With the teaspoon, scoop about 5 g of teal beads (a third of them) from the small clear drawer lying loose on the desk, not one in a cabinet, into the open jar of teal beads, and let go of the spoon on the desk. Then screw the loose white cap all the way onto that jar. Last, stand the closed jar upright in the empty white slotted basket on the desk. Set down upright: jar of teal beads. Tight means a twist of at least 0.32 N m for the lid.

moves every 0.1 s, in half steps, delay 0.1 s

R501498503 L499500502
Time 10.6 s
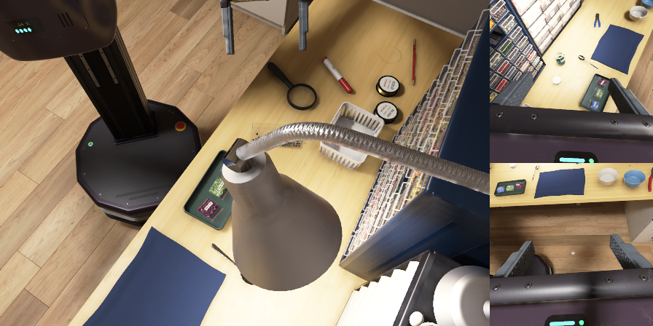C565 R318653315571563468455505411110e268618417 L508633361504563423402516509110e499622482

R514502503 L501506496
R535508503498498499500 L502514488497500501494
R559516505497496497500 L503524478497500503500
R580522506497496497500 L503532472496500505488
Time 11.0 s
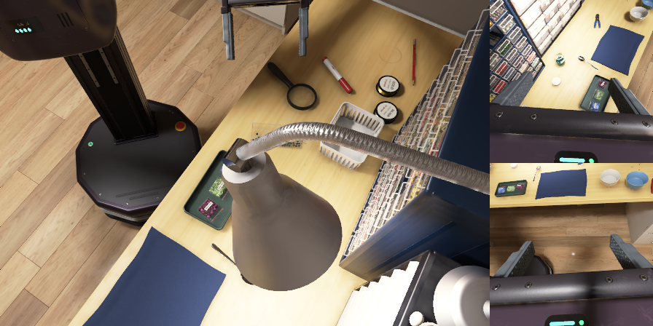C565 R325655316572562468456505410110e268620417 L509636358503562422402515509110e500622481

R597526505495496496500 L506540464494500506500
R610530505496496494500 L506546458492500506483
R618532508496494494500 L505550453492500506500
R620534508496494494500 L506552451494500506494
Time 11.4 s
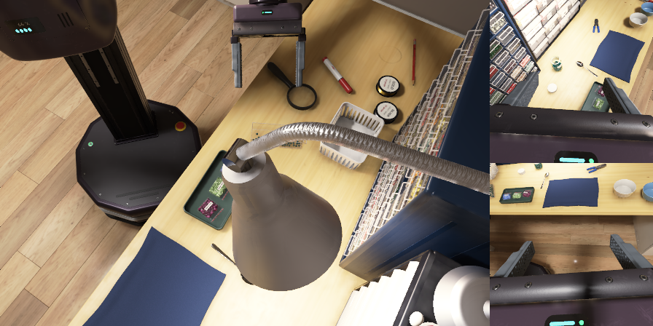C565 R349662317575558469460503408110e266623410 L510646348500558419401511508093e504624478

R624534508496496494500 L506554451494502506500
R628534507494496494500 L506554451492502506494
R626536508494494494500 L506552451492500506500
R621536509496494492500 L505550453494500506495
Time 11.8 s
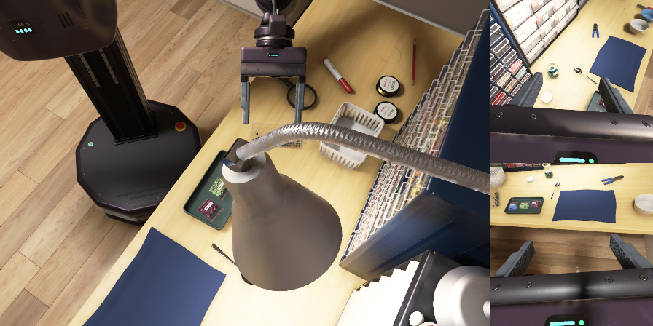C565 R377670318579554470464502407110e266630390 L512658337496554416401507509081e510624470

R621534509496494492500 L503550454494500506500
R621532511496494494500e545556380 L503550454492500506494
R621530517496496494500 L499546453494496506500
R619524521496496494496 L494542454496492505493
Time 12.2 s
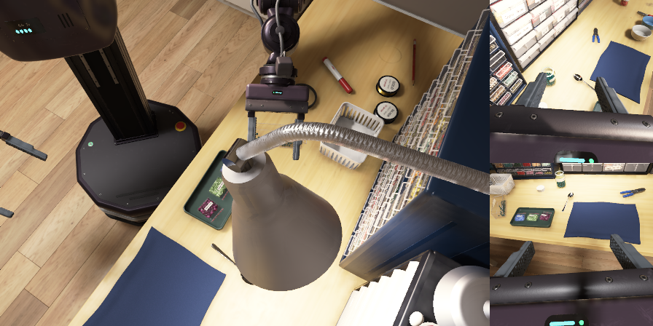C565 R405677321583549472468501405110e276642365 L512670326494550414400502508070e517626461

R618520533497494495500 L489536456499484504500
R618512546496494494491 L482528460501476503494
R614504557497494495500e596546422 L472520463506470502500
R610498562497492495496e603538431 L467514466508466501493
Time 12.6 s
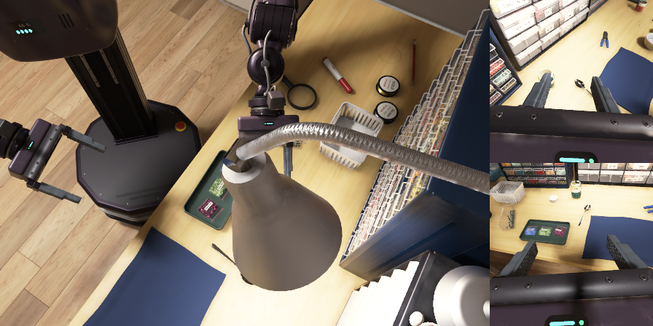C565 R431680331586545476472501404101e295654346 L509677316507551415400499491057e522630449

R609496566497492495500e610538442 L463512465510464501500
R608496568497494495496e617536453 L461510466510462501494
R609494570497494495500 L463508466510458501500
R611494573499492496496 L462508468509458503493
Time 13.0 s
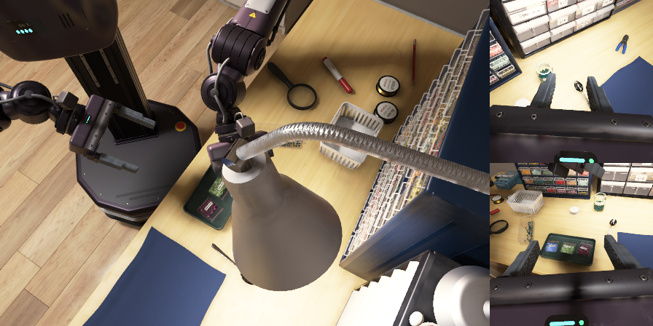C565 R456679346589541479478500403093e321661335 L502680308530558424407499463044e525637423

R594494565499494496500 L465504471508466503500e473516354
R564496547499496496500 L475502481506474502500e467502390
R545496534499496497500 L479500489506480502500e469484416
R542496531499496497500 L474504489506484502500e472454425
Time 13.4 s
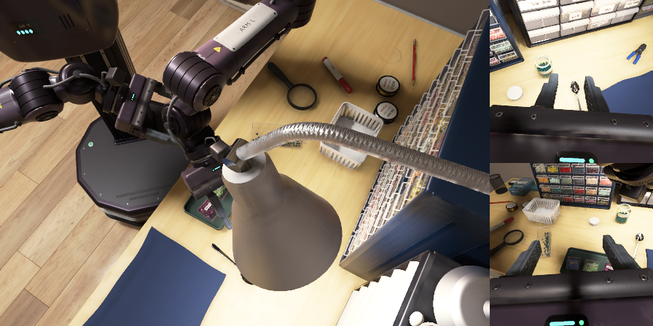C565 R472678357590539483482500402089e340665334 L496681303543562434417499444037e520638398

R547496530499498497496 L479504489506484502494e465414434
R568494544499496496500 L480504485505478504500e448392428
R588494559499494496495 L480504483505472504500e429396423
R592494560499494496500 L480504485506474502500e427422433
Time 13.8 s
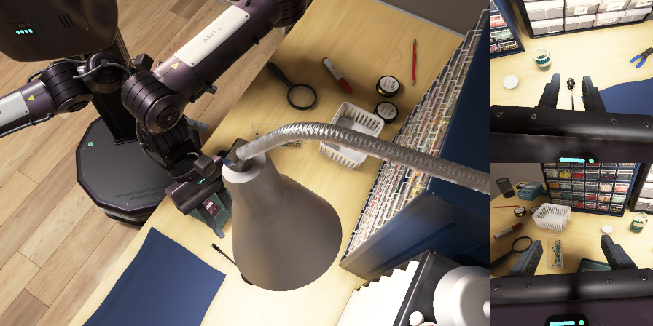C565 R488678367592537486484500401080e357666337 L491683298551565444427499432031e509617382

R583494555499494496500 L482502490504480501500e440450452
R565494545 L489500496e468476477
R545494534499496497500 L494498500502496501500e490494492
R523496520 L497498503e499502497
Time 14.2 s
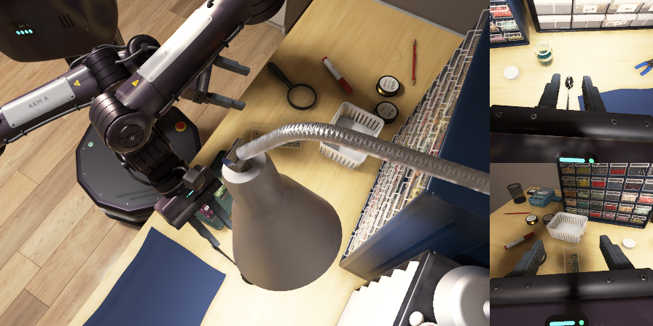C565 R503677377593535489488500401080e372665342 L489683297556567451434500425031e501610376

R504498506 L495500503500500500500e499502497
hold
L496498501
hold
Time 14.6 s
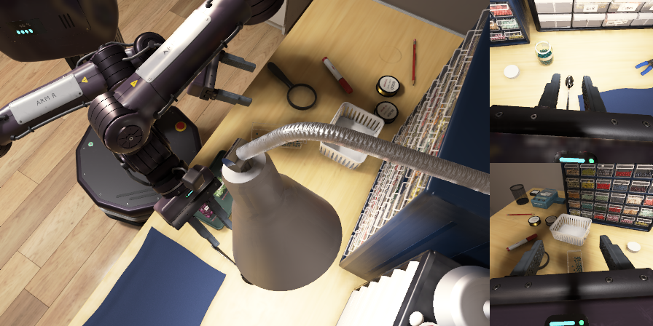C565 R504677377593535489488500401080e373665342 L489683297556567451434500425031e501610375

hold
L499496504
R497496503
L497496503
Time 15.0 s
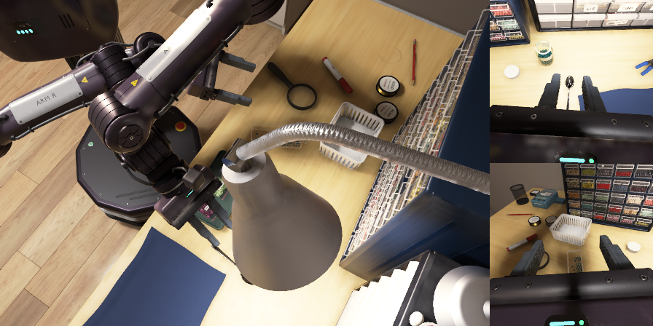C565 R504677377593535489488500401080e373665342 L489683297556567451434500425031e501610376

hold
L497498503
hold
R497502501 L497500501
R497510501e501506498 L497510501e500514500
R497522501e501520498 L497522501e500528500
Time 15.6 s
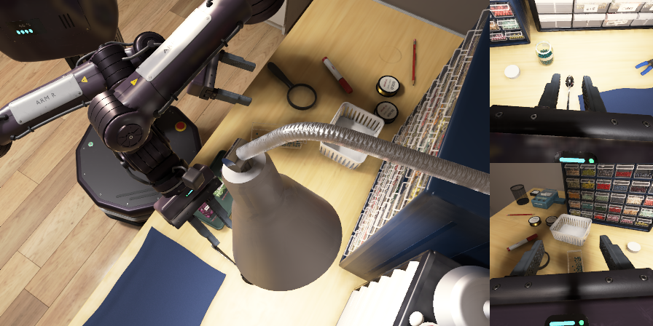C565 R504677377593535489488500401080e373666342 L489683297556567451434500425031e501611376

R497534501e500536500 L497534501e500538500
R497542501e500542500 L497542501e501544498
R497552501e498544499 L497552503e501550496
R497546501e500542500 L497546503e501546498
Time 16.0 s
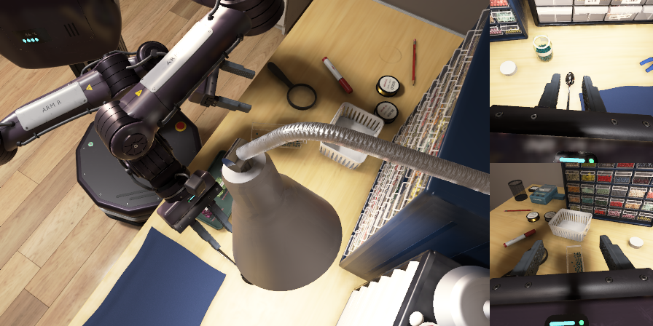C565 R504686377593535489488500401080e373674342 L489692297556567451434500425031e501620375

R497544503e500542500 L497542501e500544500
R497540503e500542500 L497538501e500544500
R499538502e500542500 L499538502e500544500
R499540502e500542500 L499540502e500544500
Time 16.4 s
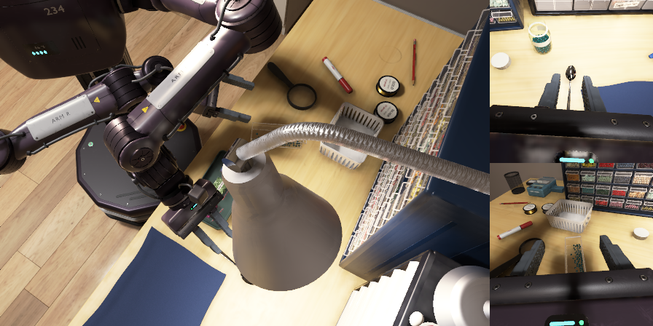C565 R504696377593535489488500401080e373684342 L489703297556567451434500425031e501630375

R497540501e500544500 L497538501e500544500
R497542501e498546499 L497540501e500546500
R497542501e499546502 L497542501e500546500
R497542501e500544500 L497542501e501546498
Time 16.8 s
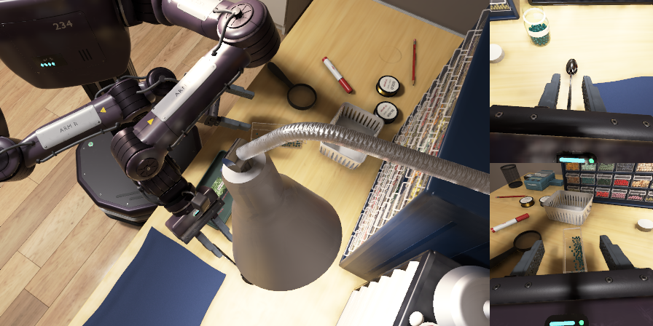C565 R504706377593535489488500401080e373694342 L489712297556567451434500425031e501639375

R497538501e500542500 L497536501e500542500
R497530501e500542500 L497528501e501538503
R497516501e502530501 L497516503e501526503
hold
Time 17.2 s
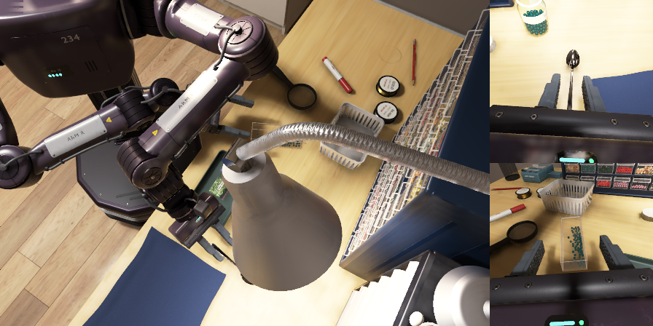C565 R504714377593535489488500401080e373702342 L489720297556567451434500425031e501647376

L497500501
hold
hold
hold
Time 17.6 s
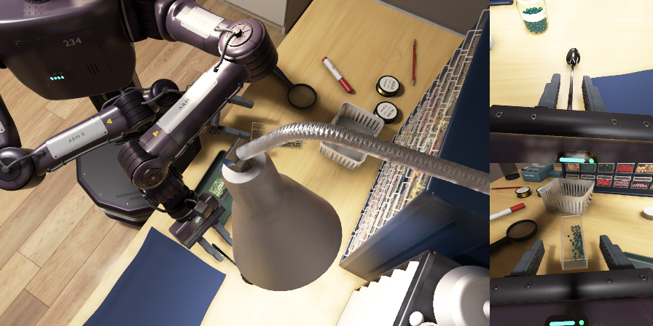C565 R504714377593535489488500401080e373702342 L489720297556567451434500425031e501647376

R511522499500500500495 L495522503500500500496e496502494
R522544499501498498489 L495544503500502500493e487502487
R528550497 L496546501e488508485
R531548496500498500487 L496538501500500500491e494514487
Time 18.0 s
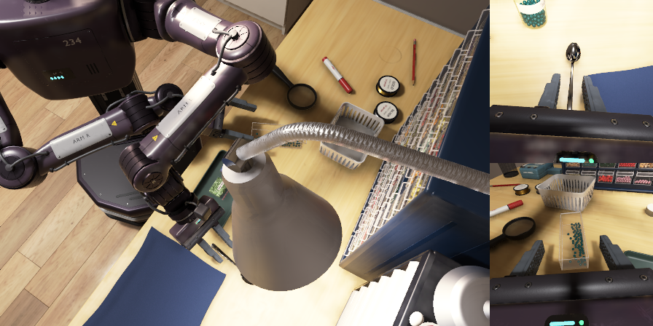C565 R507721377593534490489500401071e375703344 L488727297555567450433500426031e499648374

R528538499 L497528503
R520526498498500499478 L499518504498500499477
R508512501 L497508501
hold
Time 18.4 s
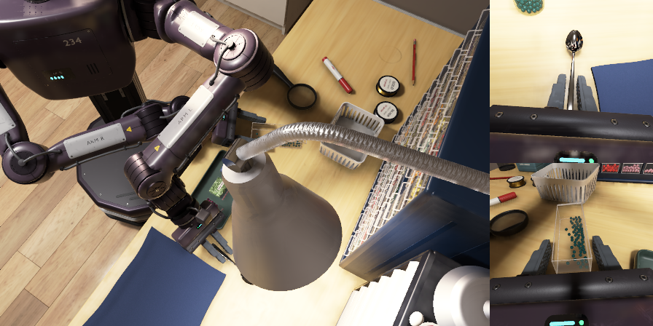C565 R513728376594534490490500401050e379703346 L488732297556566450433500426007e498650372

hold
R500502500
R500502500500500500491
hold
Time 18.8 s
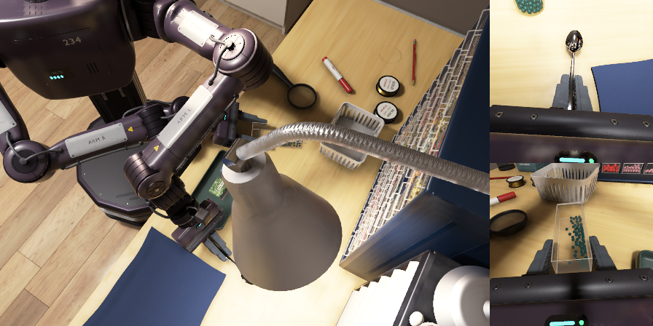C565 R513728376594534490490500401050e379703346 L488732297556566450433500425007e498650372

hold
R498500499 L497502501
R498492499e500494500 L497494501e502492501
R498480499e500482500 L497482501e502480501
R497466501e500468500 L497466501e502468501
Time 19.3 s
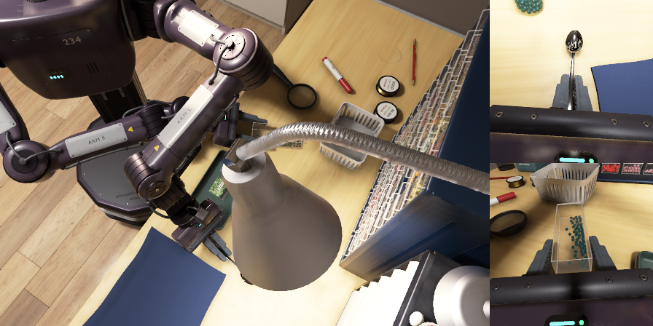C565 R513726376593534490490500401050e379701346 L488731297555567450433500426007e498648372

R497456503e500460500 L497454503500500500500e502462501
R497448503e500458500 L497446501e501456503
R497448501e500458500 L499448502e501458503
R497454501e500458500 L499454502e502460501
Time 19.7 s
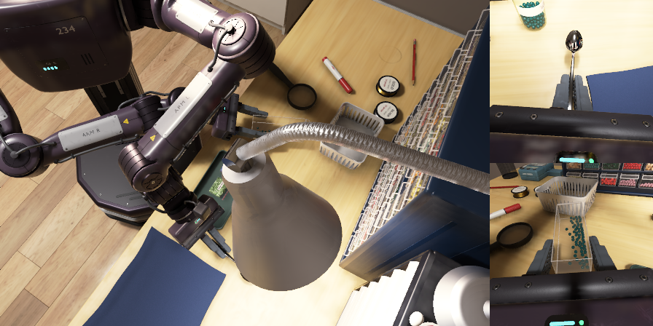C565 R513716376594534490490500401050e379692346 L488720297555567450433500426007e499638373

R499454502e502458501 L497456501e500460500
R499458502e502460501 L497460501e499462497
R497460501e500460500 L497460501e501462498
R497458503e500460500 L497458501e500462500
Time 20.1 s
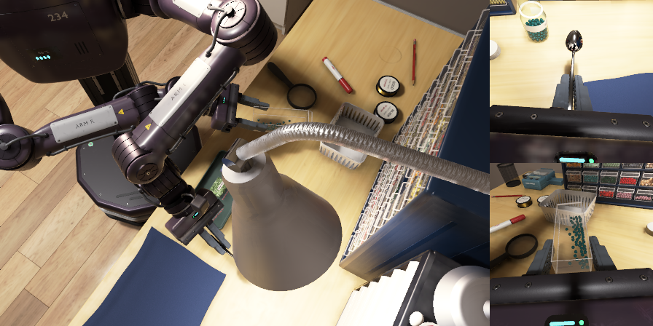C565 R513706376594534490490500401050e379683346 L488711297555567450433500426007e499629373

R497460503e500462500 L497458501e500464500
R497462501e499464502 L499462504e501466498
R497456501e500460500 L499458502e500462500
R497458501e500460500 L497458501e500462500
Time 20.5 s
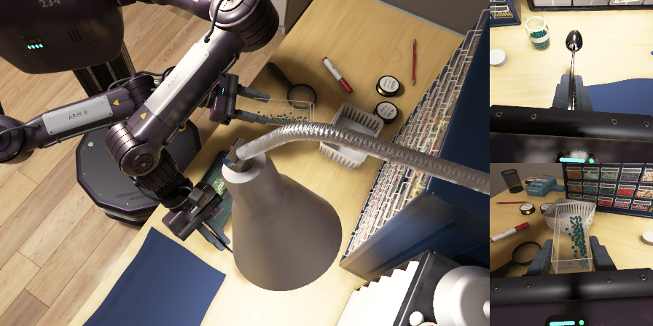C565 R513697376594534490490500401050e379674346 L488702297555567450433500426007e499620373

R497460501e500462500 L497460501e501464498
R497462501e499462502 L497462503e501464498
R497458501e500458500 L497456501e500460500
R497458501e502460501 L497456501e500460500
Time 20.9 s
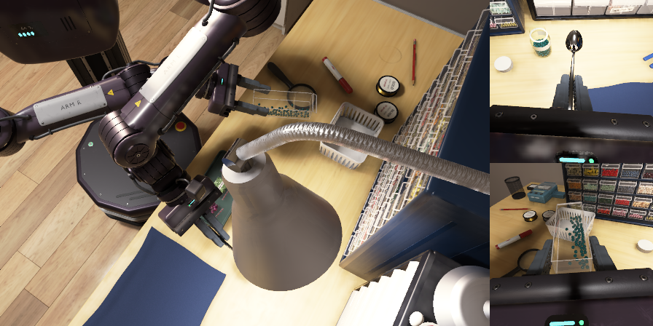C565 R513689376594534490490500401050e379665346 L488693297555567450433500426007e499611373

R497458501e502462501 L497458501e500462500
R497460501e502462501 L497462503e501464498
R499464504e501462503 L497464503e499466497
R499472504e501464503 L497472501e499468496
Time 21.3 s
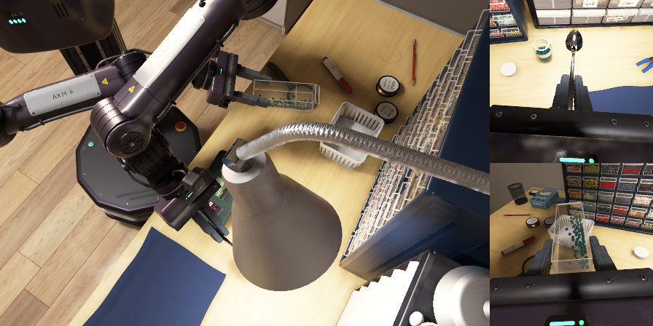C565 R513680376593534490490500401050e379656346 L488685297555567450433500426007e499602373

R497482501e499478502 L497482501e499482497
L497492501e501496498
Le500502500
hold
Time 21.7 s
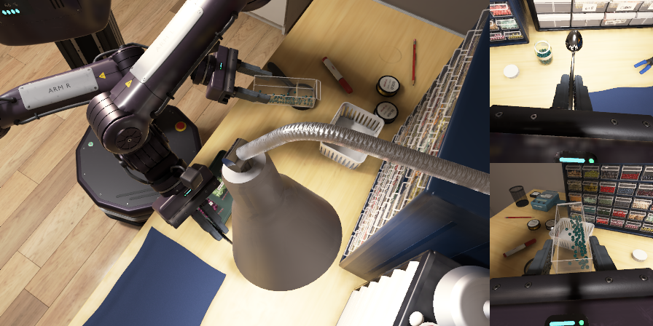C565 R513679376594534490490500401050e379654346 L488683297555567450433500426007e499600372

hold
hold
R479504493501498498500 L501496503503518503500
R459512484499498496500 L503494503510538508500
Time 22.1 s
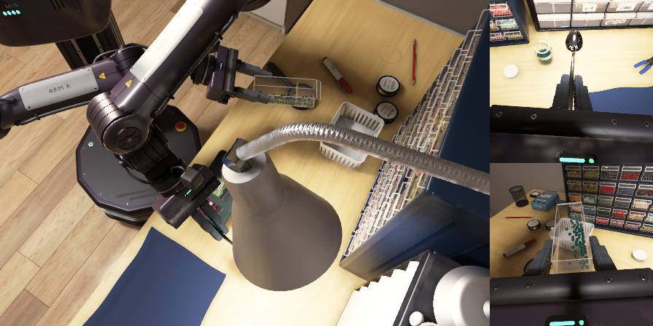C565 R512679375594534491490500400050e377654345 L488683297552568448429500429007e501600375

R443522475500496494500 L506494506515558511500
R432526469499494491500 L508492509517572512500
R420532463499492491500 L507488511520580509500
R408534459499492491500 L504486512523586506500e546534583
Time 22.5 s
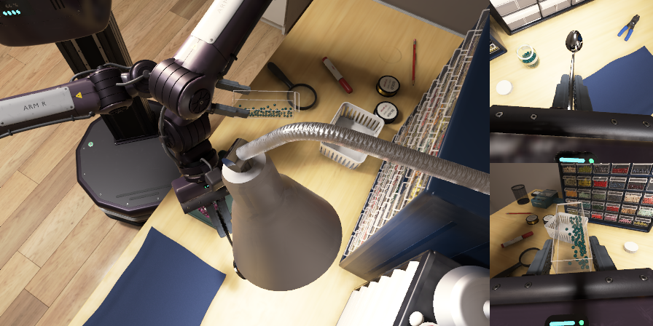C565 R497685368596529495494500400050e361655338 L491682299518579441404501473007e518602398

R403534455499492489500 L505488516527588503500e528534549
R404536453499492489500 L506488521528588499500e506506513
R406536452499492489500 L493484527530584493500e486478474
R408534448501492485500 L477478532532578486500e467454447
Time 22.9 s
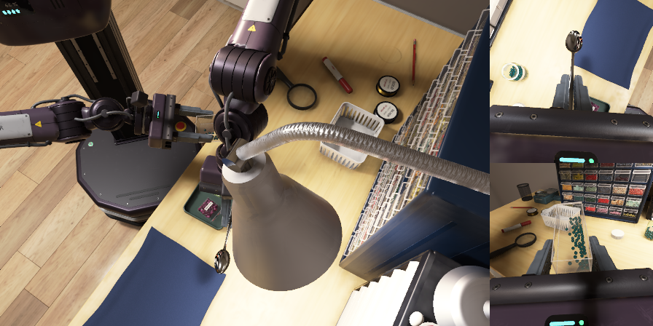C565 R476693357598521500500500400050e339655335 L491679303484590460408501538007e520604403

R417528440501492479500 L452472541535570476500
R424522430501492473500 L431464549538566468500
R434514421501490466500 L421460552536564461500e408420416
R445506414503490461500 L422460550532560456500e393420424
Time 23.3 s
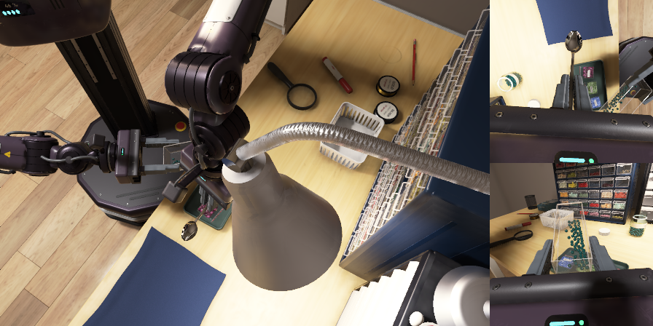C565 R460699341600501507507500400050e326657338 L478672312492599493439501579007e506589387

R452502416503490459500 L423462546526556454500e378420436
R456502424503490461500 L425466542520554452500e363420450
R464500437503492467500 L432482532515544454500e357434462
R473500455504494476500 L442502523511532461500e367464464
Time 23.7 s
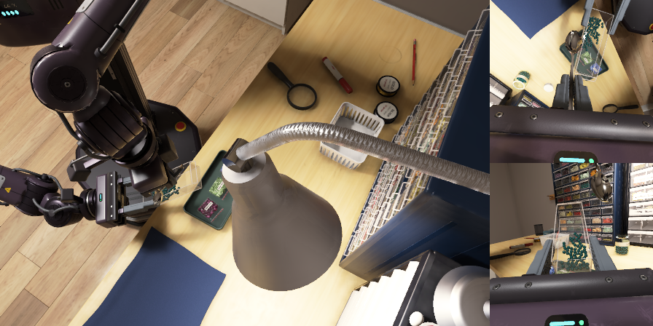C565 R451700324595473514515500401050e330669345 L462666320527596506475501597007e478572377

R485500476503498486500 L456518511508518471500e398494464
L469526504504508480500e424508470
R504498501500500500500 L485518501501504490500
L496504501
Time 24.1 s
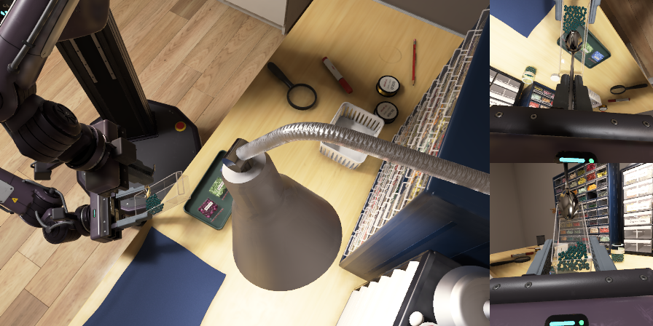C565 R449700320593467515516500401050e332672348 L454670321543590507485500599007e461571371

hold
hold
hold
hold
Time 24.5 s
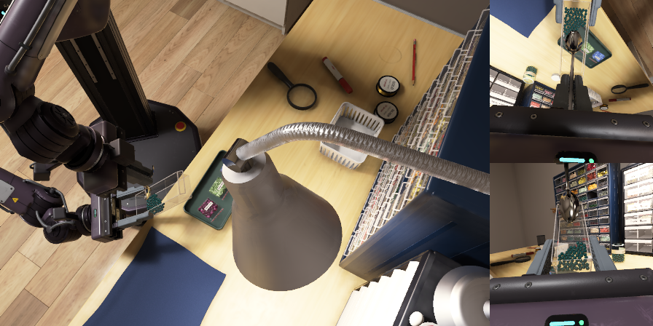C565 R449700320593467515516500401050e332672348 L454670321543590506485500599007e461571371

hold
R499498502
hold
hold
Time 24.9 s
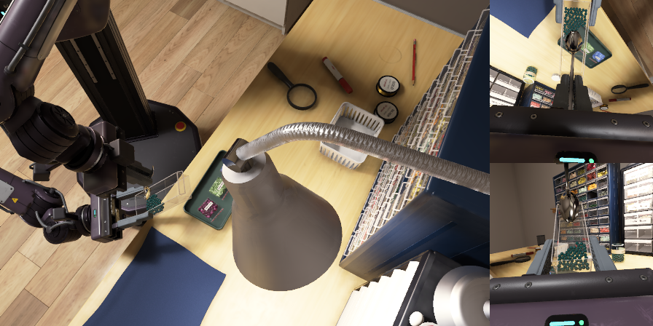C565 R449700320593467515516500401050e332672348 L454670321543590507485500599007e461571371

hold
hold
hold
hold
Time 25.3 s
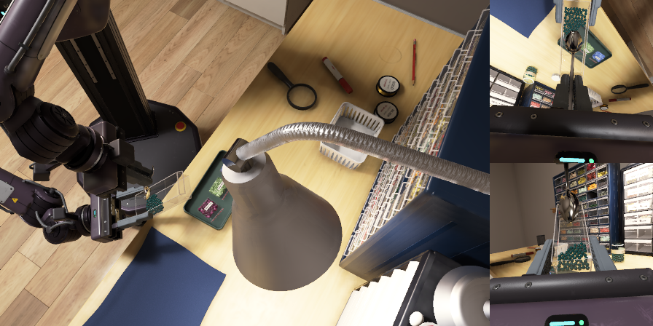C565 R449700320593467515516500401050e332672348 L454670321543590507485500599007e461571371

hold
hold
L511514506
L521530507499500497500
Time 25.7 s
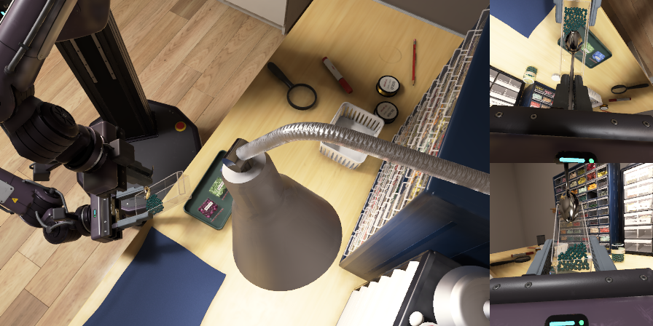C565 R449700320593467515516500401050e332672348 L455671321543590506485500599007e462571371

R502498501 L523534506
L521532505501500498500
L517524506
L513516506
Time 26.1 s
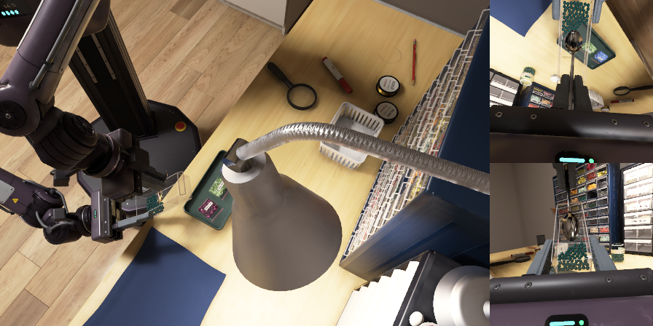C565 R449700320593467515516500401050e333672348 L460679322545589507485500599007e464575369

R497496503500500494500 L499510502
R495496503501500490500 L484510499
R495496503502500488500 L477512499
R496496501502500488500 L479512499
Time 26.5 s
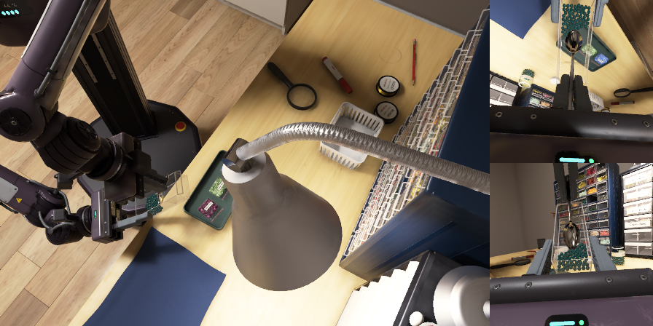C565 R448699320591462515516500401050e335675351 L458681321545589507485500599007e463577367

R497498503501500492500 L483510501
R499498504500500494500 L485510501
L485512499
R497498501501500496500 L485512499
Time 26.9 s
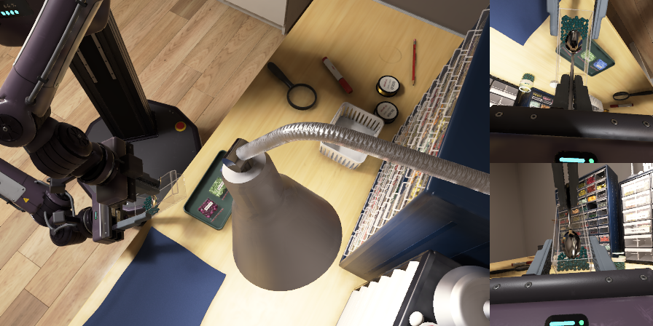C565 R448700320589457515516500401050e337678353 L454684321545589507485500599007e460579365

R497496501501500496500 L485512499
R499498504501500496500 L485512501
L491506501
R499496502499500502500 L499502502499500502500
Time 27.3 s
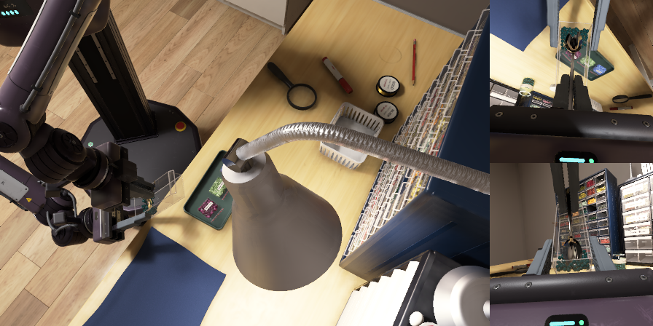C565 R447700320588455514516501401050e339679355 L452687320545589507485500599007e458581363

R508496503497500514500 L511504504497500514500
R511498504496500526500 L523508508495500528500
R515500505493500534500 L529510508494500536500e618514527
R515502505492500535500 L527514507495500539500e623532531
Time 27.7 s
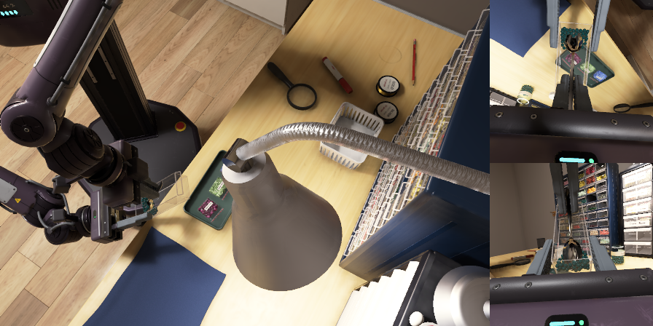C565 R449700320595471515516500401050e331670346 L455688321528596504485501599007e475581368

R513504504495500534500 L527516507494500536500e613540536
R511504504495498534500 L523516508495500534500e605548539
R509504505495498534500 L521518507495500534500e595552544
R509504503495500534500 L521520507494500536500e587558550
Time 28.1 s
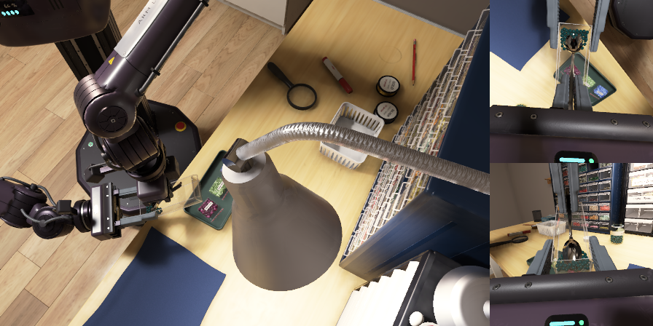C565 R452702321599498516516500401050e327655337 L461692322502600499484501599007e499590378

R509506503495500534500 L520522504494500536500e578564551
R509506503495500534500 L518522504495500534500e563566546
R509506505495500534500 L515524505495500534500e549558544
R507508504495500534500 L513524504495500534500e540552543
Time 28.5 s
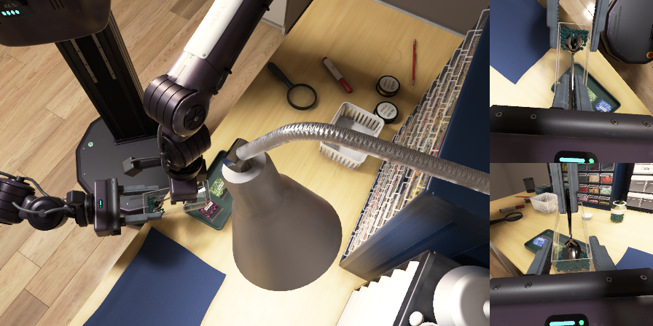C565 R454704321596525515516500401050e327642331 L466697323475597495484501599007e514603390

R505508504496498532500 L511526504494500536500e530544537
R506508502496498532500 L509526503494500536500
R506510502495500534500 L507526504495500534500
R503510503496500532500 L505526504495500534500
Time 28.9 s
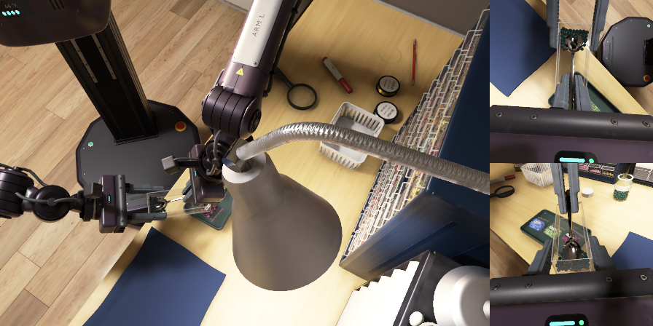C565 R456706321586550514516500401050e333631328 L468703323449586491484501599007e520612398

R501504503497500522500 L505516504496498532500
L508504503494498530500
R497498501499500502500 L508498503495500528500
R496500501499500502500 L506498502494500530500
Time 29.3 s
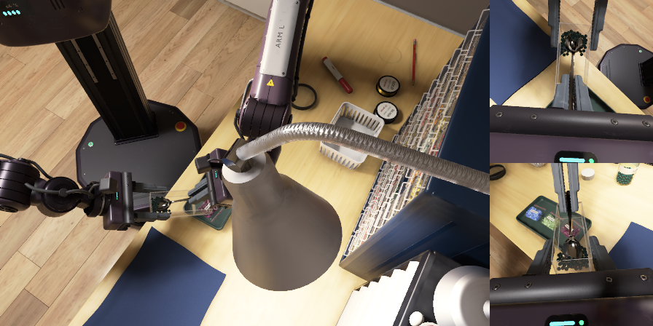C565 R456707321580558513516500401050e336627327 L471705324430571488484501599007e522618403

R497500501499500504500 L504500501494500530500
L509498505495500528500
L525488506497500520500
L540480507498498512500
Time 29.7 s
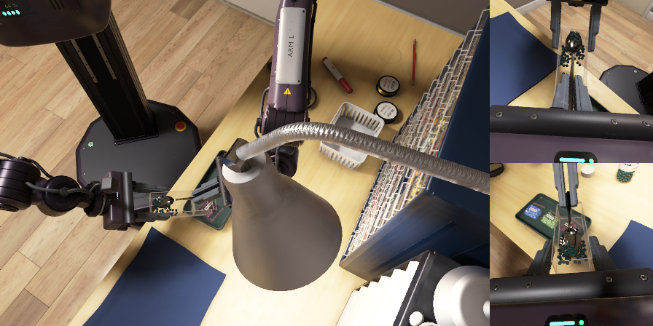C565 R456707321579560513516500401050e337626327 L474705324418555486483501599007e522623404

L537484502499492504500
L534492494500486500500
L541496486503476499500
L551498481503470497500
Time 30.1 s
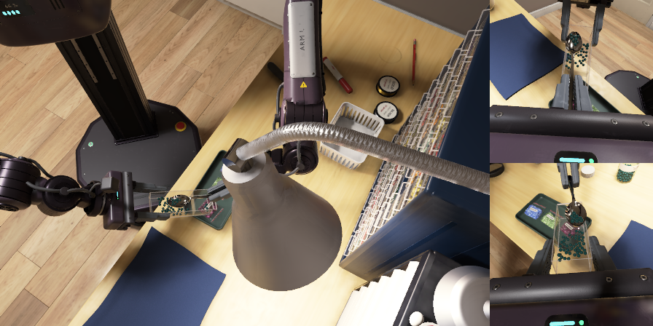C565 R456707321579560513516500401050e337626327 L483703323419554476472501596007e524623409

L558496479501466496500
R497498501 L562496479501464496500
R496496501501500492500 L563496481503464497500
R496492501502500482500 L564496479503462497500
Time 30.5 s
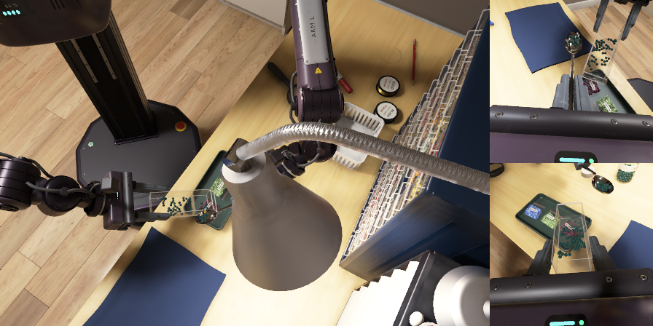C565 R456707321580558513516500401050e336627327 L498702318429556457448499585007e525624417

R493490502504500476500 L565498477501462496500
R493488502505500472500 L566502480502464494500
R494488500504500470500 L567502482501464496500
R492490499504500470500 L567504482503462497500
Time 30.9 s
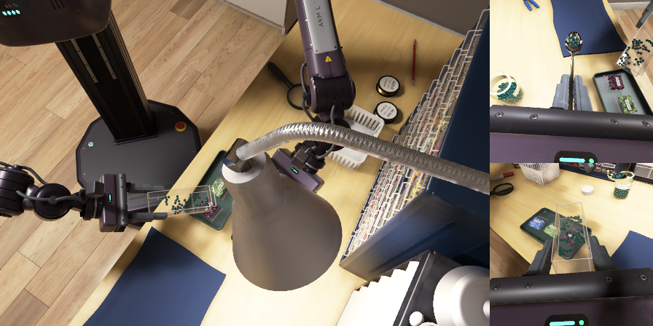C565 R455705321590540515516500401050e330635329 L513703313446559440426500567007e525625422

R491490501504500474500 L568506481503462497500
R493490502503500480500 L567506482501464496500
R496494501502500488500 L563506483501466496500
L558506486503468497500
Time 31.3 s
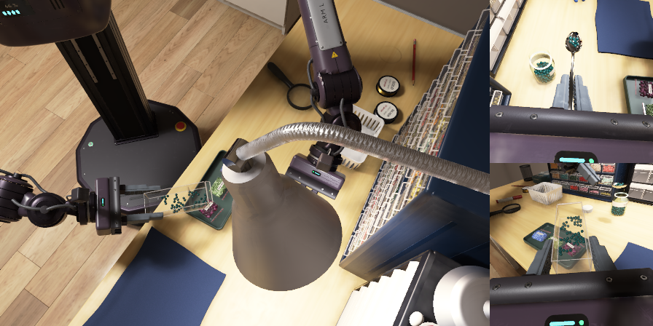C565 R454704321595526516516500401050e327642331 L528705309465561429410500544007e525626424

L546502488503474497500
L534502492501480498500
L516500497501490498500
L502498501
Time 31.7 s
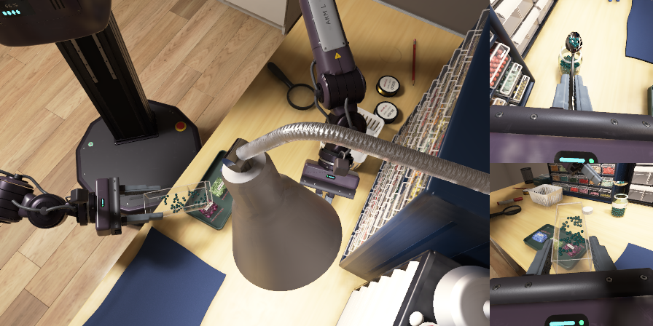C565 R454704321595526516516500401050e327642331 L536706307477563426405501530007e525626423

L497496501
hold
hold
hold
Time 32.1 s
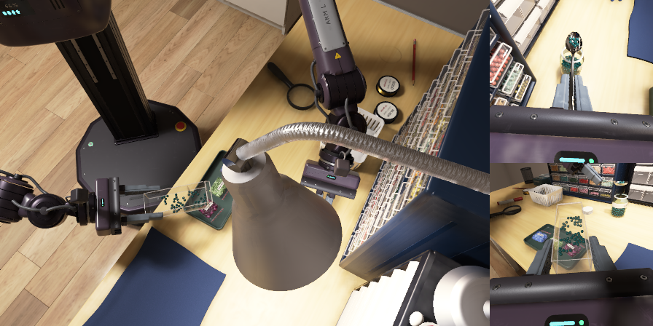C565 R454704321595526516516500401050e327642331 L536706307477563426405501530007e525626423

hold
L496496501
hold
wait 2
R497496503501500492500 L497498501509498486500
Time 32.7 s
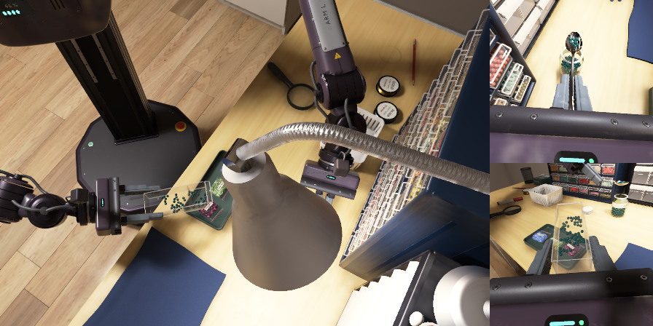C565 R454704321595526516516500401050e327642331 L536706307477563426405501530007e525626423

R493494502502500482500 L496496501522494472500e499484485
R490492499503500472500 L488490498530490461500
R488488498505500466500 L484484497534490455500
R487490502506500462500 L482482498536490451500
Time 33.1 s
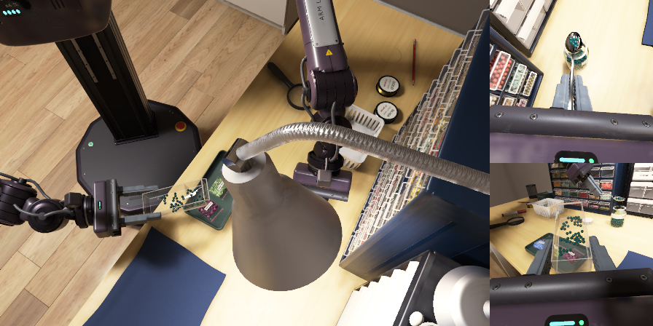C565 R453702321598507517517500401050e326651335 L534704306501580440406521527007e525623419

R487490500505500460500 L482478496533490452500e486476423
R487490500505500461500 L481480494531488458500
R487490502506502464500 L481484494529486465500
R487492502506502470500 L479488493525484468500
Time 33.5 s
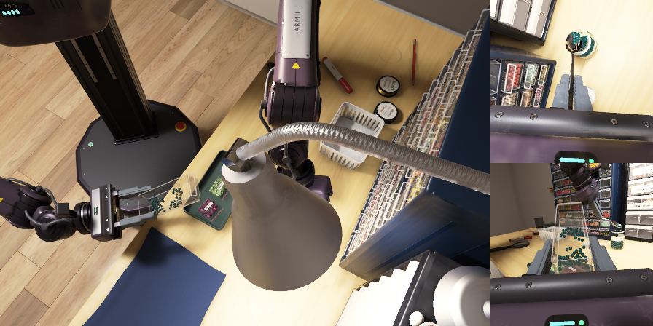C565 R450700320596478516516500401050e330666343 L531701305531587462414543527007e522618402

R489494501503500478500 L479486493525484470500
R494494500502500488500 L480488491525484475500
L480490489524484479500
R497498501 L480490489525484483500e422492404
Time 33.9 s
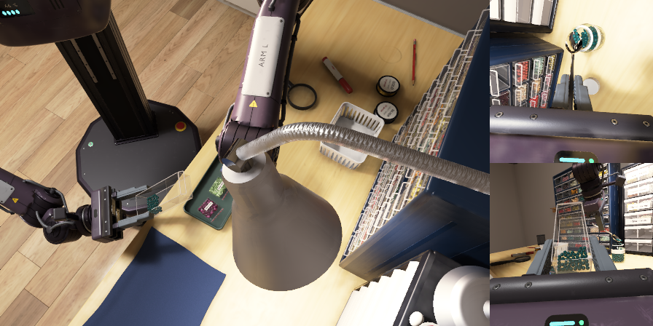C565 R449700320593467515516500401050e332672348 L527699302551584483420554526007e511616381

L483488488525482487500e409490406
L485488489523484489500e409502419
L485490493518488489500e413504433
L491492497e443500458
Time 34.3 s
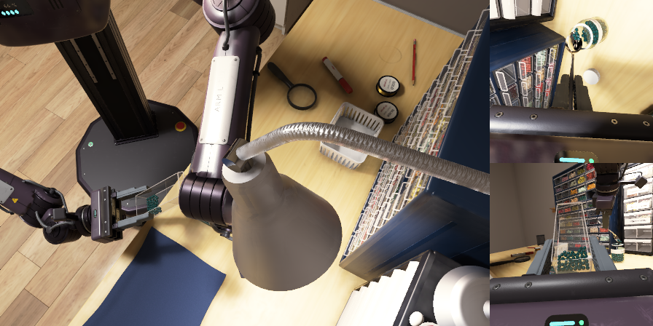C565 R449700320593468515516500401050e332672348 L524697300559581505421556527007e493615364

L496492499501498498500
hold
hold
hold
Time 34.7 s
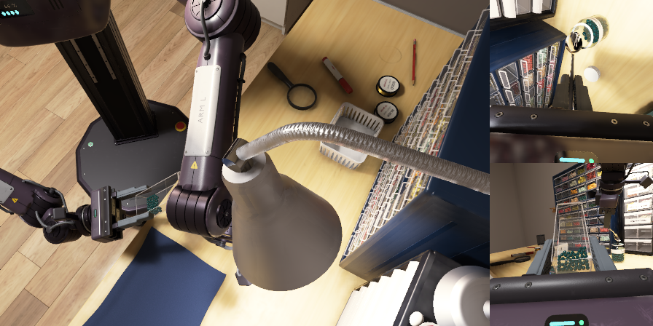C565 R449700320593468515516500401050e332672347 L524696299559580505422556527007e491614363

hold
hold
L499498504
L507502511489508507500
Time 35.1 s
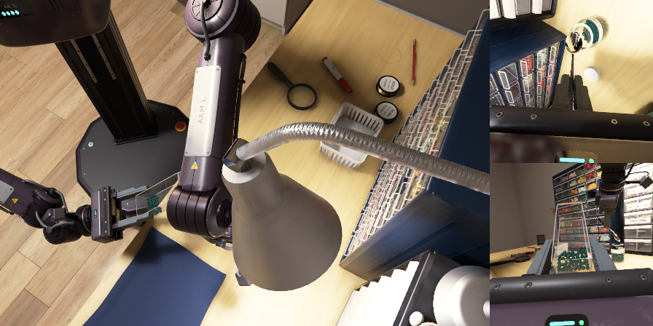C565 R449700320593468515516500401050e332672347 L524697299559580505422556527007e491614363

L513504517478516516500
L518502523471518518500
L516504520471520518500
L514504515471518522500
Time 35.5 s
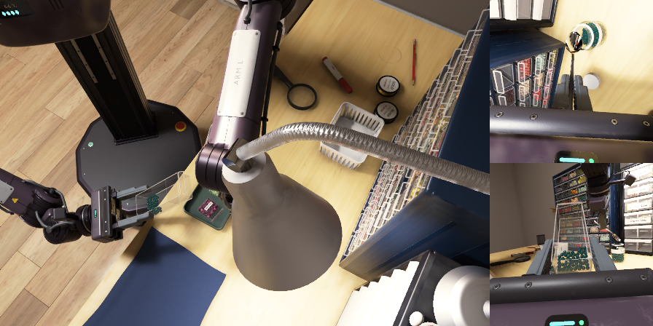C565 R449700320593468515516500401050e332672347 L528698303549585482419552527007e510610382

L515502513472516527500
L517502512471518528500
L513498513474518527500
L489482515489518520500
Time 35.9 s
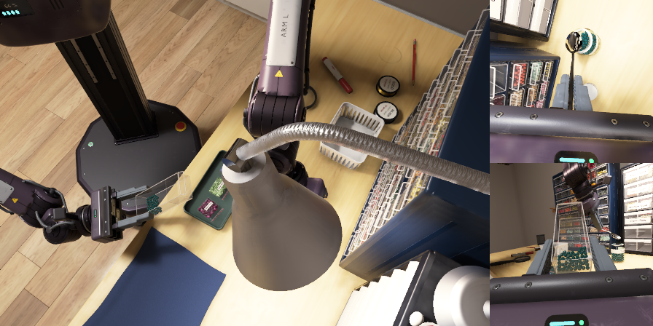C565 R449700320593468515516500401050e332672347 L531699305527587459413541528007e522614404

L456464519506520508500
L427448522517524499500
L410436529524530498500
L404430533527532496500
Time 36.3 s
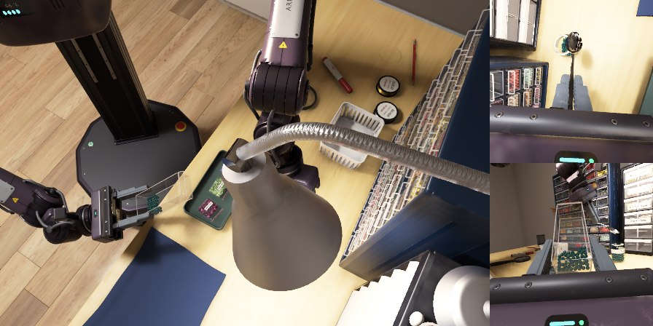C565 R449700320593468515516500401050e332672348 L518688310517591463419534548007e522610406

L404428535527530494500e476452458
L404428535528530492500e465430452
L404426535527532490500e451410452
L406428534525530487500e437396456
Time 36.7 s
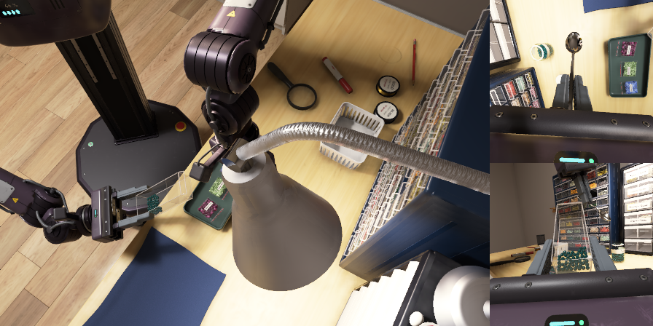C565 R449700320593468515516500401050e332672347 L497673317515596477436527572007e516596399

L411430533524528485500e427398461
L414436530522528484500e413404463
L413452526523528482500e401412462
L415484516523528480500e387430447
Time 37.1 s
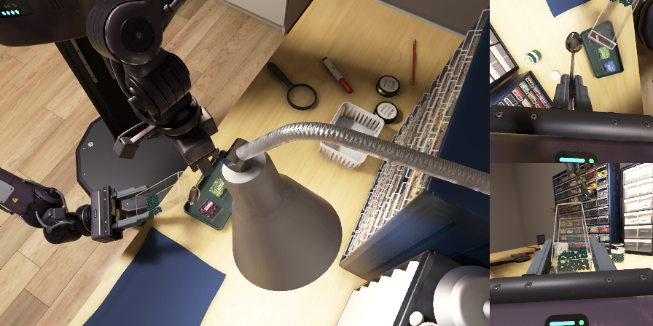C565 R449700320593468515516500401050e332672347 L477660322523597490456519588007e498574391

L420516505526528479500e383460433
L425536496526526479500e385490421
L429544493523524480500e382506425
L441540493520520484500e388510443
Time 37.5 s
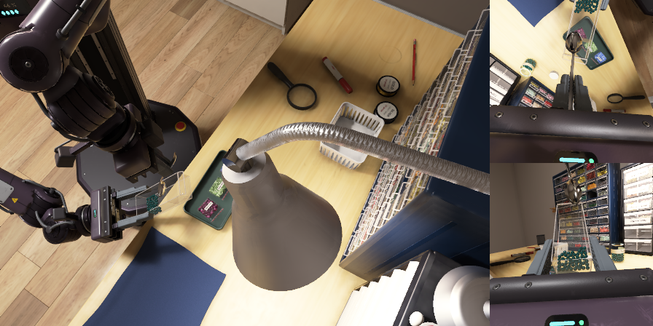C565 R449700320593468515516500401050e332672348 L460666322537593503477506597007e472569376

L457530496513516485500e412514460
L477514501
L494504504501502498500
hold
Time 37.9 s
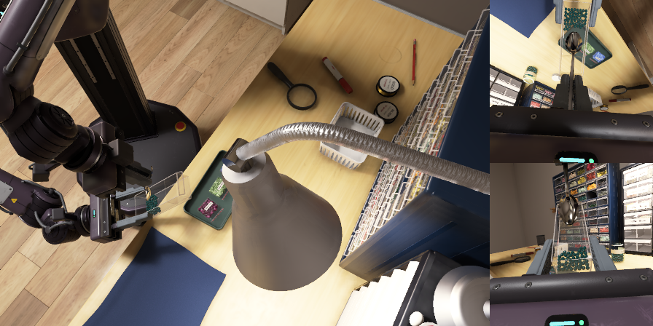C565 R449700320593468515516500401050e332672347 L454671321543590506485501599007e461571371

hold
hold
hold
L501498503
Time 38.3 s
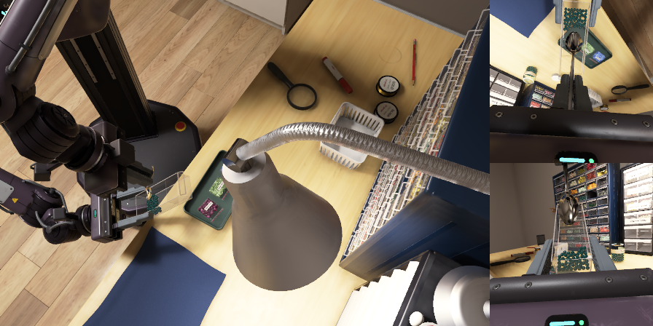C565 R449700320593468515516500401050e332672348 L454671321543590506484501599007e461571371

hold
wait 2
L508516503501500498500
R501498503498500499500 L515532505
L515538505501500498500
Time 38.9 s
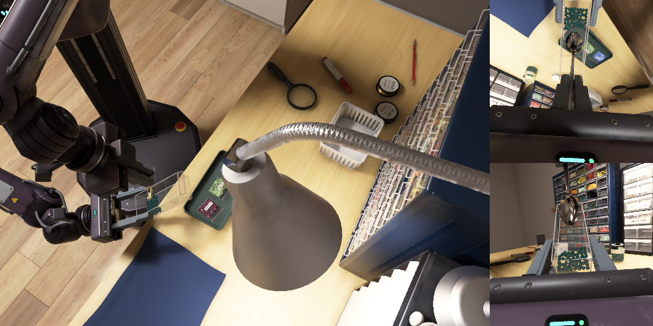C565 R449700320593468515516500401050e333672348 L456673321544589507484501599007e462573369

L516536503
L515528505
R499498504501500498500 L511518506
R497496503500500494500 L499512504
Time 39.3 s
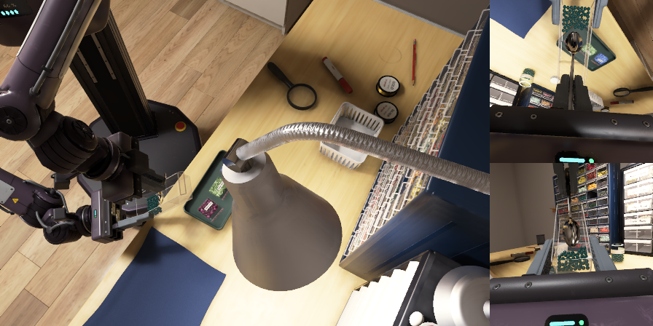C565 R449700320593467515516500401050e333672348 L459680321545589507484500599007e464576367

R497494503501500490500 L487508502
R495496503502500488500 L481508500
R496498501502500488500 L482508498
R497498501501500490500 L485508499
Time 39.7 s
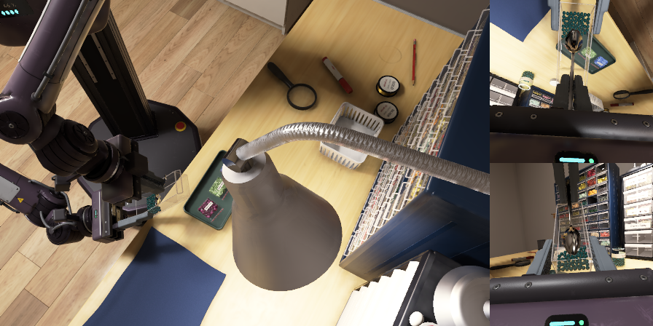C565 R448700320591461515516500401050e336676352 L456683321545589507484500599007e461577366

R497498503 L487510500
R497498503501500496500 L487510500
R497496501501500496500 L487510502
R499496502499500496500 L489510503
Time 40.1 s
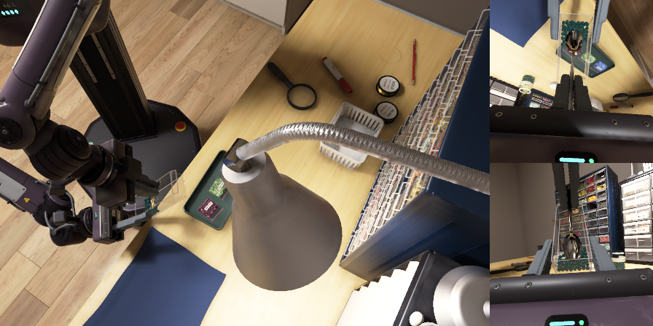C565 R448699320589456515516500401050e338678354 L454685320545589507484500599007e459579364

R499498504499500496500 L489508501
L494506500
R501496503499500502500 L499502502499500502500
R508494503497500514500 L511504506499500515500
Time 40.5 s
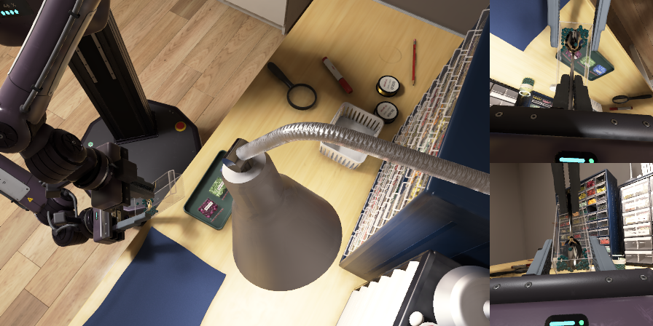C565 R447700320588455514516500401050e339679354 L452687320545589507484500599007e459580363

R514496503496500526500 L523508508497500528500e592502520
R516498503496500532500 L527512507494500536500e619514527
R515500505495498534500 L527516507494500538500e620528532
R513502506495498534500 L525518506494502538500e616538537
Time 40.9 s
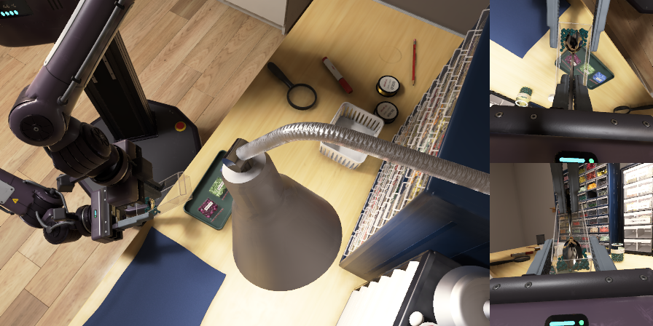C565 R450700320595474515516500401050e330666343 L457688321526597504484500599007e481582370

R511502506493500534500 L523518508494502536500e609548541
R511502504493500534500 L521520507494500536500e599556546
R511504504495500534500e501434466 L521522507494500536500e587560548
R511504504495500534500 L519522506494500536500e578564551
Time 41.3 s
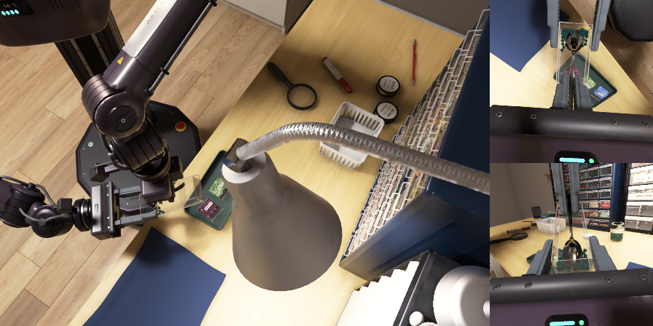C565 R452702321599502516516500401050e327651335 L462692322499600499485501599007e503593381

R509506503496500532500 L517524506494500536500e566566549
R509508503496500532500 L515526505496500537500e556566548
R509508503495498534500 L513526504494500536500e540554543
R508508503495498534500 L511526506494500536500
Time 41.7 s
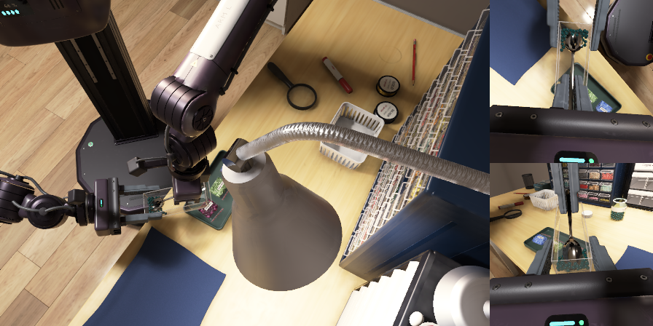C565 R454704321595528515516500401050e329638330 L466698323472596495484500599007e516606392

R508506503495500534500 L509526503494500536500
R505508504495500534500 L507528504494500536500
R505508504496500530500 L505526504495500534500
R504506501497500520500 L507516504496498532500
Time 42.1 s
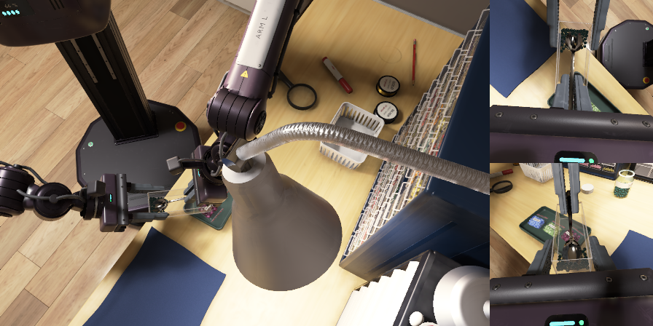C565 R456706321584552514517500401050e335627328 L469704323446584491484501599007e520614399

R500502500499500508500 L508504503494498530500
R497498501499500504500 L506498502495500528500
L506498502494500530500
R499500502499500502500 L506500502494500530500
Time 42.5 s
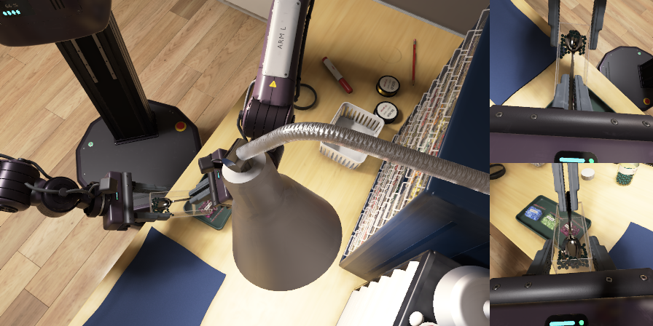C565 R456707321580559513517499401050e337625327 L471705323429569488484501599007e522620403

R499502502501500503500 L509498505495500528500
L523488506497500520500
L538480506498498512500
L537484502498492506500
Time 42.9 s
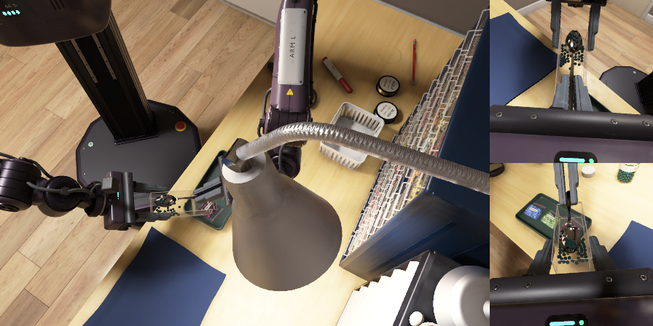C565 R456708321579560513517500401050e338625327 L475704324417554486483501599007e523623405

L534492494500484500500
L541496486501476498500
L551496481501470498500
L559496482501466496500
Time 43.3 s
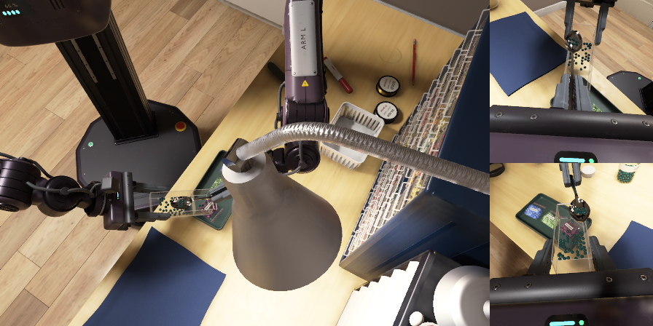C565 R456707321579560513517500401050e338625327 L485703322420554474469501595007e524624411

L561496481501464496500
R497494501501500492500 L564496479501464498500
R496492501501500484500 L561496481501464498500
R493492502502500482500 L549498485501470498500
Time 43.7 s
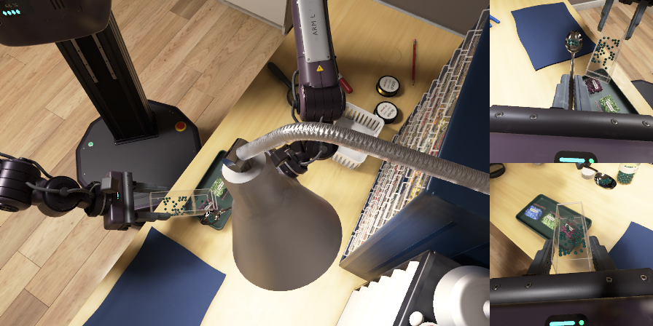C565 R456707321581557514517500401050e336627327 L500702317431555454445501583007e525625419

R493492502503500484500 L538498487501478498500
R496494501503500484500 L533500490501480498500
R496494499501500484500 L535500489501478498500
R495492503503500478500 L549502487501472498500
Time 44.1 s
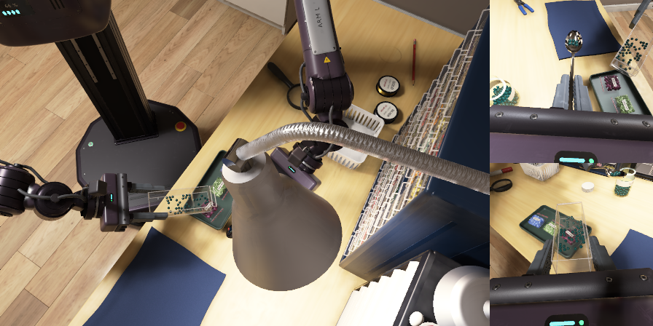C565 R456706321588546515517500401050e332632328 L509703314441557443431501572007e525625422

R493488502504500474500 L560504484501466496500
R491490501504500474500 L565504482501464496500
R494490500503500478500 L565506482501464498500
R496494501 L565506484501464498500
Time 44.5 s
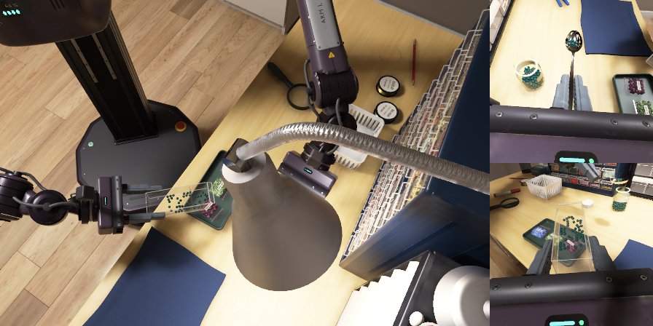C565 R455704321594529516517500401050e328640331 L523704311458558430415501552007e525626424

L559506486501468496500
L548504489501474496500
L532502492501480498500
L514498496
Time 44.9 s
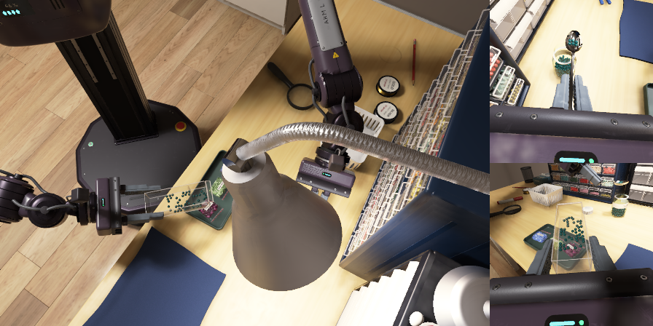C565 R455703321595526516517500401050e328640331 L535706308476560424405502532007e525627424

hold
hold
hold
hold
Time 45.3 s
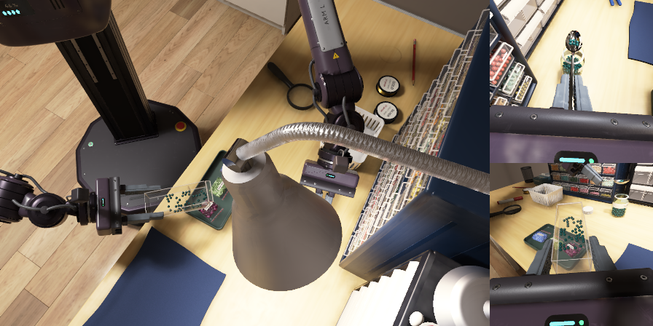C565 R454703321595526516517500401050e328640331 L536706307478560423404502529007e525627424

hold
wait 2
R495496503501500490500 L496496501515498488500
R493494502503500480500 L494496500531498477500e502480469
R490492499503500472500 L487490496539494467500
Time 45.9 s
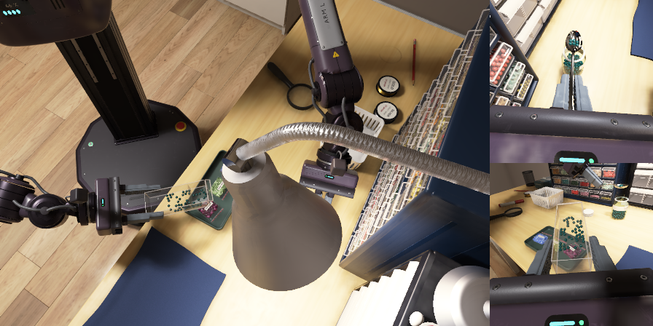C565 R454703321597519516517500401050e327644332 L536706307484570430405507529007e525625422

R488490498505500466500 L487484496539490458500
R487490500506502462500 L484482497539490454500
R487490502505502460500 L484480497537490451500
R485490501505500460500 L482480496534488456500
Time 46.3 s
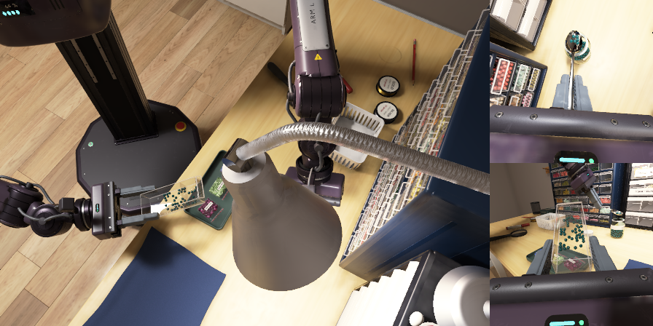C565 R452701321598491516516500401050e328658338 L533703306514587453409530528007e524620410

R485490499506500464500 L480482496530488461500
R487492500506500470500 L481484494527486465500
R489494501503500478500 L479486493525484468500
R493496502 L478486490524484472500
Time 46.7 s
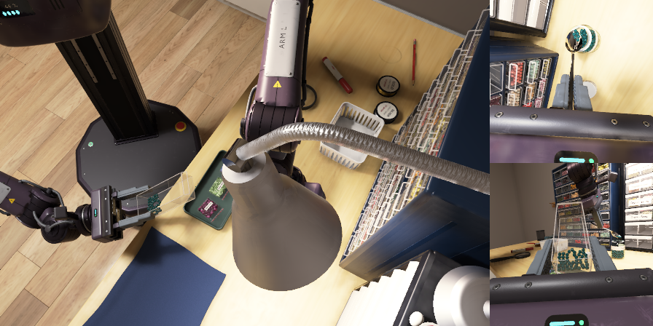C565 R449700320594468516517500401050e333671347 L529700304541588475416547527007e516616390

R497496503499502496500 L480488489525484477500
L480490489527482482500e414496399
R499498502500500500500 L480490489528482484500e396494400
L483488488523484487500e391500409
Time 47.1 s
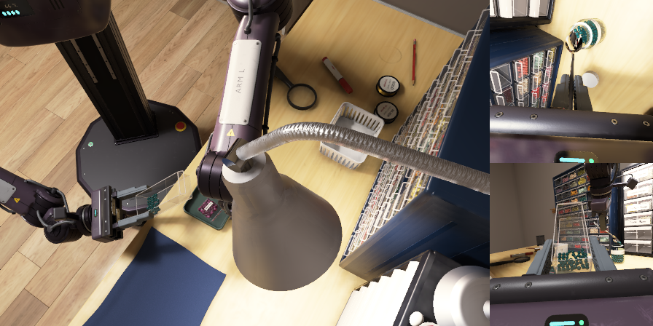C565 R449700320593467515516500401050e333672348 L526698301555584499420553527007e499614369

L486490491518486489500e395504429
L491490495511492493500
hold
R499498504 L500498506
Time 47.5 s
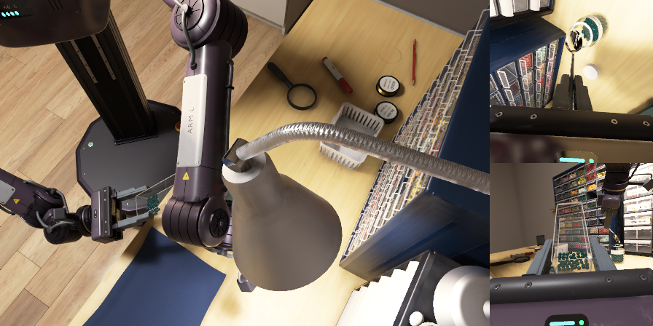C565 R449700320593467515516500401050e333672347 L524696299559580511421555526007e486614360

hold
hold
hold
hold
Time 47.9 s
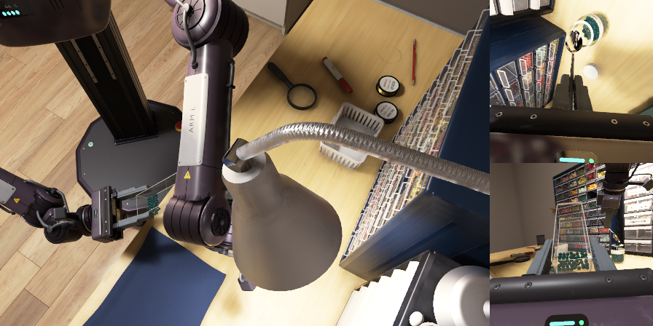C565 R449700320593467515516500401050e333672347 L524696299559580511421555526007e486614360

L500498506497502501500
L508502513487508508500
L515504518476516515500e600478574
L518504521468520521500e613486597
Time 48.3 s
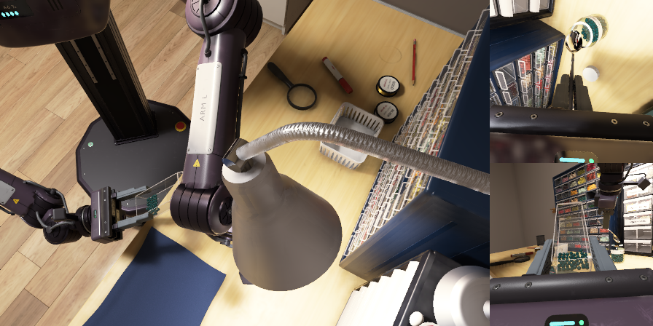C565 R449700320593467515516500401050e333672347 L526697301554584499419553527007e498611369

L520504522464522526500
L521504520462524532500
L521504518463524536500
L505492516473522531500
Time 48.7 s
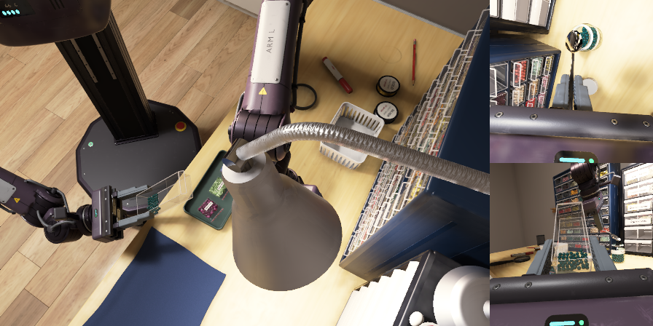C565 R449700320593467515516500401050e333672347 L531699305532589467413541528007e519612398

L473472516494522517500
L441454518511524504500
L416442523522526499500
L406434530524530498500
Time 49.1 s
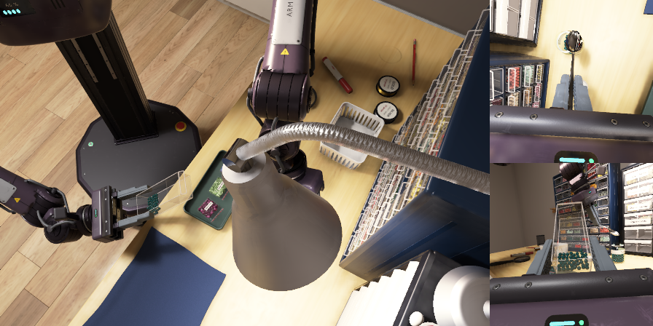C565 R449700320593467515516500401050e333672348 L520690309519592466417534545007e521609404

L404428535525532496500
L406428536525532494500e470440463
L409430533526530492500e457418458
L409428533525530489500e444406460
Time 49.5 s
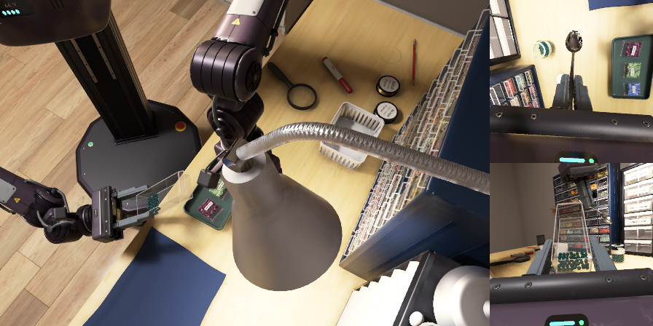C565 R449700320593467515516500401050e333672347 L499675316516596478432527569007e516597398

L407428532523530489500e429398466
L409432533522528486500e418400468
L409440531522528484500e408410467
L413466521523530482500e399428456
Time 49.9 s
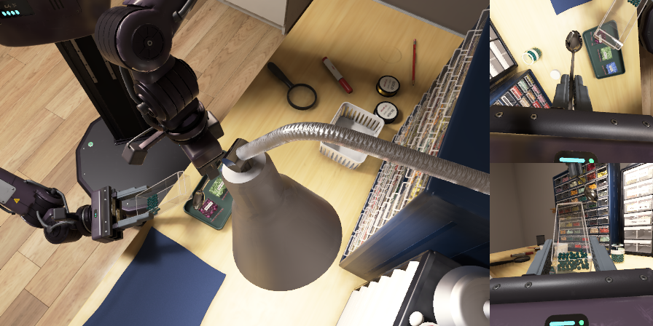C565 R449700320593467515516500401050e333672347 L479660322522597490453520586007e499575391

L419500509525530483500e386450443
L422528499525528481500e384478430
L426542494524526479500e384504423
L435544493521524482500e386510437
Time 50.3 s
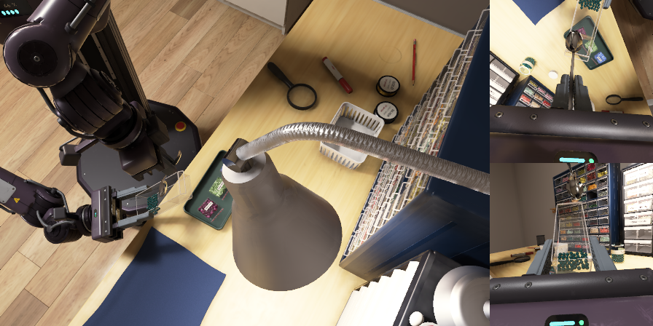C565 R449700320593467515516500401050e333672347 L462665322536593503475507597007e475569377

L449536495516518484500e401512456
L468520500510512491500
L489508503
L499500502
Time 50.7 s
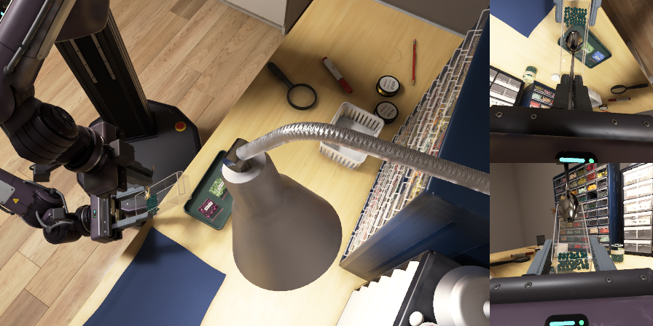C565 R449700320593467515516500401050e333672347 L454670321543590507485500599007e461571371

hold
hold
hold
hold
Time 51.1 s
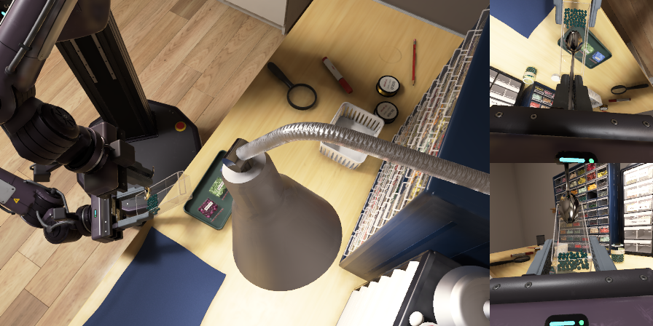C565 R449700320593467515516500401050e333672347 L454670320543590507484500599007e461571371

L501500503
L503500503
hold
hold
hold
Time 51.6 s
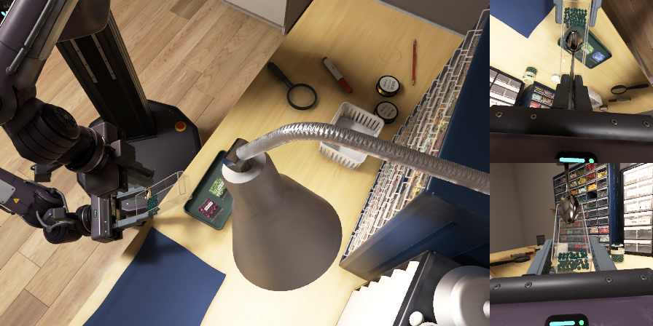C565 R449700320593467515516500401050e333672347 L455671321543590507484500599007e461571371

L505516504499500497500
L513532506499500496500
L515540505
L513538504
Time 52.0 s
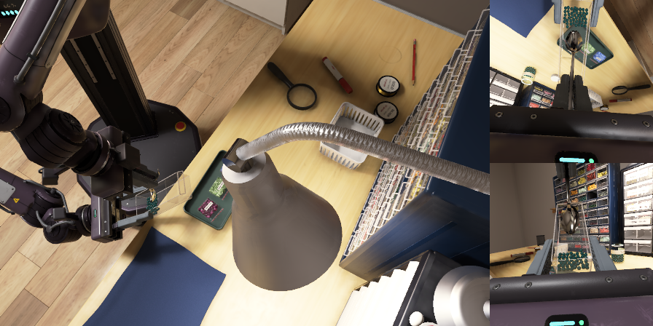C565 R449700320593467515516500401050e333672347 L457677321545589507484500599007e462574369

L513528506
L511518506
R499496504502498494500 L501512504
R497496501501500490500 L489508501
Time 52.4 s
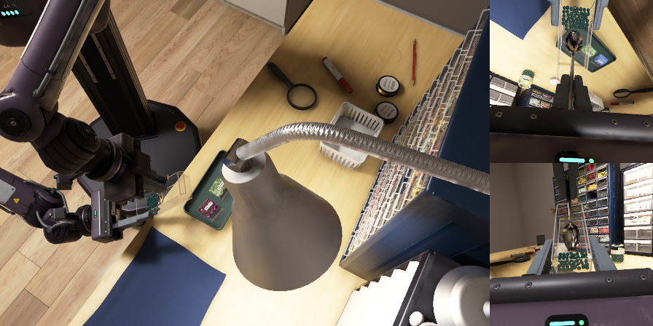C565 R449700320593466516517500401050e334673348 L459682322544589507484500599007e463576367

R496496501502500488500 L484506499
R493498502502500488500 L482508498
R495498503501500492500 L484510499
R497498501500500494500 L487508500
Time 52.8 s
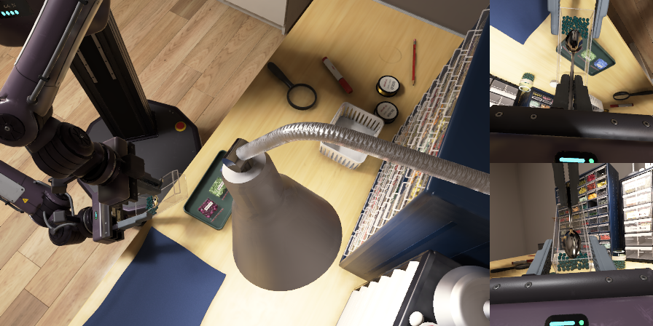C565 R448700320590458515517500401050e337677352 L455684321545589507484500599007e461578365

R499496502 L489508501
R499496504501500496500 L489508503
R497498501501500496500 L489510503501500498500
R497498503499500496500 L489510501
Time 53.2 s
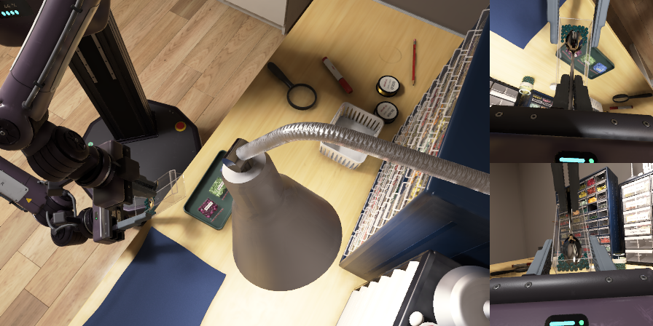C565 R448699320588455515517500401050e339679354 L452686320545589507484500599007e458580364

hold
R501496503499500502500 L499502502499500504500
R509494503497500514500 L511504504497500516500
R515496505496500526500 L523508506495500528500
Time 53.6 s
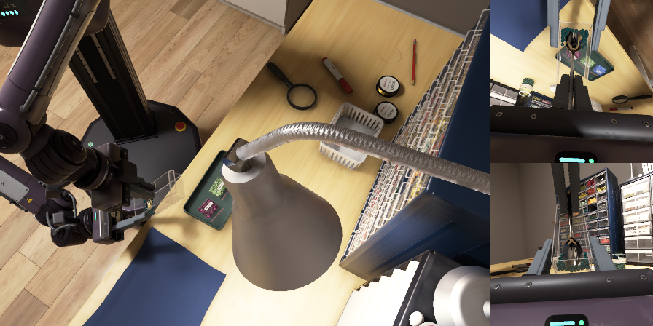C565 R448700320590459515517500401050e337677352 L453687320541591506484500599007e462580364

R516498503496500532500 L527512507494500536500e618514525
R515500505495500534500 L527516509494500538500e625532529
R513502504495500534500 L525518508494500538500e619540536
R511502504495500534500 L521518507494502536500e607548540
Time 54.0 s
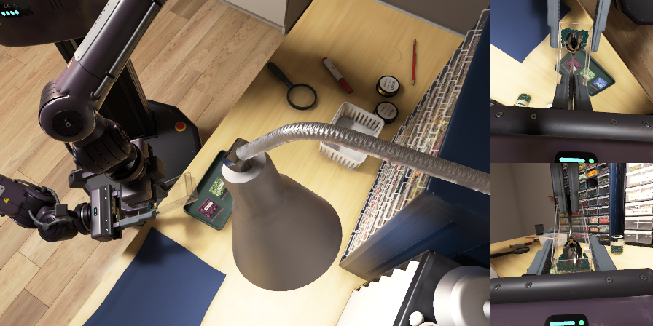C565 R451701320598484516516500401050e329662340 L459690321516599502484501599007e488584372

R511504506493498534500e496430461 L521520507494500536500e599556546
R511504506494498532500 L521522507494500536500e589560549
R511504504496500532500 L520522504494500536500e576562549
R509506503495500534500 L517524506494500538500e564564549
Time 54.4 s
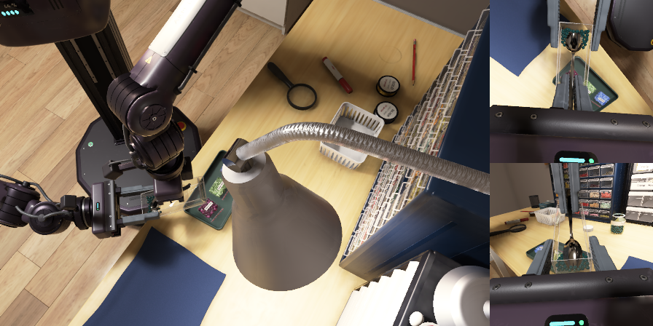C565 R453702321598511516516500401050e328646333 L464694322489599497484501599007e507596384

R509506503495500534500 L515524505494500538500e554566548
R509506503495500534500 L513524504494500536500
R508508503496500532500 L511526506494500536500
R505508504496500532500 L509528505494500536500
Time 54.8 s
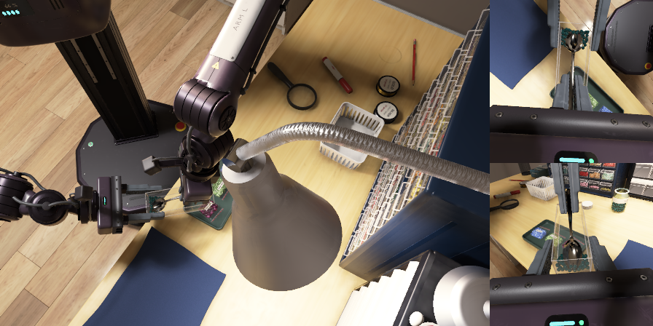C565 R455705321592537515516500401050e331634329 L468700323462592493484501599007e518608395

R505510504495500534500 L507528504494500536500
R506510502496500532500 L506526502495500534500
R504504501497500520500 L506516502494500532500
R499500502499500508500 L508504503494500530500
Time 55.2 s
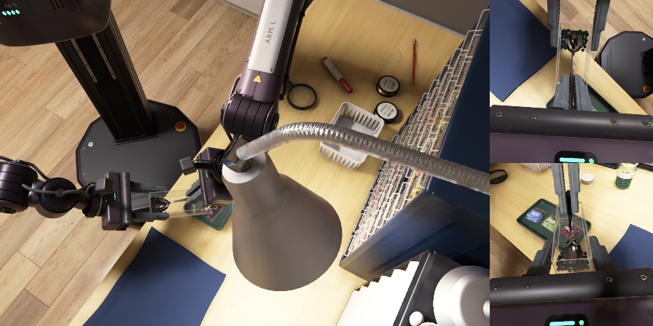C565 R456707321581557513516500401050e337624327 L470705323439579489484501599007e521616401

R497498501499500504500 L505498504495500528500
R497500501 L505498504494500530500
R497500501501500503500 L506500502496500530500
R499500502501500503500 L509498503497500528500
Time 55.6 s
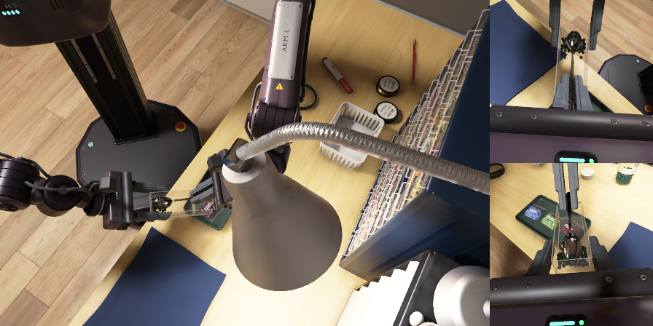C565 R456707321579559513516500401050e338623327 L471706324423562487484501599007e522621403

L523488506497500520500
L540480507498498512500
L539484503499492504500
L534492494500484500500
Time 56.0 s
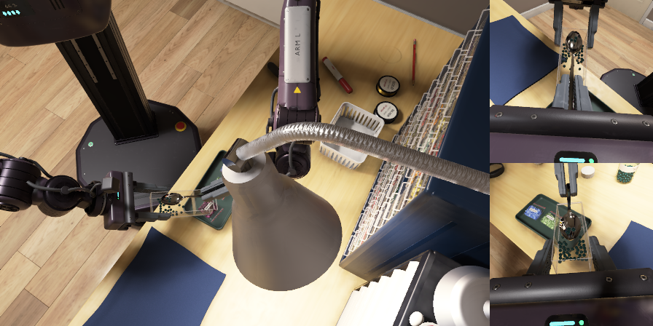C565 R457707321579560513516500401050e339623327 L479703324417554483481501598007e523622406

L539496486501476498500
L551498481501470496500
L559496480501466496500
R497498501 L561496481503464497500
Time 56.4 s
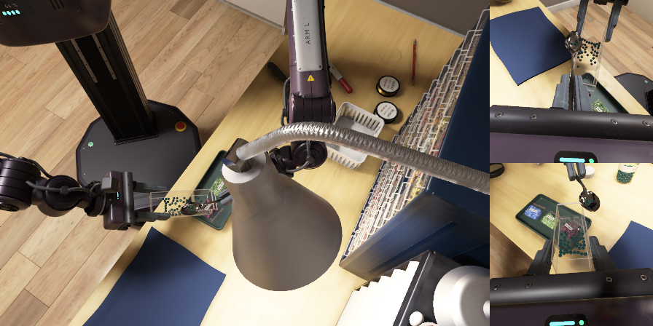C565 R456707321579560513516500401050e339623327 L490703320424555467460500592007e524623413

R496496501501500492500 L563494481503464497500
R494492500502500482500 L564496479501464496500
R493490502504500476500 L564498479501462496500
R493488502503500472500 L566500480503462497500
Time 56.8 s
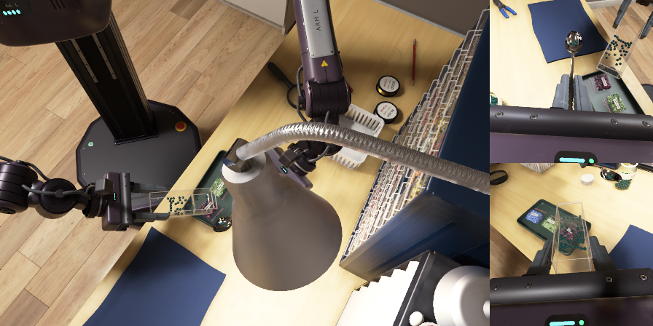C565 R456706321585550514516500401050e335628328 L505702316437558448436500577007e525624420

R494488500504500470500 L566502480503464497500
R494490500506500470500 L568506481502464494500
R493490502504500474500 L568506481502462494500
R493490502503500480500 L566506484501462496500
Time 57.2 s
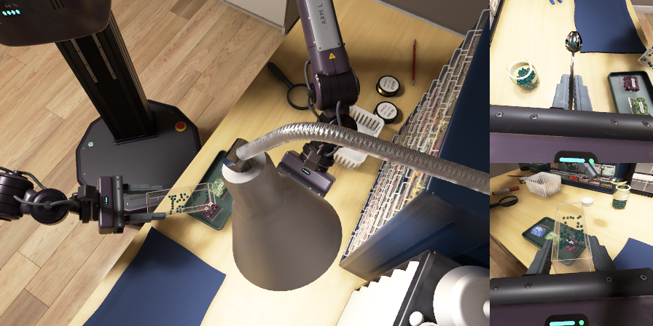C565 R455704321594530515516500401050e329637330 L521704311456561434417500556007e525625423

R495494503500500487500 L562504485501466496500
R496498501499500496500 L558504486503468497500
L546504488503474499500
R497498501 L532502492501482498500
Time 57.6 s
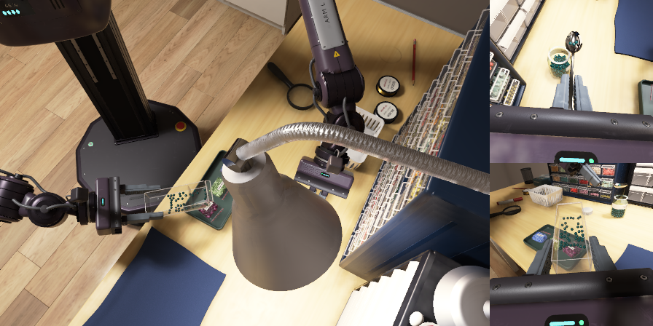C565 R454703321595525516516500401050e329640330 L534705308473563427406501535007e525626423

L516500497501490498500
L504498501
hold
hold
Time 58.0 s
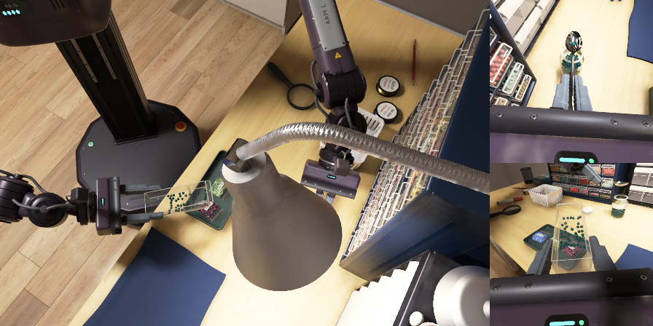C565 R454703321595526516516500401050e329640330 L536706307477563426405501530007e525626423

hold
hold
L497496501
L496496501
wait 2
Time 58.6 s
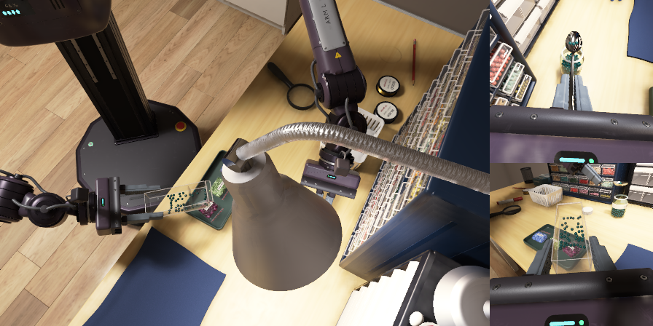C565 R454703321595526516516500401050e329640330 L536706307477563426405501531007e525626423

hold
R507496511 L497498501513498487500
R516494522500502500500 L496496499525496475500e501482473
R522492535500504500500 L491490497533494465500
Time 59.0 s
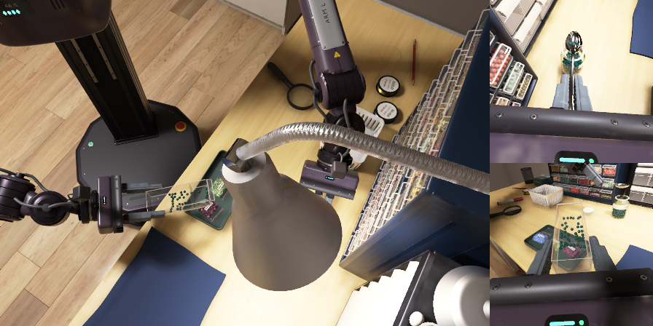C565 R456703323595526515516500401050e329640330 L536706307484572432405507529007e525624421

R528490543499506502500 L486484497536490457500
R534488549499506502500 L484482499537488453500
R537486553500506500500e530504498 L482478496535490453500
R538488555500508500500e537504498 L481480494532488456500
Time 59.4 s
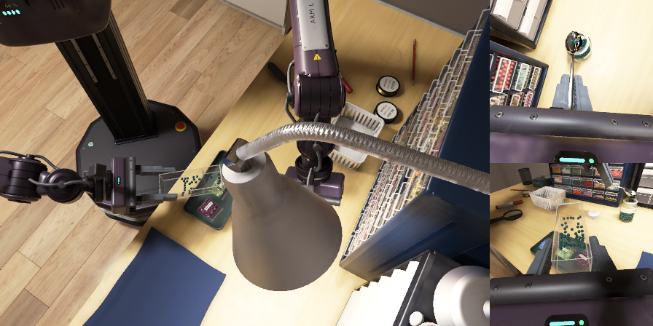C565 R464701334596527511511500401050e334640330 L533703306515587454409531528007e524619410

R538488555499508502500e536508499 L481484494530486461500
R540488556501506503500 L479484493526486467500
R538488555501506503500 L477486492525484470500
R538490555499506502500 L478488490523484474500
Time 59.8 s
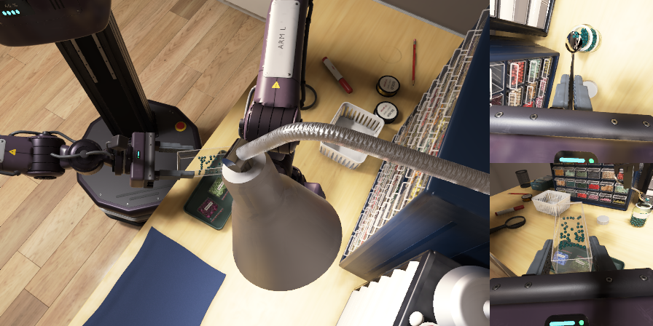C565 R473699346596528506506500400050e341642330 L530699304542587476416548526007e516615390

R541488554499506502500 L479488489527484477500
R544490551499506502500 L480490489527482482500e413496401
R545492547499508502500 L481490487526482486500e401498406
R548492546499508502500 L485490489523484489500e400504420
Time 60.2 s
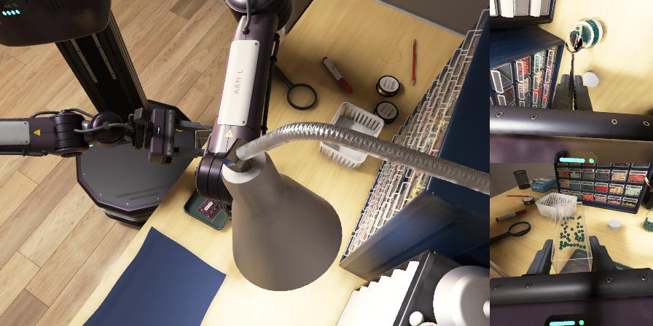C565 R483697357595530501501500400050e351646332 L526698301555583499420554526007e499614369

R552492547499506502500 L484490492518486489500e400506433
R552494547499506502500 L489490496e434506457
R551494544501506503500 L494492498503498497500e471508486
R549494542501506503500 L501498504500500500500e488506492
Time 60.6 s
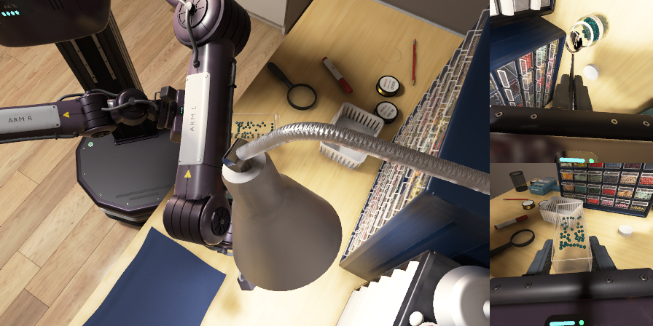C565 R495696366595532496496500400050e364649337 L524696299559580510421555526007e486614360

R547494541499506502500 Le493504496
R546494539499506502500
R541494535499506502500
R530496529
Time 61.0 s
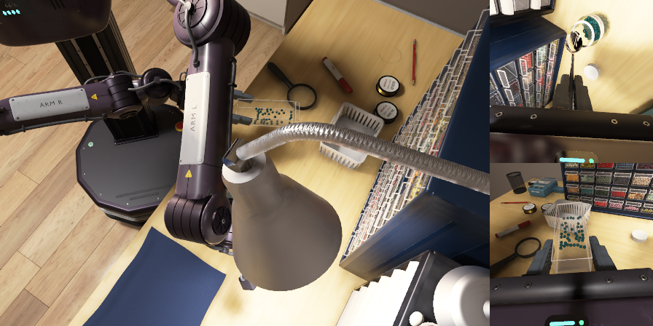C565 R506695375594534492491500400050e375652343 L525696299559580510421555526007e486614360

R522496522500502500500 L498498506497502501500
R511496512 L507502511489508507500
R501498504500502500500 L515504518476516515500e599478571
L518504523468520521500
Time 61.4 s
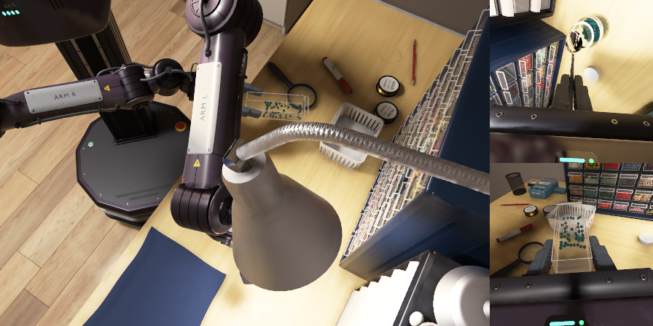C565 R509695377594534490490500401050e379652346 L526697301555584499419553526007e498610369

L518502521464522526500
L519504519465524530500
L522504516463524536500
L509498510465512537500
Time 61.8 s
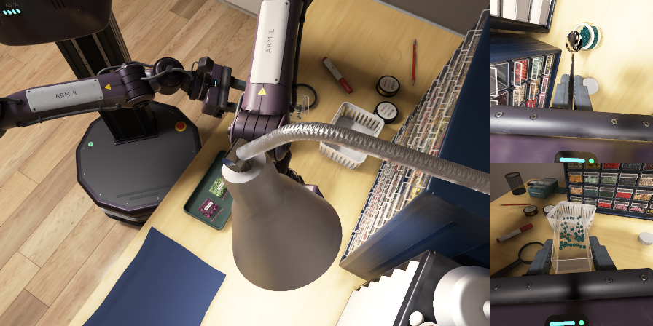C565 R509695378593534490490500401050e379652346 L531699305532589467413542528007e519611397

L488494504473492531500
L465490497477474530500
L452488492476464534500
L446486492469458536500
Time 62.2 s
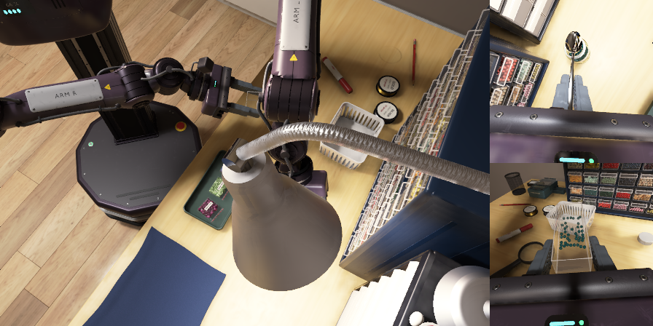C565 R509695377594534490490500401050e379652346 L526697304517586453403522506007e523615408

L441488493464456532500
L432492490465454522500
L417500485471452511500e492502461
L403510480478448501500e472492408
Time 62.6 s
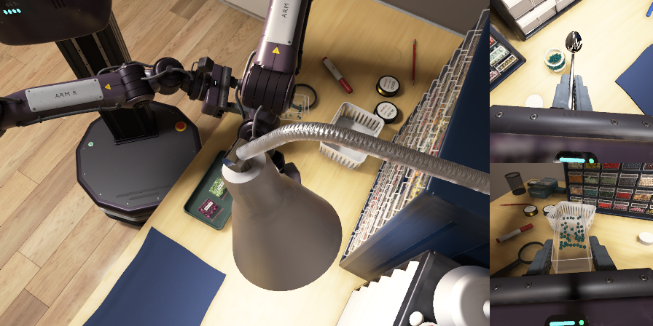C565 R509695378593534490490500401050e379652346 L511696302523575438405502468007e524617410

L401512480485448495500e452496366
L410514485490452492500
L428510488492460493500
L451504494494474494500
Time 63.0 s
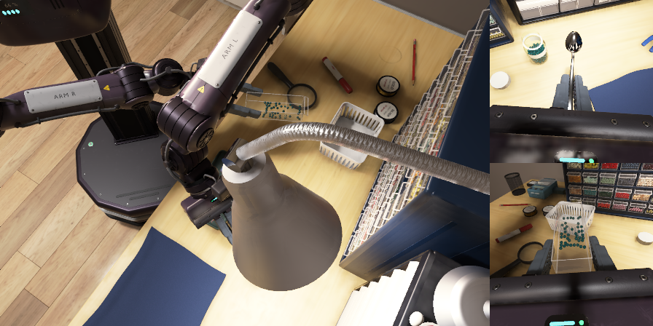C565 R509695377594534490490500401050e379652346 L492699297547568444422501437007e511619382

L477500501497488497500
hold
hold
hold
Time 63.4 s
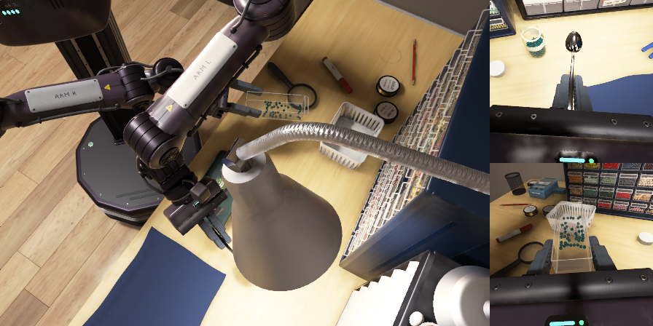C565 R509695378593534490490500401050e379652346 L489700297550567445426501433007e507621377

hold
hold
R496496499 L496496501
hold
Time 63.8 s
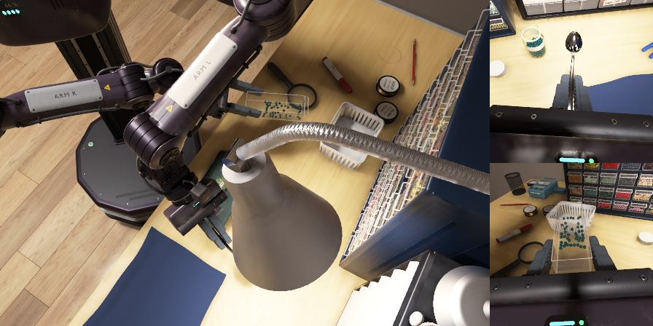C565 R509695377594534490490500401050e379652346 L489700297550567445426501433007e507621377

hold
R497498501 L497498501
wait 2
R497506501e500508500 L497504501e497508497
R497518501e500520500 L497518501e497522497
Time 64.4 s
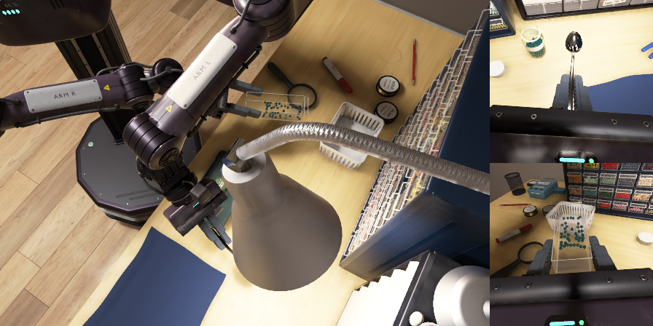C565 R509696377594534490490500401050e379653346 L489700296550567445426501433007e507621377

R497532501e500534500 L497532501e497536497
R497544501e500544500 L497544501e499546497
R497552501e501548503 L497552501e499550497
R497548501e501546503 L497548503e499548497
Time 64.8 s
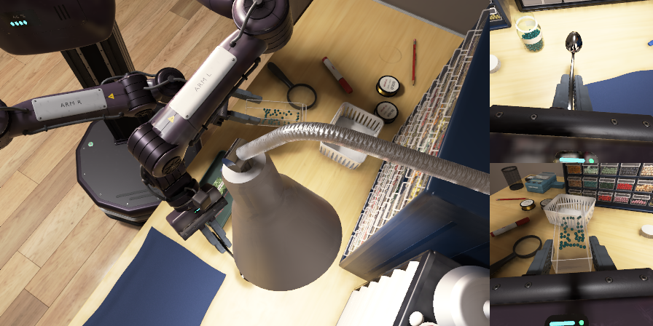C565 R509706377594534490490500401050e379662346 L489710296550567445426501433007e507631376

R497542503e499544502 L497542503e499546497
R497540503e499542502 L497538501e498544499
R497536501e500540500 L497536501e498540499
R497538501e500542500 L499538502e499542497
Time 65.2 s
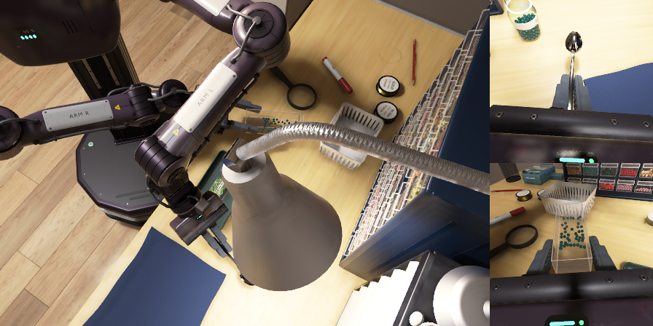C565 R509715377594534490490500401050e379671346 L489720296550567445426501433007e507640376

R497540501e500544500 L497538501e498544499
R497532501e499542497 L497530501e500542500
R499518502e499528497 L497516501e500528500
hold
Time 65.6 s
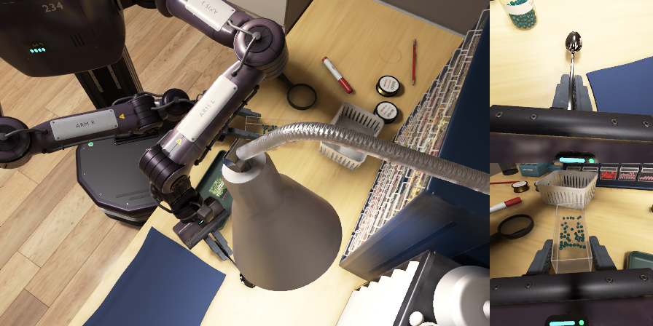C565 R509723377594534490490500401050e379680345 L489727296550567445426501433007e507648377

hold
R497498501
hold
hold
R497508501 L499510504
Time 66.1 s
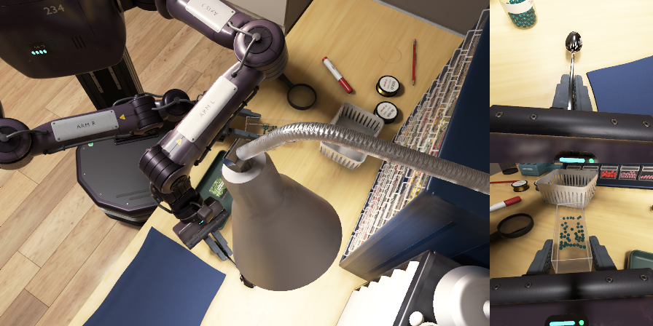C565 R509722377594534490490500401050e379680345 L489727296550567445426501433007e507648377

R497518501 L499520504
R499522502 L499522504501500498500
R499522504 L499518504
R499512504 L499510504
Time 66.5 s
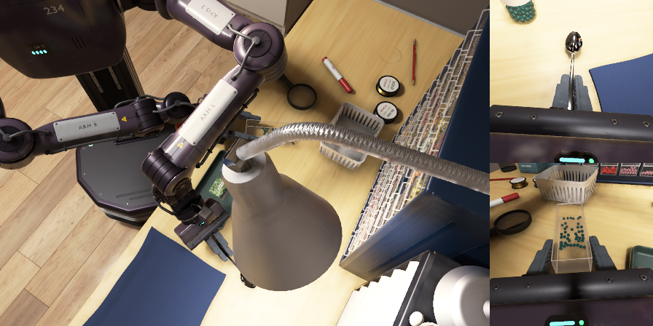C565 R509727377594534490490500401050e379681347 L489731297551567446426502433007e506650376

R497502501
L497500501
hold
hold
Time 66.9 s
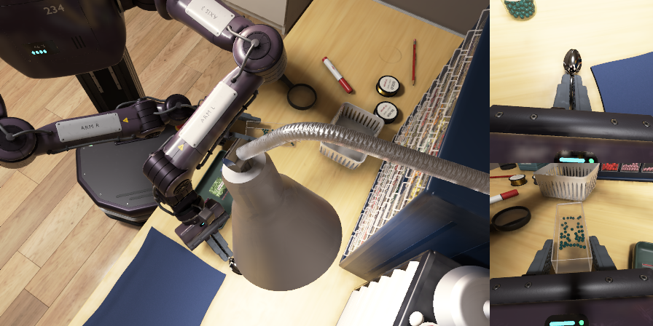C565 R509728378594534490490500401050e379682347 L489732297551567445426502433005e506650376

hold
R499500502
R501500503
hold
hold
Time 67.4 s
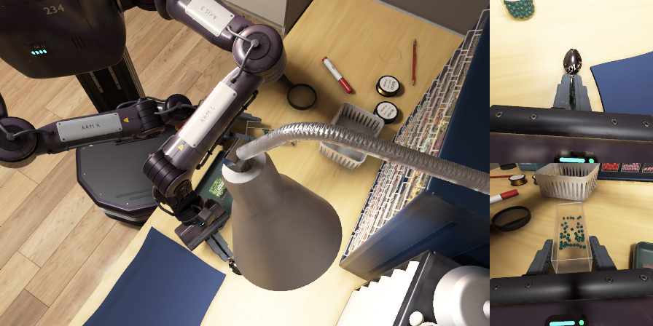C565 R509728378594534490490500401050e380682347 L489732297551567445426502433005e506650376

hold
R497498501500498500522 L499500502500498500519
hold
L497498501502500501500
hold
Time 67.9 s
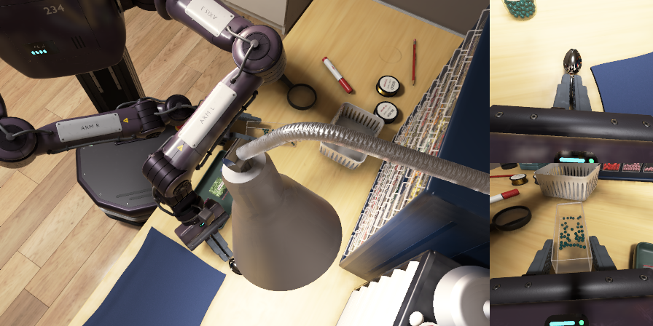C565 R509728378594534491491500400061e380681347 L489732297551567446426502432005e506650376

hold
hold
hold
L498500499
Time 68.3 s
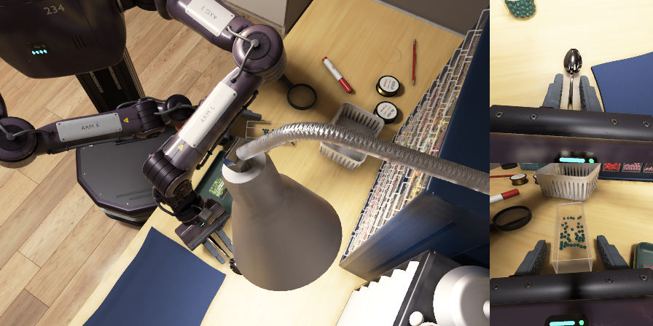C565 R509728378594534491491500400072e380681347 L489732297551567446426502433024e506650376

hold
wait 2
R497494501e499496502 L497494501e500494500
R497484501e499486502 L497484501e500484500
R497472501e499476502 L497470501e500474500
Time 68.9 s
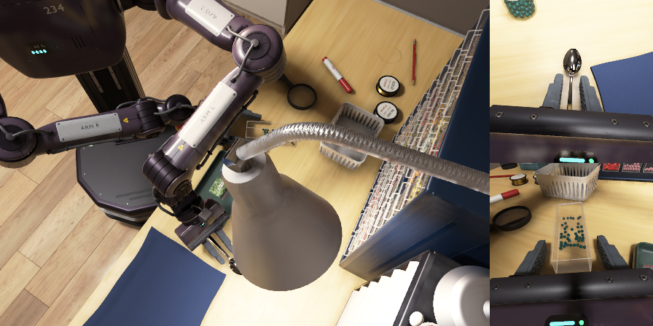C565 R509727378594534491490500400072e379680347 L489731297551567446426502433024e506649376

R497464501e500466500 L497462501e500464500
R497454501e500458500 L497454501e500458500
R497446501e501454498 L497446501e502454501
R497446501e501454498 L499444502e502454501
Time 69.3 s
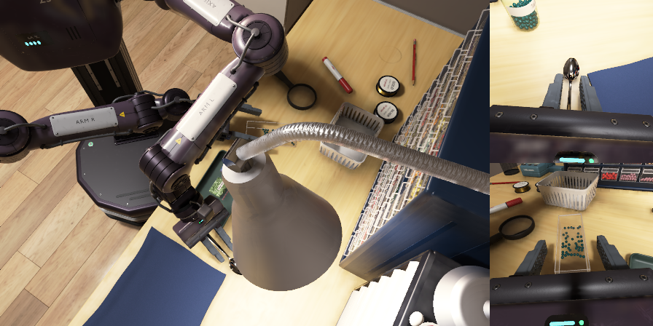C565 R509718377594534491491500400072e379671347 L489722297551567446426502433024e506640376

R499452502e502458501 L497452501e500458500
R499458502e502460501 L497458503e498460499
R497462503e502462501 L497462501e498462499
R497460503e500462500 L497460501e500462500
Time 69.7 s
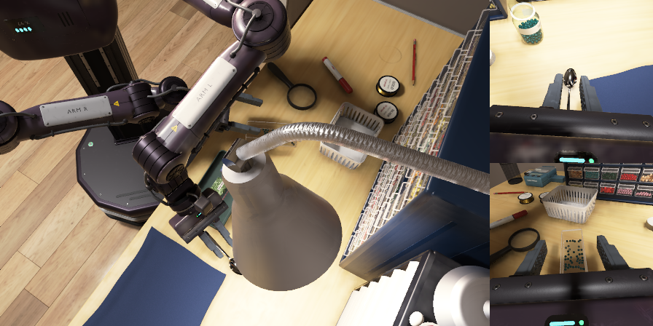C565 R509708377594534491490500400072e379662347 L489712297551567446426502433024e506630376

R497456501e500462500 L497456501e500462500
R497458501e500462500 L497458501e500462500
R497462501e501462503 L499462504e500462500
R497458501e501460503 L499458504e500460500
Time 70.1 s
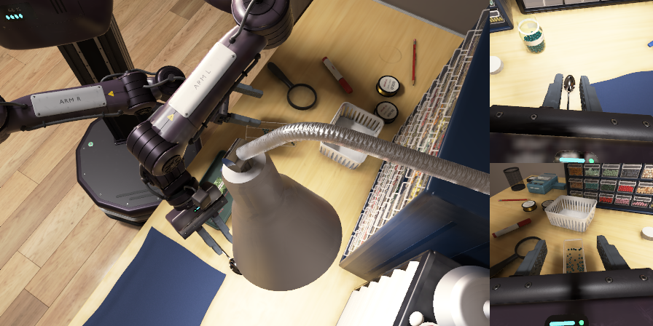C565 R509699378594534491490500400072e379653347 L489703297551567446426502433024e507622376

R497456501e502458501 L497456501e500458500
R497458501e502458501 L497458501e498458499
R497458501e502460501 L497456501e498458499
R497456501e502460501 L497456501e500460500
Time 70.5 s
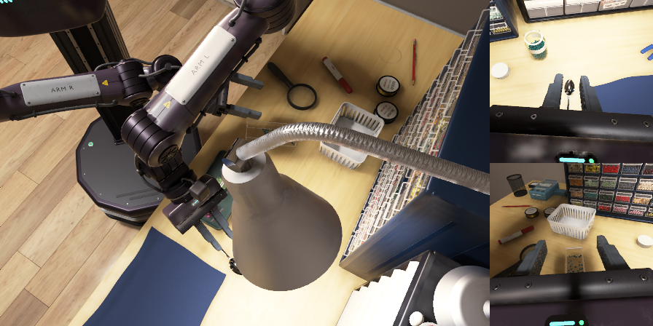C565 R509690377594534491490500400072e379643347 L489694297551567446426502433024e507612376

R497456501e502460501 L497458503e500460500
R497458501e502460501 L497458503e500460500
R497460501e501462503 L497458501e498462499
R497466501e503462505 L497466501e499462497
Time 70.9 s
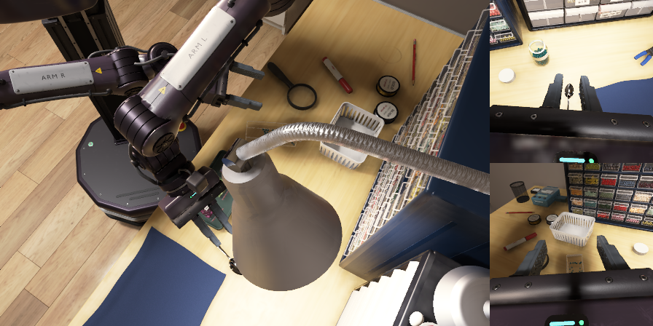C565 R509681377594534491490500400072e379634347 L489685297551567446426502433024e507603376

R497476501e503472505 L497476501e499470497
R499488504e503486503 L497486503e498486499
hold
L497496501
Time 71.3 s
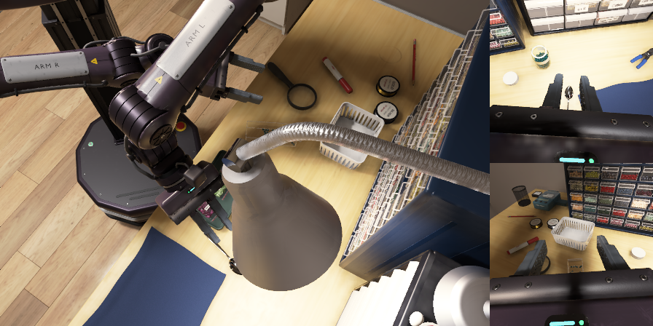C565 R509677378594534491491500400072e380630347 L489681297551567446426502433024e506599376

hold
hold
R492498499 L499498502500502500504
R476506490501500498500 L517508499503510503500
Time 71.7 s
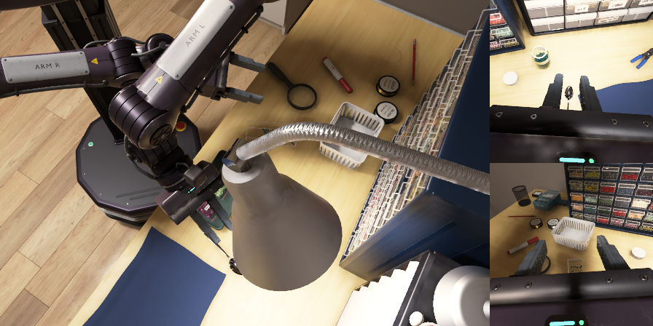C565 R509677378594534491491500400072e379630347 L489681297551567446426502433024e507599376

R457514477501498498500 L537520496508518507515
R437522466501496498500 L562532491515530511500
R420530456499496497503 L580540487518542515524
R411534451499496497500 L591544486521548513500
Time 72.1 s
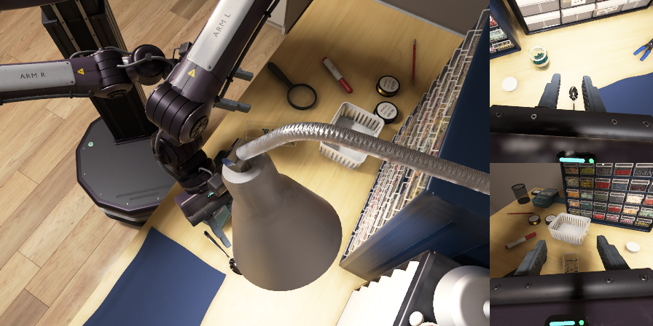C565 R498681371594533493492500400072e368630340 L500687295537575445416502447045e516597389

R407536450499494496500 L592544489521548511511
R404536447499494496500 L592544491524548510500
R402538446501494498500 L589544492523546508503
R405538445501494496500e417502491 L571534494518536504500
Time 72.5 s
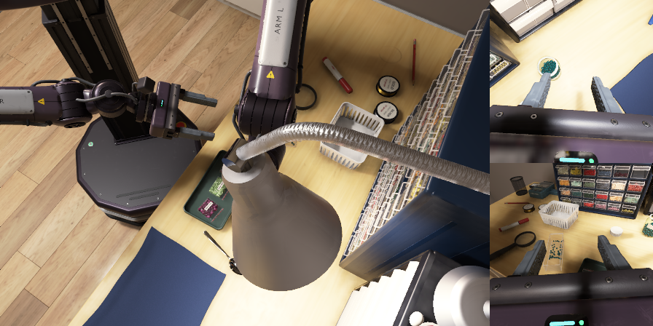C565 R478689359595531496496500400075e350628335 L521698292511586451402501480062e517599390

R408538442499494496500e418510500 L551522500514524503500
R416540436499494496500e434506503 L525508502508512501500
R429540428499494497503e446512509
R444542416499494497500e462516513
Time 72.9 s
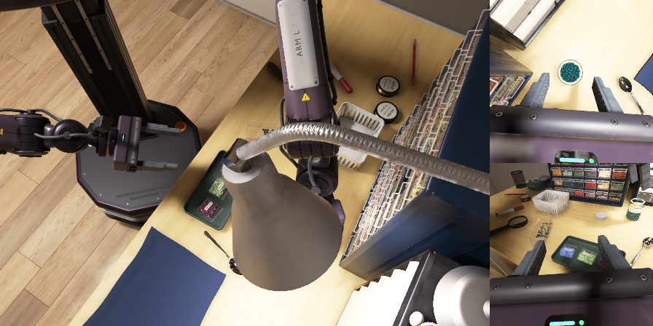C565 R459699344596529501501500400075e334630335 L530702292501591458400500496062e514601386

R453544408501494496500 L499496502498500499500
R460542406501494496500
R466538413501496498500 L499498502
R472530432499496497500
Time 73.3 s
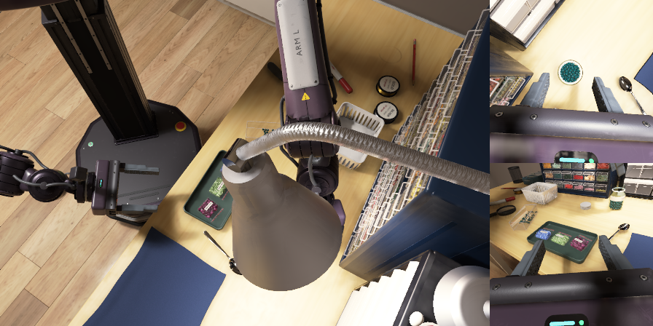C565 R449708324596526505505501400078e333634337 L530702292501590457400500496062e514601386

R480520453
R487510477
R494500494
R497496501500500500500
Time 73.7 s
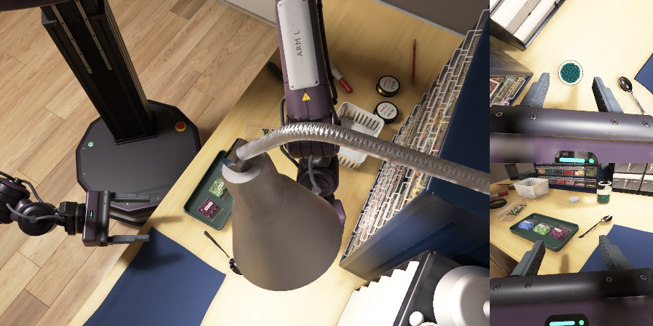C565 R446713315596526507507500400078e334637339 L530702292502590457400500496062e514600386

hold
hold
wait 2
L498496506
hold
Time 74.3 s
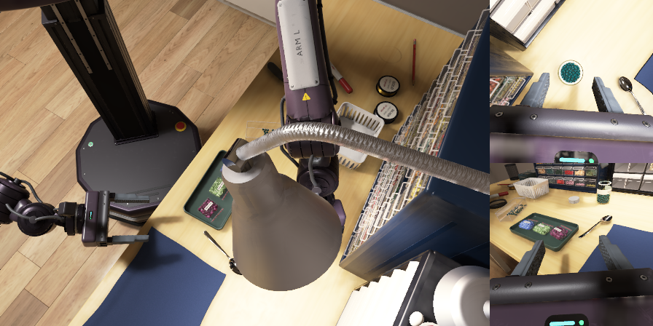C565 R446712315596526507507500400078e334637339 L530702292502590457400500496062e514600386

hold
L497498501
hold
L497508497
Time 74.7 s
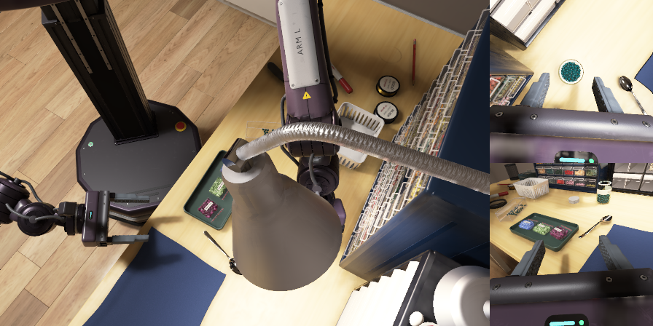C565 R446712315596526507507500400078e334637339 L530702292502590457400500496062e514600386

L497528489
L497540484500500500496
L496542486
L498536493501500498494
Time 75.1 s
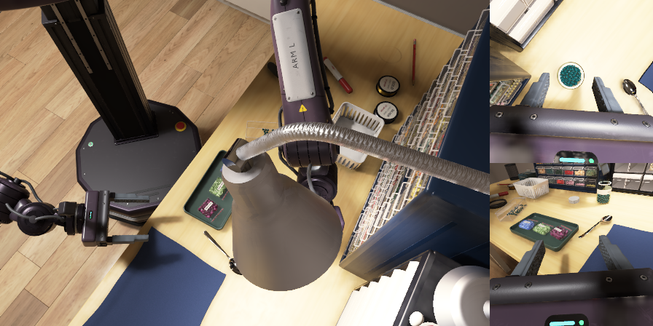C565 R446712315596526507507500400078e334637339 L530709289501590457400500496062e510607381

L498526499
L497514503500500500460
L497504503500500500460
L499498502500500500460
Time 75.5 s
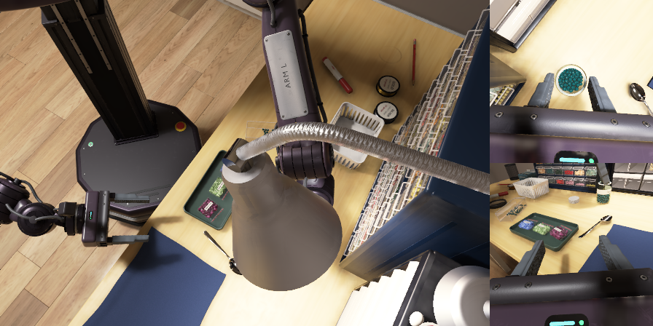C565 R446712315596526507507500400078e334636338 L530715288501591458400500496039e508610379

hold
hold
hold
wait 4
L492486506
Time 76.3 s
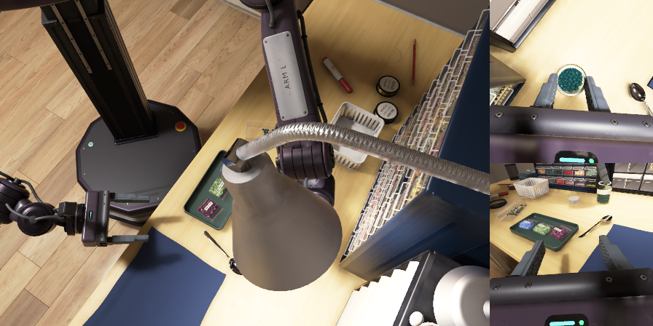C565 R446712315596526507507500400078e334637339 L530715288501591458400500496039e508610379

L485474508
L475460511
L463456517
L448460523
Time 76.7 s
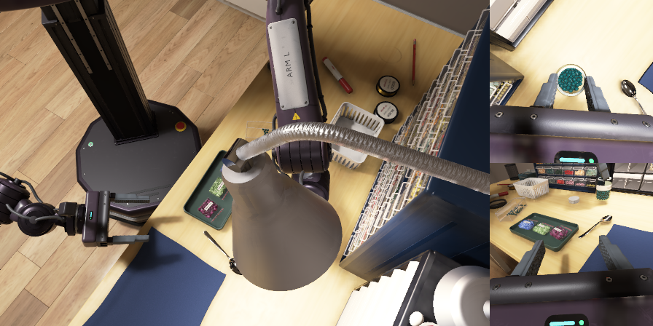C565 R446712315596526507507500400078e334637339 L525708290502591458400500496039e512604383

L435468529
L421478535
L409484537500500500500
L406488540
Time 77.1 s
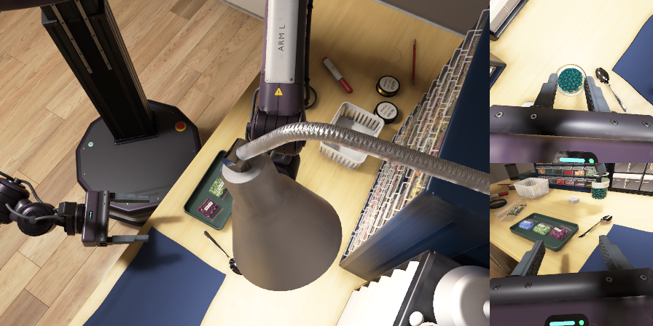C565 R446712315596526507507500400078e334637339 L509703297502591458400500496039e516599390

L406492540500498500500
L406498540
L408504541
L409508539500498500500
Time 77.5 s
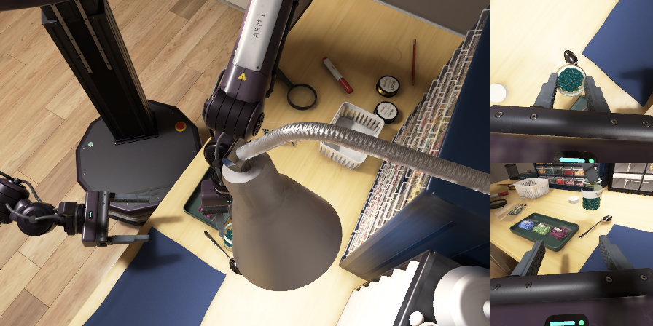C565 R446712315596526507507500400078e334637339 L488703305502591458400500495039e517599391

L411508538
L416508537500498500500
L422508533500498500500
L435506529e479504470
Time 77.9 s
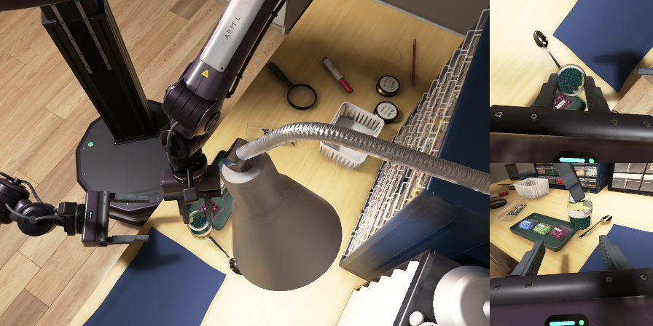C565 R446712315596526507507500400078e334637339 L470706313503591458400501493039e514602387

L453504522500498500500e483504475
L473500512
R499498502
hold
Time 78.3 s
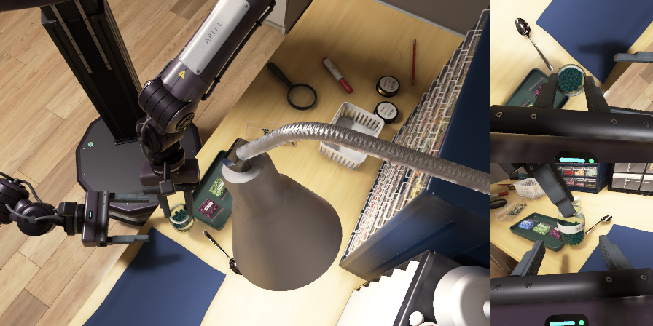C565 R446712315596526507507500400078e334637338 L463706315504591458400500492039e512602384

hold
hold
hold
R518502504500500500497
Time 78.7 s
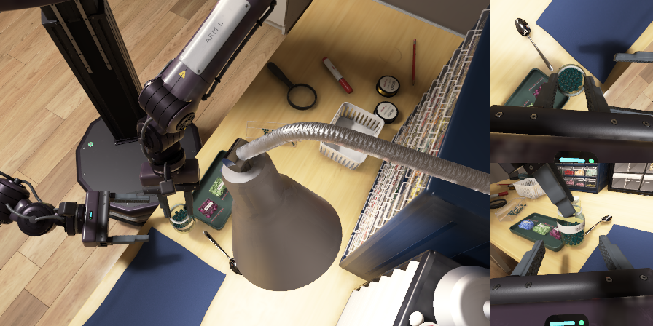C565 R446712315596526507507500400078e334637338 L464706315504591458400500492039e512602384

R539506505
R551506505
R556506504500500500494
R553504505
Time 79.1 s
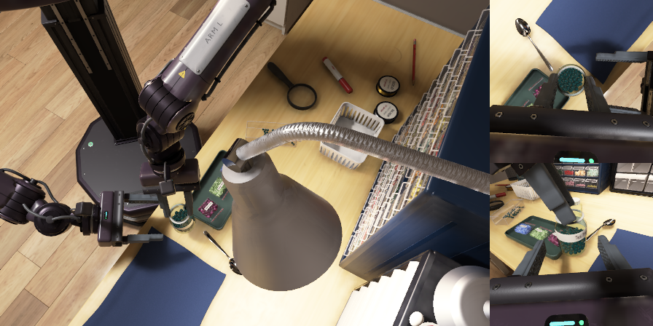C565 R457714315596525507508501400070e344640341 L464706315504591458400500492039e512602384

R545500505
R532498504
R524496504500502500460
R512496502498502499460
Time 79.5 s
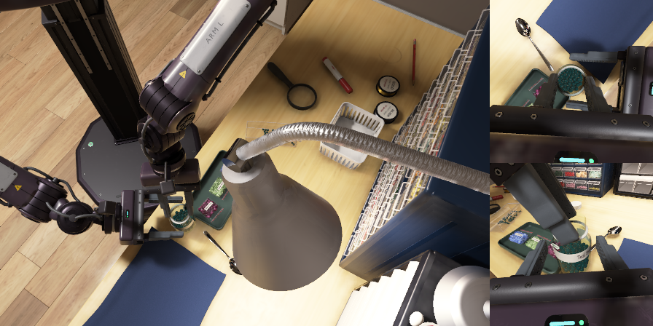C565 R465714316596525507507501400055e351642343 L464706315504591458400500492039e512602384

R503498503498500499460
R499496502500500500490
R499496502500500500490
R499496502500500500490
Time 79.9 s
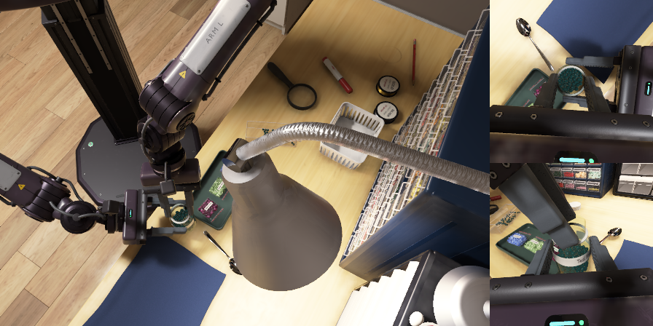C565 R466714316596525507507500400052e351642343 L464706315504591458400501492038e512602384

hold
hold
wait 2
L496498501499500502520
hold
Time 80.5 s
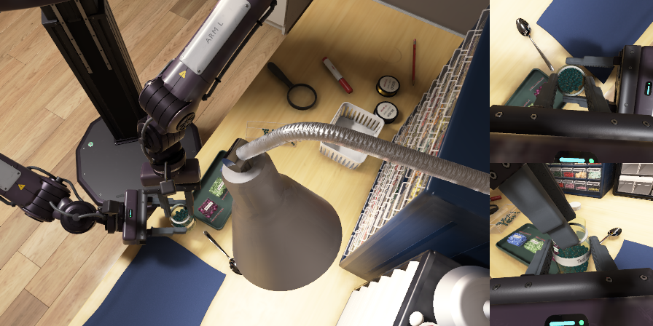C565 R466714316596526507507500400052e352642343 L464706315504591458400501492039e512602384

hold
hold
hold
hold
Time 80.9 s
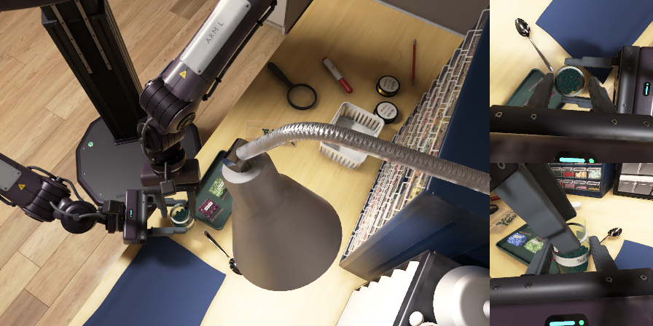C565 R466714316596526507507501400052e352642343 L464706315503591458400500492059e512602384

L500492506
L501478511
L513468513503488499500
L538470513509470499500
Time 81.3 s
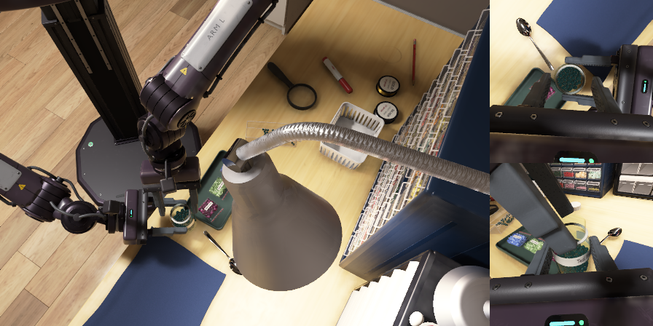C565 R466714316596526507507501400052e352642343 L464703316504591458400500491059e514601386

L564482509516450503503
L588494502521430507500
L601504500521420511500e492502491
L604506499519418513500e494504492
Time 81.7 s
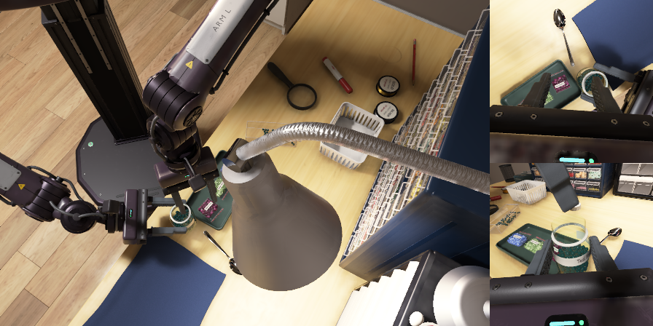C565 R466714316596526507507501400052e352642343 L480701318514595474413499450059e514600386

L603510501516416514500e494510492
L601518500513418517500e494520494
L603526501509420516500e491524489
L602538503506424513500
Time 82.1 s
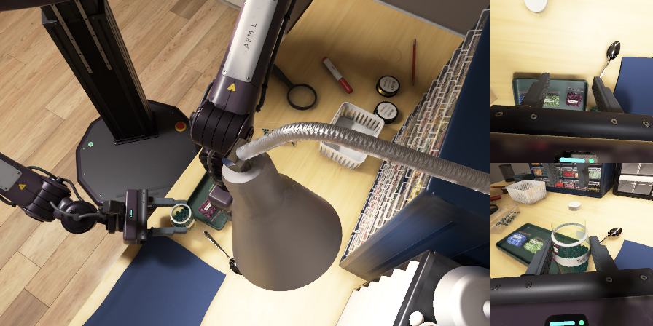C565 R466714316596526507507500400052e352642343 L504704318511599495461499408062e513603385

L599542500501428511503
L597542499499428510500
L590540503499434508500
L575532502497446508500
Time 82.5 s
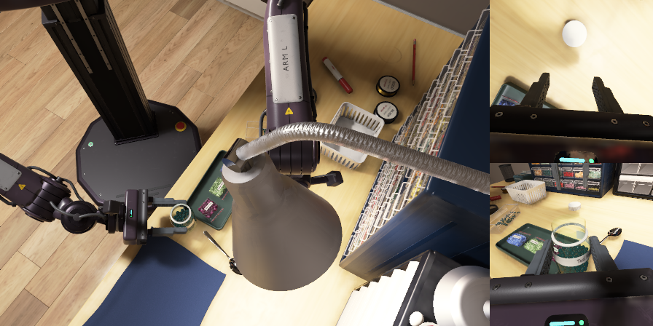C565 R466714316596526507507501400052e352642343 L526714318503600501517500401062e509612382

L551520500497464503500
L519504500498484499500
L501496503
hold
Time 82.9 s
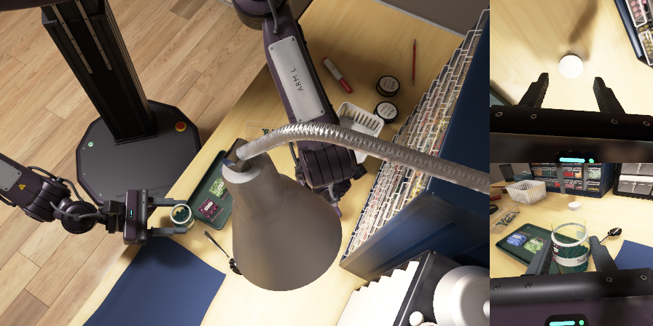C565 R466714316596526507507501400052e351642343 L536719317500600500538500408065e505616378

hold
hold
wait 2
L494496504
L494496506
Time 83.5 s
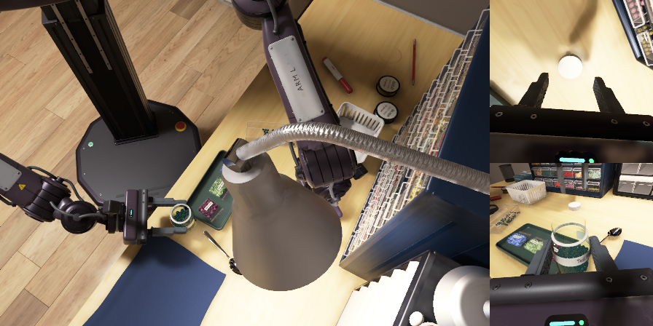C565 R466714316596526507507501400052e352642343 L536718317500600500538500407065e505616378

hold
L496496507
hold
hold
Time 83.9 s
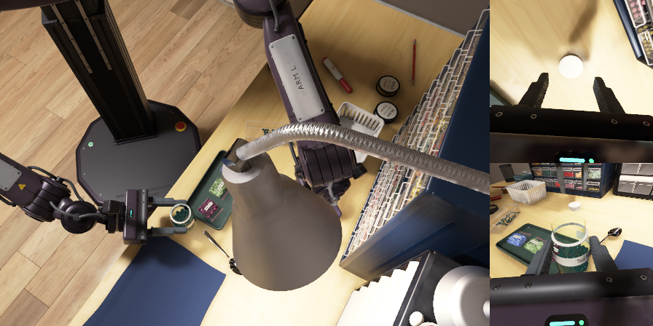C565 R466714316596526507507501400052e352642343 L536718318500600500538500407065e506615379

L496522505
L496546505500500500496
L498554506e428556457
L498548506500500500494e424558464
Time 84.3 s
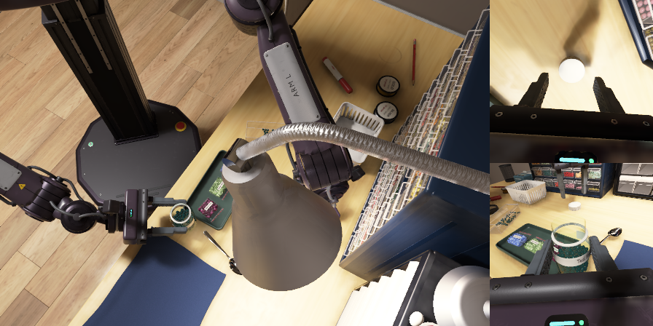C565 R466714316596526507507501400052e352642343 L536726318500600500538500408065e497623373

L495534503
L495520503
L496506507
hold
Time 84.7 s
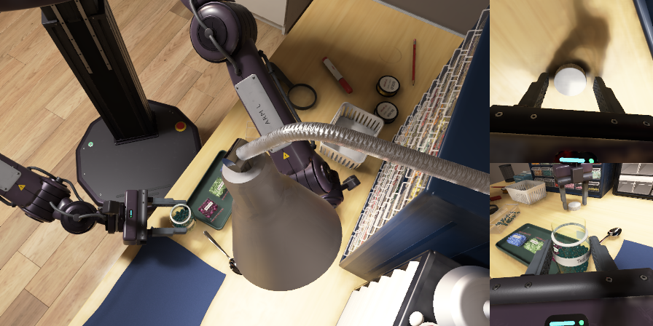C565 R466714316596526507507501400052e351642343 L536733317500600500538500407065e490629371

hold
L496496507500500500460
L494496506500500500460
L494494506500500500460
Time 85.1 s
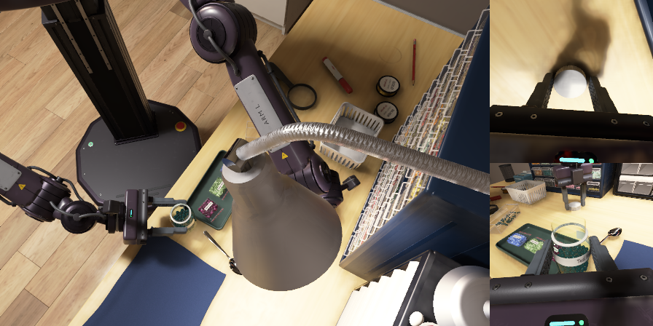C565 R466714316596526507507501400052e352642343 L536733317500600500538500408045e490629371

L494494506500500500490
L496496507498500499490
L496496507498500499490
hold
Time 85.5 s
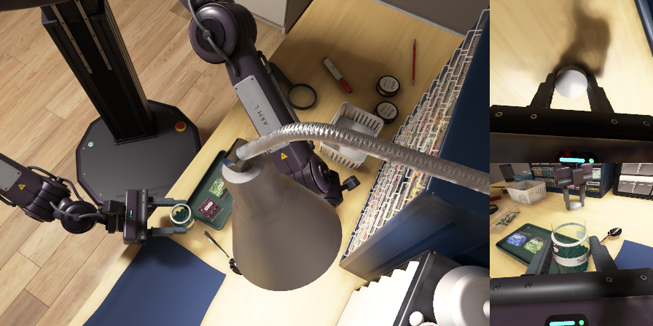C565 R466714316596526507507501400052e352642343 L536733317500600500538500408045e490629371

hold
hold
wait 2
L484482509500496500500e526476504
L473464510500492500500e561452520
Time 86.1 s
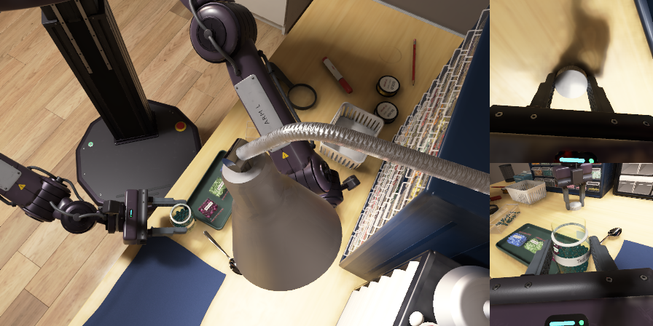C565 R466714316596526507507501400052e352642343 L535733318500600500539500408045e493627372

L463442504500488500500e576440538
L453428507500484500500
L439424505500476500500
L423428502502466501500
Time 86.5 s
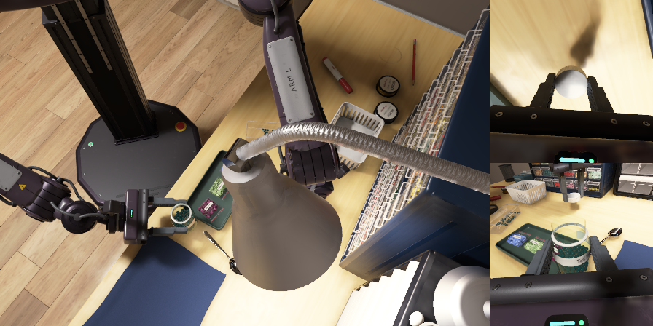C565 R466714316596526507507500400052e351642343 L526719318501600499551499414045e510614383

L413438500501454503500
L409448501501444503500
L404452502502440501500
L403452501500438500500
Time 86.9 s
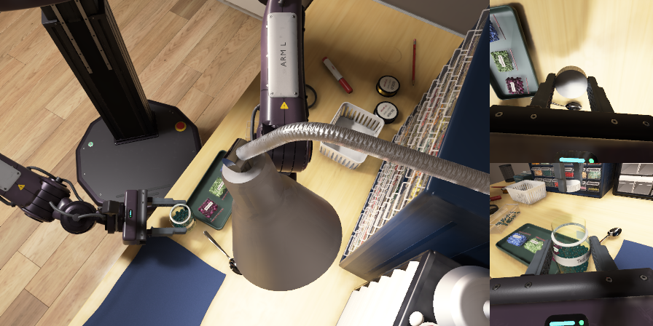C565 R466714316596526507507501400052e351642343 L507706317500600500581500441045e513611387

L403460501500438500500e490498486
L404470502501442503500e484482472
L407482500501448503500e480480466
L409494501500454500500e475484462
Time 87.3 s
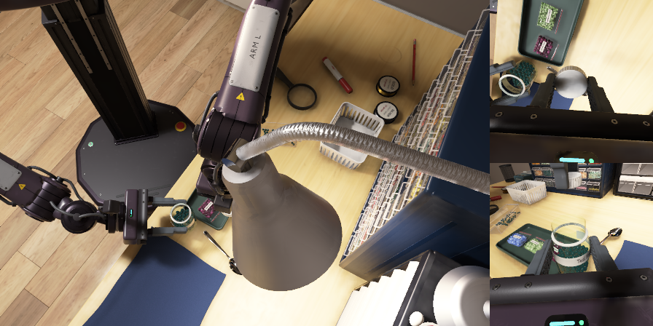C565 R466714316596526507507501400052e352642343 L487700317500600500598500482045e511609383

L411502502500458500500e470498463
L415504501500460500500e468504464
L425504502500464500500e468498464
L440502503500472500500e473498472
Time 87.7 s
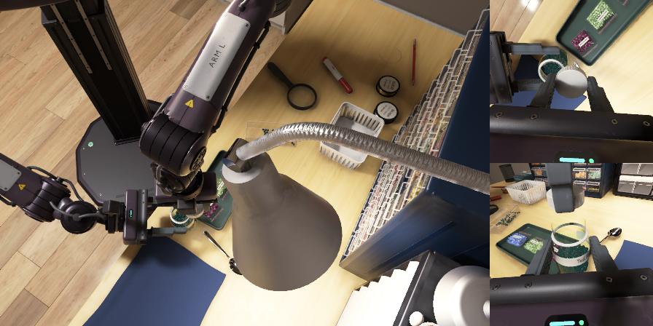C565 R466714316596526507507501400052e352642343 L468701317500600500599500512045e505608375

L461500502499482502500e481502481
Le491504490
L497498503
L499498504500500500500
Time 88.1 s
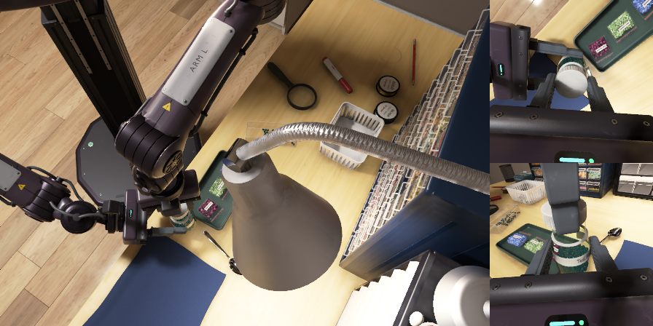C565 R466714316596526507507501400052e352642343 L464701317499600500598501520045e503608374

hold
L498500499
L501502498
L501508498
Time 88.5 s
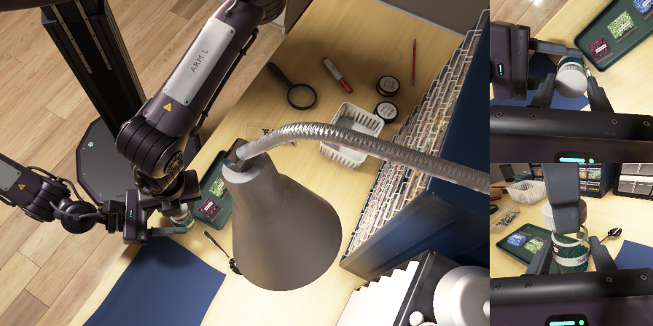C565 R466714316596526507507501400052e352642343 L464702316500600500598500520045e503608373

L500512500
L499512502
L497508501
L497504501
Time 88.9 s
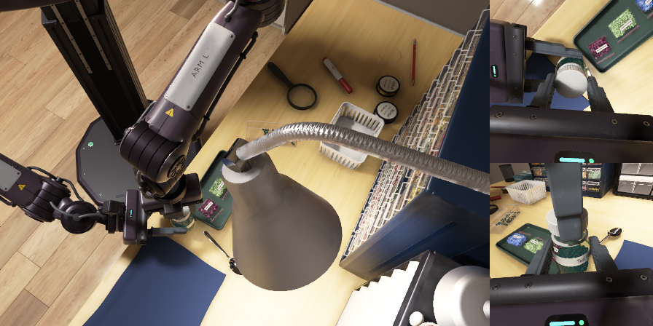C565 R466714316596526507507501400052e352642343 L464705316499600500598501520045e503609373

L499502504
L499502504500524500500
L497502501500562500500
L497500501500586500500
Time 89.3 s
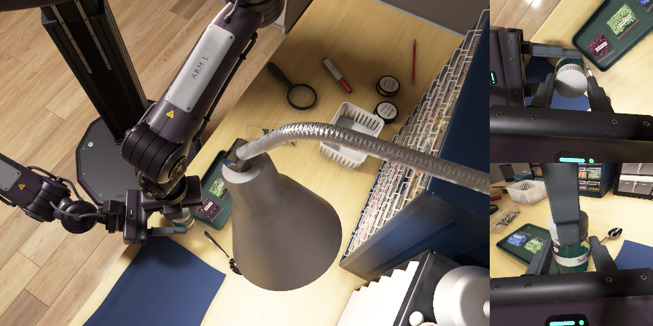C565 R466715316596526507507501400052e352642343 L464705316500600500600500497045e502609373

L497500501500590500500
L497502503500592500500
L497502503500592500500
L497504503498592499500
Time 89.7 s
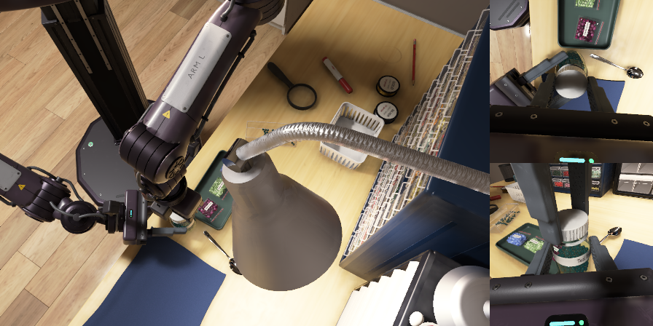C565 R466715316596526507507501400052e352642343 L464706316499600500575500434045e502606372

L497504503498592499500
L499502504500592500500
L497504503500592500500
L497504501500592500500
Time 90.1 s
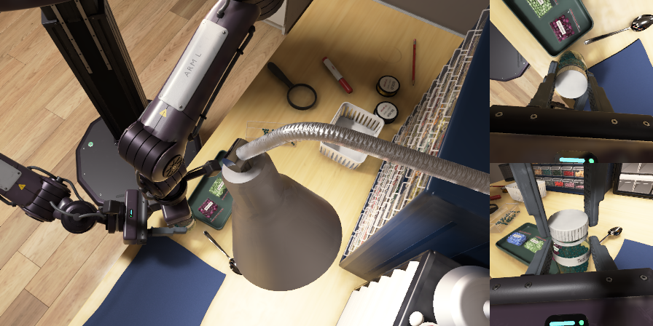C565 R466715316596526507507501400052e352642343 L464706316499600500513500401045e501603371

L497504503500592500500
L499504504500590500500
L497506503500590500500
L497506503500592500500
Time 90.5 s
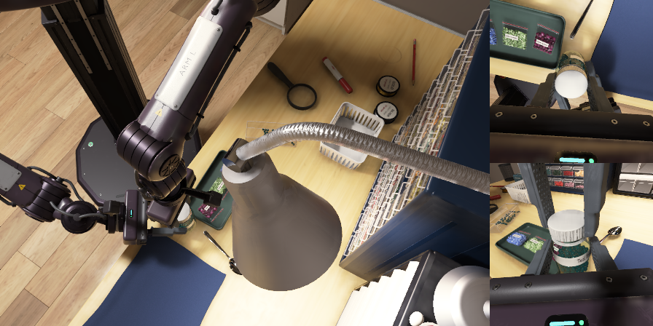C565 R466715316596526507507501400052e352642343 L464706316499600500447500415045e500599369

L497504503500592500500
L499504504500592500500
L498506506500592500500
L497506503500592500500
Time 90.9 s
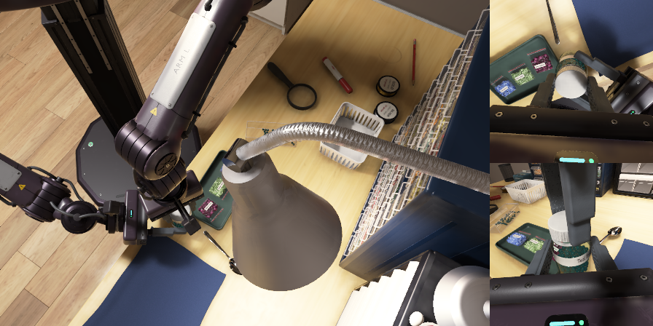C565 R466715316596526507507501400052e352642343 L464706316500600500404500471045e498595368

L497506503500592500500
L499504504500592500500
L499506504500592500500
L499506504500590500500
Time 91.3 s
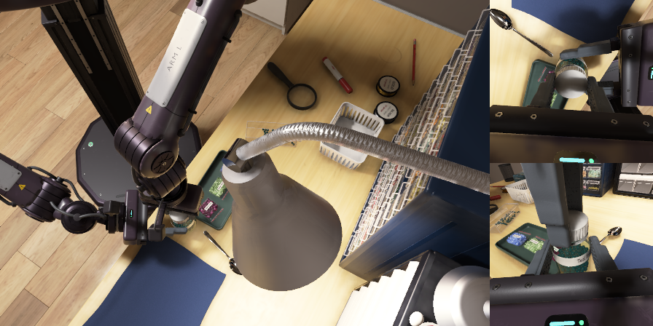C565 R466715316596526507507501400052e352642343 L464706316499600500408500540045e495590366

L498504506500590500500
L499504504500592500500
L497504503500592500500
L497504503500592500500
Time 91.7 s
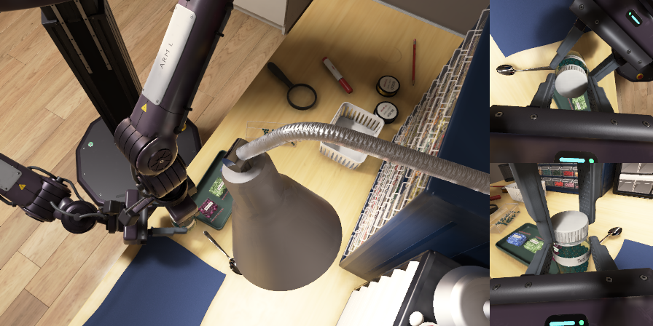C565 R466715316596526506506501400052e352642343 L464706316499600500455500589045e492586365

L498504506501594498500
L498504506501594498500
R497498503500500500500 L497498503500484500500
L497496503501446503500
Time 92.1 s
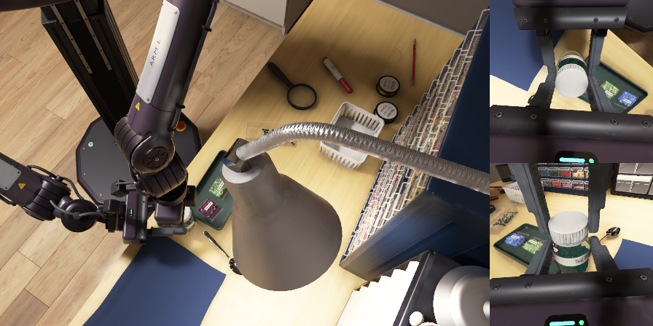C565 R466714316596526506506501400052e351642343 L464706316500600500490501600045e490583364

hold
L500500500
R496500501500502500500
L497498501500498500500
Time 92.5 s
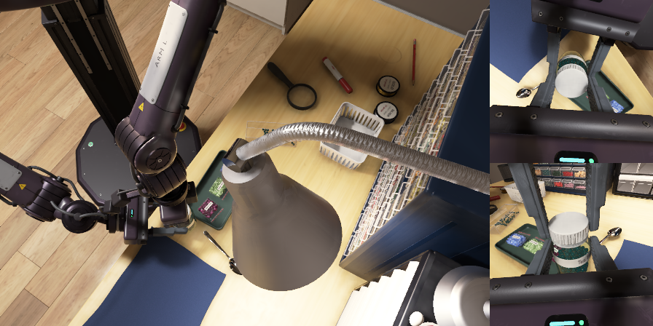C565 R467715316596526507507501400052e352642343 L464706315499600500482500598045e491584364

L497498501500504500500
L499498502500510500500
L499498502500514500500e499508497
L499496504500518500500e503514499
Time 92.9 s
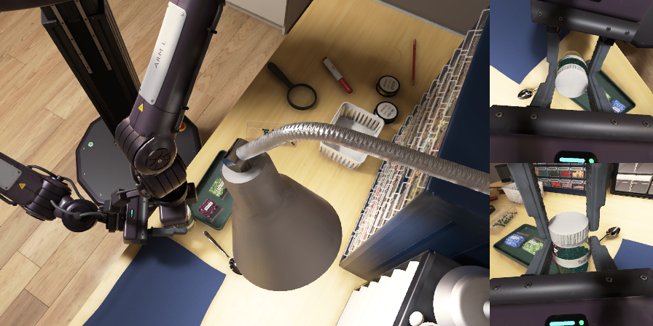C565 R466715316596526504504501400052e351642343 L464707315499600500487500599045e491584364

L499496504500520500500
L499498504498520499500e499508497
R497498503500500500500 L497498501500500500500e497504497
hold
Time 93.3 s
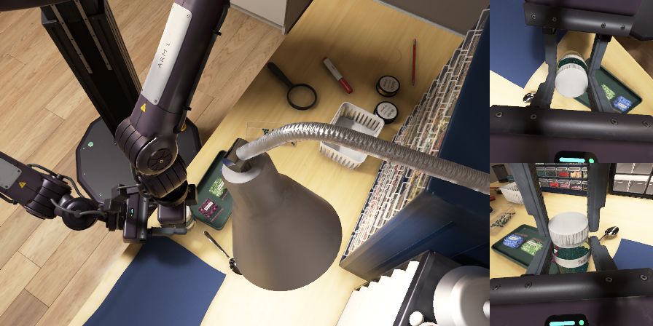C565 R466715316596526503503501400052e351642343 L464707316499600500494500600045e492585364

hold
hold
hold
L499498502500504500500
L497498501500508500500e499510497
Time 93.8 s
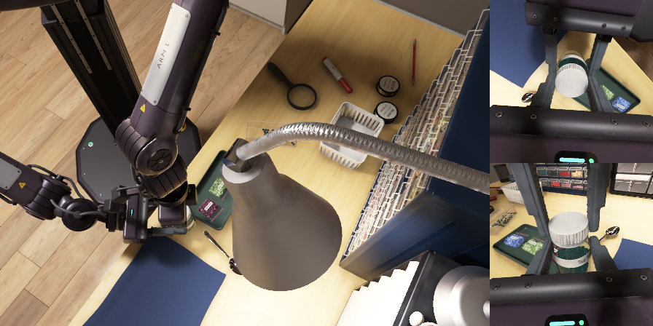C565 R467715316596526503503501400052e351642343 L464707315499600500494500600045e492585364

L497496503500510500500e504510501
L497496503498514499500e504508501
R497498501500500500500 L497498501500500500500
R497498503
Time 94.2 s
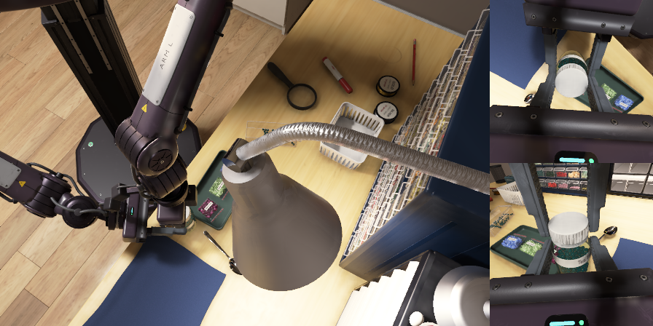C565 R466715316596526501501501400052e350643343 L464707315499600500496500600045e493587365

hold
hold
hold
R499496504500500500524
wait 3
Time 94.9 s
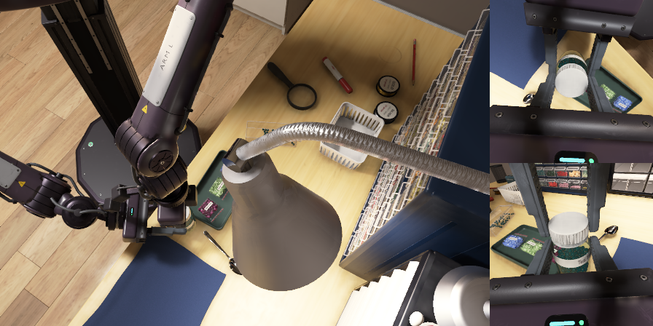C565 R466715316596527501501501400052e350642343 L464707315499600500496500600045e493587365

hold
hold
hold
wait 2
R485494501
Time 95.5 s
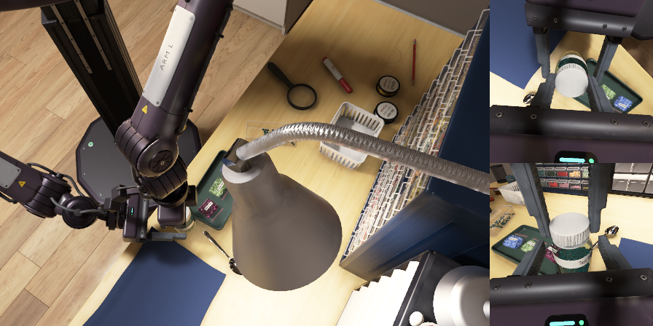C565 R467715316596527502501501400076e350642343 L464707315499600500496500600045e493587365

R464490501
R441484499
R425480502
R427480503 L508492509500496500500
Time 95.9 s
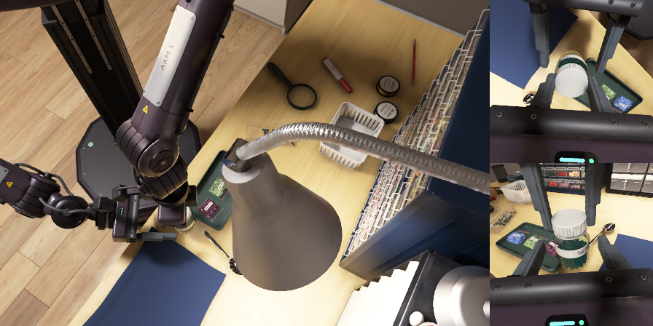C565 R457712315596527501501501400076e339638339 L464707315499600500496500600045e493587365

R440484503 L526488517500486500500e529502520
R461488502 L549482529500476500500e552512539
L568476537500468500500e569524557
L578472543500464500500e575530572
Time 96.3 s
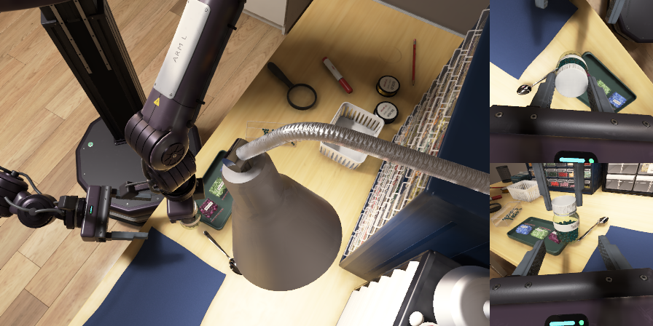C565 R446710315596527501501501400076e331635338 L472704320499600500483500599045e504589374

R501498503 L583472547500462500500e566520575
L581470546500460500500
L580470544501460498500
L580474544501466498500
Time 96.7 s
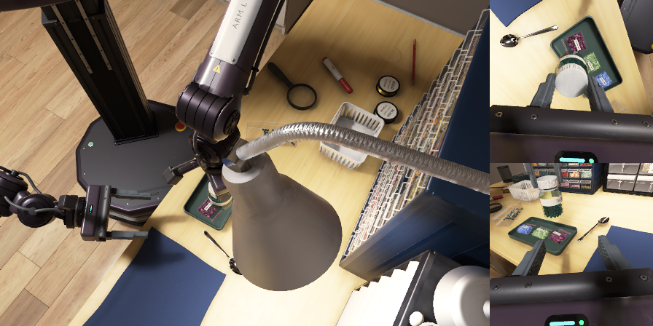C565 R447710316596527502501501400076e331635338 L490698330499600499454500589045e517591392

L581480546500472500500e533514570
L583488547500478500500
L585494548500484500500
L587496548500488500500
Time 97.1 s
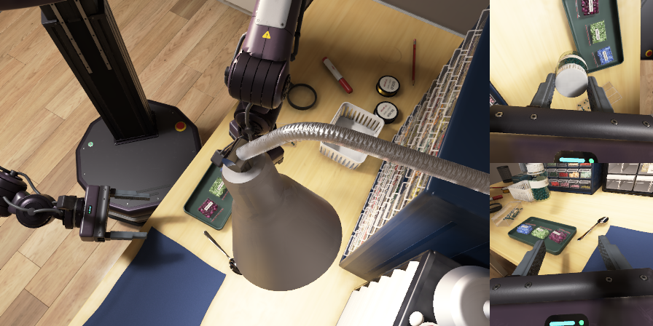C565 R447710315596527502501501400076e332635338 L509695340499600499437500578045e523593408

L587496550501490498500
L585498549501490498500
L585498548500490500500
L586498546500490500500
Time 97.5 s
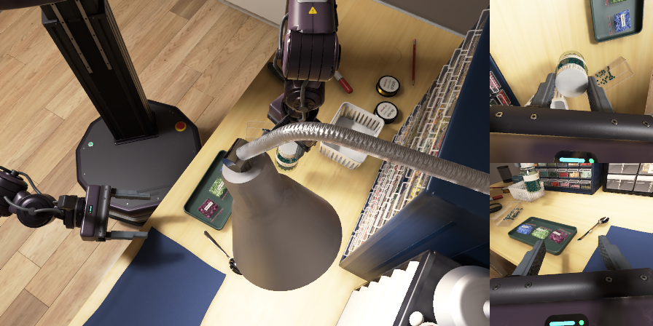C565 R447710315596527502501501400076e331635338 L529695351499600499431500573045e525595420

L586498546501490498500
L583498547501490498500
L583496549500490500500
L581496548500490500500
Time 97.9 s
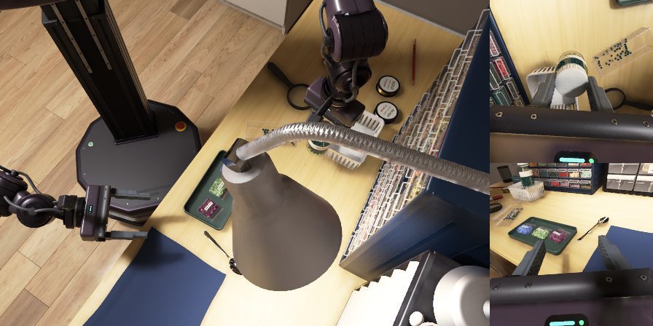C565 R447710315596527502501501400076e331635338 L548695361499600499426500567045e526597427

L578498545501492498500
L568498537501492498500
L552496528
L530496518501496498500
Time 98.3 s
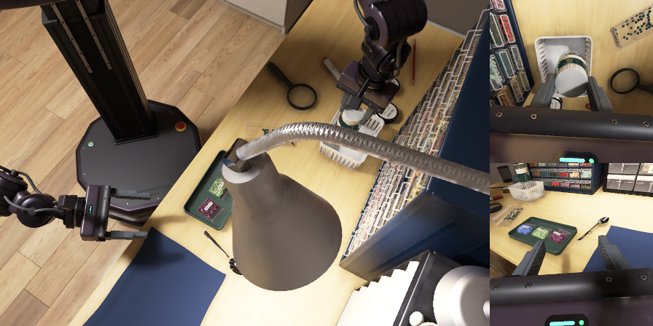C565 R447710316596527502501501400076e331635338 L565695370499600499422500562045e526597427

hold
hold
hold
hold
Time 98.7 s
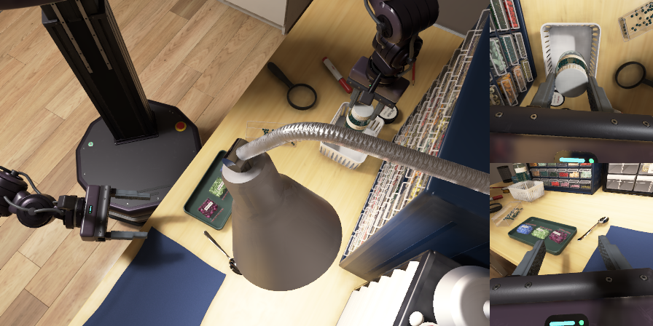C565 R446710315596527502501501400076e331635338 L567695372499600500421500561045e526597427

hold
L500498500
hold
hold
L496500501
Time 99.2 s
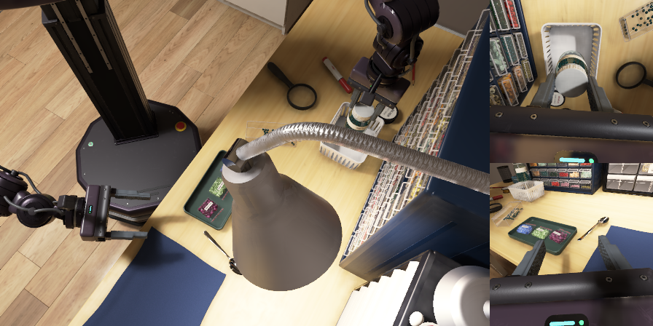C565 R447710315596527502501501400076e331635338 L568695372499600500421500561045e526597426

L495516503
L492534504
L494550504
R497498501 L495560503
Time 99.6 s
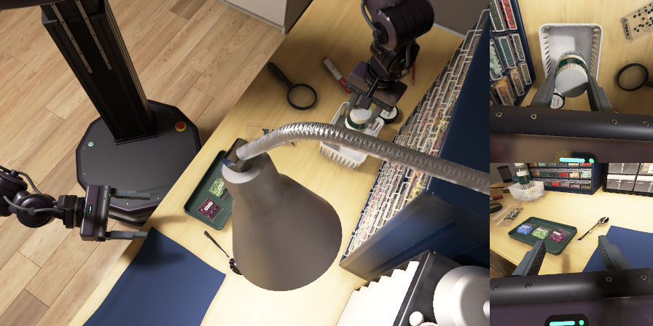C565 R447710315596527502501501400076e331635338 L567701372499600500421500561045e526599424

L497550501498500499500
L497536501
L497520503
L497510503
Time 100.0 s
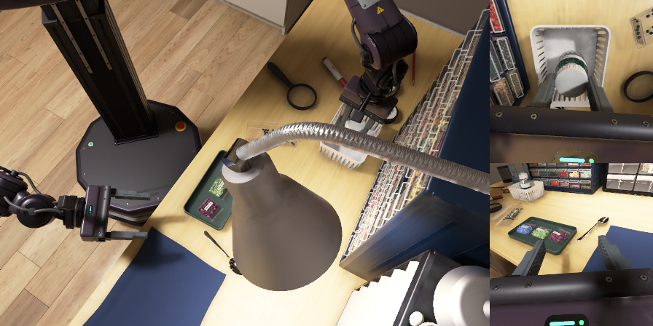C565 R447710315596527502501501400076e331635338 L567712372499600499421500561045e525601420

hold
L497498501
hold
hold
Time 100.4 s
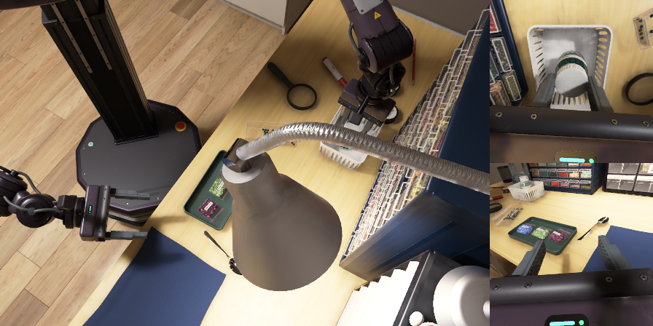C565 R446710315596527502501501400076e331635338 L567714372499600499421500561045e525602420

L497496503500500500520
L497494503500500500522
L497476503
L492456504500500500524
L477446511
L459446522500500500506
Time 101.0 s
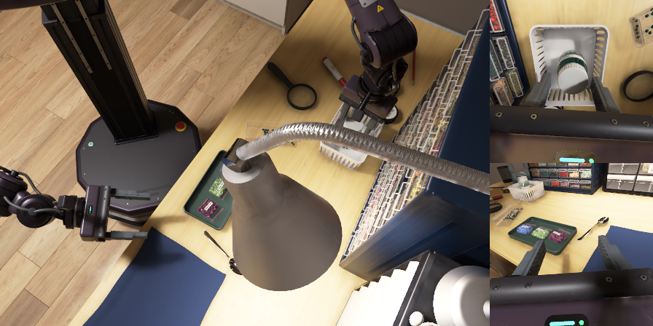C565 R447710315596527502501501400076e331635338 L566707372499600499421500561069e526599426

L434452535
L414460543
L416470542
L432478532
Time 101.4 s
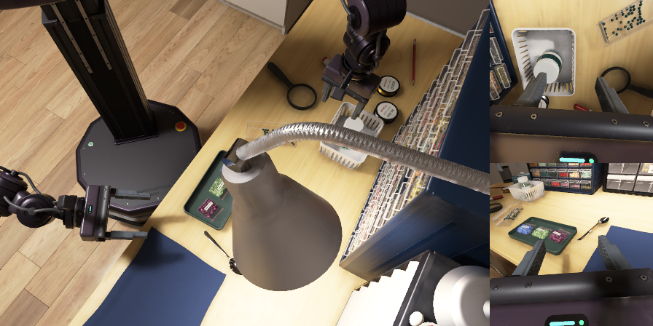C565 R446710316596526502501501400076e331635338 L551698380500600499421501561071e523599445

L460488518
hold
L497498501
hold
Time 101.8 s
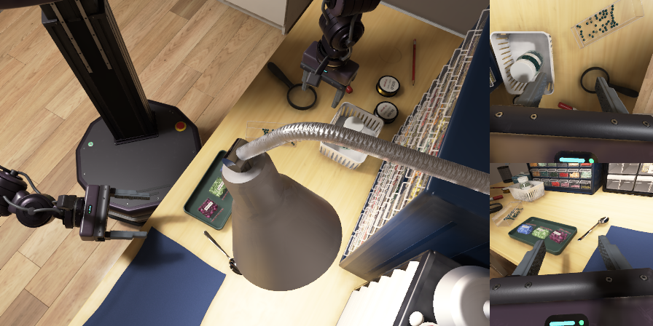C565 R446710315596527502501501400076e332635338 L544696382499600499421500561071e522600448

hold
hold
hold
hold
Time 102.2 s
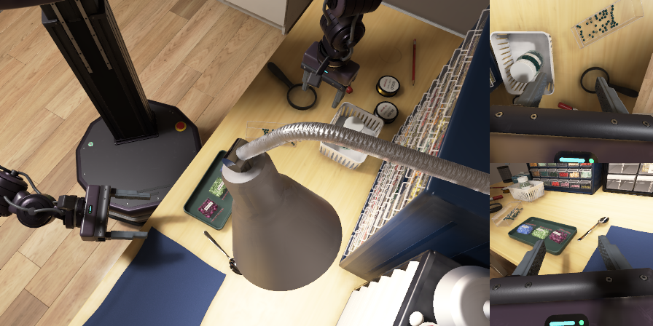C565 R446710316596527502501501400076e332635338 L544696383499600499421500561071e522600448

hold
hold
hold
hold
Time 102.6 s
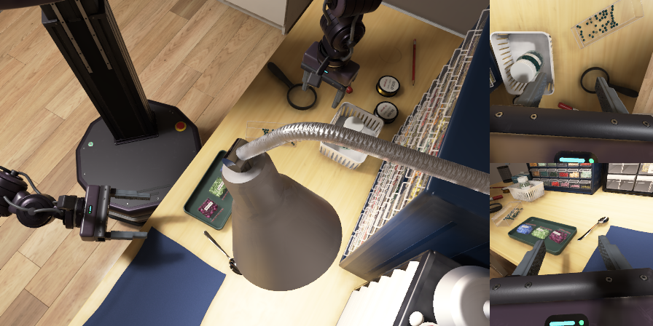C565 R446710315596527502501501400076e332635338 L544696382499600499421500561071e522600448

hold
hold
hold
hold
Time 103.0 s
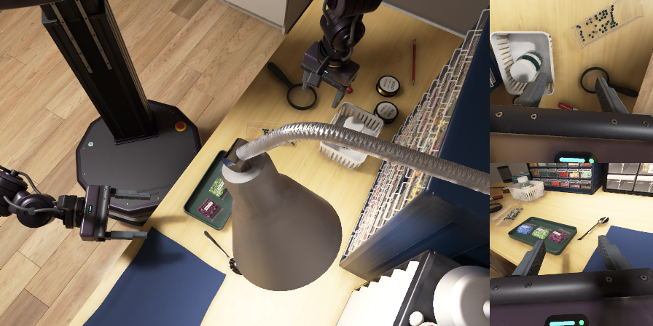C565 R446710315596527502501501400076e332635338 L544696382499600499421500561071e522600448

done
